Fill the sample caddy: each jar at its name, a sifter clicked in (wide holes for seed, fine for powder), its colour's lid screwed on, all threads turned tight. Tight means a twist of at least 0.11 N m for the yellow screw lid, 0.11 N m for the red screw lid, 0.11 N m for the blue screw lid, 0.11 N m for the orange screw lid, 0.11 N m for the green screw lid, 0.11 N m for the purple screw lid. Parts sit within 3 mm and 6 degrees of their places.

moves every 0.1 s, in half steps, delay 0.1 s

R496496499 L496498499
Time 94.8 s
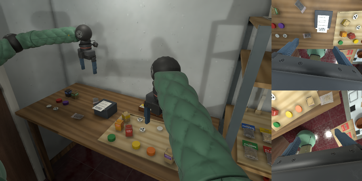C526 R519593367500600500576500434110e517558242 L426582486500600500575500434110e304544514

B501498500
B502493499
B504486499
B506479498
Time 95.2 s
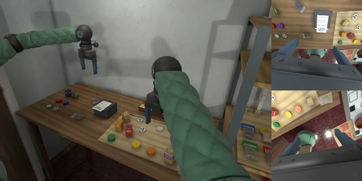C526 R521593366500600500575500434110e518558241 L428582486500600500575500434110e305544513

B508472497
B510465496
B511459496
B512455496
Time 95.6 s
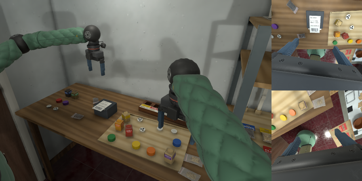C526 R533593359500600500575500434110e528558235 L441582479500600500575500434110e317544508

B514450495
B515447495
B516443494
B516442494
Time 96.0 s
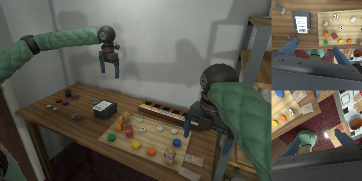C526 R554593346500600500574500433110e545558223 L463582468500600500574500433110e339544499

B517440494
B517439494
B517441494
R496496501 B516442494
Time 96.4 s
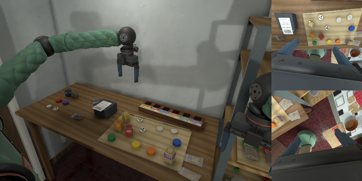C526 R578594331500600500573500431110e567558209 L490582455500600500573500431110e365544488

B515445494
B515448495
B514453495
B512459495
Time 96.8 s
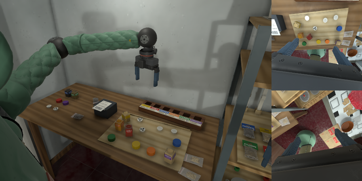C526 R599594318500600500572500430110e587558195 L512582442500600500572500430110e389544478

B510464496
B508469497
B506476498
B505484499
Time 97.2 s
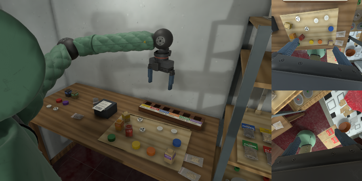C526 R612594309500600500571500429110e600558185 L527582434500600500571500429110e405545470

B503491499
hold
hold
hold
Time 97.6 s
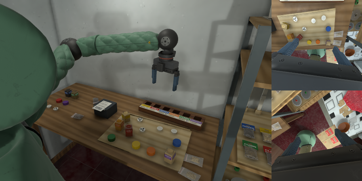C526 R615593307500600500571500429110e604558183 L530582433500600500571500429110e410545468

hold
hold
hold
hold
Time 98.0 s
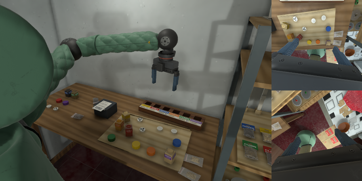C526 R615594306500600500571500429110e603558182 L531582432500600500571500429110e410544468

hold
L498512489500498500460
L500528476500498500460
L504554456500496500460
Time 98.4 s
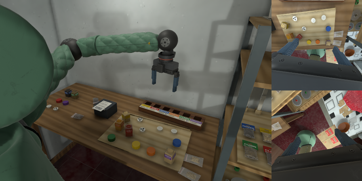C526 R615593307500600500571500429110e604558182 L531584431500600500571500430105e410545468

L507574438500494500469
R498498500 L509594424500490500500e544536502
L508602418500488500500e549536500
L508604416500488498500e553542499
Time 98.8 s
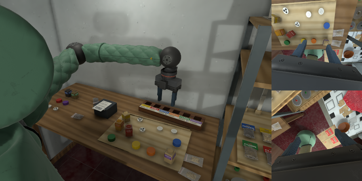C526 R615594307500600500571500429110e603558182 L533601418499600500575501434063e416550469

L508600420500488498500e560548496
L507600424498490500500e558550496
L507598426498492500500
L507592434
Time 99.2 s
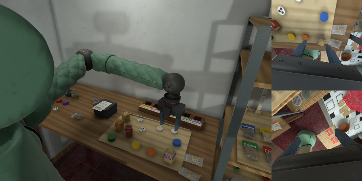C526 R615594307500600500571500429110e604558182 L535623402499600500580500440063e427558468

L505582446500496498500
L502560466
L497542479
L497518493
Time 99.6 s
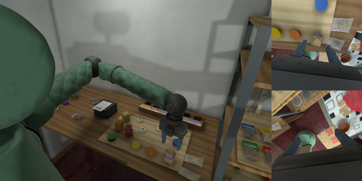C526 R615594307500600500571500429110e604558183 L537639391500600500582500442063e436569467

hold
hold
hold
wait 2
L496496499
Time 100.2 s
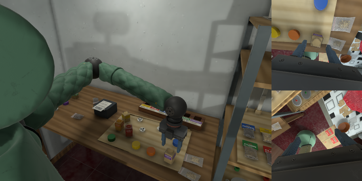C526 R615594307500600500571500429110e604558182 L537640391500600500581500442063e436569467

L496494499
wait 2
L498498500
hold
L496502499
L496506499
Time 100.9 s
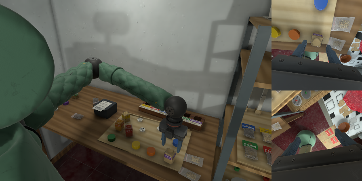C526 R615594307500600500571500429110e604558182 L537640391500600500581500442063e436569467

L496508499500498500500
L498508500
L498508500500500500500e509506497
L498510502e511504496
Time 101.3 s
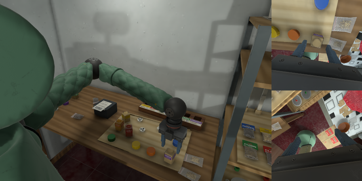C526 R615594307500600500571500429110e604558182 L536642391500600500582500443063e436570467

L496510501
L496508499
L496510499
L498508500
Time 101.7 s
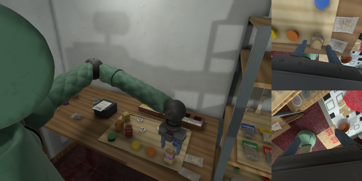C526 R615594307500600500571500429110e604558182 L536644391500600500582500442063e437571467

L498510500
L498508500
L498510500
L498510500
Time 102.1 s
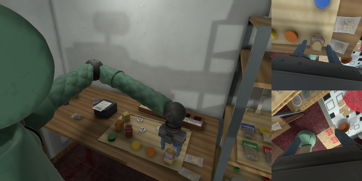C526 R615594307500600500571500429110e604558182 L536647391500600500582500442063e437572466

L498510500
L498508502
L496508501
L496508499
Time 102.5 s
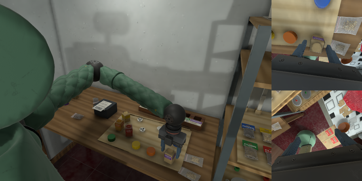C526 R615594307500600500571500429110e604558182 L536649391500600500582500442063e437574466

L498506500
L498502500
hold
L498498500500500500471
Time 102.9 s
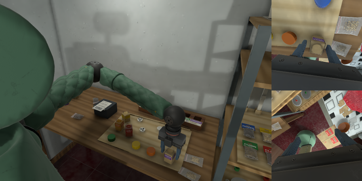C526 R615594307500600500571500429110e604558182 L536651391500600500582500442063e437575466

hold
hold
hold
hold
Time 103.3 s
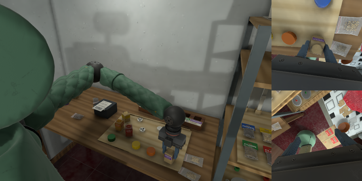C526 R615594307500600500571500429110e604558182 L536651391500600500582500442041e437575466

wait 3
L498480502
L499460504
L508432512
L516418523
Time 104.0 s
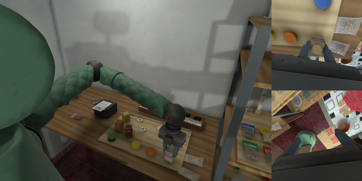C526 R615594307500600500571500429110e604558182 L537648392500600500582500442041e437573467

L533412544e502456498
L546424561500498500500e507462497
L558442577e515478494
L568458591500498500500e521490494
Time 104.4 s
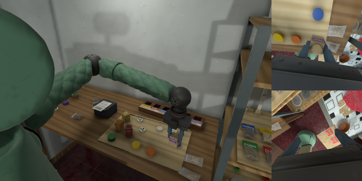C526 R615594307500600500571500429110e604559183 L543631400500600500582500443041e436564466

L574476600500496500500e530498491
L577486605e539504488
L580494603502498498500e545504485
L579498605502496498500
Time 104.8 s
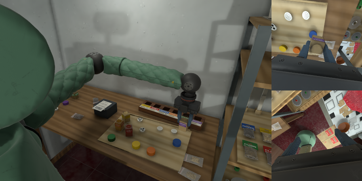C526 R615594307500600500571500429110e604558182 L558626420499600499583500445041e440562465

L578498603
L579498605
L576502600502498498500
L574504600
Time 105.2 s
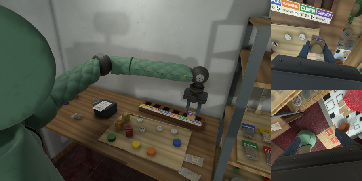C526 R615594307500600500571500429110e603558182 L575626442499600499584500446041e450563462

L566508586
L558512577
L540516553
L523516532
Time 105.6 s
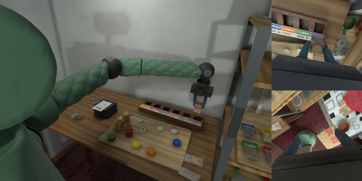C526 R615594307500600500571500429110e603558182 L590628461499600499585500447041e463566456

L508510514
hold
hold
hold
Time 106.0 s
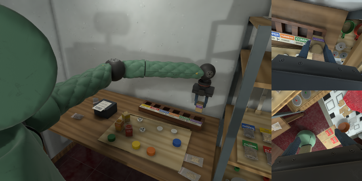C526 R615594307500600500571500429110e603558182 L593630466499600500585500447041e466568455

hold
hold
L498510500500498500500
L498526500
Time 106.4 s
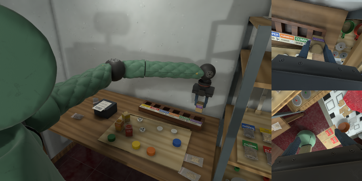C526 R615594307500600500571500429110e603558182 L593630465499600500585500447041e466568455

L498542500
L498548500e520526489
L496544499
L496534499500500498500
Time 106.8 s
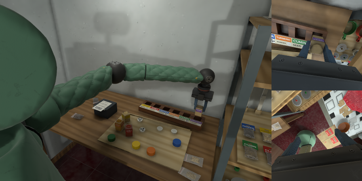C526 R615594307500600500571500429110e603558182 L593639465499600500585501448041e467571454

L496526499
L496524501
L498522500
L498520500
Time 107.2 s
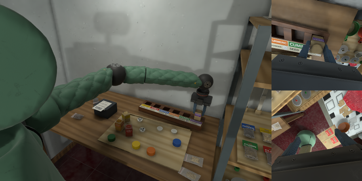C526 R615594307500600500571500429110e603558182 L593646465500600500585500448041e467574454

L498520500
L498518500
L496510499
hold
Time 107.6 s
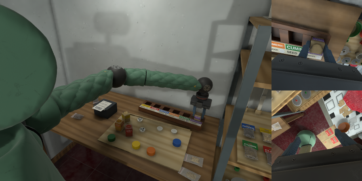C526 R615594307500600500571500429110e603558182 L593651465500600500585500448041e467577454

hold
L498500500500500500510
L498498500
hold
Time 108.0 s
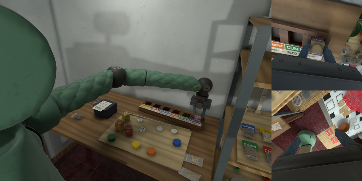C526 R615594307500600500571500429110e603558182 L593651465500600500585500448041e467577454

hold
hold
hold
hold
hold
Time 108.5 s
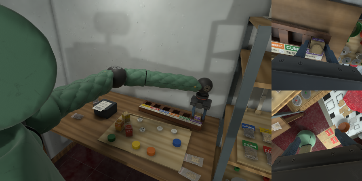C526 R615594307500600500571500429110e603558182 L593651465500600500585500448051e467577454

L496478499
L496458499
L496434501500498500500
L492426501500494500511
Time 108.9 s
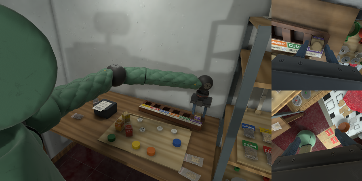C526 R615594307500600500571500429110e603558182 L593646465500600500585500448051e467575454

L476438508500490500500
L450462518500486500500
L417482534500482500500
L391492542498478500500
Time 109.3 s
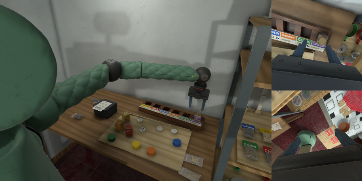C526 R615594307500600500571500429110e603558182 L586635468500600501589500455062e461569457

L374498547498472500500
L368498548500470500500
L368498548500470500500e389500532
L368498550498470500500e390500526
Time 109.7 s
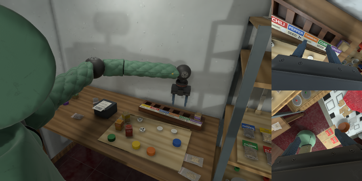C526 R615593307500600500571500429110e603558182 L561635478500600501596500473062e437569466

L368498550498468502500e389502519
L366500550500468502500e392506514
L366494550500470500500e389504509
L364500550500470500500e394506504
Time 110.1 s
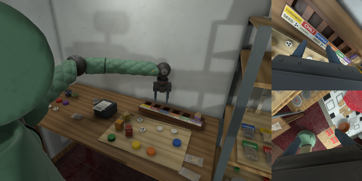C526 R615594307500600500571500429110e603558182 L534635488500600501600500495062e411567471

L370496549498470502500e399504499
Re506496511 L368498550498470502500e397506495
L370496549500470500500e398502489
L368502550500470500500e401510485
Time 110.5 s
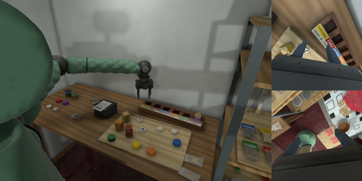C526 R615594307500600500571500429110e603557182 L506635498500600500599500517062e385567470

L367496552500470500500e404508481
L370498551500470502500e410506478
L368500548500470502500e411510475
L370496549500470500500e414504471
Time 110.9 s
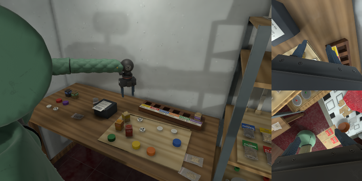C526 R615593307500600500571500429110e603558182 L475635510500600500591500541062e357569464

L370498549500470500500
L370496549500470500500
L370498549500470500500
L370496549500470500500
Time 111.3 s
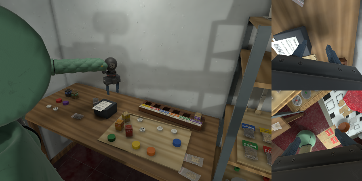C526 R615593307500600500571500429110e603558182 L451635518500600500582500557062e343570458

L368498548500468502500
L370498549500470502500
L370496549500470500500
L370494549502470500500
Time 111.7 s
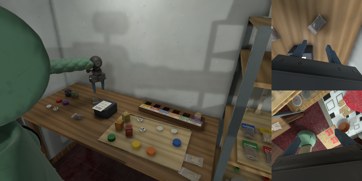C526 R615593307500600500571500429110e603558182 L424635529500600499567500574062e328572450

L374496545502472502500
L374498545500474502500
L374500545500478500500
L381502542502484500500
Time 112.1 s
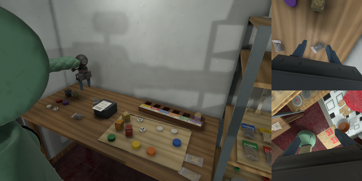C526 R615593307500600500571500429110e604558182 L397635539500600499551501586062e317573442

L390506540502490500500
L403510534500494500500
L435516523
L463518512502498502500
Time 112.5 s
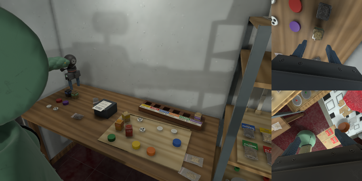C526 R615593307500600500571500429110e604558182 L375638547501600499545500589062e312573438

L485510504
hold
hold
hold
L500496498
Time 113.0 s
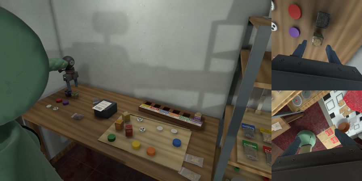C526 R615593307500600500571500429110e604558182 L371640548500600500544500590062e311573437

hold
L503496496
hold
L503494496
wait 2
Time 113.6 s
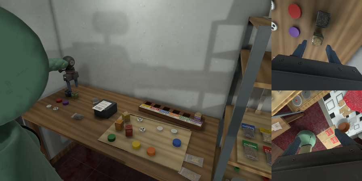C526 R615593307500600500571500429110e604558183 L372640548500600500544500590062e311573437

hold
L500500498500504500500
L502504498
L502506498500504500500
L500506498
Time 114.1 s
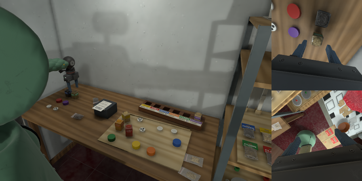C526 R615593307500600500571500429110e604558182 L372641548500600500546500589062e312573438

L498508498
L500508498
L500508498
L501508496
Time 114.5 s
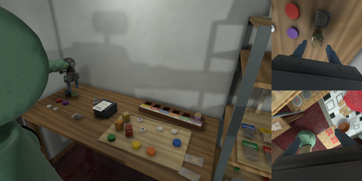C526 R615593307500600500571500429110e604558182 L372644548500600500547500588062e312573438

L501508496
L501506496
L498506498
L498508498
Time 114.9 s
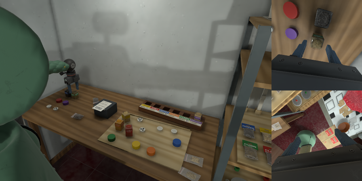C526 R615593307500600500571500429110e604558182 L372646548500600500547500588062e312574438

L500508498
L500508498
L500508498
L499508496
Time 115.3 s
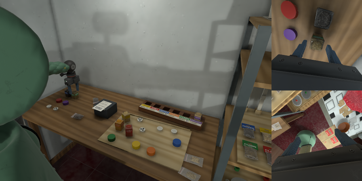C526 R615593307500600500571500429110e604558182 L372649548500600500547500588062e313574438

L501508496
L498506498
L500506498
L500506498
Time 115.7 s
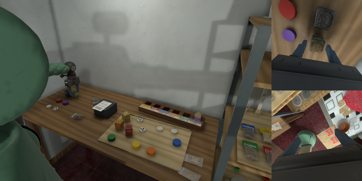C526 R615593307500600500571500429110e604558182 L372652548500600500547501588062e313574439

L500506498
L500504498
hold
hold
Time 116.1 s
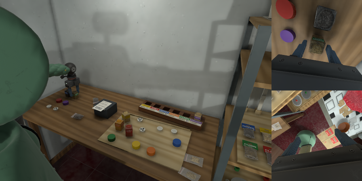C526 R615593307500600500571500429110e604558182 L372653548500600500547500588062e313574439

L498494498500500500471
hold
hold
hold
hold
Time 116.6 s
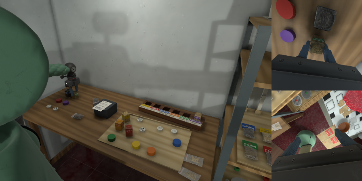C526 R615593307500600500571500429110e604558182 L372653548500600500547501588041e313574439

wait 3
L501476496
L505454495
L515426493
L531408485
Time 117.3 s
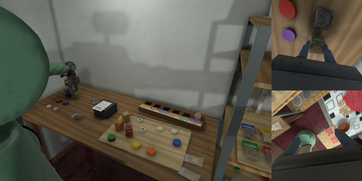C526 R615593307500600500571500429110e603558182 L373648548500600500547500588041e312573438

L555404477
L578416469
L602436463
L613458457500502500500
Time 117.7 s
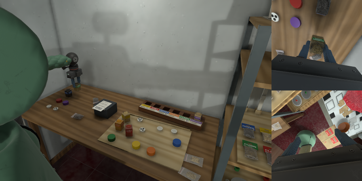C526 R615593307500600500571500429110e604558182 L386630543500600500547500588041e314572440

L624474452
L631486447
Re505500509 L635492448e560496543
L633496448500502500500e564494543
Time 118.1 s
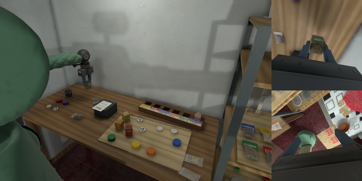C526 R615593307500600500571500429110e604558183 L409626535500600500547500588041e320573444

L632494450e569496544
L631496447e575500545
L630496449498502498500e582502544
L630496449e588500544
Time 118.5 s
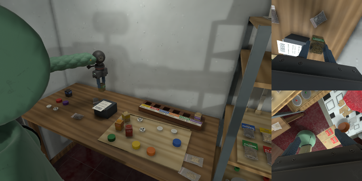C526 R615593307500600500571500429110e604558183 L440626524499600500548500588041e337572455

L633496448500502500500
L635494448
L635496448500502498500
L633496448500502498500e609502539
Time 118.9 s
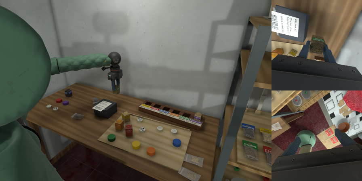C526 R615593307500600500571500429110e604558182 L465626515499600500549501587041e350572461

L631496447e614498534
L630496449500502500500e619500531
L628496451e622502521
L633496448e628504520
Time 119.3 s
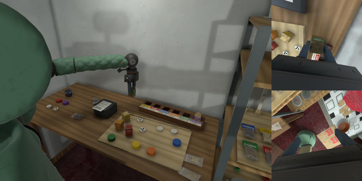C526 R615594307500600500571500429110e603558182 L496626504500600499550501586041e378571469

L630494449500502498500e629502514
L633496448e635498507
L630498449
L632498450502502500500
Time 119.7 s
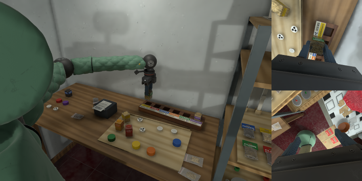C526 R615594307500600500571500429110e603559182 L524626494500600499551501586041e403571471

L630494451
L630498449500502498500
L622500454
L622502454
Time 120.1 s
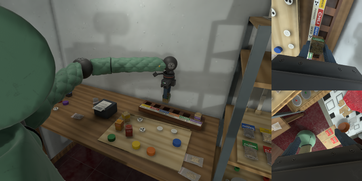C526 R615594307500600500571500429110e603559182 L552626484500600499552501585041e429571468

L611506458
L596510464
L568516473
L537516484
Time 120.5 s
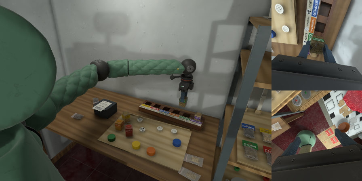C526 R615594307500600500571500429110e603559182 L573628476500600499552501585041e446572464

L513510494
hold
hold
hold
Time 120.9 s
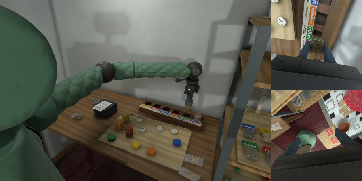C526 R615594307500600500571500429110e603559182 L579630474500600500552500585041e451574462

hold
hold
L496498501
L493498503
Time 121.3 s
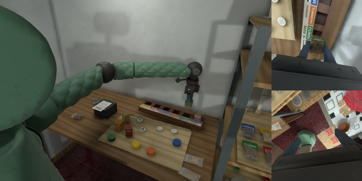C526 R615594307500600500571500429110e603559182 L579630474500600500552500585041e452574462

hold
L494496499
hold
hold
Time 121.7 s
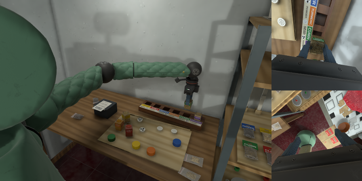C526 R615594307500600500571500429110e603559182 L578631475500600500552500585041e451574462

L498510500500502500500
L498524502
L498540502e520522491
L498546500e520522491
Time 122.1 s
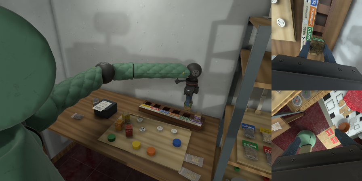C526 R615594307500600500571500429110e603559182 L578633475500600500553500585041e451575462

L496544497
L496534499
L498524500
L498522500
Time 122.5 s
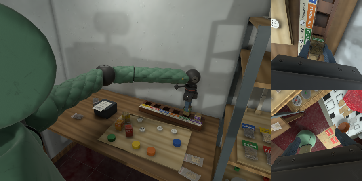C526 R615594307500600500571500429110e603558182 L578642475500600500553500585041e451578461

L496522499
L496522499
L498520500
L498518500
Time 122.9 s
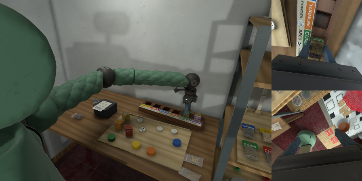C526 R615594307500600500571500429110e603558182 L578648475500600500553500585041e452581461

hold
hold
L496498499
hold
L496498499500500500510
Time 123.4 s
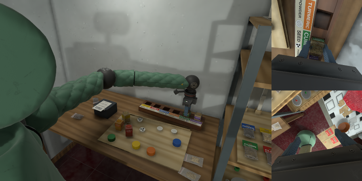C526 R615594307500600500571500429110e603558182 L578651475500600500553500585041e452582461

hold
hold
L498496500
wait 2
L496478501
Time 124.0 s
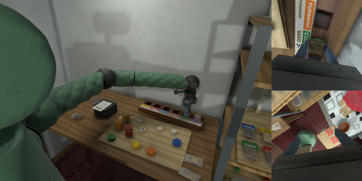C526 R615594307500600500571500429110e603558182 L578651475500600500553500585051e452582461

L496456501
L496432499
L492424497500500500511
L471440493500498500500
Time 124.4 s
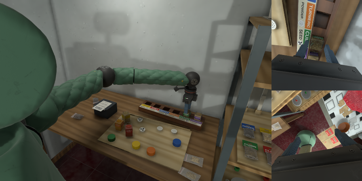C526 R615594307500600500571500429110e603558182 L578643475500600500553500585051e451579462

L443464488
L408486482500496500500
L381494473500494500500
L363498470498492500500
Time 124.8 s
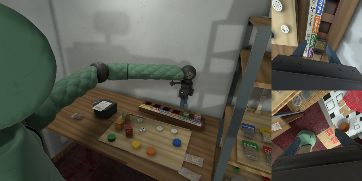C526 R615594307500600500571500429110e603558182 L568635472500600500552500586062e440575466

L357498467498494502500
L359498468498494502500e384500516
L358500465498494502500
L359500468498492502500
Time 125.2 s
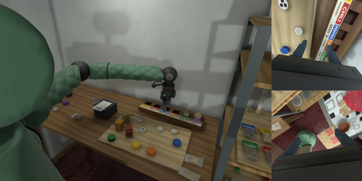C526 R615593307500600500571500429110e603558182 L539635465500600500547499588062e412575471

L355500467500492502500
L359498468500494500500
L359500468498494500500e375500485
L361502470e376496479
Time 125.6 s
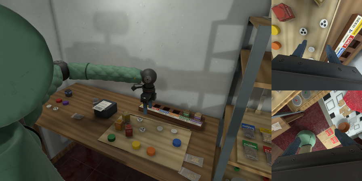C526 R615594307500600500571500429110e603558182 L510635458501600501543499590062e384575470

L365504471498496502500
L381510473
L396514478
L424520483
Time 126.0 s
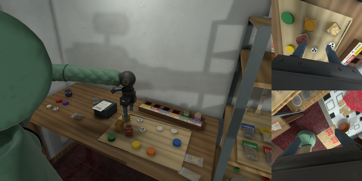C526 R615593307500600500571500429110e603559182 L481636451501600500540500591062e352575462

L451522488
L481514495
hold
L498498500
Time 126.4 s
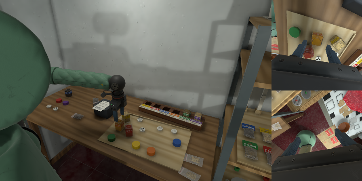C526 R615593307500600500571500429110e604559183 L472640449500600500540500591062e346576460

hold
hold
L496502499500498500500
L496506499500496500500
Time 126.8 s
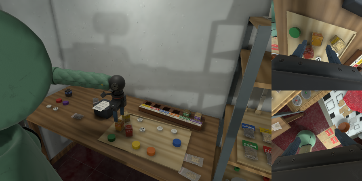C526 R615594307500600500571500429110e604559183 L472640449500600500540500592062e346576460

L496508499
L496508499
L498510500
L498510498
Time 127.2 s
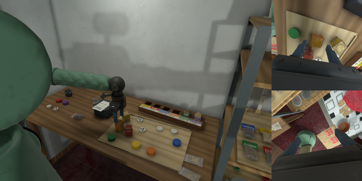C526 R615594307500600500571500429110e604559183 L472642449500600500539500592062e346577459

L498510498
L498510500
L500508500e513500504
L498508500e511498504
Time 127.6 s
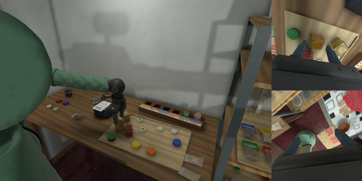C526 R615594307500600500571500429110e604559183 L472645449500600500539500592062e346577460

L498510498
L498512498
L498508500
L498508500
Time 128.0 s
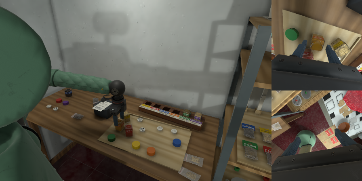C526 R615594307500600500571500429110e604558182 L472647449500600500539500592062e347577460

L498510500
L498510498
L498510498
L498508498
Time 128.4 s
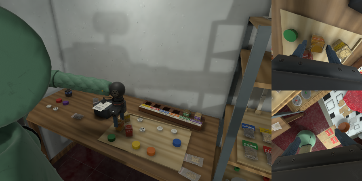C526 R615594307500600500571500429110e604558182 L472650449500600500539500592062e347578460

L498504500
hold
L498498500500500500471
hold
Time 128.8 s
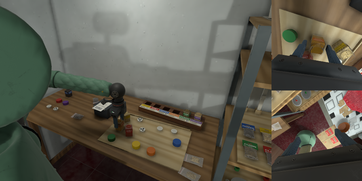C526 R615594307500600500571500429110e604558182 L472651449500600500539500592062e347579460

hold
hold
hold
hold
L500480500
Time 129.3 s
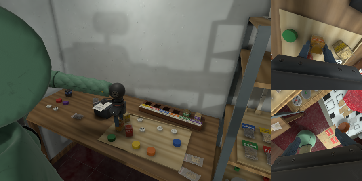C526 R615594307500600500571500429110e604558182 L472651449500600499539501592041e347579460

L504458501
L515430505
L531412511
L555410520500502500500e561476525
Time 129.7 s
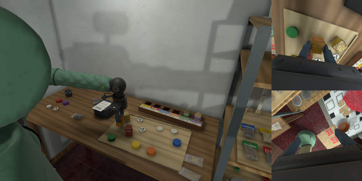C526 R615593307500600500571500429110e604558182 L474641450500600500539500592041e347577460

L578424528500504500500e588476531
L599444535502506500500e608482535
L611462541502508500500e618492533
L620478545500508500500e627496528
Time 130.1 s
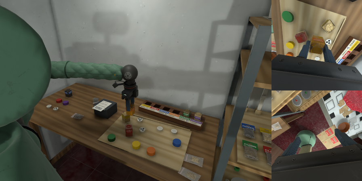C526 R615594307500600500571500429110e604558183 L494627458499600500543500591041e368572467

L626488546500508498500e632498523
L626494546502508498500e631500516
L626496546502508498500e634504511
L626498546502508498500e633504503
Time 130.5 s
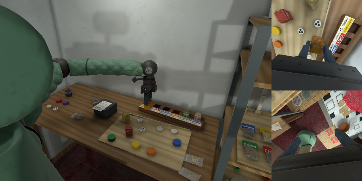C526 R615594307500600500571500429110e604558182 L518625467499600499547501588041e388571471

L626500546500508498500e634504497
L624502548500506498500e636504489
L618504547502504498500
L608508543502504498500
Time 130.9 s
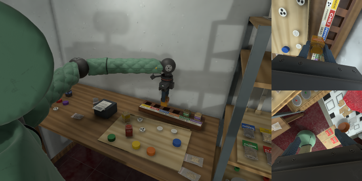C526 R615594307500600500571500429110e603558182 L544626477499600499551502586041e414571471

L591512536
L563518525
L536518514
L513512508
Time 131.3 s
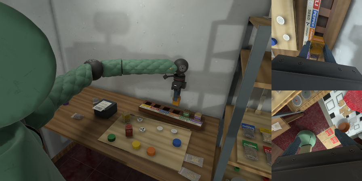C526 R615594307500600500571500429110e603558182 L562629483499600499553501585041e435572467

hold
hold
hold
L498510502
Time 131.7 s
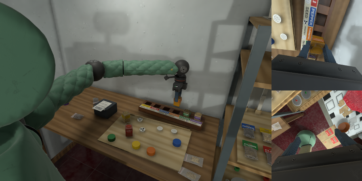C526 R615594307500600500571500429110e603558182 L563630484500600500553500585041e437573467

L498524502
L498542502
L498548502
L496546499
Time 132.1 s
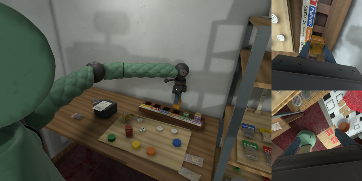C526 R615594307500600500571500429110e603558182 L563638484500600500553501585041e437577466

L496532499
L496526499
L496522499
L498522500
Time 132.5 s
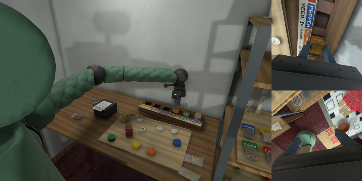C526 R615594307500600500571500429110e603558182 L563645484500600500553500585041e437580466

L498522500
L498520500
L498516500
L498508500
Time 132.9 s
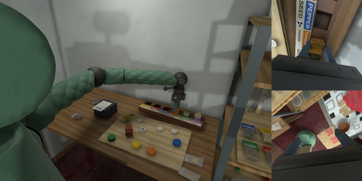C526 R615594307500600500571500429110e603558182 L563650484500600500553500585041e438582466

L496502499
hold
hold
L498498500500502500510
hold
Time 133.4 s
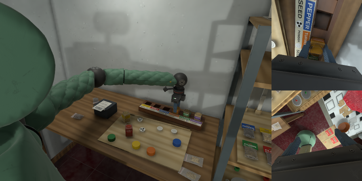C526 R615594307500600500571500429110e603558182 L563650484500600500553500585041e438582466

hold
hold
hold
hold
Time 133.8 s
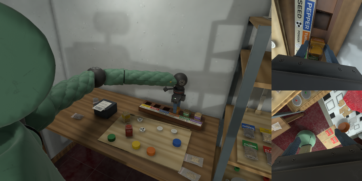C526 R615594307500600500571500429110e603558182 L563651484500600500553500585051e438582466

L496478499
L494458501
L479436506
L457430515500498500511
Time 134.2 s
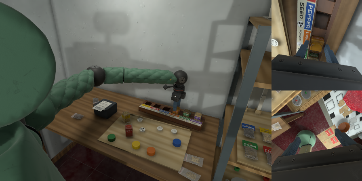C526 R615594307500600500571500429110e603558182 L563645484500600500553500585051e437581466

L422440529e445474515
Re506498511 L394462537e416482518
L374480545
L370496547
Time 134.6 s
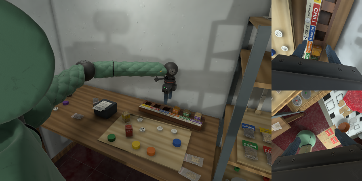C526 R615594307500600500571500429110e603557182 L546635490500600500553500585062e423574470

L368494548
L366498546500498500500
L369498544
L366500546e399498495
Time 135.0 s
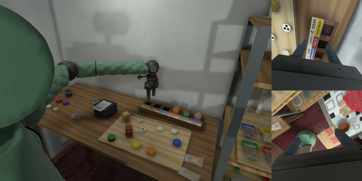C526 R615594307500600500571500429110e603558182 L515635501500600500552499585062e391575471

Re508498514 L370500547
Re508494514 L370498547e407502486
L368494548500498500500e410506482
L368502546e414512479
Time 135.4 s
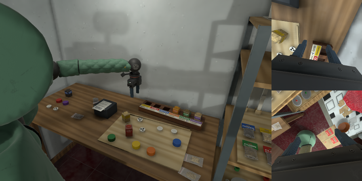C526 R615593307500600500571500429110e603558182 L491635509500600500552500586062e373573468

L368496548500498500500e413502475
L368498546e421502474
L371498545500498502500e427500473
L368496546e426498469
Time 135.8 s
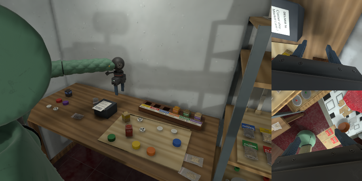C526 R615593307500600500571500429110e603558182 L464635519500600500551500586062e352574462

L366496546500498500500
L369496544
L368498546
L371496545
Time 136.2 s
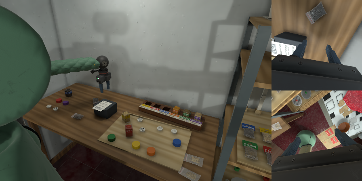C526 R615593307500600500571500429110e604559182 L436635529500600500550500587062e335574454

L371496545500498502500
L369496544
L373496543500498500500
L368496546
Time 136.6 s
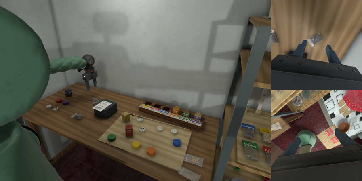C526 R615593307500600500571500429110e604558182 L409635538500600499549501587062e323574447

L371496545
L371498543
L375498543502498500500
L377502542
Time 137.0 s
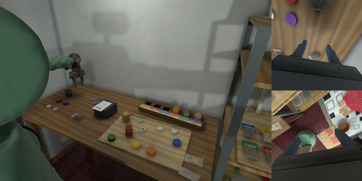C526 R615593307500600500571500429110e604558182 L381635548501600499548500587062e315573441

L392506536
L401512532
L433516523
L461518512
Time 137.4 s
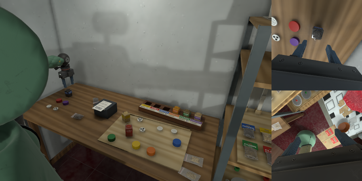C526 R615593307500600500571500429110e604559182 L359638556501600500548500588062e312573438

L485510504
hold
hold
hold
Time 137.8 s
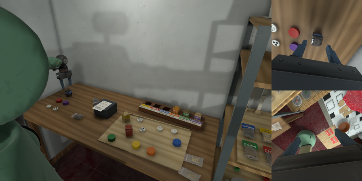C526 R615593307500600500571500429110e604559182 L356640557500600500548500588062e312573438

hold
hold
L505494497
hold
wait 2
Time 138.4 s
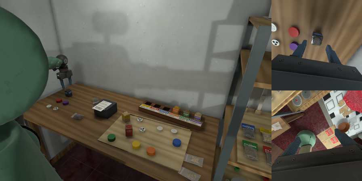C526 R615593307500600500571500429110e604559183 L356640557500600500548500588062e312573438

hold
L500500498500498500500
L500504498500496500500
L501508496
L499508496
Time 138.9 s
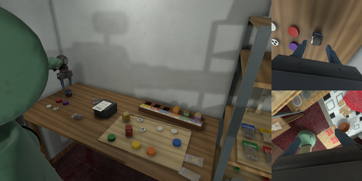C526 R615593307500600500571500429110e604559183 L356641557500600500546500589062e313573438

L499508496
L498506498
L500506498
L500508498
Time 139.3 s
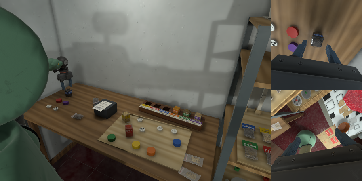C526 R615593307500600500571500429110e604559183 L356644557500600500546500589062e313574438

L500508498
L498508498
L499506496
L501506496
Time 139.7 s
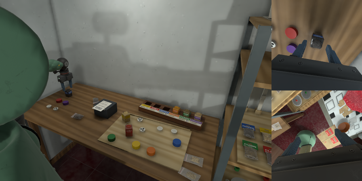C526 R615593307500600500571500429110e604559183 L356647557500600500546500589062e313574439

L500508498
L500508498
L498508498
L501506496
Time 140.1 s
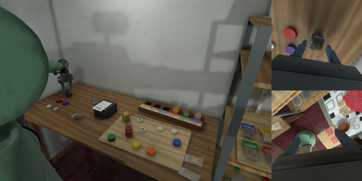C526 R615593307500600500571500429110e604559182 L356649557500600500546500589062e313574439

L501508496
L500508498
L500508498
L500506498
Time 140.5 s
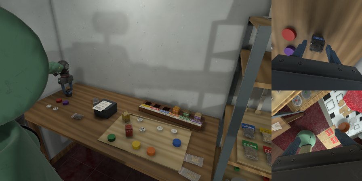C526 R615593307500600500571500429110e604559182 L356652557500600500546500589062e314574439

L500506498
hold
hold
L498496498500500500471
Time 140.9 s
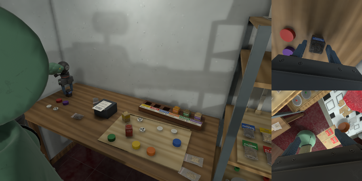C526 R615593307500600500571500429110e604559182 L356653557500600500546500589062e314575439

hold
hold
L501494496
hold
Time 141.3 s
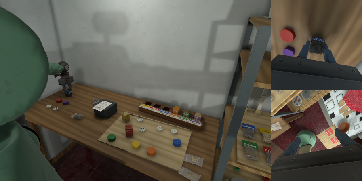C526 R615593307500600500571500429110e604559182 L356653557500600500546500589041e314575439

hold
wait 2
L500476498
L505454497
L515426493
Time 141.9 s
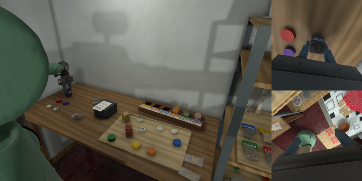C526 R615593307500600500571500429110e604559182 L356652557500600500546500589041e314575439

L531408487
L554404479
L578416471
L598438464500502502500
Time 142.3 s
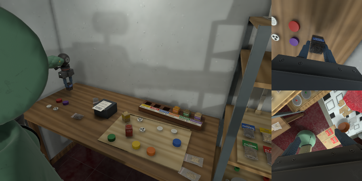C526 R615593307500600500571500429110e604559182 L363635555501600500546500589041e312573438

L615454459
L626474455500502500500
L628486453
L632494452
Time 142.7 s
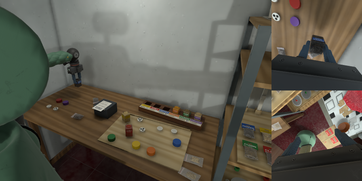C526 R615594307500600500571500429110e604558183 L386626547499600500547500588041e316573441

L632494452498502498500
L634496452e558504542
L634496452500502500500e566502544
L634494452
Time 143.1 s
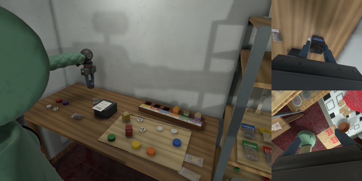C526 R615593307500600500571500429110e604558183 L413626538500600500548500588041e324574448

L632496452500502500500
L632496452
L634496450500502498500
L634496450500502500500e594508543
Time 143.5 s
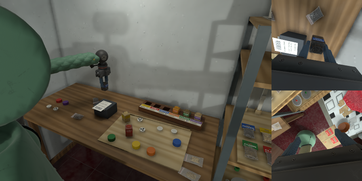C526 R615593307500600500571500429110e604558183 L445626527500600500549500587041e342576458

L632496452500502500500e600502542
L634494452
L632494452500502498500
L632496452
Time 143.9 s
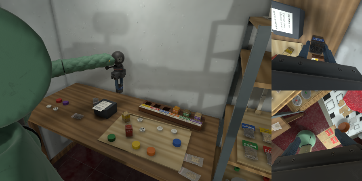C526 R615594307500600500571500429110e604559183 L470626519499600500550500587041e356576464

L632498454500502500500
L632496454500502500500
L632496452
L630496453500502498500e624504511
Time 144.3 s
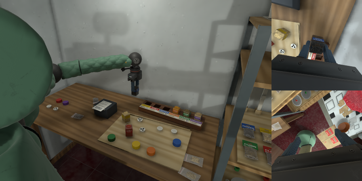C526 R615594307500600500571500429110e603559182 L498626510499600499551501586041e378578469

Re506492511 L632498452e630502508
L627500455e630500502
L621504456502502500500e627508495
L615500459
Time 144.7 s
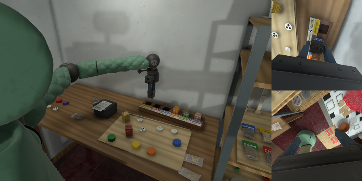C526 R615594307500600500571500429110e603559182 L526626501500600499552501585041e402578471

L598508464
L565520477500500498500
L537518486
L513510496
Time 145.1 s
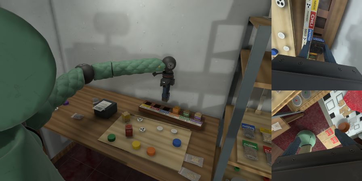C526 R615594307500600500571500429110e603559182 L547629493499600500553500585041e422579469

hold
hold
hold
hold
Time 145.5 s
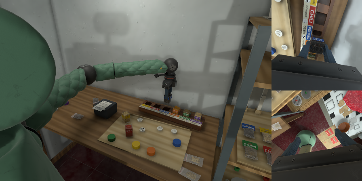C526 R615594307500600500571500429110e603559182 L549630493500600500553500585041e424580469

L496498499
L494498501
L491498503
hold
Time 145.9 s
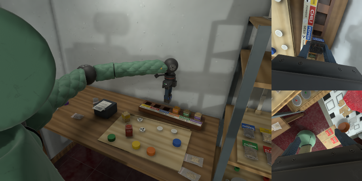C526 R615594307500600500571500429110e603559182 L549630493500600500553500585041e424580469

hold
hold
L498510500
L498524500
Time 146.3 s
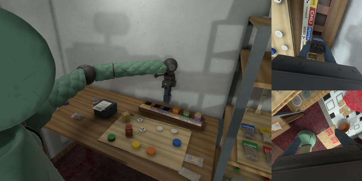C526 R615594307500600500571500429110e603559182 L548630493500600500553500585041e423580469

L498542500
L498548500
L496546499
L498532500
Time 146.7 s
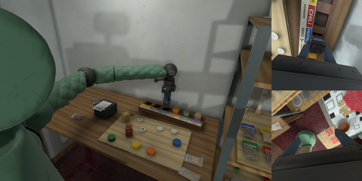C526 R615594307500600500571500429110e603559182 L549640493500600500553500585041e424584469

L498526500
L496524497
L496522499
L498520500
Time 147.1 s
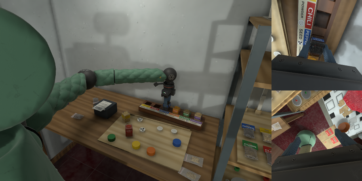C526 R615594307500600500571500429110e603559182 L548647493500600500553500585041e423587469

L498520500
L498518500
L496510499
hold
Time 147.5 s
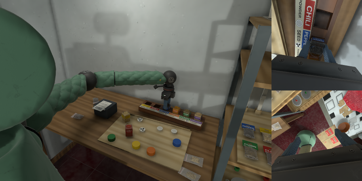C526 R615594307500600500571500429110e603559182 L549650493500600500553500585041e424589468

hold
hold
L498498500500500500510
hold
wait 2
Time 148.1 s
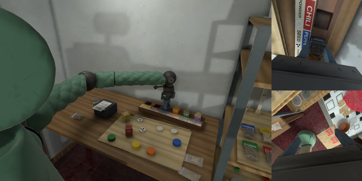C526 R615594307500600500571500429110e603559182 L549651493500600500553500585047e424589468

hold
hold
L496480499
L496460499
L498438500500498500500
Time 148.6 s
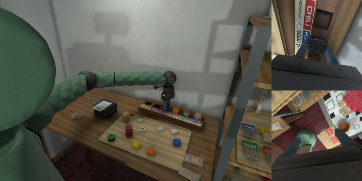C526 R615594307500600500571500429110e603559182 L549650493500600500553500585051e424589468

L496430497500494500511
L484438487500490500500
L466460474500486500500
L441480451500480500500
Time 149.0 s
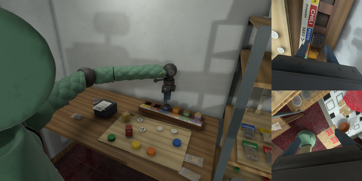C526 R615594307500600500571500429110e603559182 L548637492500600500549500587052e422584469

L422492434500474500500
L406498419498468500500e418504506
L401498414498466500500
L400498412498466500500
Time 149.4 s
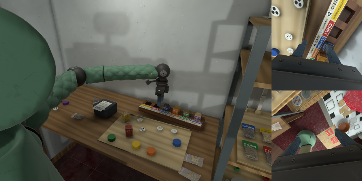C526 R615594307500600500571500429110e603559182 L533635479500600501533499594062e406583471

L400502412498468500500
L400500412498468502500
L401500412498472502500e422500493
L401502412498476502500e422498491
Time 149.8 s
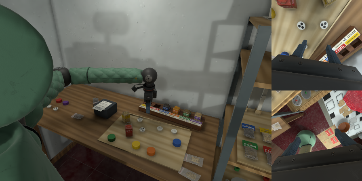C526 R615594307500600500571500429110e603558182 L513635461500600501510499600062e386584470

L405504417498480500500e427502487
L415510427498486500500e437502487
L428514437
L449520455500498502500
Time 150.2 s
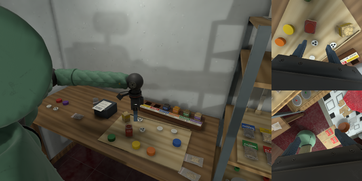C526 R615594307500600500571500429110e603558182 L494636443501600500495500600062e369583467

L468522472
L486514487
hold
hold
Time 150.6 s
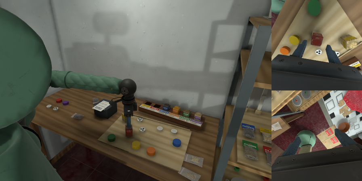C526 R615594307500600500571500429110e604558182 L487640437500600500494500600062e364584465

hold
L498500500498498500500
L496504499500496500500
L496508501500496500500
L496508499
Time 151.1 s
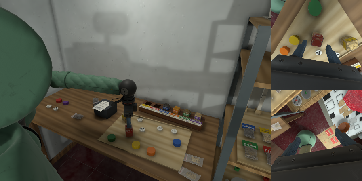C526 R615594307500600500571500429110e604559182 L486641437500600500492500600062e364584465

L498508500
L498510500
L498510500
L498510500
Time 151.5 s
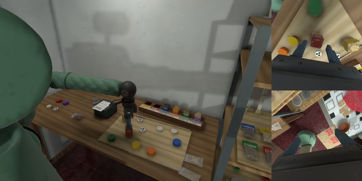C526 R615594307500600500571500429110e604559182 L486643437500600500492500600062e363585465

L498510500
L498510500
L498510500
L498510500
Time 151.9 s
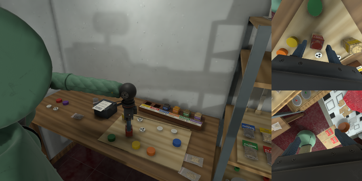C526 R615594307500600500571500429110e604559182 L486646437500600500492500600062e364586465

L498510500
L498508500
L496508499
L496510499
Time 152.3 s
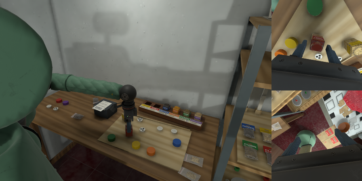C526 R615594307500600500571500429110e604559182 L486649437500600500492500600062e364587465

L498510500
L498510500
L498506500
hold
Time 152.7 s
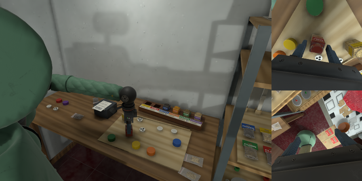C526 R615594307500600500571500429110e604559182 L486651437500600500492500600062e364588465

L498498500500500498471
hold
hold
hold
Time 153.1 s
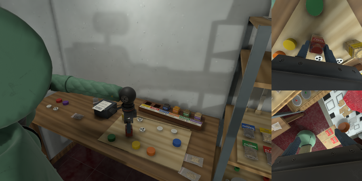C526 R615594307500600500571500429110e604559182 L486651437500600500492500600041e363588465

hold
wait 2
L498480502
L501460504
L508434514500502500500
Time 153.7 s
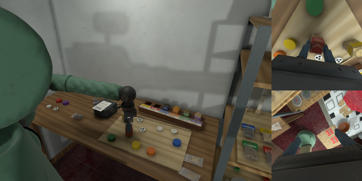C526 R615594307500600500571500429110e604559182 L486649437501600500492500600041e363588465

L518416525500506502500e525470510
L533412546500514500500
L546422565500520500500
L559444583500528500500
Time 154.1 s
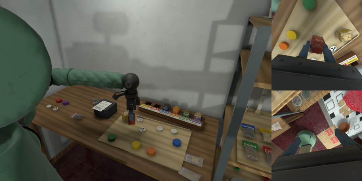C526 R615594307500600500571500429110e603558182 L492633444500600500499500600041e366582466

L567462593500534500500
L573476604502538500500e573494515
L577486607502540498500e581496512
L577496607502540498500e581498510
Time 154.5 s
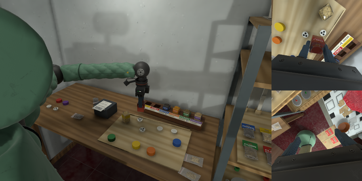C526 R615594307500600500571500429110e604559182 L506626464499600499523501597041e378580469

L575498606502538498500
L573504606502532498500
L573502604502526498500
L565508592502516500500
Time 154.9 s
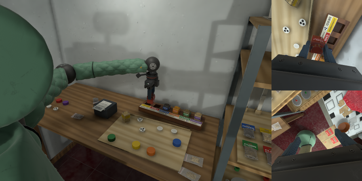C526 R615594307500600500571500429110e603558182 L522626487500600499547501588041e394579471

L555512579502510500500
L539518555
L521520534502502498500
L505514517
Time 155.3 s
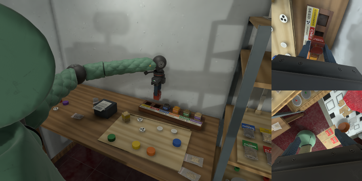C526 R615594307500600500571500429110e603558182 L533629501499600499553501585041e409580471

hold
L498498500
hold
hold
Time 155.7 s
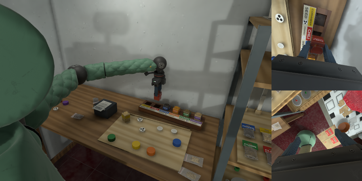C526 R615594307500600500571500429110e603558182 L533630502500600500553500585041e410581471

hold
L498510500
L498524500
L496540499
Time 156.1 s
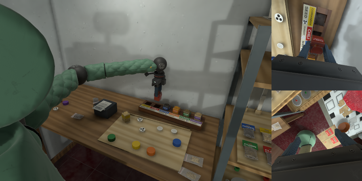C526 R615594307500600500571500429110e603558182 L534632502500600500553500585041e411581471

L496548501
L496546501
L498532500
L498524500
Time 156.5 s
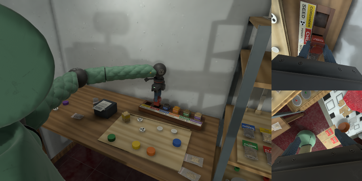C526 R615594307500600500571500429110e603558182 L533642503500600500553500585041e410585470

L498522500
L496524499
L498522500
L498520500
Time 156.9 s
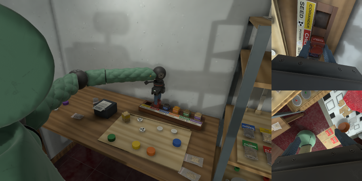C526 R615594307500600500571500429110e603558182 L533647503500600500553500585041e411588470

L498518500
L496512499
hold
hold
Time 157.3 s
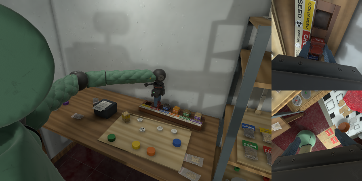C526 R615594307500600500571500429110e603558182 L534650503500600500553500585041e411589470

L498500500500500500510
L498498500
hold
hold
hold
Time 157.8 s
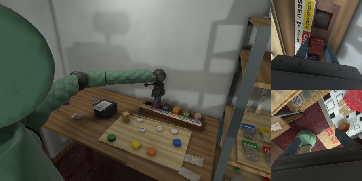C526 R615594307500600500571500429110e603558182 L534651503500600500553500585051e411590470

hold
L496478499e514490500
L496458499
L496436499500504500500
L492428497500506500511
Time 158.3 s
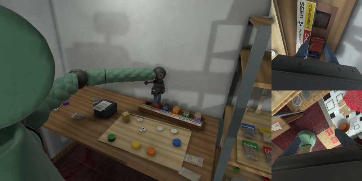C526 R615594307500600500571500429110e603559182 L533645503500600500553500585051e410587470

L476440486500512500500
L454466472500518500500
L421484454498526500500
L396494442498530500500
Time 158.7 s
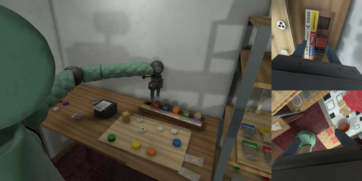C526 R615594307500600500571500429110e603558182 L525635497500600500564500577062e400583471

L382498431498530500500
L381498427500530500500e390496489
L379500426500528500500e387492485
L386502432498522502500
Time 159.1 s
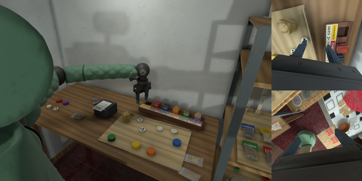C526 R615593307500600500571500429110e603559182 L500635482501600501579499561062e374581468

L395510437498514502500
L410514446498510500500
L434522460
L460522475
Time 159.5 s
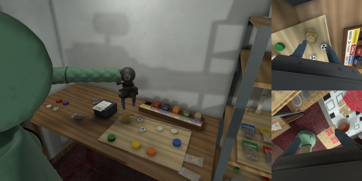C526 R615593307500600500571500429110e604559182 L482638471501600501584499555062e355582463

L484514489
hold
hold
hold
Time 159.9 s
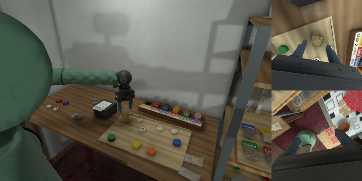C526 R615594307500600500571500429110e604559183 L480640469500600500583500555062e353582462

hold
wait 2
L500498498
hold
hold
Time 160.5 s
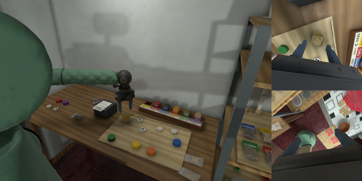C526 R615594307500600500571500429110e604559183 L480640469500600500583500555062e354582462

hold
L498500500500498500500
L498504502500496500500
L500506502500496500500
L500508500
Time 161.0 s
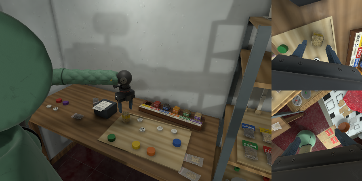C526 R615594307500600500571500429110e604559183 L480641469500600500583500556062e354582462

L498510500
L498510500
L498510498
L498510498
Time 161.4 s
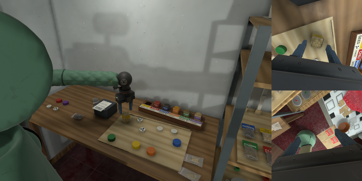C526 R615594307500600500571500429110e604559183 L480643470500600500582500557062e354583462

L498508500
L498508500
L498508498
L498510498
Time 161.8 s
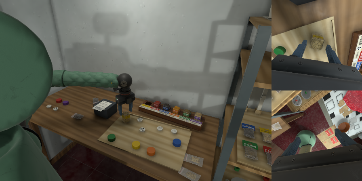C526 R615594307500600500571500429110e604559183 L480646470500600500582500557062e354584462

L498510500
L498510500
L498508500
L498508500
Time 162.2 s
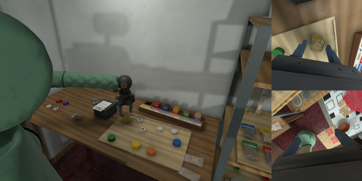C526 R615594307500600500571500429110e604559183 L480648469500600500582500557062e354585462

L498510500
L498510498
L498506498
hold
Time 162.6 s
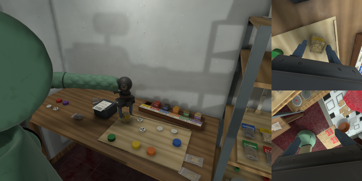C526 R615594307500600500571500429110e604559183 L480651469500600500582500557062e354585462

hold
L498498500500500500471
hold
hold
hold
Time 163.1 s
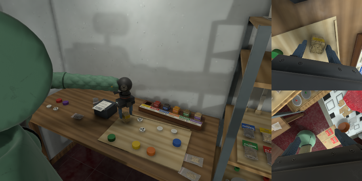C526 R615594307500600500571500429110e604559183 L480651469500600500582500557052e354586462

hold
hold
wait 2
L500478500
L502456502
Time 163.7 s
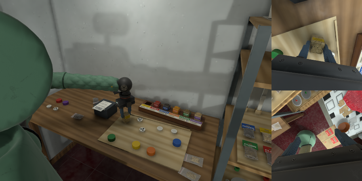C526 R615594307500600500571500429110e604559183 L480651469500600500582500557041e354586462

L510426512500496500500
L521410522500490500500
L541408544500484500500e553474519
L558422563500476500500
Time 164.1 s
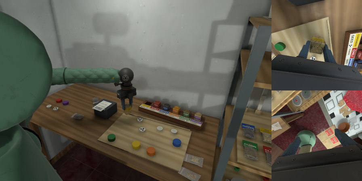C526 R615593307500600500571500429110e604559182 L484636473500600500579500561041e356583463

L576444580500468500500
L584468590502466500500
L587486596502468500500
L589496596502472500500
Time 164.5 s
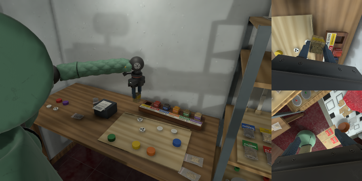C526 R615594307500600500571500429110e604559183 L500626491500600499564501577041e373579468

L584506592502478498500e612504511
Re507496509 L572514577502486498500e600502509
L549518557
L529522533
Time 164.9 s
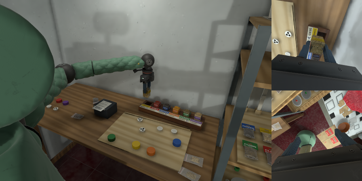C526 R615594307500600500571500429110e603558182 L516628509500600499553501585041e393579471

L509512516
hold
hold
hold
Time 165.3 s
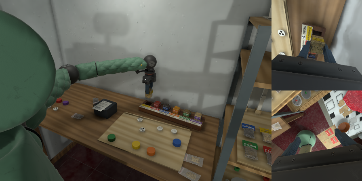C526 R615594307500600500571500429110e603559182 L519630512500600500553500585041e398580471

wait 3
L498498500
hold
hold
L496510499
L496526499
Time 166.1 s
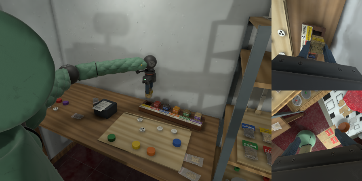C526 R615594307500600500571500429110e603559182 L519631512500600500553500585041e398581471

L496542499
L498548502
L498542500
L498534500
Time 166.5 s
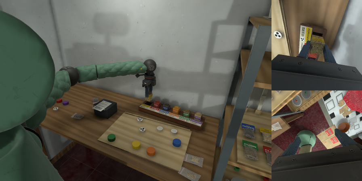C526 R615594307500600500571500429110e603559182 L519638512500600500553500585041e398584471

L498524500
L496524499
L496522499
L496524499
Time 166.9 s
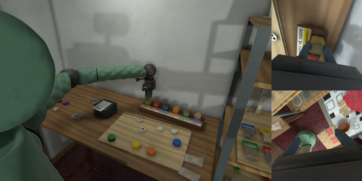C526 R615594307500600500571500429110e603559182 L519645512500600500553500585041e398587471

L498522500
L498518500
L498508500
hold
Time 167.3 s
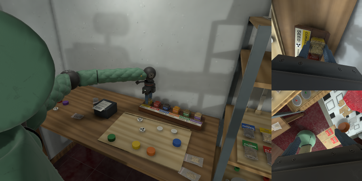C526 R615594307500600500571500429110e603559182 L519650512500600500553500585041e398589470

hold
L498500500500500500510
hold
hold
hold
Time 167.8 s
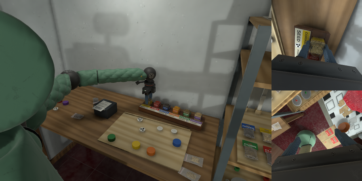C526 R615594307500600500571500429110e603559182 L519651512500600500553500585051e399589470

hold
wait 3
L496496499
hold
L498496500
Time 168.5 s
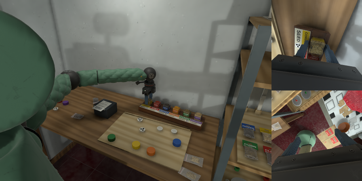C526 R615594307500600500571500429110e603559182 L519651512500600500553500585051e399589470

hold
hold
L498480500
L498460500
L498438498500502500500
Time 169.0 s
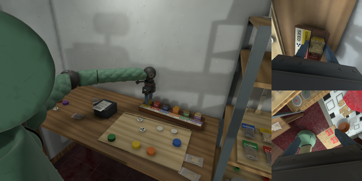C526 R615594307500600500571500429110e603559182 L519647512500600500553500585051e398587471

L500430490500506500500
L509440471500514500500
L523460447500520500500
L537480417500526500500
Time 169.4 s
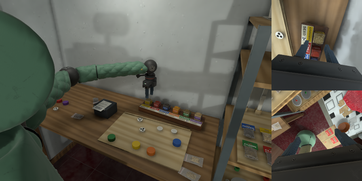C526 R615594307500600500571500429110e603559182 L520636508500600500559500581051e398584471

L546492396500532500500e541502499
L553498383500538500500e549504498
L554498377498542500500e555506497
L551500379498544500500e560510496
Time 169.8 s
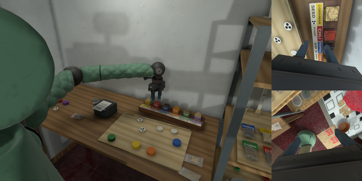C526 R615594307500600500571500429110e603559182 L532635483500600500579500562051e406583471

L551498379498544500500e564508495
L551506383500540500500e566510493
L548514388500536500500
L547526394498530500500
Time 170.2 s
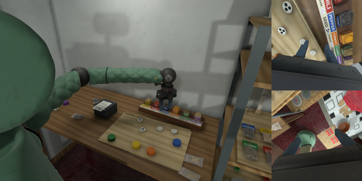C526 R615594307500600500571500429110e603559182 L542636462500600501592500539051e414584470

L541540406498524500500
L531558424498516500500
L521566451500508498500
L509558473500504498500
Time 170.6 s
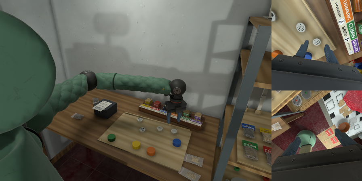C526 R615594307500600500571500429110e604559183 L551646444499600500597501524051e426589468

L502540488
L498518498
hold
hold
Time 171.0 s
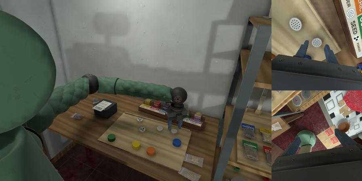C526 R615594307500600500571500429110e603559182 L552654441500600500597500523051e428594467

hold
hold
L498502502
L496508501
L496510501
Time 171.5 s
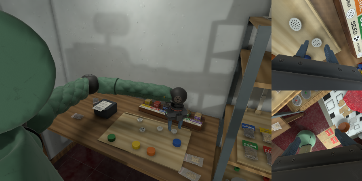C526 R615594307500600500571500429110e603559182 L552655441500600500597500523051e428594467

L498508500
L498508500
L498510500
L498510502
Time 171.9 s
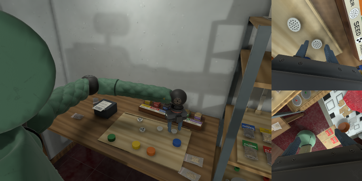C526 R615594307500600500571500429110e603559182 L552657441500600500597500523051e428595467

L498506500
hold
L496498499500500500471
hold
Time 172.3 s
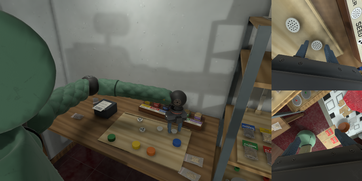C526 R615594307500600500571500429110e603559182 L552659441500600500597500523051e428596467

hold
hold
hold
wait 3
L500482500
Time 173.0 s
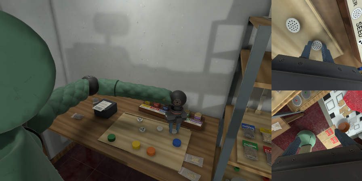C526 R615594307500600500571500429110e603559182 L552659441500600500597500523033e428596467

L502462502
L507436505
L516416511
L535412520
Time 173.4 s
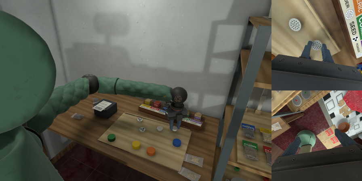C526 R615594307500600500571500429110e603559182 L553652442500600500597500523033e428593467

L555420532e563460488
L578442544
L594458557
L599482560
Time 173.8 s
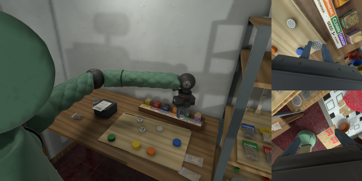C526 R615594307500600500571500429110e603559182 L564636449500600500597500523033e439584466

L603494562
L592506554
L573510545
L549514531
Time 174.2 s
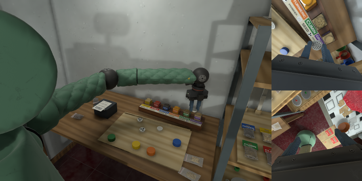C526 R615594307500600500571500429110e604559183 L585635461499600499597501523033e458582458

L529518519
hold
L501504504
hold
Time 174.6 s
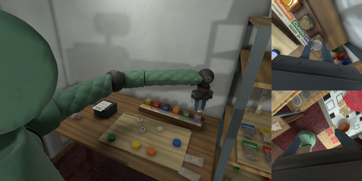C526 R615594307500600500571500429110e603559183 L593638466500600500597500523033e466583455

hold
L498502498
L498506498
L498510500
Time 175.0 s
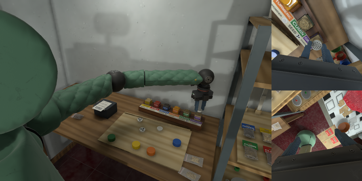C526 R615594307500600500571500429110e603559182 L593638466500600500597500523033e466583454

L496510499
L496508499
L496508499
L498508500
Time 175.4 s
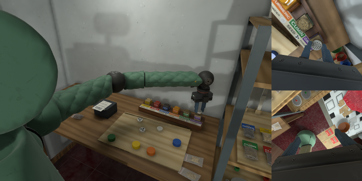C526 R615594307500600500571500429110e603559182 L593641466500600500597500523033e466585454

L498514500
L496520499
L496524499
L496524501
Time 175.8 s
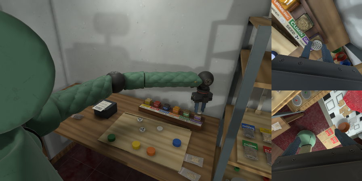C526 R615593306500600500571500429110e604559183 L593641466500600500597500523033e466585454

L496522499
L496514499
L496504499
L496502499
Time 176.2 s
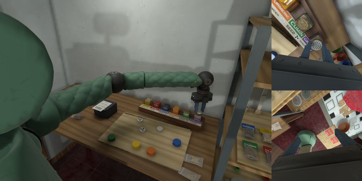C526 R615594307500600500571500429110e604559183 L593641466500600500597500523033e466585454

hold
hold
hold
L496500499500500500510
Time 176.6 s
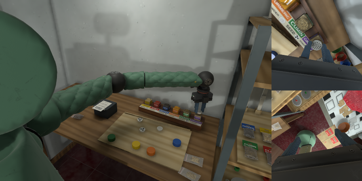C526 R615594307500600500571500429110e604559183 L593641466500600500597500523033e466585454

L496498499
hold
hold
hold
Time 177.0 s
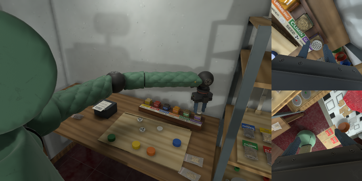C526 R615594307500600500571500429110e604559183 L593641466500600500597500523043e466585454

hold
hold
hold
L498482500500502500500
L494468501500504500507
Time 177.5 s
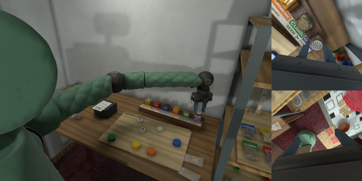C526 R615594307500600500571500429110e603559182 L593641466500600500597500523043e466585454

L478464500500508500500
L455472502500512500500
L422482505500518500500
L393490506498522500500
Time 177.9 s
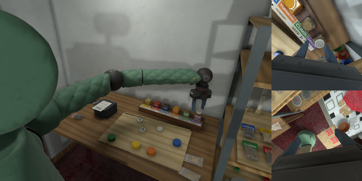C526 R615594307500600500571500429110e603559183 L589636466500600500598500517050e461582457

L373496509498524500500
L367498508498526500500
L361500507500528502500
L359500506500528502500
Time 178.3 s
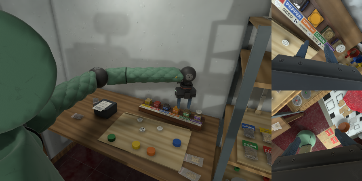C526 R615593307500600500571500429110e603559182 L565635467501600500600499500050e437583466

L361498507498528502500
L363500507498528502500
L365504507498526502500
L367512508500524502500
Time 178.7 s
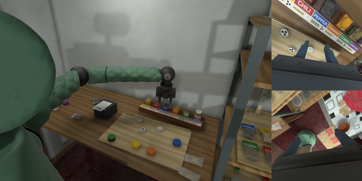C526 R615594307500600500571500429110e603559182 L537635468500600500598500480050e410583471

L377526507500520500500e395506496
L388542505498516500500e404510492
L412558505498510502500e424516491
L435570503500506502500
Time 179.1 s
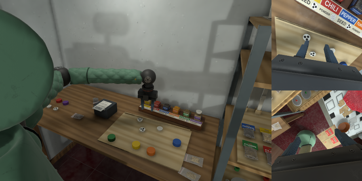C526 R615593307500600500571500429110e603559182 L511640469501600500594500466050e384584470

L463562502
L484542501
L496522499
hold
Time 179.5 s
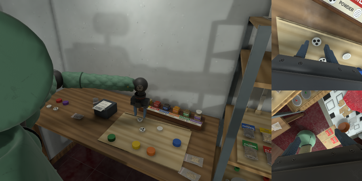C526 R615594307500600500571500429110e604559182 L503653470500600500593500463050e376587468

hold
hold
L498500500
L498504500
L498506500
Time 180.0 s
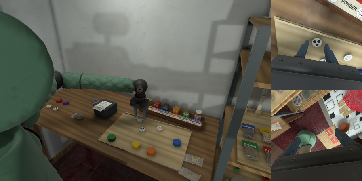C526 R615594307500600500571500429110e603559182 L503654469500600500593500463050e376588468

L498508500
L498510500
L498510500
L498510500
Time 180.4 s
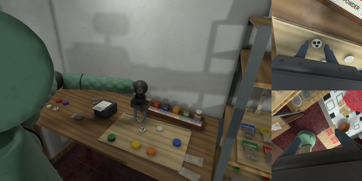C526 R615594307500600500571500429110e603559182 L503657469500600500593501463050e377589468

L496510499
L496506499
hold
L498498500500500500472
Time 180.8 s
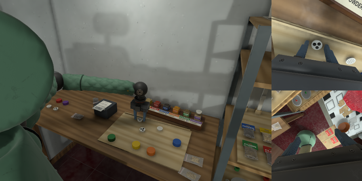C526 R615594307500600500571500429110e603559182 L502659469500600500593501463050e377590468

hold
hold
hold
hold
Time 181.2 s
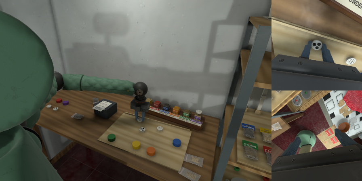C526 R615594307500600500571500429110e603559182 L503659469499600500593501463033e377590468

hold
L500478500
L504454501
L518426501
L538410503
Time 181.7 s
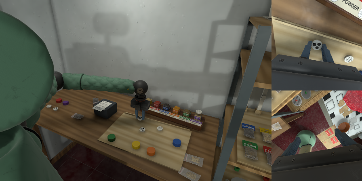C526 R615594307500600500571500429110e603559182 L503654470500600500593500463032e377588468

L570408504e577470513
L595426504
L617446504
L629464506
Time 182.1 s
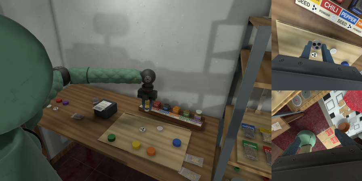C526 R615594307500600500571500429110e604560182 L516638471499600500593501463032e390583471

L637484507
L639492508
L639498506
L635502507
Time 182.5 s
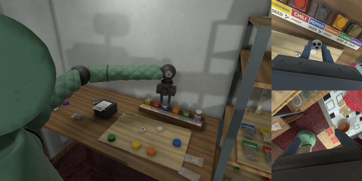C526 R615594307500600500571500429110e604560183 L545633473499600499593501463032e418582470

L623506507
L606510506
L578514505
L546518504
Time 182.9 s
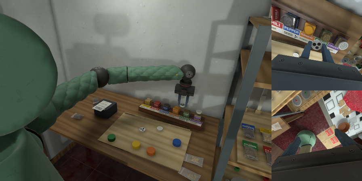C526 R615594307500600500571500429110e604560183 L574635474499600499593501463032e449582462

L518512503
hold
hold
hold
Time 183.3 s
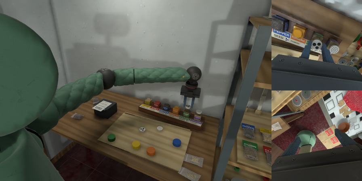C526 R615594307500600500571500429110e604560183 L578637475499600500593501463032e452583461

L496502499
L496506499
L496510499
L498510500
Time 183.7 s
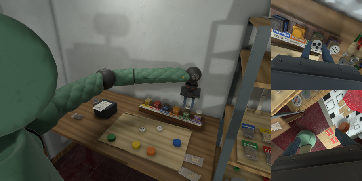C526 R615594307500600500571500429110e603560182 L578638474499600500593501463032e452583461

L498508500
L498508500
L496510499
L496512499
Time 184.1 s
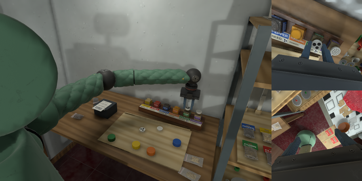C526 R615594307500600500571500429110e603560182 L578641474499600500593501463032e452585461

L496516499
L496520501
hold
hold
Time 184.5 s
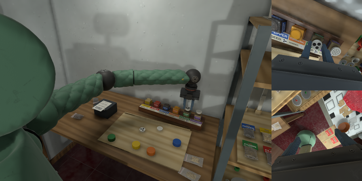C526 R615593306500600500571500429110e604560183 L578641474500600500593500463032e452585461

L496508499
L496498499
hold
L496496499
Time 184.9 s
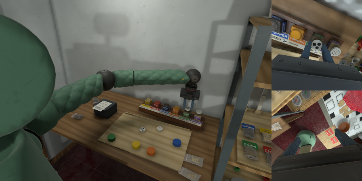C526 R615594307500600500571500429110e604560183 L578641475500600500593500463032e452585461

hold
hold
L496498499500500500510
hold
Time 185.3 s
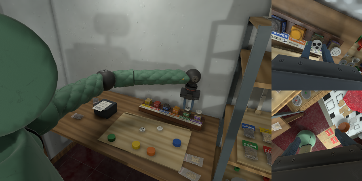C526 R615594307500600500571500429110e603560183 L578641474500600500593500463032e451585461

hold
hold
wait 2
L494482497
L489470494500500500508
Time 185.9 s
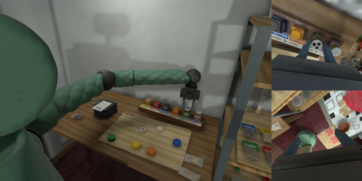C526 R615594307500600500571500429110e603560182 L578641474499600500593501463042e451585461

L465466482
L437474467
L407482452
L392492441e412502526
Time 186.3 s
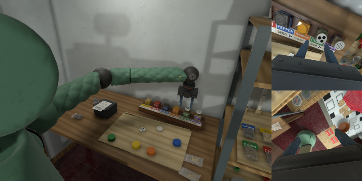C526 R615594307500600500571500429110e604560183 L571636471499600501593501463050e444583464

L383500435498500500500
L383508435
L389526438
L400542444
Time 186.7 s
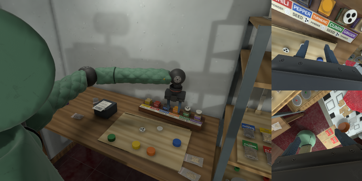C526 R615594307500600500571500429110e603559182 L549636458500600501593500463050e423583469

L426562459
L446576472
L472564485
L487544494
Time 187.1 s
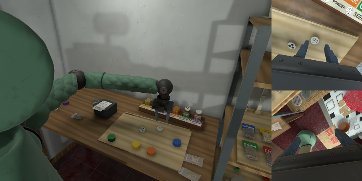C526 R615594307500600500571500429110e603559182 L533648448500600500593500463050e409589470

L496520499
L496506499
hold
hold
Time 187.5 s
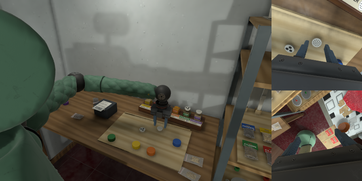C526 R615594307500600500571500429110e603559182 L532654448500600500593500463050e407592470

hold
L498500502
L498504502
L498508500
L498510500
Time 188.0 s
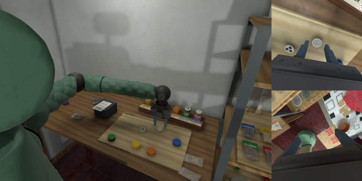C526 R615594307500600500571500429110e603559182 L532655448500600500593500463050e407592470

L498510500
L498510500
L498510500
L498508500
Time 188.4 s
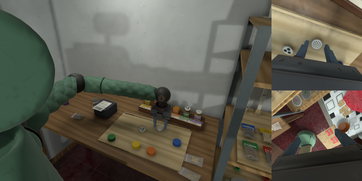C526 R615594307500600500571500429110e603559182 L532657448500600500593500463050e408593470

L498504500
hold
L496498499500500500472
hold
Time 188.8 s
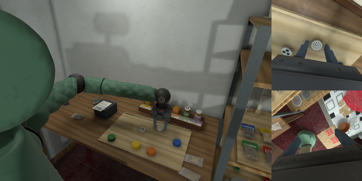C526 R615594307500600500571500429110e603559182 L532659448500600500593500463050e408594470

hold
hold
hold
hold
L498482500e508490501
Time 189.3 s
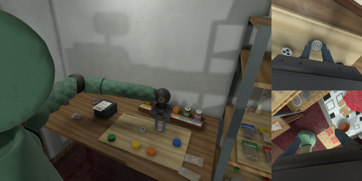C526 R615594307500600500571500429110e603559182 L532659448499600500593500463033e408594470

L500462502
L507432509
L513414517
L525410531
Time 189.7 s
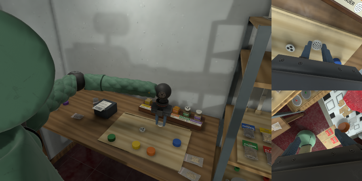C526 R615594307500600500571500429110e603559182 L533649449500600500593500463033e408590470

L541418548
L559438569
L569462583
L576480588
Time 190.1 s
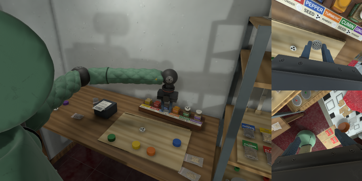C526 R615594307500600500571500429110e603559182 L545634463499600499593501463033e419583470

L580490591
L571496583
L556498566
L537502547
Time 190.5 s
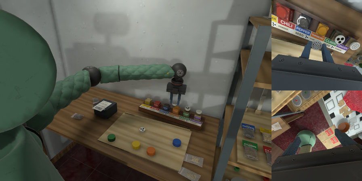C526 R615594307500600500571500429110e603559182 L559633478499600499593501463033e431582468

L520506528
L508516514
L501522504
L498518500
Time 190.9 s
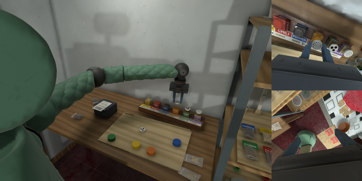C526 R615594307500600500571500429110e603559182 L563636484499600500593501463033e437582466

hold
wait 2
L496500499
L496506501
L498508502
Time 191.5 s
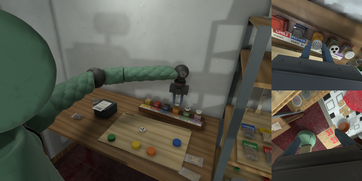C526 R615594307500600500571500429110e603559182 L563638484499600500593500463033e437583466

L498508500
L498508500
L496508499
L496508499
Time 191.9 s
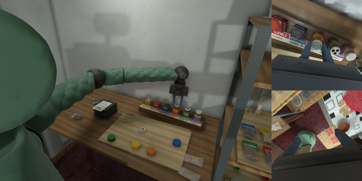C526 R615594307500600500571500429110e603559182 L563640484499600500593501463033e437585466

L498510500e515504494
L498514500
L498518500500500500500
hold
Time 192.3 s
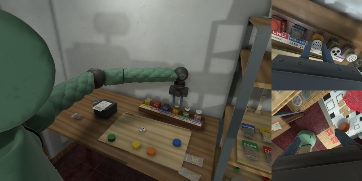C526 R615593306500600500571500429110e603559182 L563641484500600500593500463033e437584466

L496516499
L496506499
L496496499
hold
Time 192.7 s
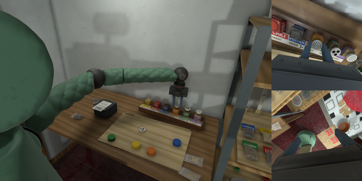C526 R615594307500600500571500429110e604559183 L563641484500600500593500463033e437584466

L496496499
hold
hold
L496496499
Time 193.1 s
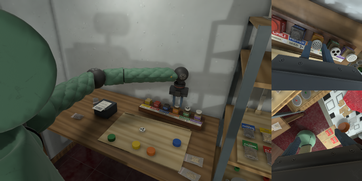C526 R615594307500600500571500429110e603559182 L563641484500600500593500463033e437584466

hold
L496496499500500500510
hold
hold
hold
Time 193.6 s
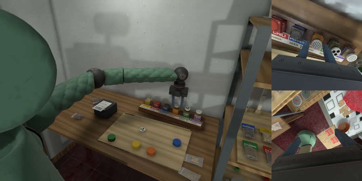C526 R615594307500600500571500429110e603559182 L563641484500600500593500463043e437584466

hold
hold
L494484497
L489470494500500500508
L465466480
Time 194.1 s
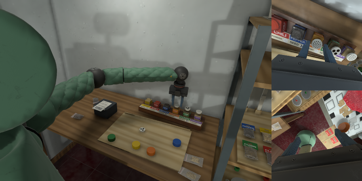C526 R615594307500600500571500429110e603559182 L563639483500600500593500463043e437584466

L440474461
L410484444
L392492431
L383498425
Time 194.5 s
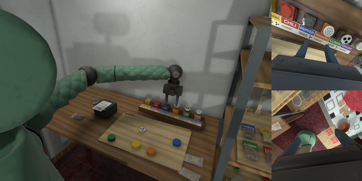C526 R615594307500600500571500429110e603559182 L549635474500600501593500463051e425582469

L383500425
L385504425
L391512426e413506501
L394526429e417510498
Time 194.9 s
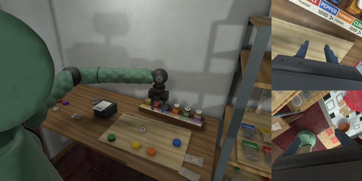C526 R615594307500600500571500429110e603559182 L526635459500600501593500463051e402583471

L401542436e424516495
L423560452
L447568467
L467564480
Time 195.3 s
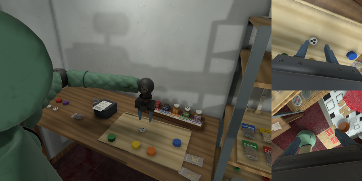C526 R615593306500600500571500429110e603559182 L509645447500600501593500463051e385585470

L485544491
L494522497
hold
hold
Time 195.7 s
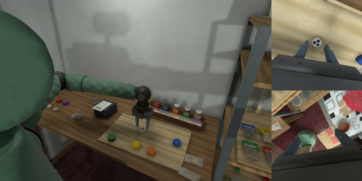C526 R615594307500600500571500429110e604559182 L506654445500600500593500463051e382590469

hold
L498500500
L498504500
L498508500
L498508502
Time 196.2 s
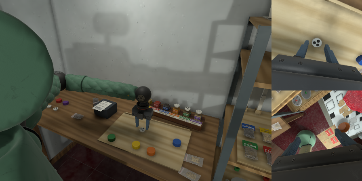C526 R615594307500600500571500429110e603559182 L506655445500600500593500463051e382590469

L498508502
L498510500
L496510499
L496510499
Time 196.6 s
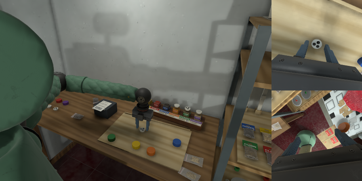C526 R615594307500600500571500429110e603559182 L506657445500600500593500463051e382591469

L498506500
hold
hold
L498498500500500500471
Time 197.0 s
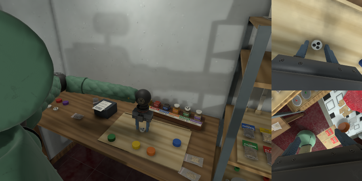C526 R615594307500600500571500429110e603559182 L506659445500600500593500463051e382592469

hold
hold
hold
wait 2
L498480502
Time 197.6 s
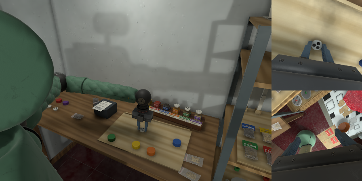C526 R615594307500600500571500429110e603559182 L506659445499600500593501463033e382592469

L499460504
L507436509
L517420519e523472506
L532414538e533468508
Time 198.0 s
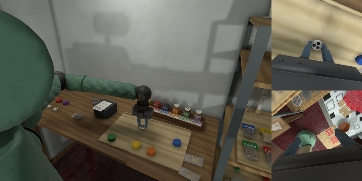C526 R615594307500600500571500429110e603559182 L507651446500600500593500463033e383589469

L549420555e547472508
L563442572e564480507
L575458584e578484505
L578476590
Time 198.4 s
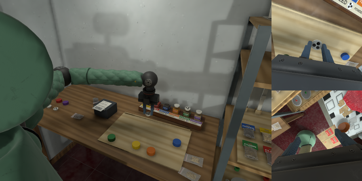C526 R615594307500600500571500429110e603559182 L516636457499600500593500463033e391583471

L583488595
L581498593
L580502591
L573506584
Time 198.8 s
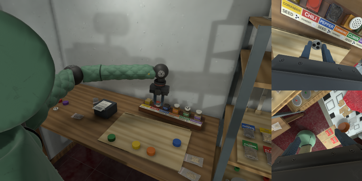C526 R615594307500600500571500429110e603559182 L533633476499600499593501463033e407581471

L563512572
L542516550
L523518530
L508512514
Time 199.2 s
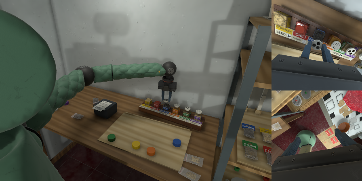C526 R615594307500600500571500429110e603559182 L547635491499600499593501463033e422582469

hold
hold
hold
L498502500
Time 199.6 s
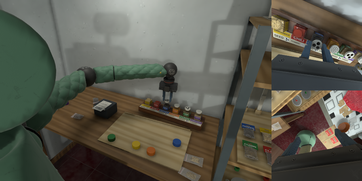C526 R615594307500600500571500429110e603559182 L548637493500600500593501463033e423583469

L498506500
L498510500
L498510500
L498508500
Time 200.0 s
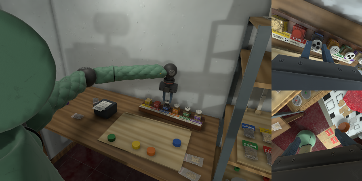C526 R615594307500600500571500429110e603559182 L548639493499600500593501463033e424584469

L498508500
L496510499
L496512499
L496516499
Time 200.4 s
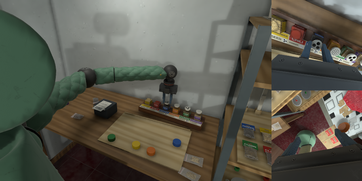C526 R615594307500600500571500429110e603559182 L548641493499600500593501463033e424585469

L498520500
hold
hold
L496508499
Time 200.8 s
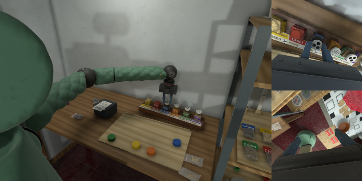C526 R615594306500600500571500429110e604559183 L548641493499600501593501463033e424585469

L496498499
L496496499
hold
hold
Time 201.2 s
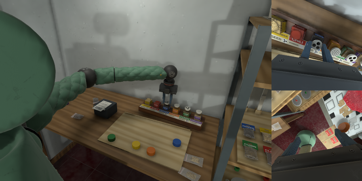C526 R615594307500600500571500429110e604559183 L548641493499600500593501463033e424585469

hold
L498496500500500498510
hold
hold
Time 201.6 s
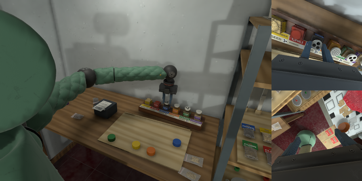C526 R615594307500600500571500429110e603559182 L548641493500600501593501463033e423585469

hold
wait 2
L496484499
L490470500498498500508
L465466502500496500500
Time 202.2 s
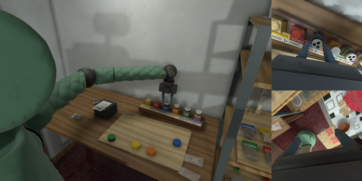C526 R615594307500600500571500429110e603559182 L548639493500600500593500463043e423584469

L436474507500494500500
L399484511500492500500e419490510
L376494513498492500500e397494509
L359496516500490500500
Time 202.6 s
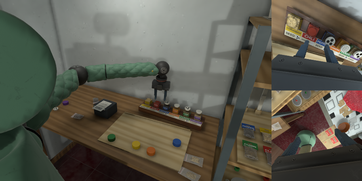C526 R615594307500600500571500429110e603559182 L533635494500600500595500468051e411582471

L357498516500488500500
L358498514498488500500
L360500514498488502500
L357500516498488502500
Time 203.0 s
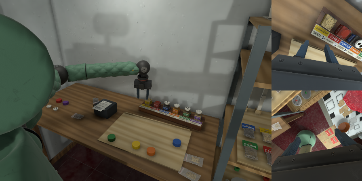C526 R615594307500600500571500429110e603560182 L501635498500600500597500476051e377581469

L357498516500488500500
L357498516500488500500
L358498514500488502500e391488463
L358500514498488502500e394488457
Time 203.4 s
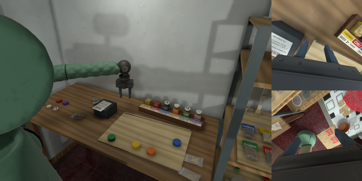C526 R615593307500600500571500429110e603560182 L474635500500600500599500484051e356580463

L360498514500488500500e398486454
L361500515500488500500
L359496516500488500500
L361496515500488502500
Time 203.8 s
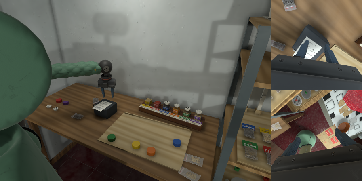C526 R615594307500600500571500429110e604559182 L445635504500600500600500493051e332577452

L360498512500488502500
L360496512500488500500
L360496514500488500500
L361496515500488500500
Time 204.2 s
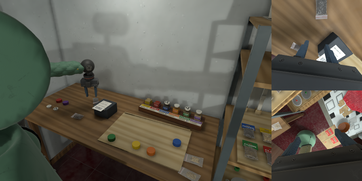C526 R615593307500600500571500429110e604559183 L411635507500600500600500503051e308573434

L364496513500488500500e439490441
L360496514500488502500e442492437
L362496513500488500500e449492441
L362496513500488500500e453488441
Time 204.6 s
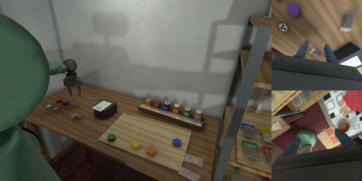C526 R615593307500600500571500429110e604559183 L386635510500600500600500510051e297571423

L360498512500488500500e459488444
L364504513500488502500e466492451
L370512512500490502500
L376528513500492500500
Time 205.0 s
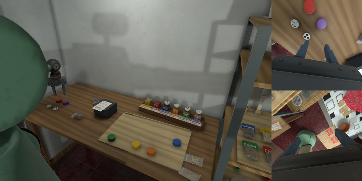C526 R615593307500600500571500429110e604559183 L357636512500600499598500518051e288568410

L391546510502494500500
L415562508502494502500e491502484
L440572504
L469562501
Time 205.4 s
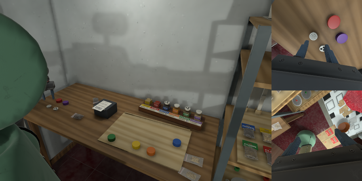C526 R615593307500600500571500429110e604559183 L337647515500600500597500523051e284567403

L486546498
L496520497
L498504498
hold
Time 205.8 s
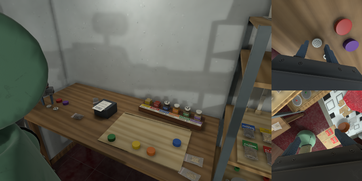C526 R615593307500600500571500429110e604559183 L334656515500600500597501523051e284567404

hold
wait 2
L502496498
L505494497
hold
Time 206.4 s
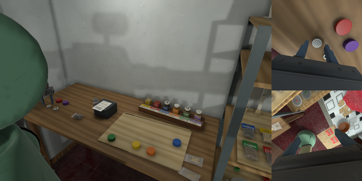C526 R615593307500600500571500429110e604559183 L334656515500600500597500523051e284567404

hold
hold
L498500498
L498502498
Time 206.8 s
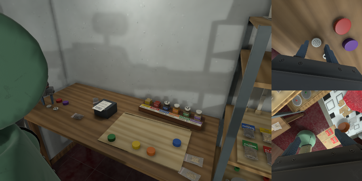C526 R615593307500600500571500429110e604559183 L334656515500600500597500523051e284567404

L498506498
L501506496
L501508496
L500508498
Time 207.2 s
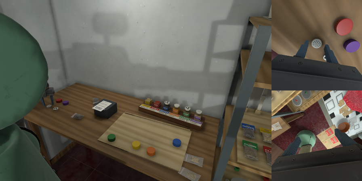C526 R615593307500600500571500429110e604559183 L334658515500600500597500523051e284567404

L498508498
L500508498
L500506498
hold
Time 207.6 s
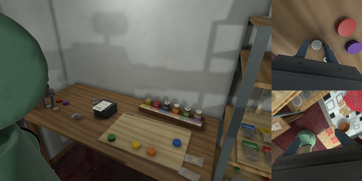C526 R615593307500600500571500429110e604559183 L334661515500600500597500523051e285567405

hold
L501496496500500500471
hold
hold
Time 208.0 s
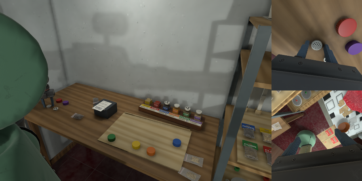C526 R615593307500600500571500429110e604559183 L334661515500600500597501523036e285567405

hold
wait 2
L500478498e500504500
L504456499e498506498
L515426496e497504495
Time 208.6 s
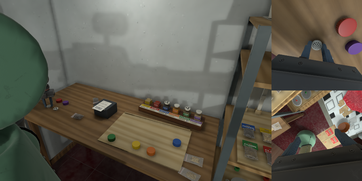C526 R615593307500600500571500429110e604559183 L334660515500600500597501523033e285567405

L529408495
L556406493
L581418492
L605436492e524508539
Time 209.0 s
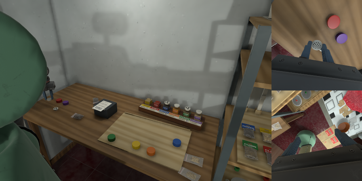C526 R615593307500600500571500429110e604559183 L340643514500600500597500523033e284567403

L617456490e530512548
L630474490e538516559
L634484489e544512562
L638494487500500498500e553512570
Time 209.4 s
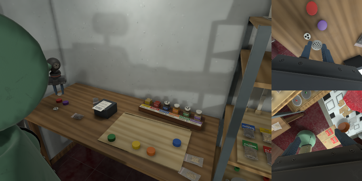C526 R615593307500600500571500429110e604559183 L364634513499600500597501523033e289569412

L640498486
L638494487
L638496487
L636498487
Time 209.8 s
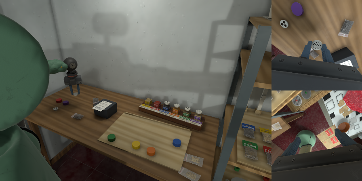C526 R615593307500600500571500429110e604559183 L393633511500600500597500523033e300571426

L638496487
L640496488
L636496487
L640494488e605514575
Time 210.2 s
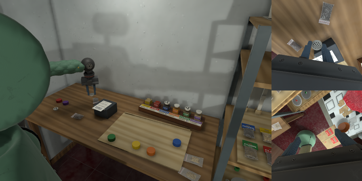C526 R615593307500600500571500429110e604559183 L422634509500600499597500523033e316575441

L640494488e610510570
L638494487
L636498487
L638496487
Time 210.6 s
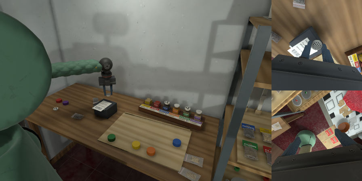C526 R615594307500600500571500429110e604559183 L451633508500600500597500523033e336577455

L640496488
L636496489e629510542
L636496489e632508537
L638496487e639506532
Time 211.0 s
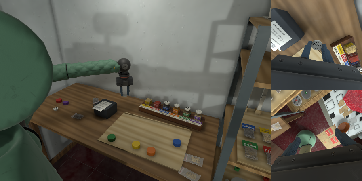C526 R615594307500600500571500429110e604559183 L481633506500600499597500523033e361580465

L638500487e638512524
L634498489e641506518
L630502488
L613506491
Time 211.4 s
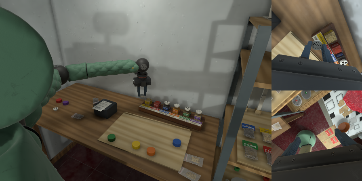C526 R615593307500600500571500429110e603559182 L510633504500600499597501523033e388581470

L599506491
L570514494
L539516497
L516510499
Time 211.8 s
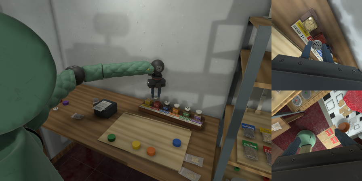C526 R615594307500600500571500429110e603560182 L531636502499600500597501523033e408582471

hold
hold
hold
hold
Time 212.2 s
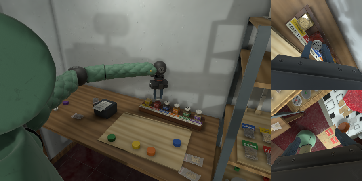C526 R615594307500600500571500429110e603560182 L534637502500600500597500523033e410583471

hold
L494500501
hold
hold
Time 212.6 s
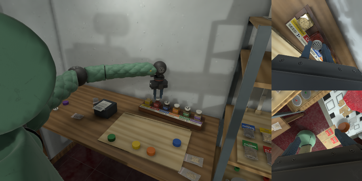C526 R615594307500600500571500429110e603560182 L534638502500600500597500523033e410583471

hold
hold
L498502502
L498506502
L498508502
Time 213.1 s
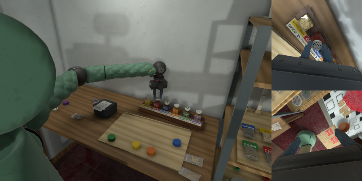C526 R615594307500600500571500429110e603560182 L533638502500600500597500523033e410583471

L498508500
L498508500
L498508500
L496510499
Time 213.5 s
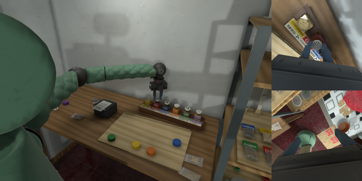C526 R615594307500600500571500429110e603560182 L534641503500600500597500523033e410584471

L496512499
L496516499
L496522499
hold
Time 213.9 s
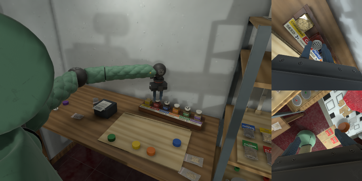C526 R615594306500600500571500429110e603560182 L534641503500600500597500523032e410585471

hold
L496510499
L496500499
L496498499
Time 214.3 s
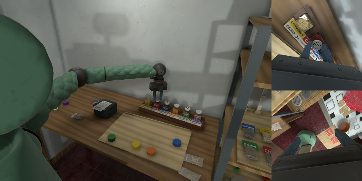C526 R615594307500600500571500429110e604560183 L534641503500600500597500523033e411585471

hold
L496498499
hold
L496498499500500500510
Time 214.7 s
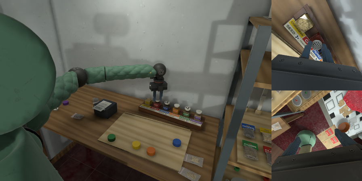C526 R615594307500600500571500429110e603560182 L534641503500600500597500523033e410585471

hold
hold
hold
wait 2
L498482500
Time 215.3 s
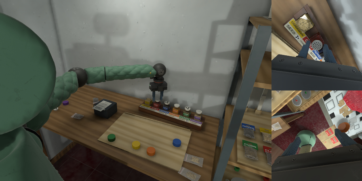C526 R615594307500600500571500429110e603560182 L533641503500600500597500523043e410585471

L492468501500500500508
L467466500
L439472502
L402482503
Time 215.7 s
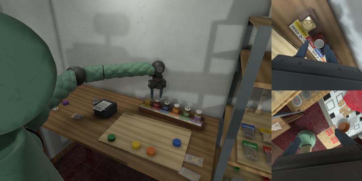C526 R615594307500600500571500429110e603560182 L529636503500600500597500523051e408583471

L378492503
L361500505
L357500504
L361498505e384494480
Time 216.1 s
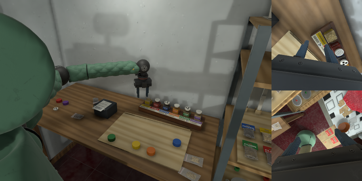C526 R615593307500600500571500429110e603560182 L504635503500600500597500523051e385582470

L357498504e382490476
Re506498511 L357498504e384490468
L357502504e390494465
L361494505
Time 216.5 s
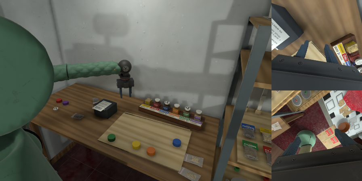C526 R615593307500600500571500429110e603560182 L475635504500600500597500523051e358580464

L360500502
L362496503
L360498502
L362498503
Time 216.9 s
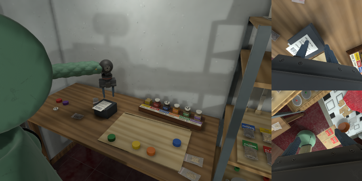C526 R615593307500600500571500429110e604560183 L442635504500600500597500523051e328577450

L359496504
L362496503
L360496502
L362496501
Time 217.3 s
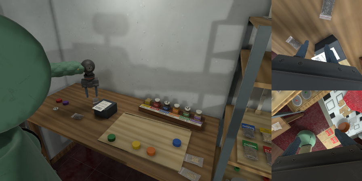C526 R615593307500600500571500429110e604560183 L416635505500600500597500523051e312575438

L362498503
L364498503
L364498501
L362502501e447488432
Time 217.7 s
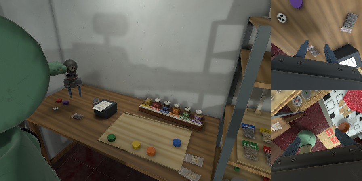C526 R615593307500600500571500429110e604560183 L388635506500600500597500523051e297570422

L368512502e452492435
L380530502e466492450
L390546501e475490459
L417562500e486498477
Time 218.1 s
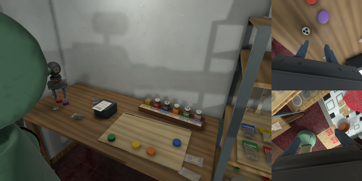C526 R614593307500600500571500429110e604559183 L361640506500600500597500523051e286567407

L443572500
L470564499
L486546498
L496520497
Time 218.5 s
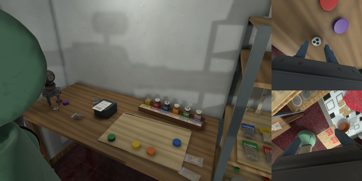C526 R615593307500600500571500429110e604558183 L350654506500600499597500523051e284566404

hold
hold
hold
hold
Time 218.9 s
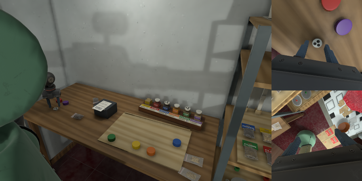C526 R615593307500600500571500429110e604559183 L350656506500600500597500523051e284566404

hold
L503496496
L505494497
L505494497
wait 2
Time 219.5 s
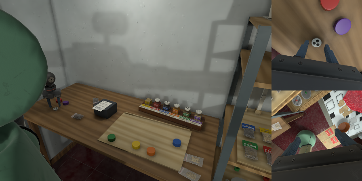C526 R615593307500600500571500429110e604558183 L351656506500600500597500523051e284566404

hold
L498498498
L499502496
L499506496
L498506498
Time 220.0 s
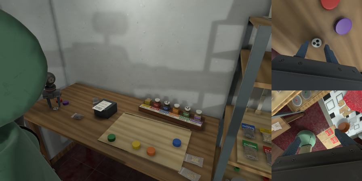C526 R615593307500600500571500429110e604558183 L350657506500600500597500523051e284566404

L500508498
L500508498
L500508498
L500508498
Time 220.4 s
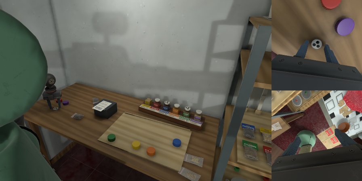C526 R615593307500600500571500429110e604558183 L350659506500600500597500523051e285566405

L501506496
hold
L500498498
L500496498500500500471
hold
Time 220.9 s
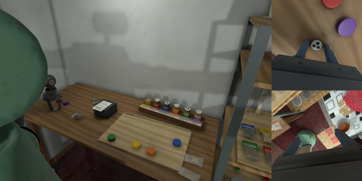C526 R615593307500600500571500429110e604558183 L350661506500600500597500523051e285566405

hold
hold
hold
hold
L500478498
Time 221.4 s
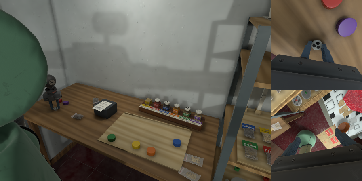C526 R615593307500600500571500429110e604558183 L350661506500600500597500523032e285566405

L504458499e498508498
L514428498
L529410499
L553406499
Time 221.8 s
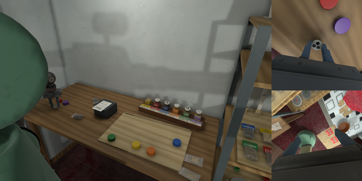C526 R615594307500600500571500429110e604559183 L352653506500600500597500523032e284567404

L577418499
L601434501e535516555
L617452502
L628472502
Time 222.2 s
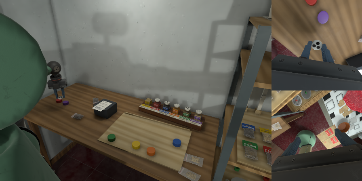C526 R615593307500600500571500429110e604559183 L367636507500600500597500523032e288567409

L632484500
L636494499
L638496499
L636496499
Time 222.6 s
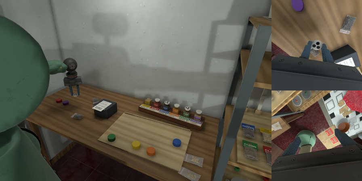C526 R615593307500600500571500429110e604560183 L394633508500600499597501523032e299571425

L638496501
L638496501e595520583
L636498501e600516578
L640496500e609514576
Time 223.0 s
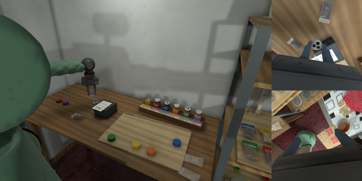C526 R615593307500600500571500429110e604559183 L423633509499600499597501523032e316575441

L638496499
L640494500
L638496499
L636496501
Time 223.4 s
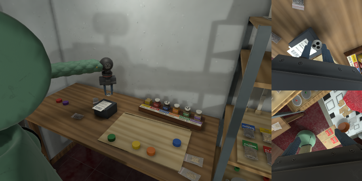C526 R615593307500600500571500429110e604559183 L452633510499600499597501523032e338578456

L634496501e630510549
L634496501e633504543
L636496501e632508535
L634498501
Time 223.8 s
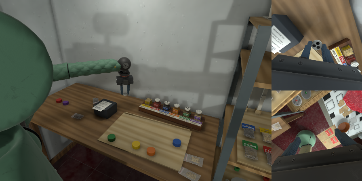C526 R615594307500600500571500429110e604560183 L481633510499600499597501523032e362580466

L630500500
L615508502
L601510501
L569512502
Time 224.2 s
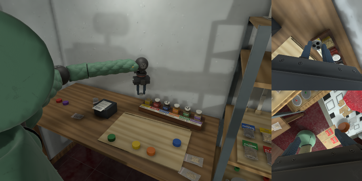C526 R615594307500600500571500429110e603559182 L508634511499600499597501523032e388582470

L538514501
L514510500
hold
hold
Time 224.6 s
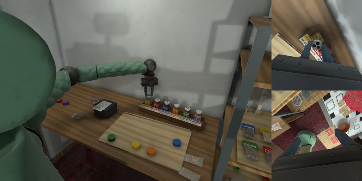C526 R615594307500600500571500429110e603559182 L519637511500600500597501523032e398583471

hold
L498498500
hold
L496498499
L494498501
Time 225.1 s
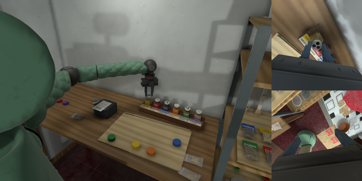C526 R615594307500600500571500429110e603559182 L519637511500600500597500523032e399583471

hold
hold
hold
L498502500
L498508500
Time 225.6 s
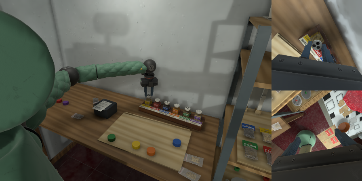C526 R615594307500600500571500429110e603559182 L519637512500600500597500523032e398583471

L498510500
L498508500
L498508500
L498508498
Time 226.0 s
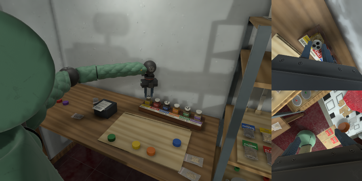C526 R615594307500600500571500429110e603559182 L519640512500600500597500523032e398584471

L498510498
L498510500
L498516500
L498522500
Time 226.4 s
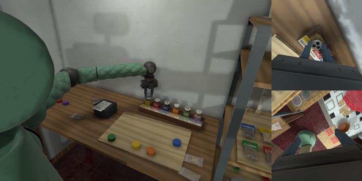C526 R615593307500600500571500429110e603559182 L519641511500600500597500523032e398585471

hold
hold
L498510500
L496500499
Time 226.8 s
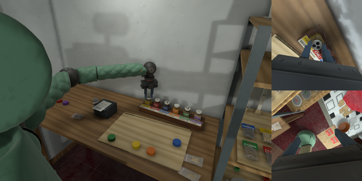C526 R615594307500600500571500429110e604559183 L519641511500600500597500523032e399585471

L496498499
hold
hold
hold
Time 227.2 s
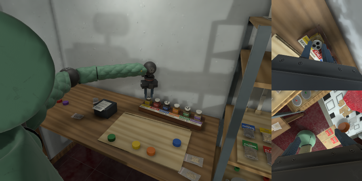C526 R615594307500600500571500429110e604559182 L519641512500600499597501523032e398585471

L498498500500500500510
hold
hold
hold
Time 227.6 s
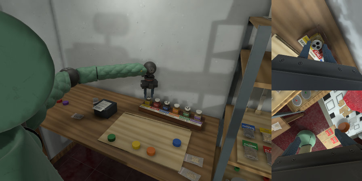C526 R615594307500600500571500429110e603559182 L519641512500600500597501523042e398585471

hold
hold
L496482499500496498500
L490468500500492498518
L465466502500484500500
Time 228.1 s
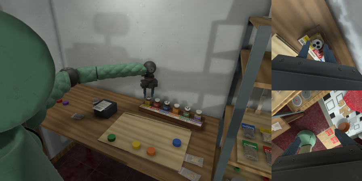C526 R615594307500600500571500429110e603559182 L518639512500600500597500525042e398585471

L436476505500476500500
L399486509500466500500e422494495
L374494513500458500500e400494489
L360496514500450500500e389498483
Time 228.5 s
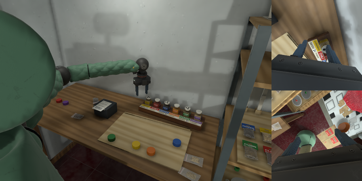C526 R615594307500600500571500429110e603559182 L503635513500600500590500543060e386582470

L358498514500446500500e394494480
L356500514498444500500
L358496514498444500500
L358498512498446500500
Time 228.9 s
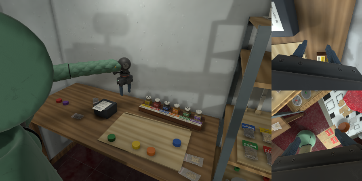C526 R615593307500600500571500429110e603560182 L474635516501600500567500574060e360580465

L356496514500444502500
L358498514500446502500
L360498512500446500500
L360498512500446500500
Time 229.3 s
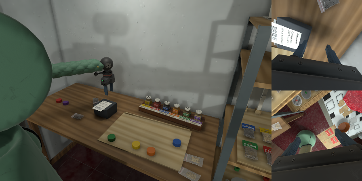C526 R615593307500600500571500429110e604559183 L440635519500600500528500596060e332578452

L360496512500446500500
L362496513500446500500
L358496514500444500500
L358498512500444502500
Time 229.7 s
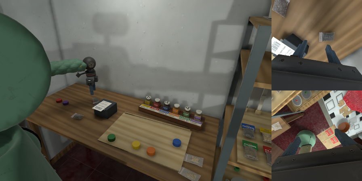C526 R615593307500600500571500429110e604559183 L414635521501600500493500600060e318576443

L360498510500446502500
L364502511500450500500
L364510511500454500500
L374526511500462500500e460492459
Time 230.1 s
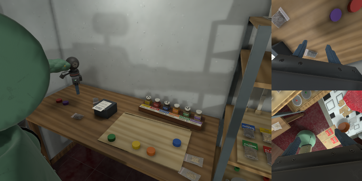C526 R615593307500600500571500429110e604559183 L385636524500600500456500590060e304571430

L389540509500470500500e471498469
L412558507500480500500e483502481
L434572505500488502500
L467564500502494502500
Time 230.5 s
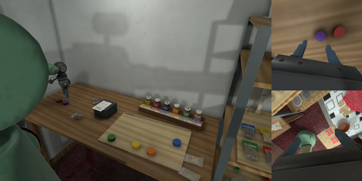C526 R615593307500600500571500429110e604559183 L364647526501600499439501580060e296570421

L486544498
L496518497
L498504498
hold
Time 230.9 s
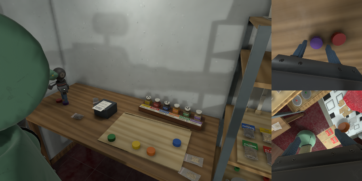C526 R615593307500600500571500429110e604559183 L360655526500600500438500578060e296570421

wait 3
L503494496
hold
L503494496
hold
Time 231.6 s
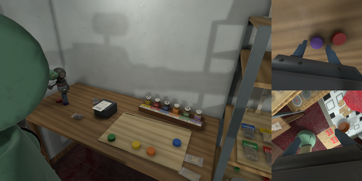C526 R615593307500600500571500429110e604559183 L361655526500600500438500578060e296570421

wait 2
L500498498
L498502498
L498506498
L498508498
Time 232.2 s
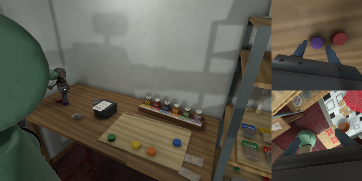C526 R615593307500600500571500429110e604559183 L361656526500600500438500578060e296570422

L500508498
L500506498
L500506498
L500508498
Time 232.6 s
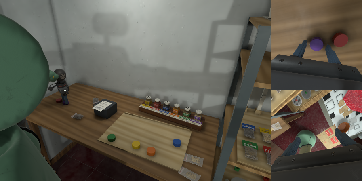C526 R615593307500600500571500429110e604559183 L361658526500600500438500578060e297570422

L500508498
L500508498
hold
hold
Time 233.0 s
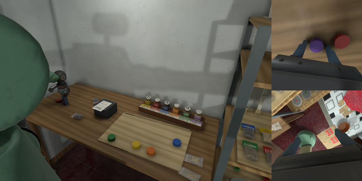C526 R615593307500600500571500429110e604559183 L361661526500600500438500578060e297570423

L501496496500500500474
hold
hold
hold
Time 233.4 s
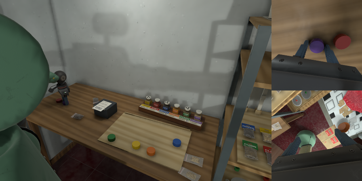C526 R615593307500600500571500429110e604559183 L361661526500600500438500578043e297570423

hold
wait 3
L502478498
L505456497
L513428494500498500500
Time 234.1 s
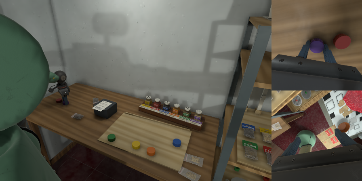C526 R615593307500600500571500429110e604559183 L361660526500600500438500578042e297570422

L528410491500494500500
L551406484500488500500
L575416476500482500500e513512518
L596438472500476500500
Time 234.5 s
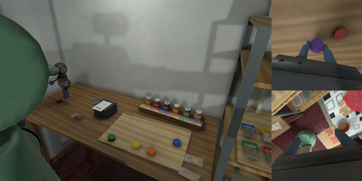C526 R615593307500600500571500429110e604559183 L367644525500600500435500576042e296569421

L611456470500470500500
L624474464498464500500
L626484463500462500500
L633492460500460500500
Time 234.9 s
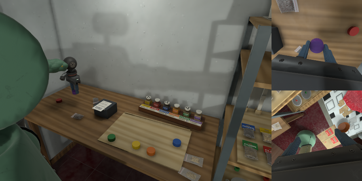C526 R615594307500600500571500429110e604559183 L389634519500600500420500560042e302571428

L630496462500460498500
L632496462500460498500
L632496462500462500500
L633496460500462500500
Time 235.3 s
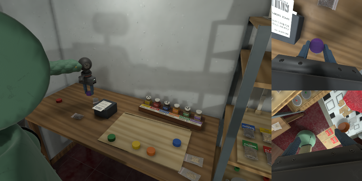C526 R615593307500600500571500429110e604559183 L417634512500600500406500535042e313574439

L630496462500460500500e587516562
L633496460500460498500e597514561
L632494462500460498500e600516558
L630496462500462500500e604520554
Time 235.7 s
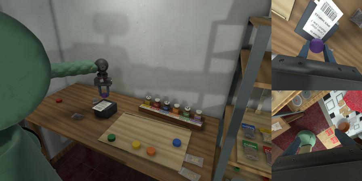C526 R615593307500600500571500429110e604559183 L445634504500600500400500507042e330577451

L632496462500460500500e616514555
L630498464500460500500
L634496462500460498500
L628498461500462498500
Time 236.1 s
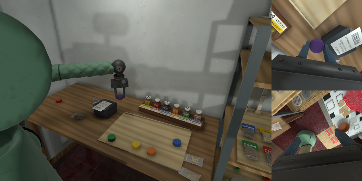C526 R615594307500600500571500429110e604559183 L473633497500600500403500478042e352580462

L631498460500462500500
L632496462500460500500
L632496464502460500500e638510522
L632496464502460498500e635504515
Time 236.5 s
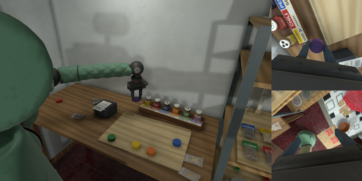C526 R615594307500600500571500429110e604559183 L504633489500600499414500448042e383584470

L630496462500460498500
L630496462500460498500
L628498463500460500500
L628498463500462500500
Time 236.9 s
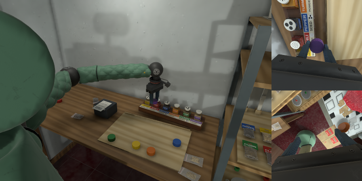C526 R615594307500600500571500429110e603559182 L529633482500600500430500428042e403584471

L628498465500462498500
L628498463502464498500
L628498463502466498500
L628498463502472498500
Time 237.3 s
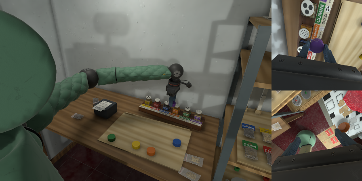C526 R615594307500600500571500429110e603559182 L557634475499600500453499412042e430585468

L619500468500478498500e634496452
L611502470500486498500
L594504475500492498500
L566508481
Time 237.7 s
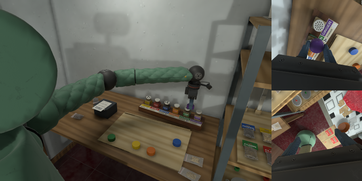C526 R615594307500600500571500429110e603559182 L583634468499600500468499405042e456584459

L539510488
L515506496502500498500
hold
hold
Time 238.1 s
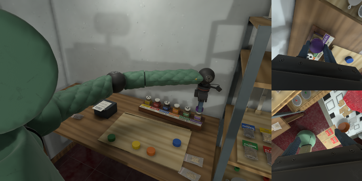C526 R615594307500600500571500429110e604559183 L593637465500600500470500405042e466585454

hold
hold
hold
L496498501
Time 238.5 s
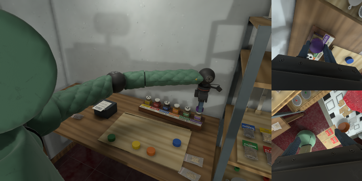C526 R615594307500600500571500429110e603559182 L594637465500600500470500405042e466585454

hold
L494496501
hold
hold
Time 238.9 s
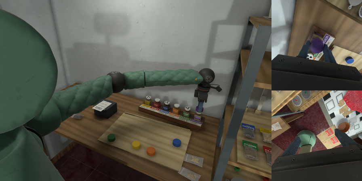C526 R615594307500600500571500429110e603559182 L593637465500600500470500405042e466585454

L498498500
L498500500
L498508500
L498512500
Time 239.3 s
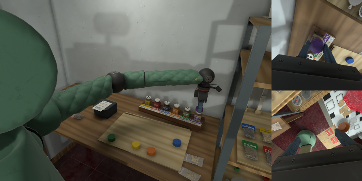C526 R615594307500600500571500429110e603559182 L593637466500600500470500405042e466585454

L498516500
L498514500
L498514500
L496510499500510500500
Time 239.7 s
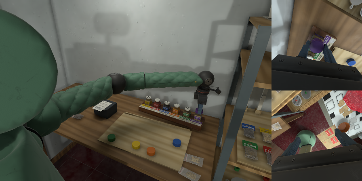C526 R615594307500600500571500429110e603559182 L593641466500600500470500405042e466587454

L496506499500530500500
L496502499500558500500
L498502500500586500500
L498502500500604502500
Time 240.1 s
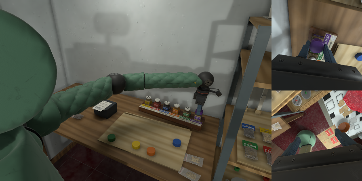C526 R615594307500600500571500429110e604559182 L593642466500600500436501423042e466587454

L498502500500612502500
L496502501500612500500
L496502501500612500500
L496502501500610500500
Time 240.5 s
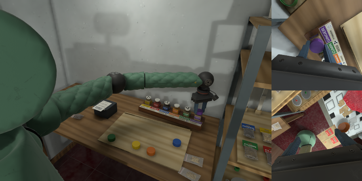C526 R615594307500600500571500429110e604559183 L593642466500600500402500482042e466586454

L498502500500610500500
L498502500500612500500
L498502500500614500500
L498502500500612500500
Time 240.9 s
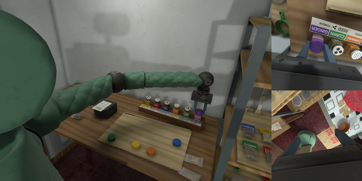C526 R615594307500600500571500429110e604559183 L593642466500600500418500557042e466585454

L498502500500614498500
L498502500500612498500
L498502500500610498500
L498502500500602498500
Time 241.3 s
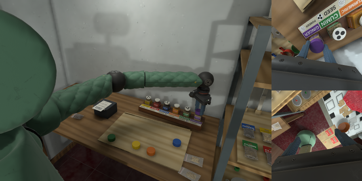C526 R615594307500600500571500429110e604559183 L593642466500600500486500599042e466584454

L498502500500580498500
L498502500500552498500
L498500500500526500500
hold
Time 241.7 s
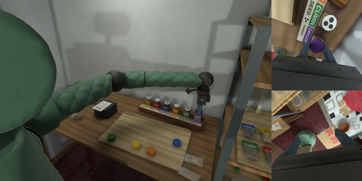C526 R615594307500600500571500429110e604559183 L593642466500600500535500594042e466583454

hold
L496496499
hold
hold
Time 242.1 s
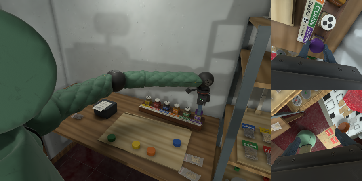C526 R615594307500600500571500429110e604559183 L593642466499600500536500593042e466583454

hold
L498496500500500500510
hold
hold
hold
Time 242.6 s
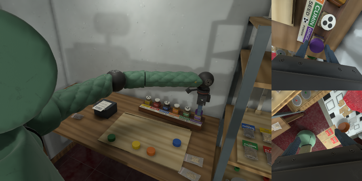C526 R615594307500600500571500429110e603559182 L593642466499600500536501593052e466583454

hold
L498498500500484498500
L498500500500462498500
L498502500500434500500
L498500498500412500500
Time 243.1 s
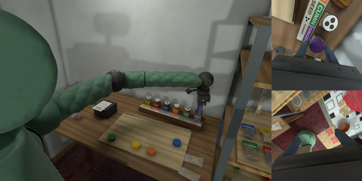C526 R615594307500600500571500429110e603559182 L593642466500600500524500597052e466583454

L498498498500396500500
L496496499500394500500
L496498499500392500500
L496498499500392500500
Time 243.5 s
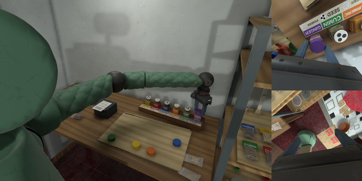C526 R615594307500600500571500429110e603559182 L593643465500600500456500590052e466584454

L498498500500390500500
L498496500502390500500
L498496500502392500500
L496496499500394500500
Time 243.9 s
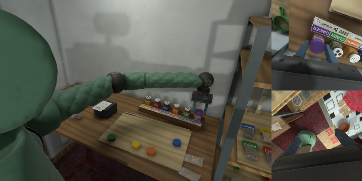C526 R615594307500600500571500429110e603559182 L593643465500600500405500532052e466585454

L496496499500390500500
L496498501500390500500
L498496500500392498500
L498496500500396498500
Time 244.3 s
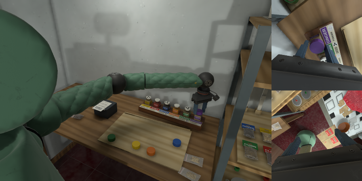C526 R615594307500600500571500429110e603559182 L593643466500600500411500455052e466587454

L498496500500406500500
L496498499500430500500
L496498499500458500500
hold
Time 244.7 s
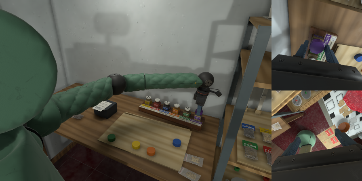C526 R615594307500600500571500429110e603559182 L593643466500600500456500410052e466588454

hold
L498498500500500500483
hold
hold
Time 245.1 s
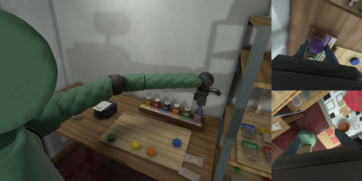C526 R615594307500600500571500429110e603559182 L593643466500600500463500407051e466588454

hold
L496496499
L496496499500516500500
L498496500500538500500
L498496500500566500500
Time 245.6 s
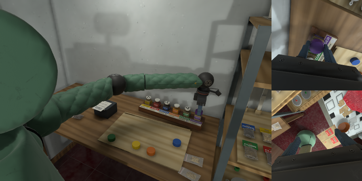C526 R615594307500600500571500429110e603559182 L593643466500600500460500408042e466588454

L498496500500590500500
L498498500500604498500
L498498500500610498500
L498498500500610498500
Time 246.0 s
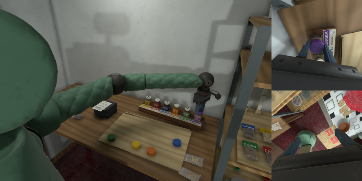C526 R615594307500600500571500429110e603559182 L593643465500600500416500446042e466587454

L498496500500608500500
L498496500500608500500
L498496500500610500500
L498498500500610498500
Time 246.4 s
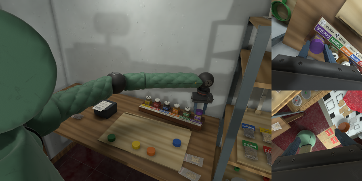C526 R615594307500600500571500429110e604559182 L593643465499600500402499521042e467586454

L498498500500608498500
L498498500498608498500
L498498500498608500500
L498498500500610498500
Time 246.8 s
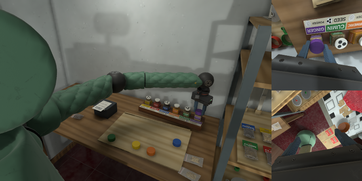C526 R615594307500600500571500429110e604559182 L593643466500600500446500584042e466585454

L498498500500608498500
L498498500498590498500
L500496498498572500500
L500496498500542498500
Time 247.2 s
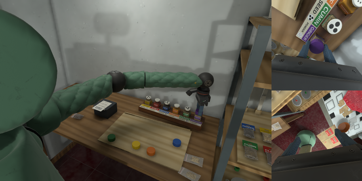C526 R615594307500600500571500429110e603559182 L593643466500600500519500598042e466584454

L498496498500518498500
hold
hold
L498496498498498498510
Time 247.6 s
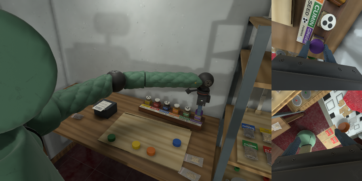C526 R615594307500600500571500429110e603559182 L593643466500600500537500593042e466583454

hold
L498496498500500500500
L498496498500500500500
L498498500500494500500
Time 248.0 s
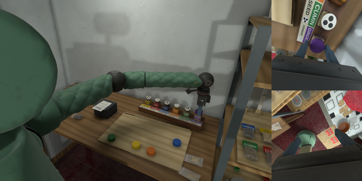C526 R615594307500600500571500429110e603559182 L593643465499600500537500593052e466583454

L498498502500476498500
L496498501500456498500
L496496501500432500500
L496496499500414500500
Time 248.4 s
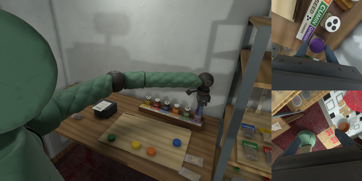C526 R615594307500600500571500429110e603559182 L593643466500600500508500600052e466584454

L498498498500406500500
L498498500500406500500
L498498500500404500500
L496496499500404500500
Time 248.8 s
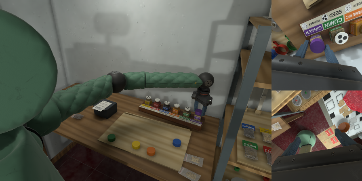C526 R615594307500600500571500429110e603559182 L594643466500600500450500587052e467585454

L496496499500406498500
L496496501500406498500
L496496501500406500500
L498496500500412500500
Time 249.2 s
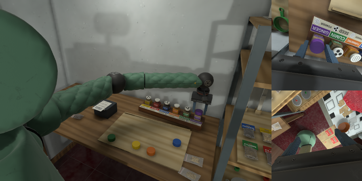C526 R615594307500600500571500429110e603559182 L593643466500600500404500527052e466586454

L498496498500428500500
L498498498500450500500
L498498500500474500500
hold
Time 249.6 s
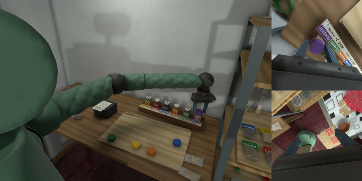C526 R615594307500600500571500429110e603559182 L594643465500600500401500490052e466587454

hold
L496496499500500500483
hold
hold
hold
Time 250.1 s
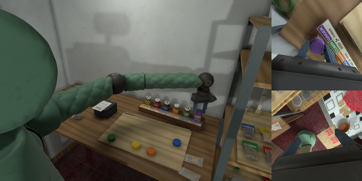C526 R615594307500600500571500429110e603559182 L593643466500600500401500488042e466587454

L498496500500508500500
L498496500500530500500
L498496500500558500500
L498498500500586498500
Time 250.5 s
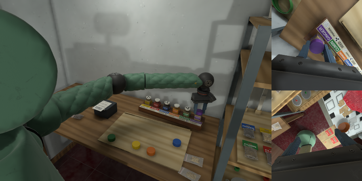C526 R615594307500600500571500429110e603559182 L593643466499600500400499503042e467586454

L498498500500604498500
L498498500500608498500
L498498500500602500500
L498498500500588500500
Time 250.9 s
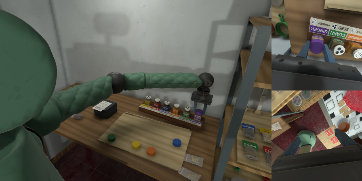C526 R615594307500600500571500429110e604559182 L593643465500600500422500563042e466585454

L498498500500574500500
L498498500498554498500
L498498500498540498500
L498498500500534498500
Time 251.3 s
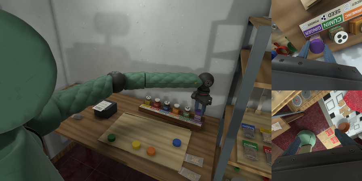C526 R615594307500600500571500429110e604559183 L593643466499600500465500594042e467585454

L498498500500532498500
L500498500500524498500
L500498500500516498500
L498498500500512498504
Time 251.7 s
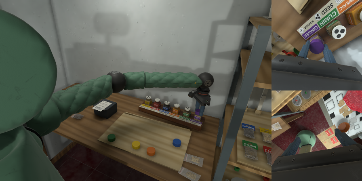C526 R615594307500600500571500429110e604559182 L593643466499600500486500599042e466584454

L496496499500498500500
hold
hold
hold
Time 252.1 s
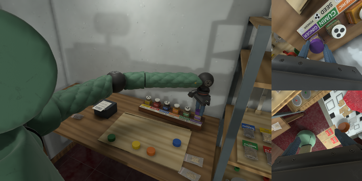C526 R615594307500600500571500429110e603559182 L593643466500600500487500599042e466584454

hold
L496498499500500500510
hold
hold
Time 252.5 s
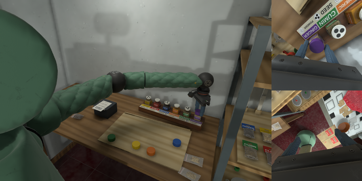C526 R615594307500600500571500429110e603559182 L593643466499600500487500599052e466584454

L498496500
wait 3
L496480499
L494464499
L483454495500496500500
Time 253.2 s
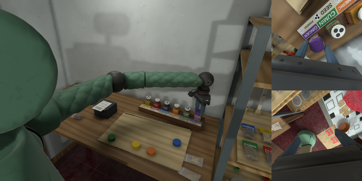C526 R615594307500600500571500429110e603559182 L593641466499600500487500599052e466584454

L463462490500492500508
L430474482500486500500
L399488474500480500500
L376496468498472500500
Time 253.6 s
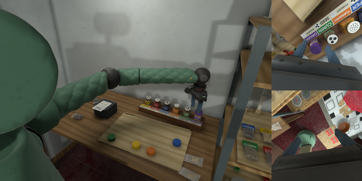C526 R615594307500600500571500429110e604559183 L583635463499600500480500598060e458581458

L366496465498466500500
L364496462498460500500
L365498460500456502500
L360500462498454502500
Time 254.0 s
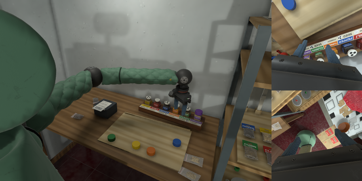C526 R615594307500600500571500429110e603559182 L553635454500600500451500587060e426583469

L364500462498456502500
L360500462498454502500e387506511
L362498462498454500500e388500505
L362498462500454500500e384502500
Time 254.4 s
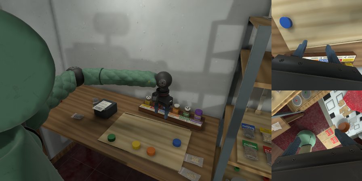C526 R615594307500600500571500429110e603559182 L529635447500600500429500571060e407584471

L360500462500454502500e385504494
L362500462498454502500e380498490
L362500462498454502500
L366504463498458502500
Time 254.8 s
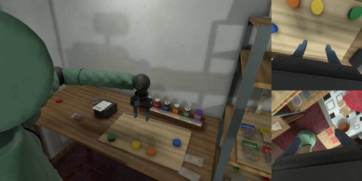C526 R615594307500600500571500429110e603559182 L501635439501600500410501544060e381583469

L366510465498462502500
L376522466500468502500
L386538468500474500500
L411556475498484500500
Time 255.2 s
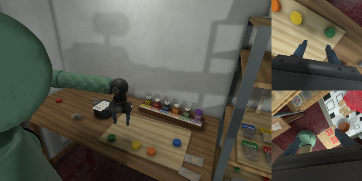C526 R615593307500600500571500429110e604559182 L472640430501600500402501517060e349583461

L432568482498490502500e446506474
L461560489
L483544495
L494524499
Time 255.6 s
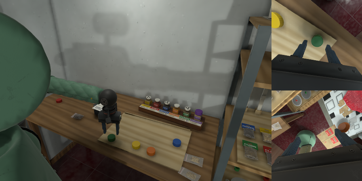C526 R615594307500600500571500429110e604559183 L463651428500600499401500513060e341583457

hold
hold
hold
hold
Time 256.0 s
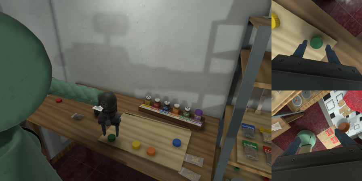C526 R615594307500600500571500429110e604559183 L462653428500600499401500513060e340584456

L500502500
L500508498
L498510498
L498510500
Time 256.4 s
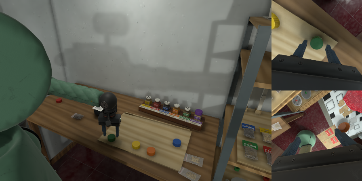C526 R615594307500600500571500429110e604559183 L463654427500600499401500513060e340585456

L498510500
L498510500
L498510498
L498510500
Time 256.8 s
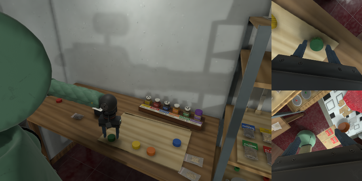C526 R615594307500600500571500429110e604559183 L462657428500600499401500513060e341586456

L498508500
L498504500
hold
L498498500500500500475
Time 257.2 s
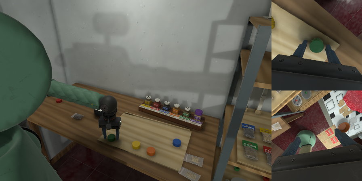C526 R615594307500600500571500429110e604559183 L462659428500600499401500513060e341586456

hold
hold
hold
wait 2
L500480500
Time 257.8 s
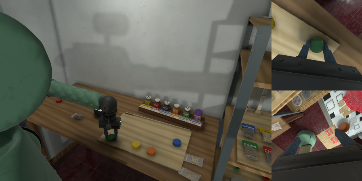C526 R615594307500600500571500429110e604559183 L462659428500600499401500513042e341586456

L504460501500498500504
L513432504500496498500
L529416511500492500500
L552414519500484500500e560482527
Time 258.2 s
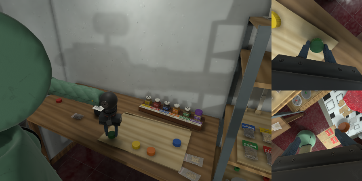C526 R615594307500600500571500429110e604559183 L464651428500600499401500512042e341585457

L576424529500476500500
L597440539500466500500
L608460543500456500500
L616478544500450500500e624506534
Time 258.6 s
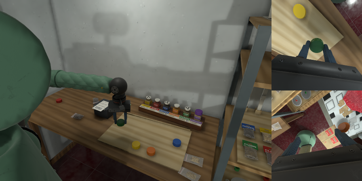C526 R615594307500600500571500429110e604559183 L479636434500600499400500495042e356582463

L622488547502446500500e627502530
L622494547502446498500
L625496550502444498500
L625498550502444498500
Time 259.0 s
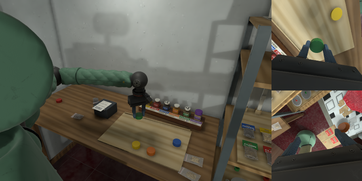C526 R615594307500600500571500429110e604559183 L507633446500600499411499454042e386583470

L625500550502444498500
L625500552502444498500e624506499
L621498551502446498500e625502493
L625496552502448498500e628500488
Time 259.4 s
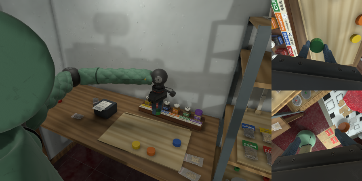C526 R615594307500600500571500429110e604559183 L530633455500600499433499426042e405584471

L621500549502454498500
L619500549502462498500
L615502548502468498500
L606504545502478498500
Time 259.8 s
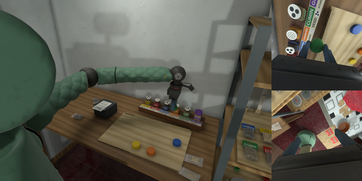C526 R615594307500600500571500429110e603559182 L556633465499600499461499408042e430584468

L591508538502488498500
L562510529502494498500
L537512519
L514508511
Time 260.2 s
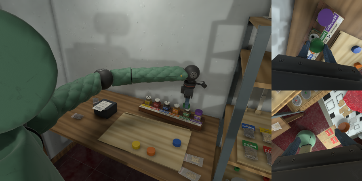C526 R615594307500600500571500429110e603559182 L576635473499600500472499404042e449584462

L501502504500502498500
hold
hold
L498504498
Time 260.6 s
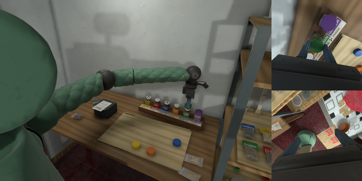C526 R615594307500600500571500429110e603559182 L578636475500600500472500404042e451584461

L496512499
L496516499
L496514501
L496514499
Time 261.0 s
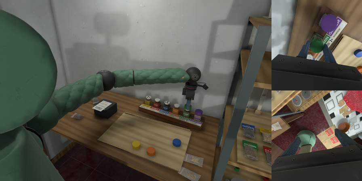C526 R615594307500600500571500429110e603559182 L578639475500600500472500404042e451586461

L496514499500502500500
L498508500500522500500
L498502500500546500500
L496500499500576500500
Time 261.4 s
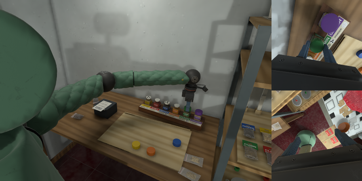C526 R615594307500600500571500429110e603559182 L578642475500600500466500406042e451587461

L496500499500600500500
L496500499500612500500
L498500500500612500500
L498500500500614500500
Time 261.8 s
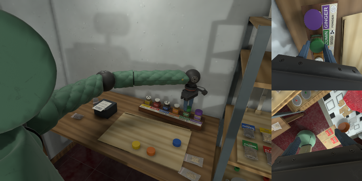C526 R615594307500600500571500429110e603559182 L578642475500600500416500445042e451586461

L498500500500616500500
L496500499500614498500
L496500499500612498500
L496500499500612500500
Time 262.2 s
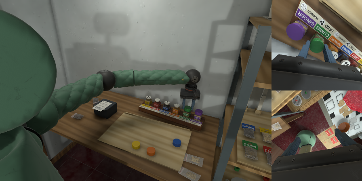C526 R615594307500600500571500429110e603559182 L578642475500600500403500525042e451585461

L498500498500612500500
L498500498500612500500
L496500499500612500500
L496500499498614500500
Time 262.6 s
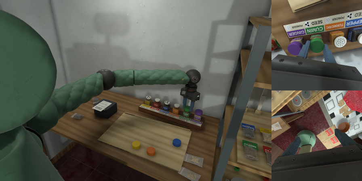C526 R615594307500600500571500429110e603559182 L578642475499600500451500587042e452584461

L496500499498614500500
L496500499500612500500
L496500499500612500500
L496500499500614500500
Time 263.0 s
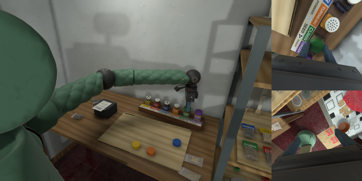C526 R615594307500600500571500429110e603559182 L578642475500600500530500595042e451583461

L496500499500614502500e515494493
L496500499500614502500
L496500499500612502500
L496500499500612500500
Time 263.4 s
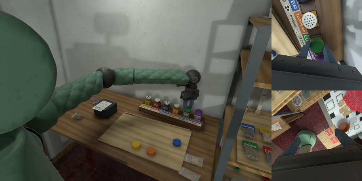C526 R615594307500600500571500429110e603559182 L578642475500600501590500543042e451581461

L496500499500612502500
L496500499500612502500
L496500499500614502500
L496500499500614500500
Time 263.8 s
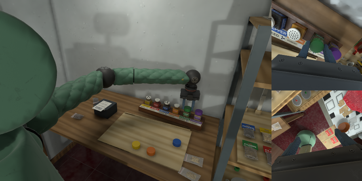C526 R615594307500600500571500429110e604559182 L578642475500600501589500455042e451581462

L496500499500608500500
L496500499500592502500
L498500500500564502500
L498500500500536500500
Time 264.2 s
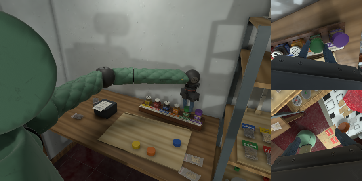C526 R615594307500600500571500429110e603559182 L578642475500600500538500408042e451581461

hold
hold
hold
L496500499502500500510
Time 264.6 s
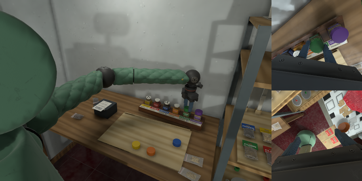C526 R615594307500600500571500429110e604559182 L578642475501600500529500404042e451581462

hold
hold
hold
L498496500500488500500
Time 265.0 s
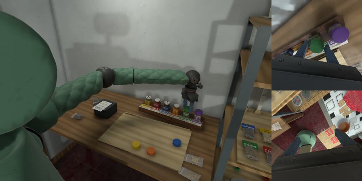C526 R615594307500600500571500429110e604559182 L578643475500600501528501404052e451581462

L498496500500468500500
L498496500500440500500
L498496500500414500500
L496496499500398500500
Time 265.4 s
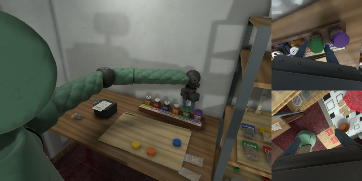C526 R615594307500600500571500429110e603559182 L578643475500600501556501417052e451581461

L496498499500392498500
L496498499500392498500
L498496500500392500500
L498496500500394500500
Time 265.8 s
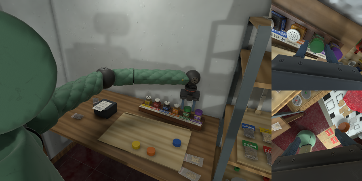C526 R615594307500600500571500429110e603559182 L578643475500600501598500480052e451582461

L498496500500392500500e520504491
L496498499500394498500
L496496499500392498500
L496498499500392500500
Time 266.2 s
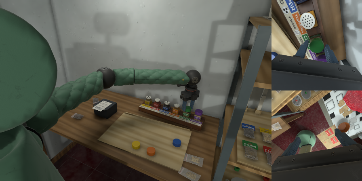C526 R615594307500600500571500429110e603559182 L578643475500600500577500563052e451582461

L498496500500394500500
L498498500500404500500
L498498500500424500500
L498496500500452500500
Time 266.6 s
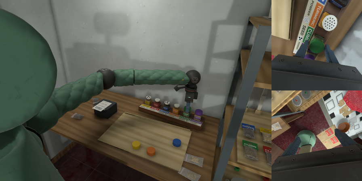C526 R615594307500600500571500429110e603559182 L578643475499600500526501597052e452583461

L496496499500478500500
hold
hold
L498498500500502498483
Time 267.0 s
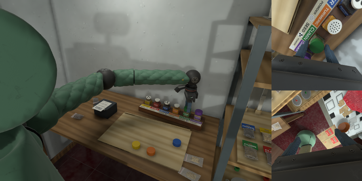C526 R615594307500600500571500429110e603559182 L578643475499600499511501599052e452583461

hold
L498498500500500500500
hold
L498498500500514500500
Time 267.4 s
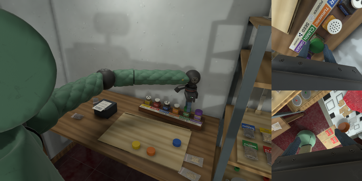C526 R615594307500600500571500429110e603559182 L578643475499600500511501599042e452583461

L496498499500538500500
L496498499500566500504
L496498499500592500500
L496498499500606500500
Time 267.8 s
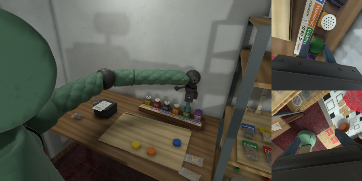C526 R615594307500600500571500429110e603559182 L578643475499600500544500590042e452583461

L498498500500612500500
L498498500500616500500
L498498500500614500500
L496498499500610500500
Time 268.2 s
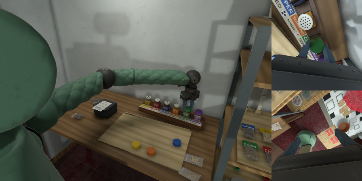C526 R615594307500600500571500429110e603559182 L578643475500600500595500530042e452582461

L496498499500604500500
L496498499500590500500
L498498500500574500500
L498498500500558500500
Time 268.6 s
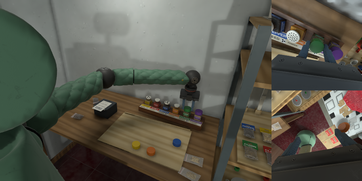C526 R615594307500600500571500429110e603559182 L578643475500600501592500461042e451582461

L496498499500544500500
L496498499500536500500
L496498499500534500500
L498498500500530500500
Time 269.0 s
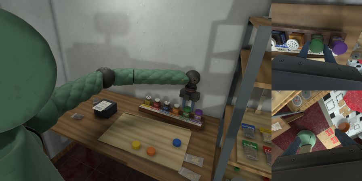C526 R615594307500600500571500429110e603559182 L578643475500600501576500434042e451582461

L498498500500522500500
L496496499500494500500
L496496499500488500500
hold
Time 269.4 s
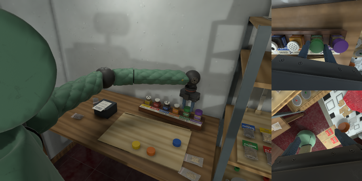C526 R615594307500600500571500429110e603559182 L578643475500600501572500431042e451581461

hold
hold
L496496499500500500510
L496496499498500500500
hold
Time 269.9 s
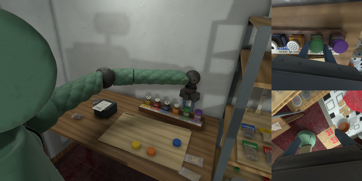C526 R615594307500600500571500429110e603559182 L578643475500600501572500431051e451582462

L498498500
hold
hold
hold
hold
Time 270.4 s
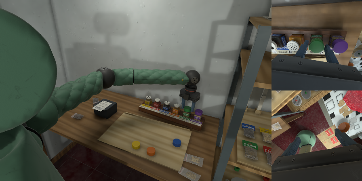C526 R615594307500600500571500429110e603559182 L578643475500600500572500431052e451582461

L493486495
L488476490500498500500
L474468475500492500500
L458468458500484500508
L445474444500470500500
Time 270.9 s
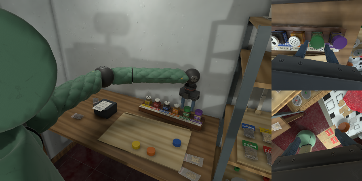C526 R615594307500600500571500429110e603559182 L576639472500600500574500433052e448580463

L437480430500454500500
L434488426498436500500
L430492423498422500500
L430496425498414500500
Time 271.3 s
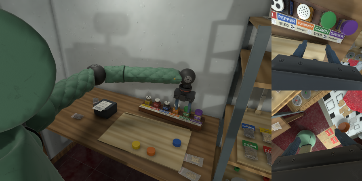C526 R615594307500600500571500429110e603559182 L564635458501600501591500459060e437579466

L430496423498406502500
L430498425498404502500e462508508
L431498427500406500500e466506506
L432498425500408500500e471506505
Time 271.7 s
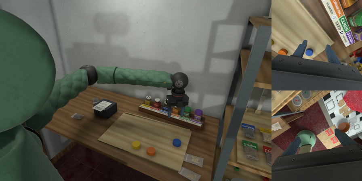C526 R615594307500600500571500429110e603559182 L548635441500600501595500531060e423580469

L432498425498406500500
L434498426498406500500
L431502427498404500500
L431508427498406500500
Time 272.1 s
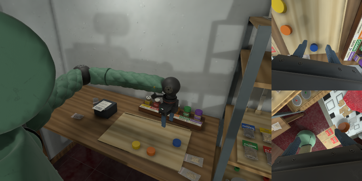C526 R615594307500600500571500429110e604559183 L537635427500600501562499579060e417581470

L433516430498410502500
L437526430500418502500e484520501
L442536435500430500500e486522500
L449548444500444500500
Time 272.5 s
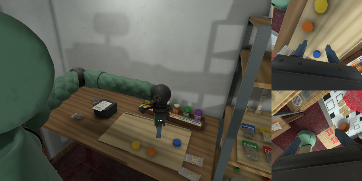C526 R615594307500600500571500429110e604559183 L523638412500600500502500600060e411585470

L464554463498464500500
L479552478498480500500
L488542488
L495526495
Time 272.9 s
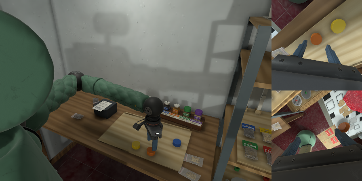C526 R615594307500600500571500429110e604559183 L516649403500600500473500596060e408591470

L496512499
L498502500500500500500
L498496500
L498496500
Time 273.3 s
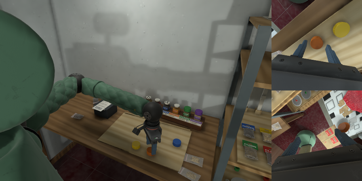C526 R615594307500600500571500429110e604559183 L515653403500600500472500596060e408593470

hold
L498502502
L498506502
L498508500
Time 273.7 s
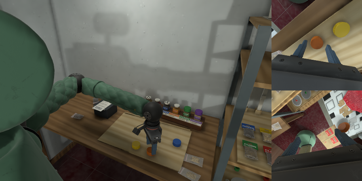C526 R615594307500600500571500429110e604559183 L515653403500600500472500596060e408593470

L498510500
L498510500
L498510500
L498510500
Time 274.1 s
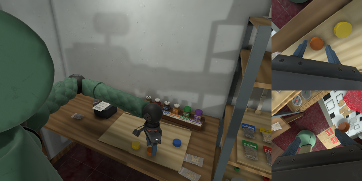C526 R615594307500600500571500429110e604559183 L515656403500600500472500596060e408595469

L498510500
L496510499
L496506499
hold
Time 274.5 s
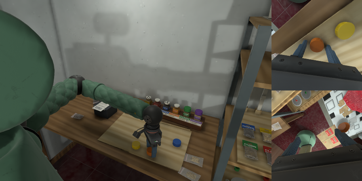C526 R615594307500600500571500429110e604559183 L515658403500600500472500596060e408596469

hold
L498496500500500500475
hold
hold
hold
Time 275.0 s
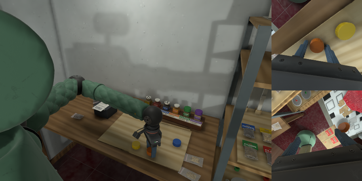C526 R615594307500600500571500429110e604559183 L515659403500600500472500596044e408596469

hold
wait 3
L498486502
L500470502
L503448507500494500500e512474502
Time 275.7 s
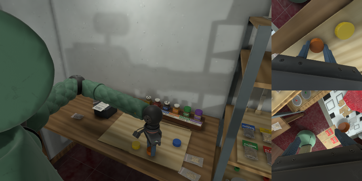C526 R615594307500600500571500429110e604559183 L515657403500600500472500596042e408596469

L506434513500484500500e510466504
L515424529500468500500
L523426543500454500500
L533438556500438500500
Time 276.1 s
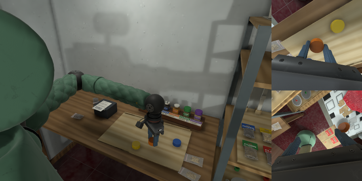C526 R615594307500600500571500429110e604559183 L518644407500600500457500590042e409589470

L541448570500422500500
L547462581500408500500e516484501
L550472588502400500500
L553482592502398500500
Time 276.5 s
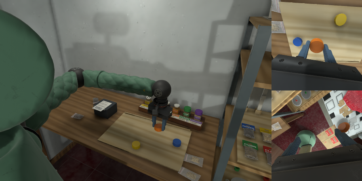C526 R615594307500600500571500429110e604559183 L527634423499600499414500550042e410585470

L553492592502400498500
L554496597502398498500
L555500595502398498500
L555500595500400500500e546504494
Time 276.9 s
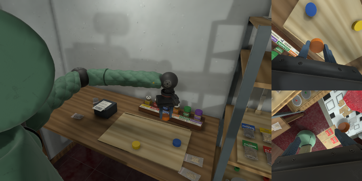C526 R615594307500600500571500429110e604559182 L539633442499600499402499480042e415585470

L555498595500400498500e552498493
L555498593502404498500
L551500590502414498500
L551500590502428500500
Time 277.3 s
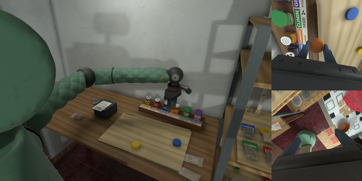C526 R615594307500600500571500429110e603559182 L551633462500600499439499421042e423584469

L548502585502444500500
L544506575502462498500
L534508563502478498500
L523508545502490498500
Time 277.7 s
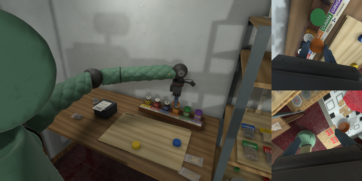C526 R615594307500600500571500429110e603559182 L560634479500600499471499404042e433585467

L514508527
L504506511
hold
L498498500500500500500
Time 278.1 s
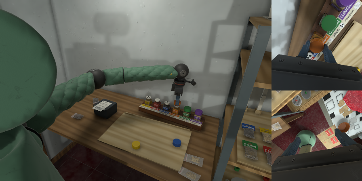C526 R615594307500600500571500429110e603559182 L563636484500600500474500403042e437585466

hold
hold
L496504499
L496512499
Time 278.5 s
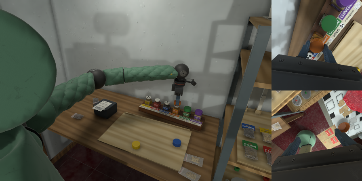C526 R615594307500600500571500429110e603559182 L563637484500600500474500403042e437585466

L496516499
L498516500
L498516500
L496514499500504500500
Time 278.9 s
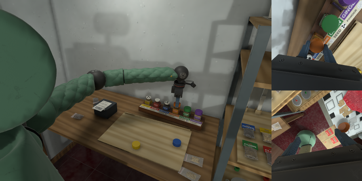C526 R615594307500600500571500429110e603559182 L563640484500600500474500403042e437587466

L496506499500522500500
L498500500500546500500
L498500500500576500500
L498500500500600500500
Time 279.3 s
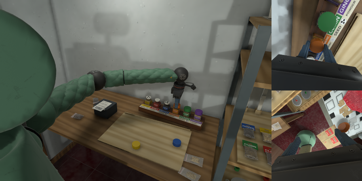C526 R615594307500600500571500429110e603559182 L563642484500600500453500412042e437587466

L496500499500612500500
L496500499500614500500
L496500499500612500500
L496500499500614500500
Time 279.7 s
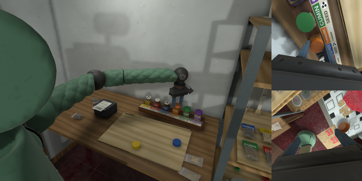C526 R615594307500600500571500429110e603559182 L563642484500600500402500481042e437586466

L498500500500614500500e519494495
L498500500500612500500
L498500500500612500500
L496500499500614500500
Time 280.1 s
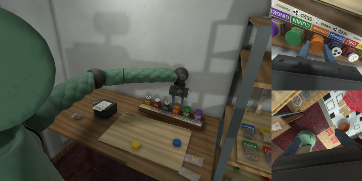C526 R615594307500600500571500429110e603559182 L563642484500600500414500551042e437584466

L496500499500610500500
L498500500500614500500
L498500500500612500500
L498500500500610500500
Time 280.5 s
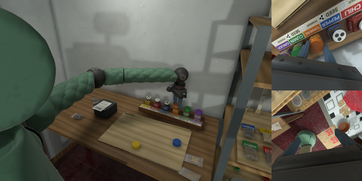C526 R615594307500600500571500429110e603559182 L563642484499600500477500597042e437584466

L498500500498612500500
L498500500498612500500
L498500500500614498500
L496500499500614498500
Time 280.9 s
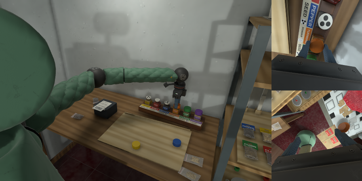C526 R615594307500600500571500429110e603559182 L563642484499600500555500584042e438583466

L496500499500612500500
L498500500500610500500
L498500500500614500500
L498500500500612500500
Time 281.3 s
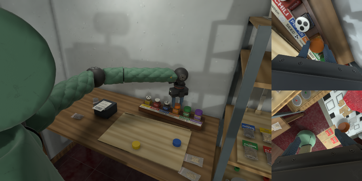C526 R615594307500600500571500429110e603559182 L563642484500600501600500508042e437582466

L496500499500614500500e515496496
L496500499500610500500
L496500499500610502500
L496500499500610502500
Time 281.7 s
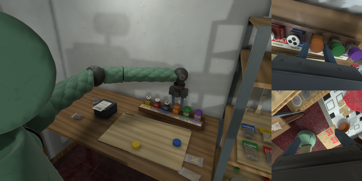C526 R615594307500600500571500429110e603559182 L563642484501600501581500441042e437581466

L496500499500590500500
L496500499500566500500
L496500499500536500500
hold
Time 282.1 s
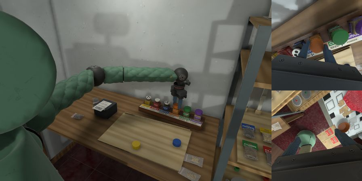C526 R615594307500600500571500429110e603559182 L563642484501600500534500406042e437581466

L496500499500502500500
hold
hold
L496498499500500500500
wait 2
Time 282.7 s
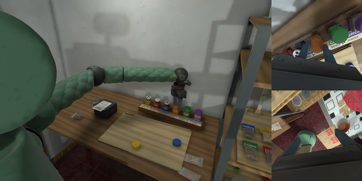C526 R615594307500600500571500429110e603559182 L563642484501600500532500405042e437581466

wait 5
L496496499500500500510
hold
hold
L498498500
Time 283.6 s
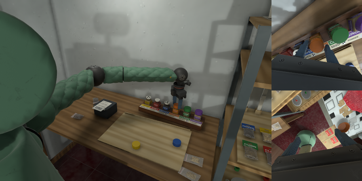C526 R615594307500600500571500429110e603559182 L563642484501600501532500405052e436581466

hold
L498498500500486500500
L498498500498464502500
L498498500498436500500
L498498500500410500500
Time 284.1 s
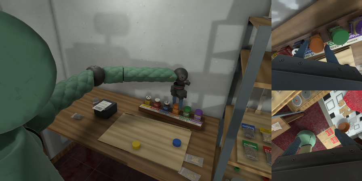C526 R615594307500600500571500429110e603559182 L563642484500600500543500409052e437581466

L496498501500398500500
L498498500500392500500
L496498499500392500500
L498496500500390500500
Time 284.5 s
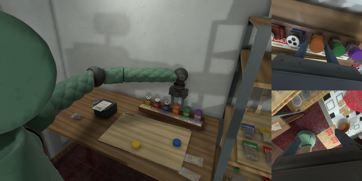C526 R615594307500600500571500429110e603559182 L563643484500600500591500458052e437582466

L496496501500390500500
L498496500500390500500
L498498500500392500500e515502494
L498498500500390500500
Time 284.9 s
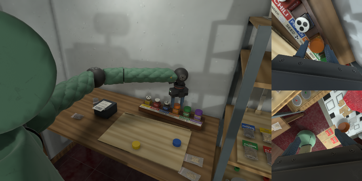C526 R615594307500600500571500429110e603559182 L563642484500600500594500535052e437583466

L496496499502390500500
L496496499502392500500
L498496500500406498500
L498498500500428498500
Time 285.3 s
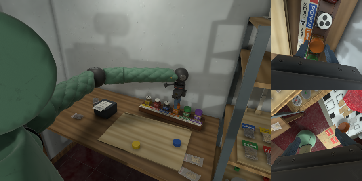C526 R615594307500600500571500429110e603560182 L563642484499600500540500591052e437583466

L498498500500454500500
L498498500500480500500
hold
L496498499500500500483
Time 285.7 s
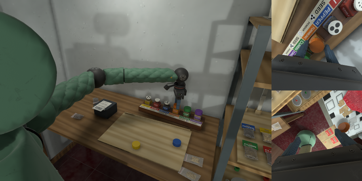C526 R615594307500600500571500429110e603560182 L563642484500600500505500600052e437583466

hold
hold
hold
hold
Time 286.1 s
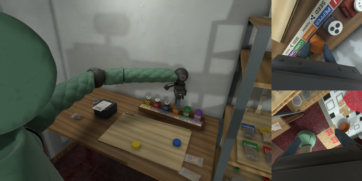C526 R615594307500600500571500429110e603560182 L563643484499600500505500600042e437583466

L498498500500516500500
L498498500500540500500
L496498499500570500500
L496498499500594500500
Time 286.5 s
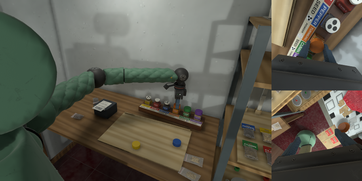C526 R615594307500600500571500429110e603560182 L563643484499600500524500597042e438583466

L496498499500610500500
L498498500498612500500
L498498500498612500500
L498498500500612500500
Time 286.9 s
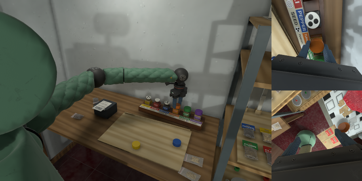C526 R615594307500600500571500429110e603560182 L563643484500600500585500552042e437583466

L496498499500612500500
L496498499500606500500
L498498500500590500500
L498498500500574500500
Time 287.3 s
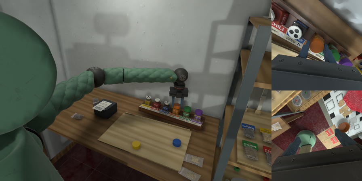C526 R615594307500600500571500429110e603560182 L563643484500600501598500478042e437582466

L498498500500558500500
L496498499500544500500
L498498500500538500500
L498498500500536500500
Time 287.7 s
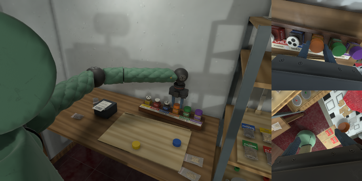C526 R615594307500600500571500429110e603560182 L563643484500600501582500443042e437582466

L498498500500528500500
L498498500500498500500
hold
L496498499
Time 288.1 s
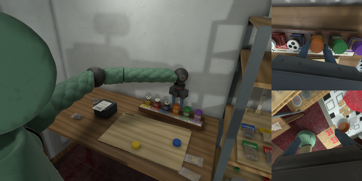C526 R615594307500600500571500429110e603560182 L564643484500600500576500436042e437582466

hold
hold
L496498499500500500510
hold
hold
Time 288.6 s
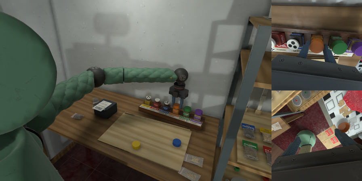C526 R615594307500600500571500429110e603560182 L563643484500600501577500436042e437582466

hold
L498496500
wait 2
L498480500
L496464499
L495458493500494500500
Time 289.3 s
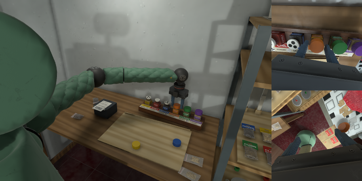C526 R615594307500600500571500429110e603560182 L563642484500600500577500436052e437582466

L493466483500484500508
L489478456500470500500
L484488428500456500500
L479494399500440500500
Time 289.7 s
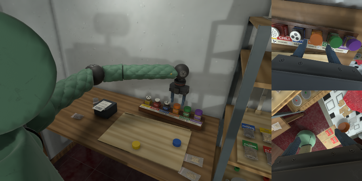C526 R615594307500600500571500429110e603560182 L562635480500600501584500445060e436579467

L474496382500426500500
L473498374498418500500
L471500373498416498500
L472506378498418500500
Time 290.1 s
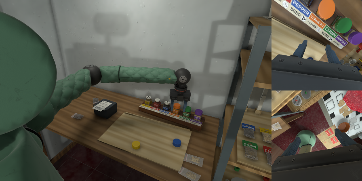C526 R615594307500600500571500429110e603560182 L558635457500600501600500492060e432580468

L474512382498420500500e517514495
L476524382498428500500
L478536395500442500500
L480554415500460500500
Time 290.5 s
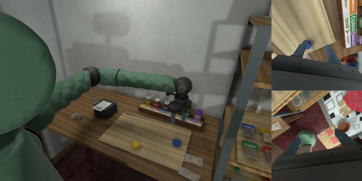C526 R615594307500600500571500429110e604559183 L553638432500600501588500547060e432583468

L486566439498476500500
L491558468498488500500
L494542487
L497522495
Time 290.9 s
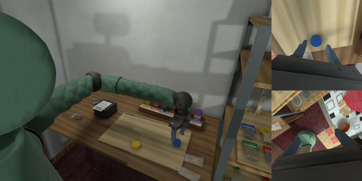C526 R615594307500600500571500429110e604559183 L551650418500600500577500564060e434590466

L496508497
hold
hold
hold
L498500502
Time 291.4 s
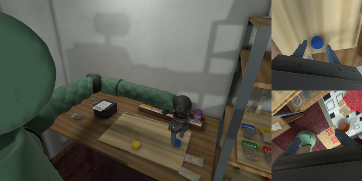C526 R615594307500600500571500429110e604559183 L551653418500600500577500564060e434592466

L498504502
L498508502
L498510500
L498510500
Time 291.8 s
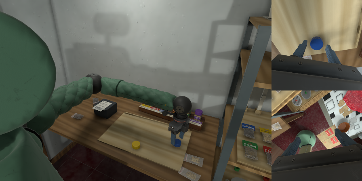C526 R615594307500600500571500429110e604559183 L551655418500600500577500564060e434592466

L498508500
L498508500
L496508499
L496510499
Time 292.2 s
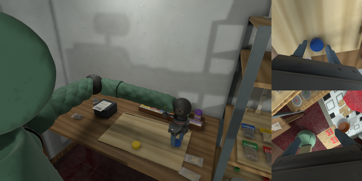C526 R615594307500600500571500429110e604559183 L551657418500600500577500564060e434594466

L498508500
hold
hold
L496496499500500500475
hold
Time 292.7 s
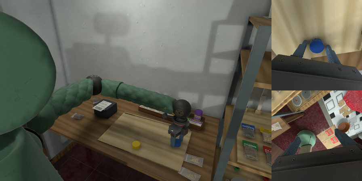C526 R615594307500600500571500429110e604559183 L551659418500600500577500564060e434595466

hold
L498498500
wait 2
L498480502
L497456506
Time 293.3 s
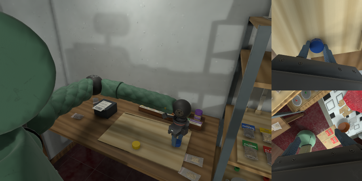C526 R615594307500600500571500429110e604559183 L551659418500600500577500564042e434594466

L499426520500494500500
L498410536500484500500e495456507
L495410564500468500500
L495422590500454500500
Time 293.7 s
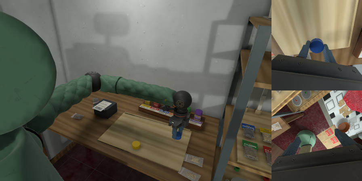C526 R615594307500600500571500429110e604559183 L551644423500600500571500570042e431585467

L495444613500436500500
L495464623500422500500
L493480635500414500500
L495490637502412500500
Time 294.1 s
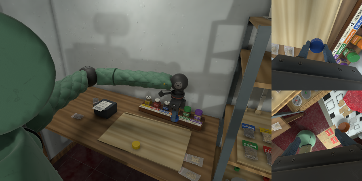C526 R615594307500600500571500429110e604559183 L550634444499600500537501593042e426582469

L495496637502412500500
L495498637502416500500
L494498627502430498500e513500498
L494498615502444498500e519498497
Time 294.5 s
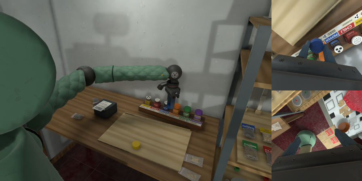C526 R615594307500600500571500429110e603560182 L549633473499600499474501597042e422582469

L495498586502462498500e519496497
L496502558502478500500e521504496
L499510530502490500500
L498518510
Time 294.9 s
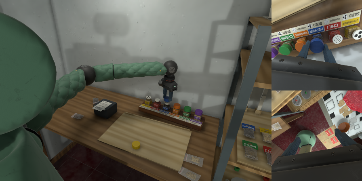C526 R615594307500600500571500429110e603560182 L548634492499600499446500584042e423581469

hold
L496504499
hold
hold
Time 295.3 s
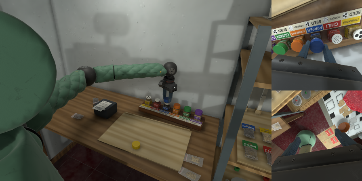C526 R615594307500600500571500429110e603559182 L548636493499600500445500584042e423582469

L498504500
L500512500
L500516500
L498516500
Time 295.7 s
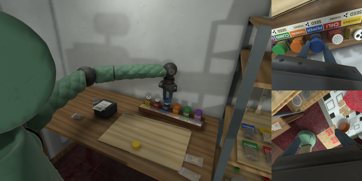C526 R615594307500600500571500429110e603559182 L548638493499600500445500584042e424583469

L496514499
L496512499500504498500
L496514499500520500500
L498514500500542500500
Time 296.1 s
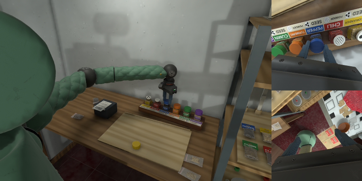C526 R615594306500600500571500429110e603559182 L548640493500600500446500584042e424584469

L500506500500570500500
L498500500500592500500
L496500499500604500500
L496500499500604500500
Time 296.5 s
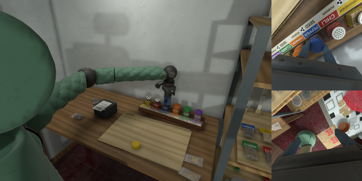C526 R615594307500600500571500429110e603559182 L548642493499600500498500600042e424584469

L496500499498602500500
L498500500498602500500
L498500500500604500500
L498500500500604500500e513494498
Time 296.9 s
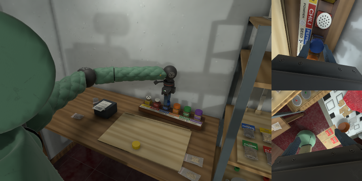C526 R615594307500600500571500429110e603559182 L548642493500600500559500581042e424584469

L498500500500602500500
L498500500500604500500
L496500499500606500500
L496500499500604500500
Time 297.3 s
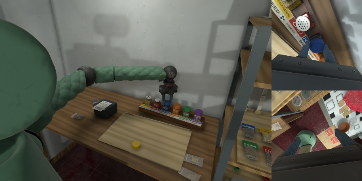C526 R615594307500600500571500429110e604561183 L549642493500600501598500520042e423582469

L496500499500604502500
L498500500500602502500
L498500498500602500500
L496500499500602500500
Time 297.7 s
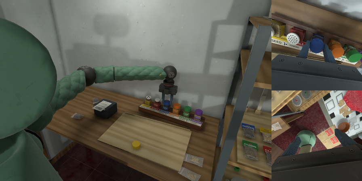C526 R615594307500600500571500429110e604561183 L549642493500600500580500441042e423582469

L496500499500584500500
L496500499500558500500
L496500499500532500500e519498497
hold
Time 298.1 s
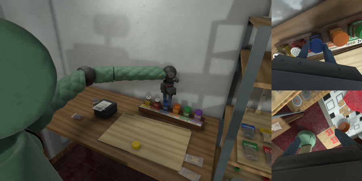C526 R615594307500600500571500429110e604561183 L549642493501600500542500409042e423582469

hold
hold
L498498500
hold
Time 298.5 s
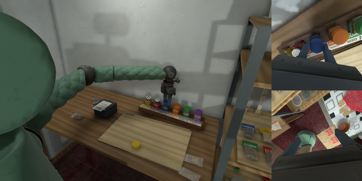C526 R615594307500600500571500429110e603560182 L549642493501600500537500407042e423581469

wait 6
L498498500500500500510
hold
hold
hold
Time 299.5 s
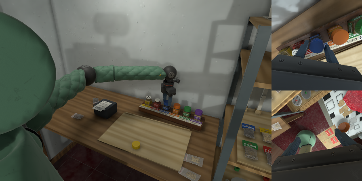C526 R615594307500600500571500429110e603560182 L549642493501600500536500407052e423581469

L496494499
L496496499500486500500
L496498499500466500500
L498498500500440500500
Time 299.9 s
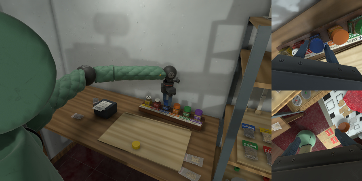C526 R615594307500600500571500429110e603560182 L548642493501600500540500408052e423581469

L498498500500416500500
L498498500500402500500
L496498499500396500500
L496496499500396500500
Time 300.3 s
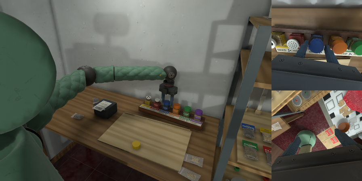C526 R615594307500600500571500429110e603560182 L549642493500600500582500442052e423582469

L496496499500398500500
L498498500500396500500
L498498500500396500500e515502496
L498498500500398500500
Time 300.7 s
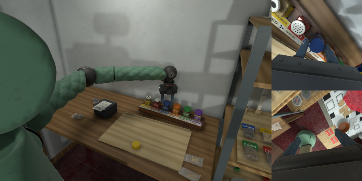C526 R615594307500600500571500429110e603560182 L548642493500600500599500515052e424583469

L496496499502398500500
L496498499502398500500
L496498499500394498500
L498498500500396498500
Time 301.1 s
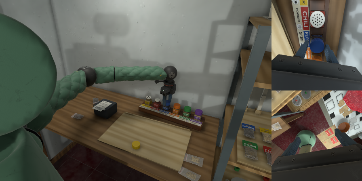C526 R615594307500600500571500429110e603560182 L548642493499600500563500578052e424583469

L498498500500396500500
L498498500500396500500
L498496500500398500500
L496496499500408500500
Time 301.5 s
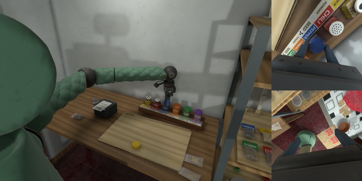C526 R615594307500600500571500429110e603560182 L549642493499600500493500600052e424584469

L496496499500430500500
L496498501500456500500
L498498500
hold
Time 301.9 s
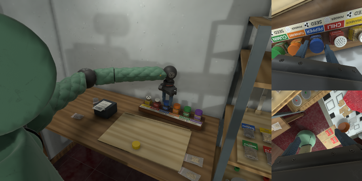C526 R615594307500600500571500429110e603560182 L548642493499600499444500583052e424585469

L498498500500500500483
hold
hold
hold
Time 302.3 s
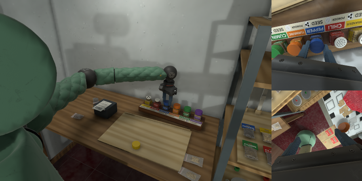C526 R615594307500600500571500429110e603560182 L548642493499600499442500582042e424586469

hold
L498496500500514498500
L498496500500534498500
L498498500500560500500e515496496
L498498500500584500500
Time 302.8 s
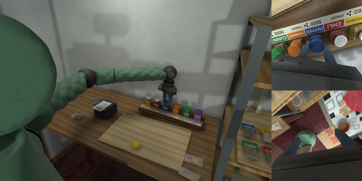C526 R615594307500600500571500429110e603560182 L548642493500600499452500588042e424585469

L498498500500598500500
L496498499500602498500
L496498499500604498500
L498498500500604500500
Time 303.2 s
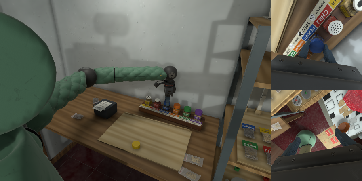C526 R615594307500600500571500429110e603560182 L548642493499600500516500599042e424584469

L498498500500602500500
L498498500498606500500
L498498500498606500500
L498498500500604500500
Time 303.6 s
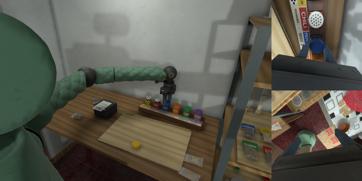C526 R615594307500600500571500429110e603560182 L548643493500600501579500561042e423584469

L498498500500602500500e517496497
L498498500500606500500
L498498500498606500500
L496498499498604500500
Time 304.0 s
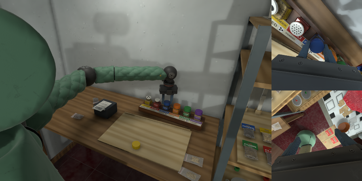C526 R615593307500600500571500429110e603559182 L549643493500600501600500491042e424582469

L496498499500602500500
L496498499500604500500
L498498500500592500500
L498496500500570500500
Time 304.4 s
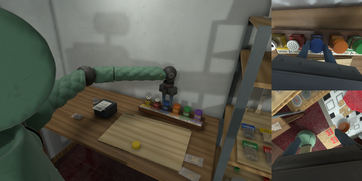C526 R615594307500600500571500429110e603559182 L549643493501600501566500425042e423582469

L498496498500542500500
L496496499500518500500
hold
hold
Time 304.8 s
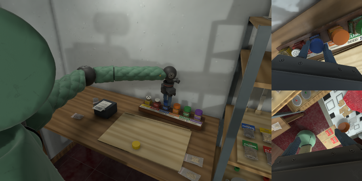C526 R615594307500600500571500429110e603559182 L549643493501600501536500407042e423582469

L498498500
hold
L498498500500500500510
hold
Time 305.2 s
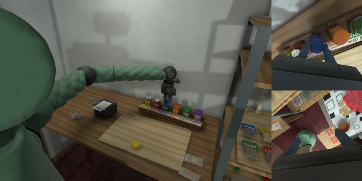C526 R615594307500600500571500429110e603559182 L549643493501600501536500407042e423582469

hold
hold
L496496499500496500500
L496496499500480500500
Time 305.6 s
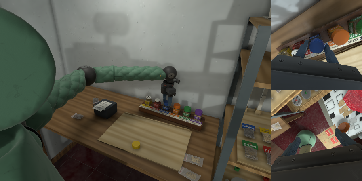C526 R615594307500600500571500429110e603559182 L549643493501600501537500407052e423582469

L498496500500458500500
L498498500500434500500
L498498500500416500500
L496498499500406500500e517506497
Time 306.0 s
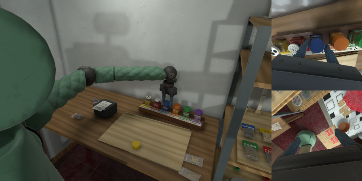C526 R615594307500600500571500429110e603559182 L549643493500600501567501426052e423582469

L496498499500404500500
L496496499500406498500
L498496500500408498500
L498498500500404500500
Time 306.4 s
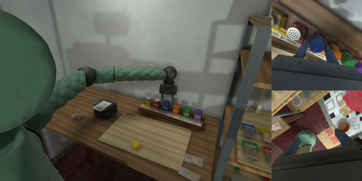C526 R615594307500600500571500429110e603559182 L548643493500600501599500486052e423583469

L498498500500410500500e515502496
L498498500500426500500
L496496501500448498500
L496496499500472498500
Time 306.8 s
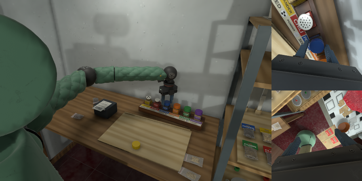C526 R615594307500600500571500429110e603560182 L549643493499600500590501543052e424583469

hold
hold
L498496500500500500483
hold
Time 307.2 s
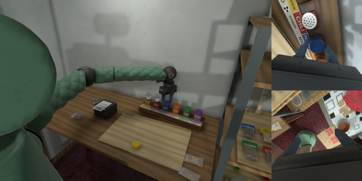C526 R615594307500600500571500429110e603560182 L548643493500600501586500550047e423583469

hold
L498498500
L498498500500506500500
L498498500500528500500
L498498500500556500504
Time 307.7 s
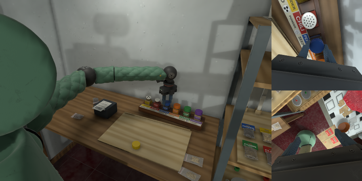C526 R615594307500600500571500429110e603560182 L548643493500600501587500549042e423583469

L498498500500584500500
L498498500500598500500
L498498500500594500500
L498498500500580500500
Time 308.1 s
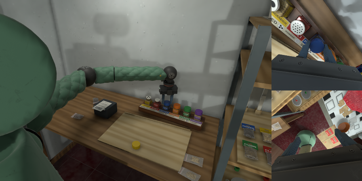C526 R615594307500600500571500429110e603560182 L548643493500600501600500497042e423583469

L498498500500562500500
L498498500498546500500
L496498499498536500500
L496498499500536500500
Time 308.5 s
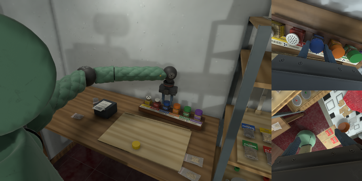C526 R615594307500600500571500429110e603560182 L549643493500600501588501452042e424582469

L498498500500534500500
L498498500500532500500
L498498500500524500500
L498498500500500500500
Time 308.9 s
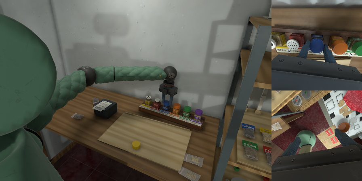C526 R615594307500600500571500429110e603560182 L549643493500600501574501433042e423582469

hold
hold
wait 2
L496498499500500500510
hold
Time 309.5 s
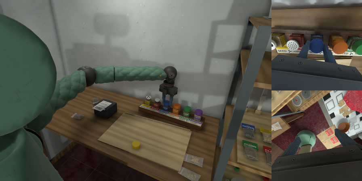C526 R615594307500600500571500429110e603560182 L549643493500600500574501433042e424582469

hold
hold
hold
hold
L498478500
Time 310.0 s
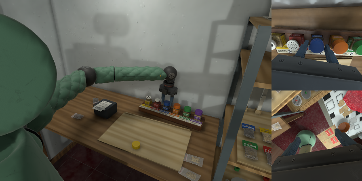C526 R615594307500600500571500429110e603560182 L548643493500600501574501433052e424583469

L496462501
L487456502500498498500
L473466505500496500508
L441478512500490500500
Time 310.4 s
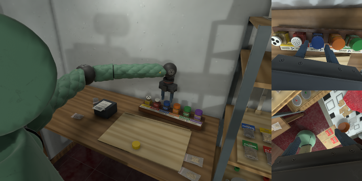C526 R615594307500600500571500429110e603560182 L547637494500600501575500433052e422580469

L409490519500486500500
L378496528500482500500
L363498529498478500500
L361498529498474500500
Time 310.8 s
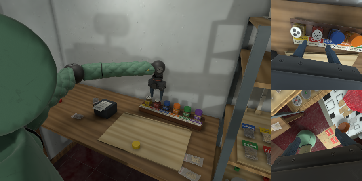C526 R615594307500600500571500429110e604560183 L527635498500600501581501442060e406579471

L357500528500470500500
L361498527500470500500e392494490
L363498529500470500500
L363496529498472500500
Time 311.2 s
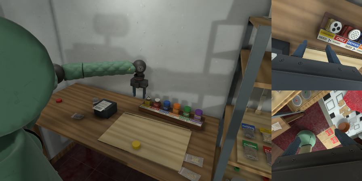C526 R615594307500600500571500429110e603560182 L499635503500600501592500460060e379579469

L359498531498470502500
L361498529500470502500
L361498529500470500500
L359498529500472500500e405492461
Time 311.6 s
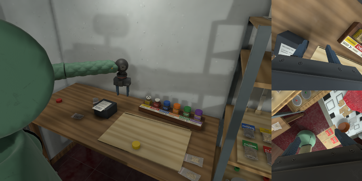C526 R615593307500600500571500429110e604561183 L469635510500600501598500481060e355579463

L363498527500472500500e415488461
L363496527500470500500
L363498527500470500500
L359496529500470502500
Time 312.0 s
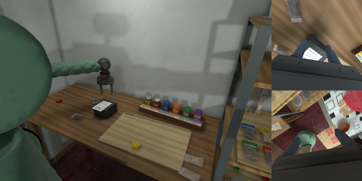C526 R615594307500600500571500429110e604560183 L440635515500600501600500502060e333576453

L359498529500470502500
L363496527500472500500
L365496528500472500500
L361496527500470500500
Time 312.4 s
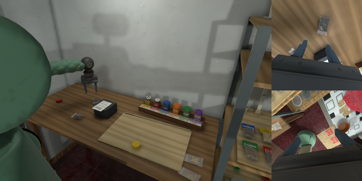C526 R615593307500600500571500429110e604560183 L411635521500600500597500523060e316575441

L364496525500470500500
L359496527500470502500
L361498527500472502500e462498463
L370502526502474500500e465502468
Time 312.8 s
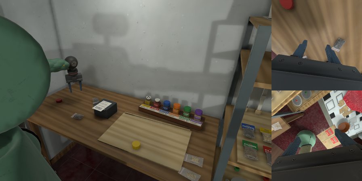C526 R615593307500600500571500429110e604560183 L382635527500600499590501543060e304573430

L370510526502476500500e471502469
L378524526500480500500
L387542521500484502500
L414560516502488502500
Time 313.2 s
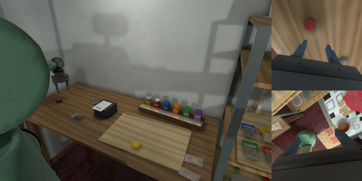C526 R615593307500600500571500429110e604560183 L353641533500600499581500558060e296572421

L437572510502492500500
L469560505
L486542500
L498520498
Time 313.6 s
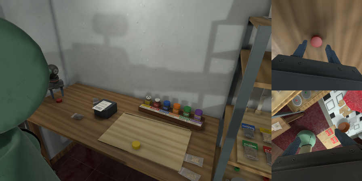C526 R615593307500600500571500429110e604560183 L344653535500600500579500561060e296572421

L498504498
L500496498
hold
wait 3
L503494496
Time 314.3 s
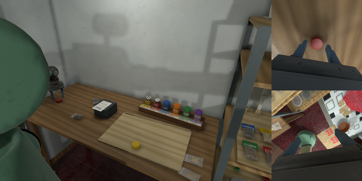C526 R615593307500600500571500429110e604560183 L344655535500600500579500561060e296572421

hold
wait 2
L501498496
L501502496
L499506496
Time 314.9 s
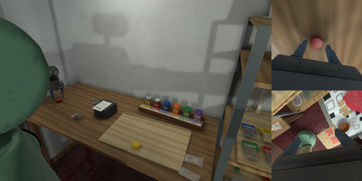C526 R615593307500600500571500429110e604560183 L345655535500600500579500561060e296572421

L500506498
L500508498
L500508498
L498508498
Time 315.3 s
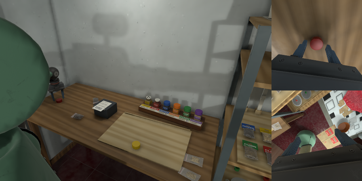C526 R615593307500600500571500429110e604560183 L345658535500600500579500561060e296572422

L500506498
L500506498
L500506498
L500504498
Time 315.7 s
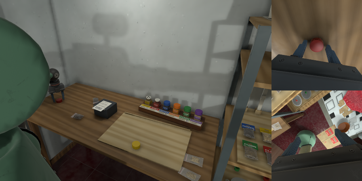C526 R615593307500600500571500429110e604560183 L344660535500600500579500561060e297572422

hold
hold
L501496496500500500475
hold
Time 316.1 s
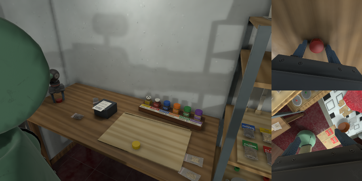C526 R615593307500600500571500429110e604560183 L344661535500600500579500561060e297572422

hold
hold
hold
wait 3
L500476498e501508504
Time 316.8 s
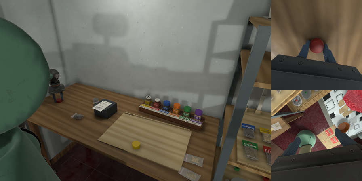C526 R615593307500600500571500429110e604560183 L344661535500600500579500561042e297572422

L505452497
L515424494500498500500
L532406491500494500500
L559406488500490500500
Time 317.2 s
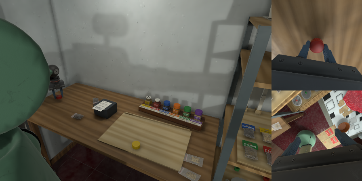C526 R615593307500600500571500429110e604560183 L347650534500600500578500562042e296573421

L584416482500486500500
L607440478500480502500
L622458476500474500500
L630478476498470500500
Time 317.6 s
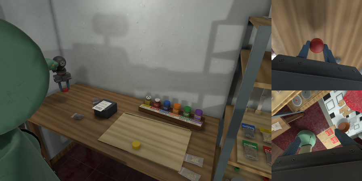C526 R615593307500600500571500429110e604560183 L366635531499600500570500571042e298572423

L635486472498468500500
L643494472500468500500
L641496471500468498500
L639496471500468498500
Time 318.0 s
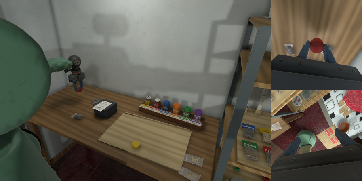C526 R615593307500600500571500429110e604560183 L394634526499600500552501585042e307574433

L643496470500466500500e574510564
Re503494507 L641496471500468500500e581504563
L639494473500468498500
L641494471502466498500
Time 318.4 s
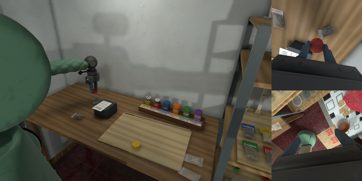C526 R615594307500600500571500429110e604559183 L423634521499600499531501595042e320575444

L643496470502466500500
L641498471500466500500
L639496473500468500500
L641496471500468500500e615504550
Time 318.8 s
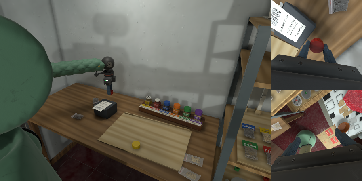C526 R615593307500600500571500429110e604560183 L457634516499600499503501600042e344578459

L639496471500468498500
L637494473500468498500
L639496473500468500500
L641496471502468500500
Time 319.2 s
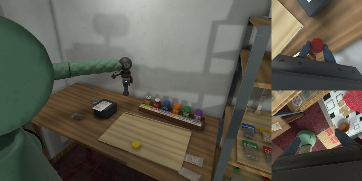C526 R615593307500600500571500429110e603560183 L487634510499600499479501598042e368579467

L637496473502472498500
L635498472500478498500e635506517
L628500475500482500500e636500511
L622502476502488500500
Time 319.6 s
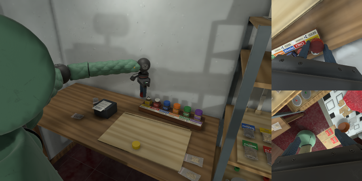C526 R615594307500600500571500429110e603560183 L512634506499600499464501593042e387579470

L605506480502492498500
L578508485
L544510491
L517506497
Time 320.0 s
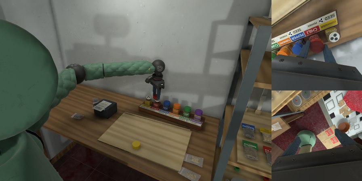C526 R615594307500600500571500429110e603561183 L532636502499600500459500591042e408580471

hold
hold
hold
hold
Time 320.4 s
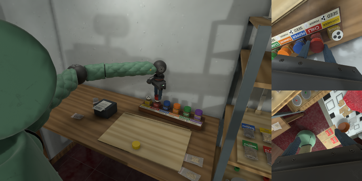C526 R615594307500600500571500429110e603561182 L534636502500600500459500591042e410580471

hold
L496500499
L494500501
hold
hold
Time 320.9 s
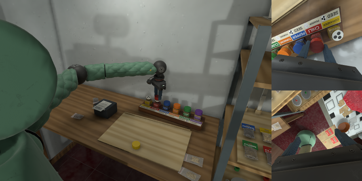C526 R615594307500600500571500429110e603561182 L533637502500600500460500591042e410580471

hold
L496504499
L496512501
L498516502
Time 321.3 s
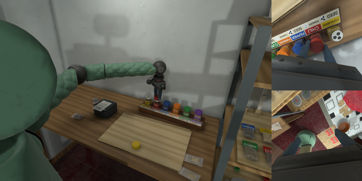C526 R615594307500600500571500429110e603561182 L533638502500600500460500591042e410581471

L498516500
L496520499500500500504
L496524499500504502500
L498520502500522502500
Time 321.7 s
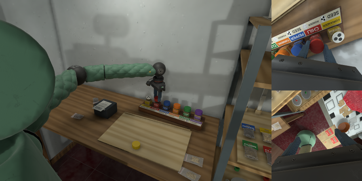C526 R615594306500600500571500429110e603560183 L533640502500600500460500592042e410582471

L500512500500544500500
L500512502500574500500
L500512502500594500500
L498498500500492500500
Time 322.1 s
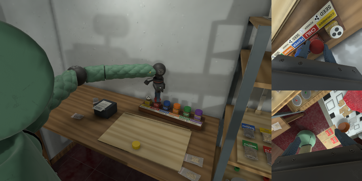C526 R615594307500600500571500429110e604560183 L533641502499600499496501600042e410583471

hold
hold
hold
hold
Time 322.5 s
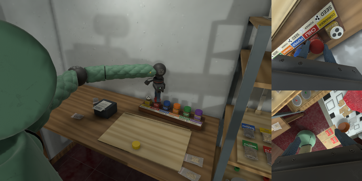C526 R615594307500600500571500429110e604561183 L533641503499600499484501599042e410583471

L498496498500500498510
hold
L500498500500494498500
L500500500500486498500
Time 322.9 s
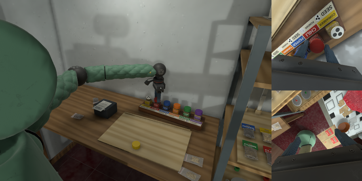C526 R615594307500600500571500429110e603561182 L533641502499600500484500599052e410583471

L500500500500480498500
L500502500500476498490
L500502500500476498500
L498502500500478498500
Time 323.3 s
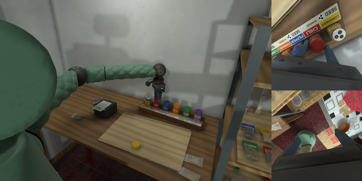C526 R615594307500600500571500429110e603561182 L534642502501600500469500595052e410583471

L498500500500486498500
hold
hold
L496498499500500500500
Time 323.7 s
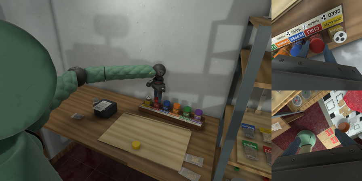C526 R615594307500600500571500429110e603561182 L534642502501600500461500592043e410584471

hold
hold
L498498500500500500492
hold
hold
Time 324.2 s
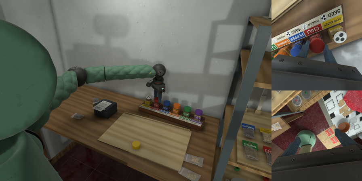C526 R615594307500600500571500429110e603561182 L534642502501600500461500592043e410584471

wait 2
L496496499
L496492499
L498484500
L498478500
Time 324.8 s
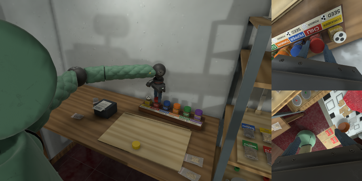C526 R615594307500600500571500429110e603561183 L534641502501600500461500592042e409584471

L498474500
L498474500
L498478500
L496484499
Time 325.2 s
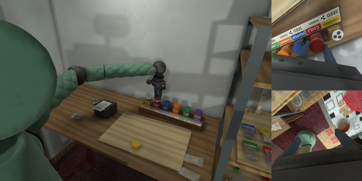C526 R615594307500600500571500429110e603561182 L534637502501600500461500592042e410582471

hold
hold
hold
L489498484
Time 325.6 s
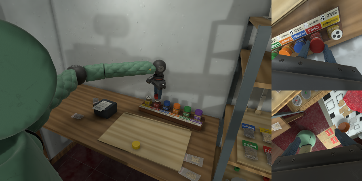C526 R615594307500600500571500429110e603561183 L534635502501600500461500592042e409581471

L478498464
L464496437e469502501
R496496499e506496511 L454496415e459498501
L448498404
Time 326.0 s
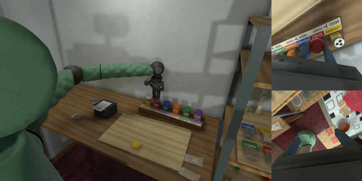C526 R615593307500600500571500429110e603560182 L529635493501600501461500592042e404581471

L446504401
L448504404
L451514408
L455526417
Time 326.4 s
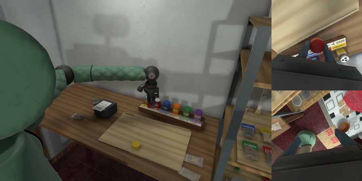C526 R615594307500600500571500429110e603560182 L519636473502600501461500592042e392581471

L461540430
L472556453e488520498
L486566477
L493570493
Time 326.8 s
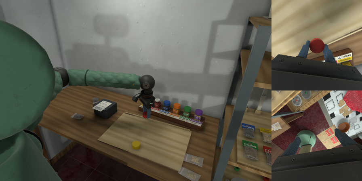C526 R615594307500600500571500429110e603560183 L512646460501600501461500592042e386585470

L496562497
L496542501
L498524500
L498510500
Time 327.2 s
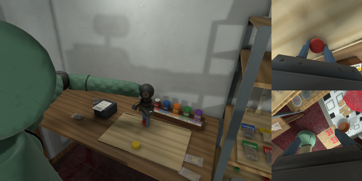C526 R615594307500600500571500429110e604561183 L512658460501600500461500592042e386590470

L498508500500500500510
hold
hold
hold
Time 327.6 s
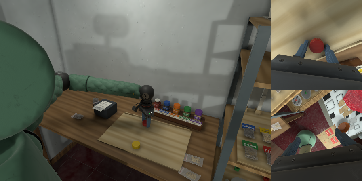C526 R615594307500600500571500429110e603561183 L512659460501600500461500592052e386590470

hold
hold
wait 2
L494498499
L492496499500500500482
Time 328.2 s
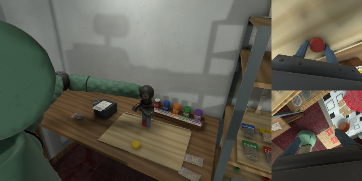C526 R615594307500600500571500429110e603561183 L512659460501600500461500592052e386591470

hold
L496496499
hold
hold
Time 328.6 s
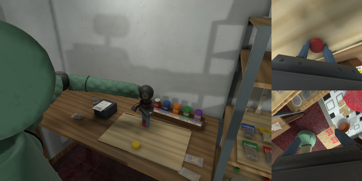C526 R615594307500600500571500429110e603561183 L511659459501600500461500592042e385590470

hold
L498480500
L500460502
L503434509
L507418519e513468504
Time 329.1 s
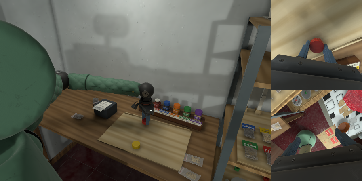C526 R615594307500600500571500429110e603561183 L511654460501600500461500592042e385589470

L518412538e528466505
L531416558500498500500e540472505
L541438580e554478505
L550462596
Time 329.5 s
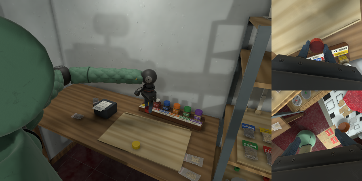C526 R615594307500600500571500429110e603560182 L516637469501600500461500592042e388582470

L555482607
L557492607502498498500
L548502600
L539508582
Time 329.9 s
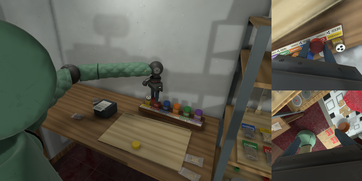C526 R615594307500600500571500429110e604560183 L528634491501600499460501592042e401580471

L528512560
L517514533
L507508517
hold
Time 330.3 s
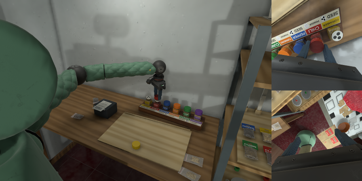C526 R615594307500600500571500429110e603561182 L534637502501600500460500592042e409581471

L498498500
hold
hold
L496504499
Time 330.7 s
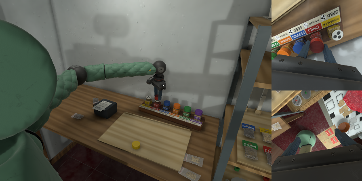C526 R615594307500600500571500429110e603561182 L534637502501600501460500592042e410582471

L496512499
L496516499
L498516500
L498516500
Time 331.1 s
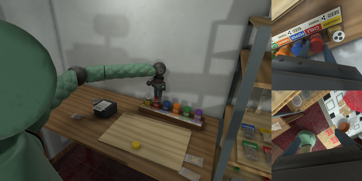C526 R615594307500600500571500429110e603561182 L534640502501600500460500592042e410583471

L498514500500504500500
L496508499500522500500
L496502499500544500500e516502499
L496500499500574500500
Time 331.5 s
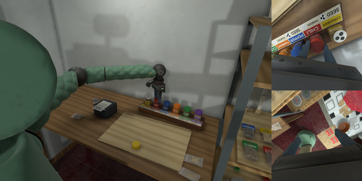C526 R615594307500600500571500429110e603560182 L534642502501600500475500597042e410584471

L498500500500594500500
L498500500500606500500
L496500499500606500500
L496500499498606500500
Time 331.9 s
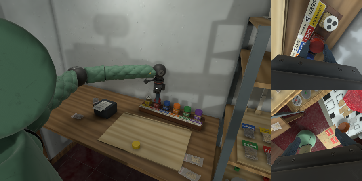C526 R615594307500600500571500429110e603560182 L534642502501600500537500593042e410583471

L496500499498608500500e516500499
L496500499500606500500
L496500497500608500500
L496500499500610500500
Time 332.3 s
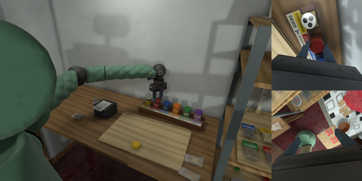C526 R615594307500600500571500429110e603560182 L534642502501600499591500541042e410583471

L498500500500608500500
L498500500500608502500
L498500500500606502500e521500497
L496500499500606500500
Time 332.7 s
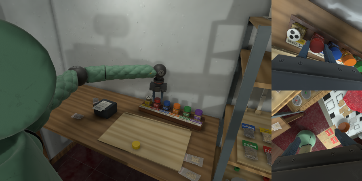C526 R615594307500600500571500429110e603560183 L534642502499600499593501464042e411583471

L496500499500604500500
L496500499500586500500
L498500500500562502500
L498500500500534500500
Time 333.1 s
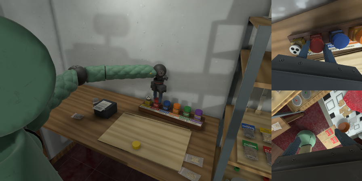C526 R615594307500600500571500429110e603560182 L533642502499600500551500414042e411582471

hold
hold
hold
L498498500500500500500
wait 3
L498498500500498500510
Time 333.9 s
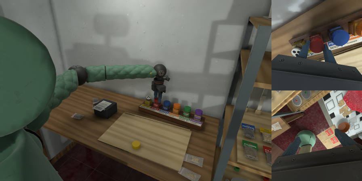C526 R615594307500600500571500429110e603560182 L534642502499600500541500409042e411582471

hold
hold
L496496499500500498500
L496496499500492500500
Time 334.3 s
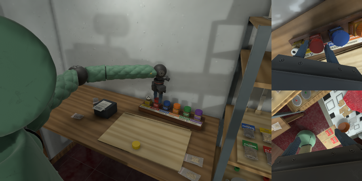C526 R615594307500600500571500429110e603560182 L534643502499600500542500409052e411582471

L496498499500472500500
L498500500500446500500
L498500500500418500500
L498498500500400500500
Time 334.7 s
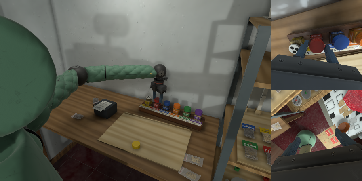C526 R615594307500600500571500429110e603560182 L534643502499600500571501429052e411583471

L498498500500392500500
L496498499500392498500
L496498497500394498500e510502500
L496498499500392500500
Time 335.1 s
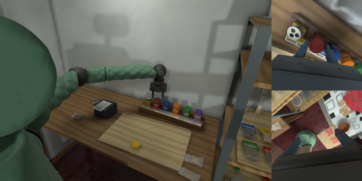C526 R615594307500600500571500429110e603560182 L533643502500600499600500490052e411584471

L498496500500392500500
L500496500500394500500
L498498500500392498500
L498498500500394498500
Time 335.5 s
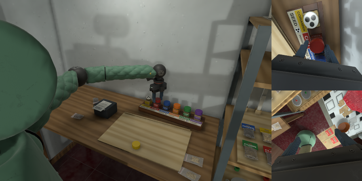C526 R615594307500600500571500429110e603561182 L534643502500600499577501564052e410584471

L496498501500394500500
L498498500500394500500
L498498500500392500500
L498496500500398500500
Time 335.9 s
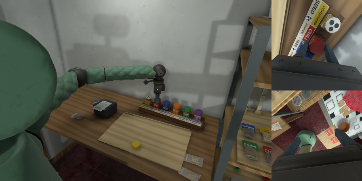C526 R615594307500600500571500429110e603561182 L534643502501600500510500599052e410585471

L498496502500420500500
L498498500500446500500e516498499
L496498499500474500500
hold
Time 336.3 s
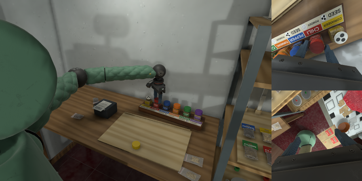C526 R615594307500600500571500429110e603561182 L534643502501600500460500592052e410585471

hold
L498498500500502500483
hold
hold
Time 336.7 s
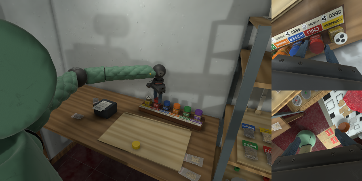C526 R615594307500600500571500429110e603560182 L534643502501600500460500592049e410585471

hold
L498496500500508498500
L498498500500528498500
L498498500500554500500
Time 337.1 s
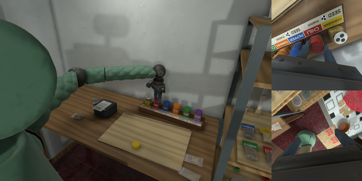C526 R615594307500600500571500429110e603560182 L534643502501600500468500595042e410585471

L498498500500580500500
L498498500500598500500
L498498500500606498500
L498498500500606498500
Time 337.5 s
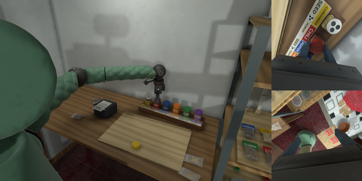C526 R615594307500600500571500429110e603560182 L534643502500600500523500597042e410585471

L498498500500608498500
L498498498500610500500
L498498498498606500500e519500497
L498498500498608500500
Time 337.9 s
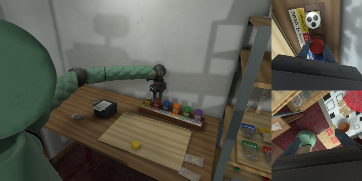C526 R615594307500600500571500429110e603560182 L534643502500600499585500553042e410585471

L498498500498608500500
L496498497500610498500
L496498499500608498500
L496498499498606500500
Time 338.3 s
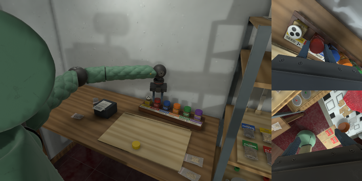C526 R615594307500600500571500429110e603559182 L534643502500600500597500477042e411584471

L498498500498606502500
L498498498500600500500
L496498497500582500500e516496501
L496496499498556500500
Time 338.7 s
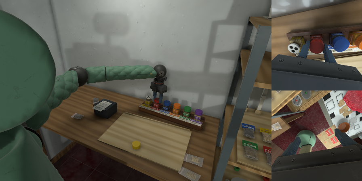C526 R615594307500600500571500429110e603559182 L534643502499600500557501418042e411583471

L496496499498526502500
hold
hold
hold
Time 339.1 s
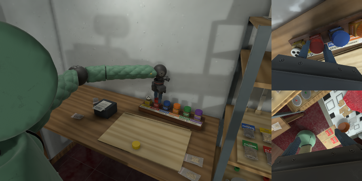C526 R615594307500600500571500429110e603561182 L534643502499600500542501409042e411582471

L496498499498500500510
hold
hold
hold
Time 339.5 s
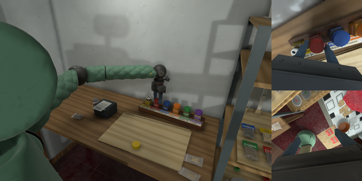C526 R615594307500600500571500429110e603561182 L534643502499600500542500409052e411582471

L498498500500492500500
L498498500500474500500
L496498499500450500500
L496498499500424500500
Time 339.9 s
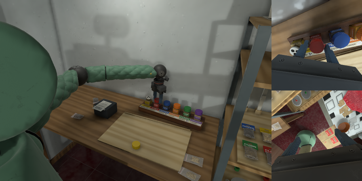C526 R615594307500600500571500429110e603561183 L534643502499600499553500415052e411582471

L496498499500404500500
L498496500500400500500
L498496500500398500500
L498496500500398500500
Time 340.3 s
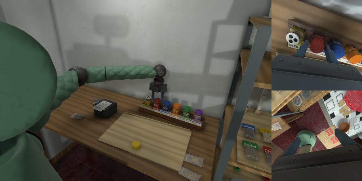C526 R615594307500600500571500429110e603561183 L534643502499600499597500476052e411584471

L498498500500400500500e513504498
L498498500502398498500
L498498500502398498500
L498498500500398500500
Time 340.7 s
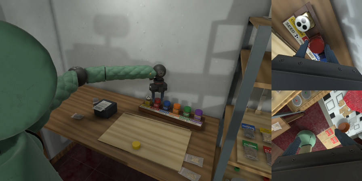C526 R615594307500600500571500429110e603561182 L534643502500600499592500538052e410583471

L498498500498406500500
L498498500500424500500
L496498499500450500500
L498496500500476500500
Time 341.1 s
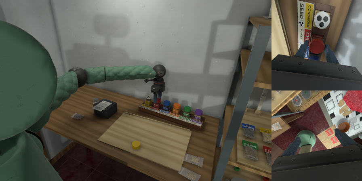C526 R615594307500600500571500429110e603561182 L534643502500600499554500584052e410585471

L498498500500492498500
hold
L496498499500500500483
hold
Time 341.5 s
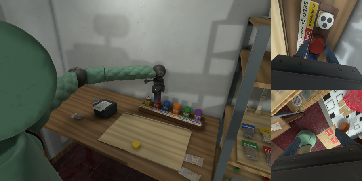C526 R615594307500600500571500429110e603561182 L534643502501600499548500588052e410585471

hold
hold
hold
hold
L498498500500510500500
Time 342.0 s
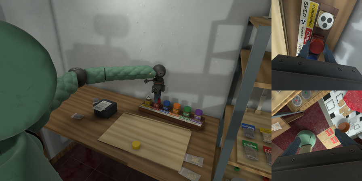C526 R615594307500600500571500429110e603561182 L534643502501600499548500588042e410585471

L498498500500532500504e516498499
L498498500500560500500
L498498500500588500500
L496498499500606498500
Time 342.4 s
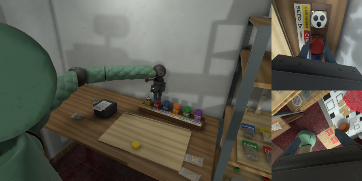C526 R615594307500600500571500429110e603561183 L534643502500600499572501569042e410584471

L496498499500612498500
L498498500500608500500
L498498500500598500500
L498498500498584500500e518496499
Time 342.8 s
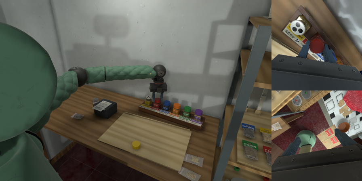C526 R615594307500600500571500429110e603561183 L534643502499600500600501490042e411584471

L498498500498566500500
L498498500500550500500
L498498498500540500500
L496498497498532498500
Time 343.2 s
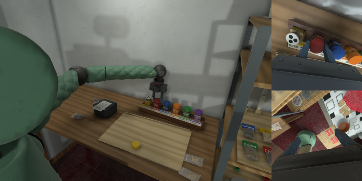C526 R615594307500600500571500429110e603562183 L534643502499600500589501455042e411582471

L496498497498522498500
L496498497498516500500
L498498498498514500500
L498498498498512500500
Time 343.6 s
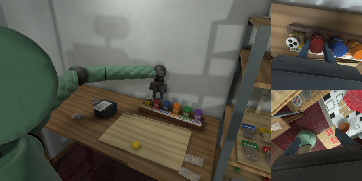C526 R615594307500600500571500429110e603562183 L534643502499600500582501442042e411583471

L496498499500496500500
hold
hold
hold
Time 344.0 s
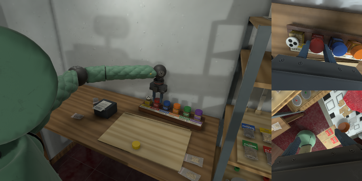C526 R615594307500600500571500429110e603562183 L533643502499600499582501443042e411583471

hold
L498498502502500498510
L498498502503500496500
hold
L498498500
hold
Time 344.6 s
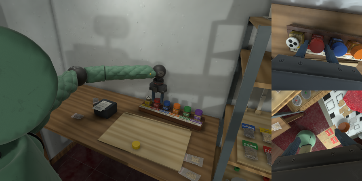C526 R615594307500600500571500429110e603562183 L533643502500600500582500443052e410583471

hold
hold
hold
L498478500
L496462497
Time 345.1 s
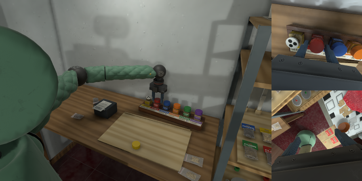C526 R615594307500600500571500429110e603562183 L534643502500600500582500443052e410583471

L491454484500496500500
L481464466500490500508
L469476432500480500500
L456488403500470500500
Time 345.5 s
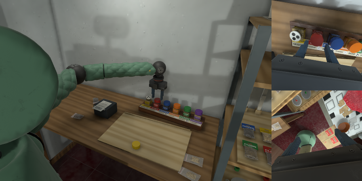C526 R615594307500600500571500429110e603562183 L532636499500600501584500446052e408580471

L446496379500458500500
L441498370498446500500e451502500
L443498370498440500500e458502499
L442498368498434500500e464506498
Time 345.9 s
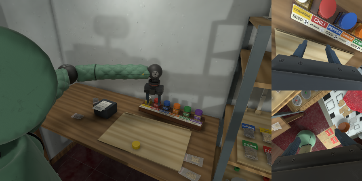C526 R615594307500600500571500429110e603562183 L522635476500600501596500471060e396580471

L442500366498432500500e466504498
L442498368498432500500
L443502370498438500500
L444510375498444500500
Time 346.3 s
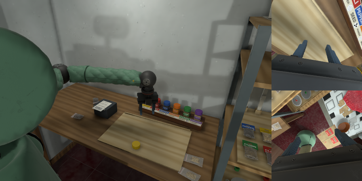C526 R615594307500600500571500429110e604562183 L510635445500600501597500524060e385580470

L446522379498452500500
L452536390498462500500e504520499
L459556408498474502500e510526500
L469568430498484502500
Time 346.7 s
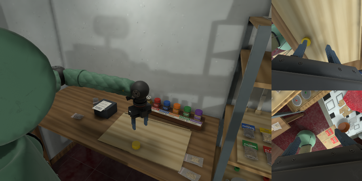C526 R615594307500600500571500429110e604562183 L501639424500600501586499552060e383583470

L482562460
L491546484
L495524495
hold
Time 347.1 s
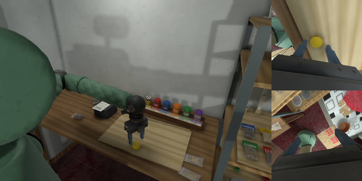C526 R615594307500600500571500429110e604561183 L497652414499600500582500558060e384589470

L498498500
hold
hold
L498502500
L498506502
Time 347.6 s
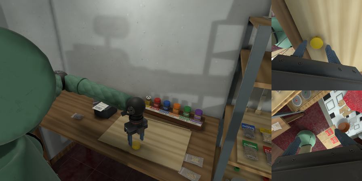C526 R615594307500600500571500429110e604561183 L497653414499600500582500557060e384589470

L498508502
L496510499
L496510499
L498510500
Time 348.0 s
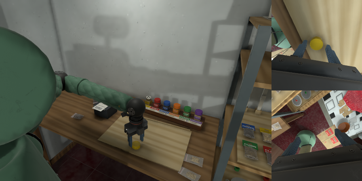C526 R615594307500600500571500429110e604561183 L497655414499600500582500557060e384591470

L498510500
L498510500
L498510500
L498508500
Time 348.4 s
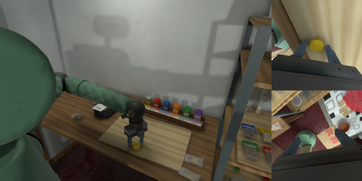C526 R615594307500600500571500429110e604561183 L497658414499600500582500557060e384592469

hold
hold
L496498501500498500475
hold
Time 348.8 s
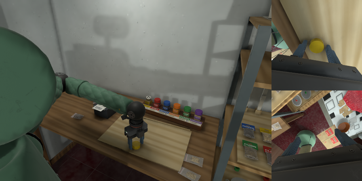C526 R615594307500600500571500429110e604561183 L497659414499600500582500558060e384592469

L498498500
hold
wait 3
L498498500500500498504
hold
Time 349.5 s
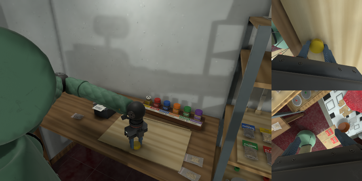C526 R615594307500600500571500429110e604561183 L497659414499600500581501558042e385592469

hold
hold
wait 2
L498478502
L497456506e506478501
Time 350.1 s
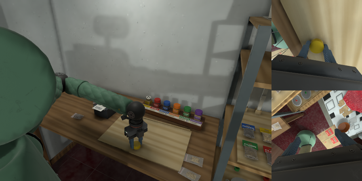C526 R615594307500600500571500429110e604561183 L497659414500600500581500558042e384592469

L501430518500496500500e502466502
L506414534500490500500e495462503
L512414559500480500500e494466501
L516426584500470500500e494470499
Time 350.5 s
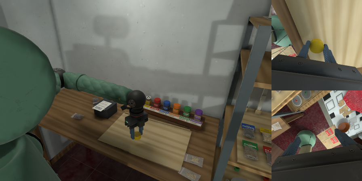C526 R615594307500600500571500429110e604561183 L498642421500600501577500564042e382584470

L522444607500458500500e490478500
L524464618500448500500e500484500
L528478631500438500500
L530490633502434500500
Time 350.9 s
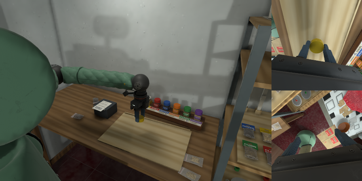C526 R615594307500600500571500429110e604562183 L503634441499600499555501584042e380580470

L531496637502432500500
L529498637502432498500
L529498637502434498500e536500504
L528500633502442500500e542496505
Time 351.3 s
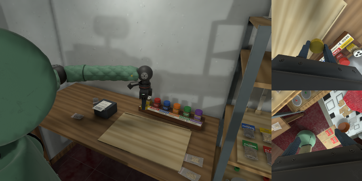C526 R615594307500600500571500429110e604562183 L509633470499600499509501600042e382581470

Re506496511 L530500635502452500500
L529502629504462501500e558508504
L526502618504474499500e558510504
Re504500511 L520514599502486498500
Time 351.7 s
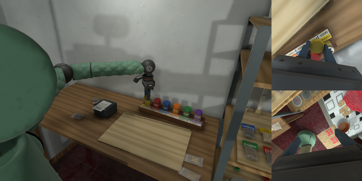C526 R615593307500600500571500429110e604561183 L515633498499600499476501597042e390579471

L516508574502494498500
L510508546
L503512521502500500500
hold
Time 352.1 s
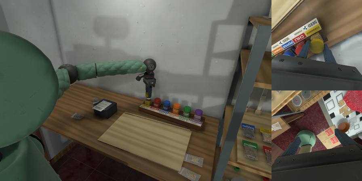C526 R615594307500600500571500429110e603562183 L518636512499600500471500596042e397580471

hold
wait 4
L498498498
hold
hold
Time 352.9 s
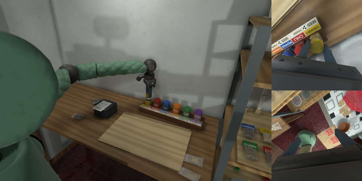C526 R615594307500600500571500429110e603562183 L519637512499600500472500596042e398580471

hold
L498504500
L498510500
L496516499
L496516499
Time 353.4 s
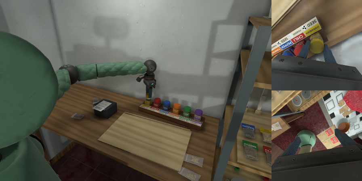C526 R615594307500600500571500429110e603562183 L519638512499600500472500596042e398581471

L498514500
L498512500500504500500
L498506500500520500500
L498502500500542498500
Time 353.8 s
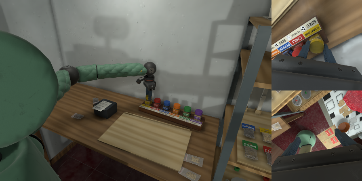C526 R615594307500600500571500429110e603562183 L519642512499600500474500597042e398582471

L498500500500568498500
L498500500500588500500
L498500500500598500500
L498500500500602500500e514500500
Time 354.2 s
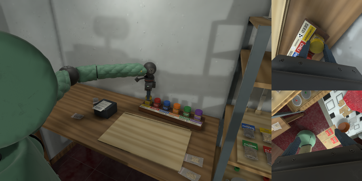C526 R615594307500600500571500429110e603562183 L519642512499600500526500597042e398583471

L498500500500600500500
L498500498500600500500
L498500498498600500500
L498500498498602500500
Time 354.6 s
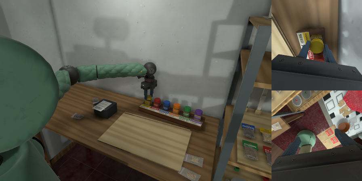C526 R615594307500600500571500429110e603562183 L519642512499600501589500546042e398582471

L498500498498600500500e512500500
Re507490509 L498500498500602500500
L496500497498602500500
L496500497498600500500
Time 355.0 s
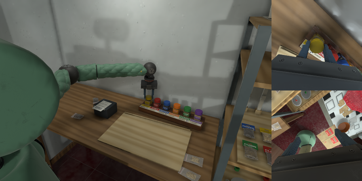C526 R615593307500600500571500429110e603563183 L519642512500600501599501485042e398581471

L496502499498602500500
L498500500500598500500
L496500499500580500500
L496500497500558500500
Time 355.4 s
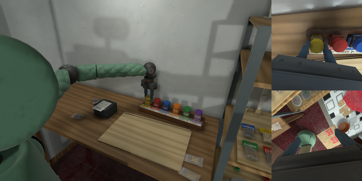C526 R615594307500600500571500429110e603562183 L519642512501600501565500424042e398581471

L496500499500532500500
hold
hold
hold
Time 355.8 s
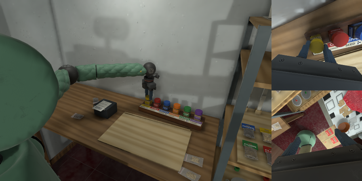C526 R615594307500600500571500429110e603562183 L519642512501600501548500412042e397581471

L496500499500500502510
hold
hold
hold
L498496498498488498500
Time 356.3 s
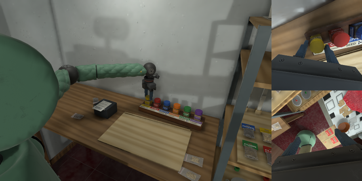C526 R615594307500600500571500429110e603562183 L518643512500600501548500412052e398581471

L498496498500468498500
L498498500500444500500
L498498500500420500500
L498498500500406500500
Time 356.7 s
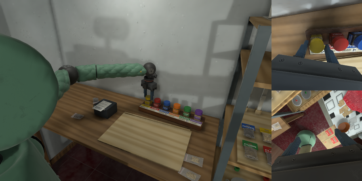C526 R615594307500600500571500429110e603562183 L519643512500600500577500436052e398582471

L498498500500400500500
L498496500500400500500
L498496500500398500500
L498496500500400500500e514502500
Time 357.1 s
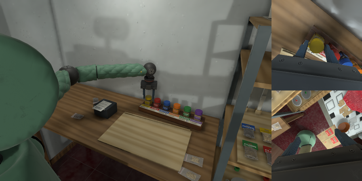C526 R615594307500600500571500429110e603562183 L519642512500600501600500503052e398583471

Re508496512 L496498499500398498500
L496496499500398500500e514504500
Re507486509 L498492500500402500500
L496504499500400500500e516516499
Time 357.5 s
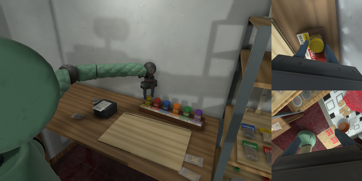C526 R615594307500600500571500429110e603562183 L519642512500600500578500562052e398581471

Re508486514 L500492500502400498500
L496506497500400500500e514514500
Re508508514 L498502500500398500500
L500492502500412500500
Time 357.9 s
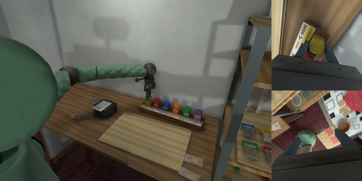C526 R615594307500600500571500429110e603563183 L519643512499600500508500600052e398582471

L496492499500432500500
L494504497500454500500
hold
hold
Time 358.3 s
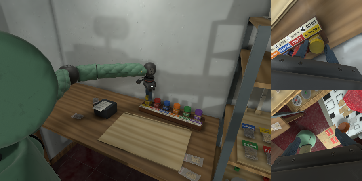C526 R615594307500600500571500429110e603562183 L519642511499600500473500596052e398581471

L498498500500500500500
L496498499500500500483
hold
hold
hold
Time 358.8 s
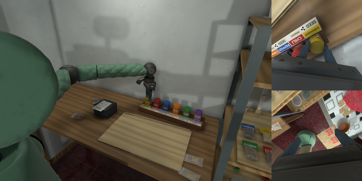C526 R615594307500600500571500429110e603562183 L519643512499600500473500596042e398581471

L498496500500510500500
L498496500500530500500
L498498500500556500504
L498498500500580500500
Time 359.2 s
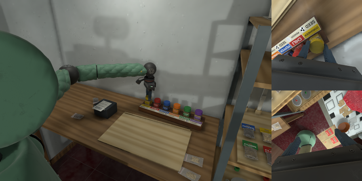C526 R615594307500600500571500429110e603562183 L519642512499600500487500599042e398581471

L498498500500594500500
L498498500500600500500
L496498499498602500500
L496498499498602500500
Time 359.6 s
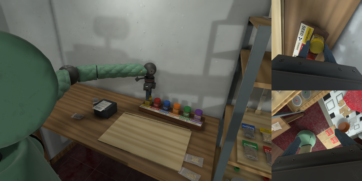C526 R615594307500600500571500429110e603562183 L519643512499600501552500585042e398582471

L498498500500600500500
L498498498500600500500
L498498498500600500500
L498498500500600500500
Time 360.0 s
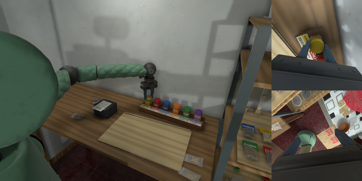C526 R615594307500600500571500429110e603562183 L519643512500600501593500538042e398582471

L498498500498598500500
L496498499498602500500e516500501
L496498497500602500500
L498498498500600500500
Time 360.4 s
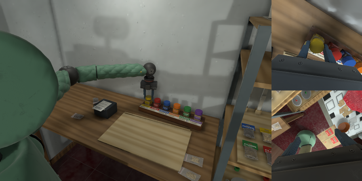C526 R615594307500600500571500429110e603562183 L519643512501600501594500466042e398582471

L498498498500590502500
L498498500500570502500
L498496500500546500500
L496496499498520500500
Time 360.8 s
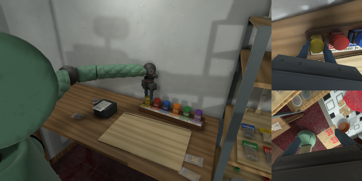C526 R615594307500600500571500429110e603562183 L519643512500600501556500417042e398582471

hold
hold
L498498498500500500500
L498498498500500500510
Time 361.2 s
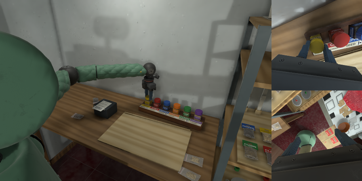C526 R615594307500600500571500429110e603562183 L519643512501600500548500412042e397582471

hold
hold
hold
L498496500500490500500
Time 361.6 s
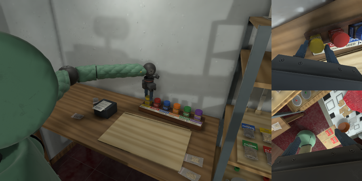C526 R615594307500600500571500429110e603562183 L519643512501600500548500412052e398582471

L498496500500470500500
L498498500500442500500
L496498499500418500500e516500501
L496498499500404500500
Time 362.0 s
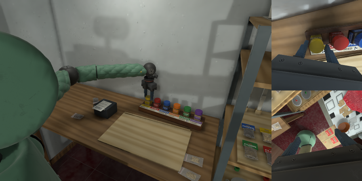C526 R615594307500600500571500429110e603562183 L519643512500600500566500425052e398583471

L498496500500398500500
L498498500500396500500
L498498500500396500500
L496498499500396500500
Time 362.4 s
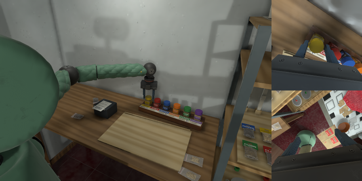C526 R615594307500600500571500429110e603562183 L519643512500600500600500497052e398583471

L498496500500398498500e514502500
Re506490511 L498496500500398498500
L498496500500396500500
L496498499500398500500
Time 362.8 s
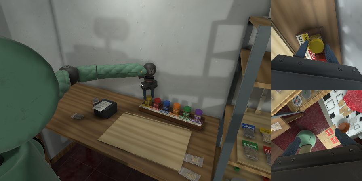C526 R615593307500600500571500429110e603561183 L519642512500600500576500565052e398581471

L496502499500396500500
L498496500500408500500
L498496500500428500500
L498498500500454500500
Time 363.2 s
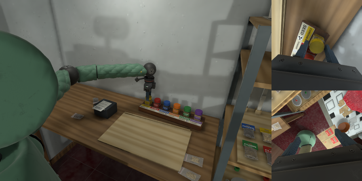C526 R615594307500600500571500429110e603562183 L519643512499600500522500598052e398582471

hold
hold
hold
L498496500500500500483
hold
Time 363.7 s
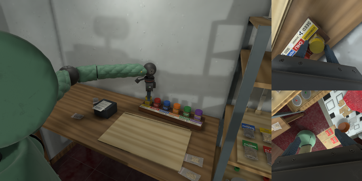C526 R615594307500600500571500429110e603562183 L519643512499600500502500600052e398583471

hold
L496498499
hold
hold
L498498500500514500500
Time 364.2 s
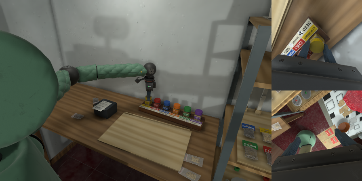C526 R615594307500600500571500429110e603562183 L519643512499600500502500600042e398582471

L498498500500538500500
L498498500500566500500
L496498499500592500500
L496498499500608500500
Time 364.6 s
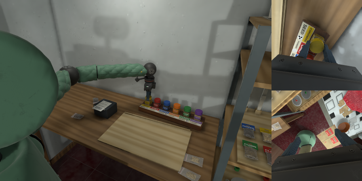C526 R615594307500600500571500429110e603562183 L519643512499600500534500594042e398583471

L496498499500614500500
L498498500500612500500e514500500
Re506496511 L498498500500614500500
L498498500500606500500
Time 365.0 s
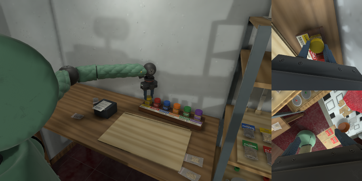C526 R615594307500600500571500429110e603562183 L519643512500600501592500539042e398582471

L498498500500598500500
L496502499500580500500
L498498500500562500500
L498498500500548500500
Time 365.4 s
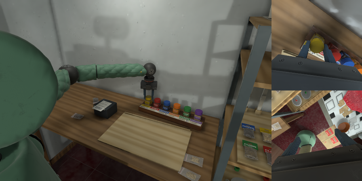C526 R615594307500600500571500429110e603562183 L519643512500600501597500476042e398581471

L498498500500540500500
L498498500500532500500
L498498500500520500500
L498498500500514500500
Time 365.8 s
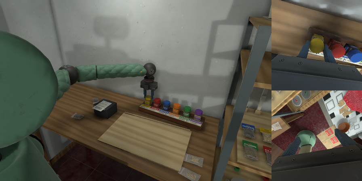C526 R615594307500600500571500429110e603562183 L519643512500600501588500452042e398582471

L498498500500500500500
L498498500500496500504
hold
hold
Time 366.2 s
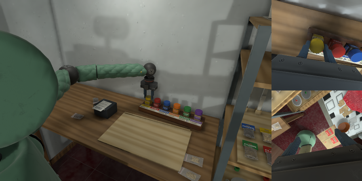C526 R615594307500600500571500429110e603562183 L519643512500600501587500452042e398582471

hold
L496498499500500500510
hold
hold
hold
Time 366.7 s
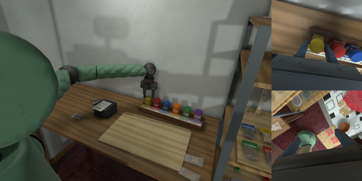C526 R615594307500600500571500429110e603562183 L519643512500600501587500451052e398582471

L498480500
L498460498
L497434495
L494414489500500500508
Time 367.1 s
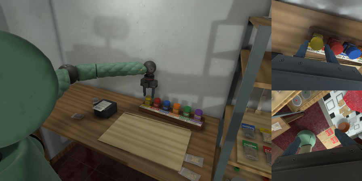C526 R615594307500600500571500429110e603562183 L519638511500600501587500452052e398580471

L491400482
L486398473
L481402456
L474408439e482466497
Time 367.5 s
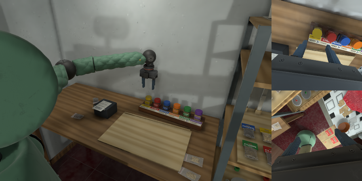C526 R615594307500600500571500429110e603562183 L517618507500600501587500452060e395574471

L470434428e476474498
Re506494511 L469456424
L472478438
L481496458e492502499
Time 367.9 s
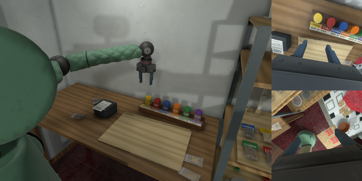C526 R615594306500600500571500429110e603561183 L511606492500600501587500451060e388568470

L491496480
hold
hold
hold
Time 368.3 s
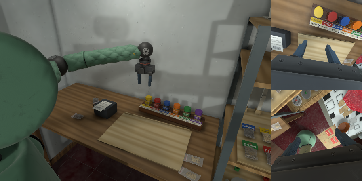C526 R615594307500600500571500429110e603562183 L510606488500600501587501452060e385568470

hold
hold
hold
hold
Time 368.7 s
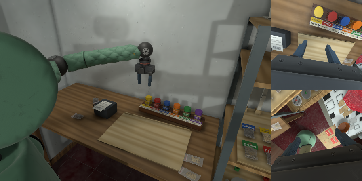C526 R615594307500600500571500429110e603562183 L510605488500600501587500452060e385568470

hold
hold
hold
hold
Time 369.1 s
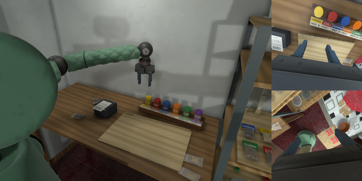C526 R615594307500600500571500429110e603562183 L510606488500600501587500452060e385568470

done
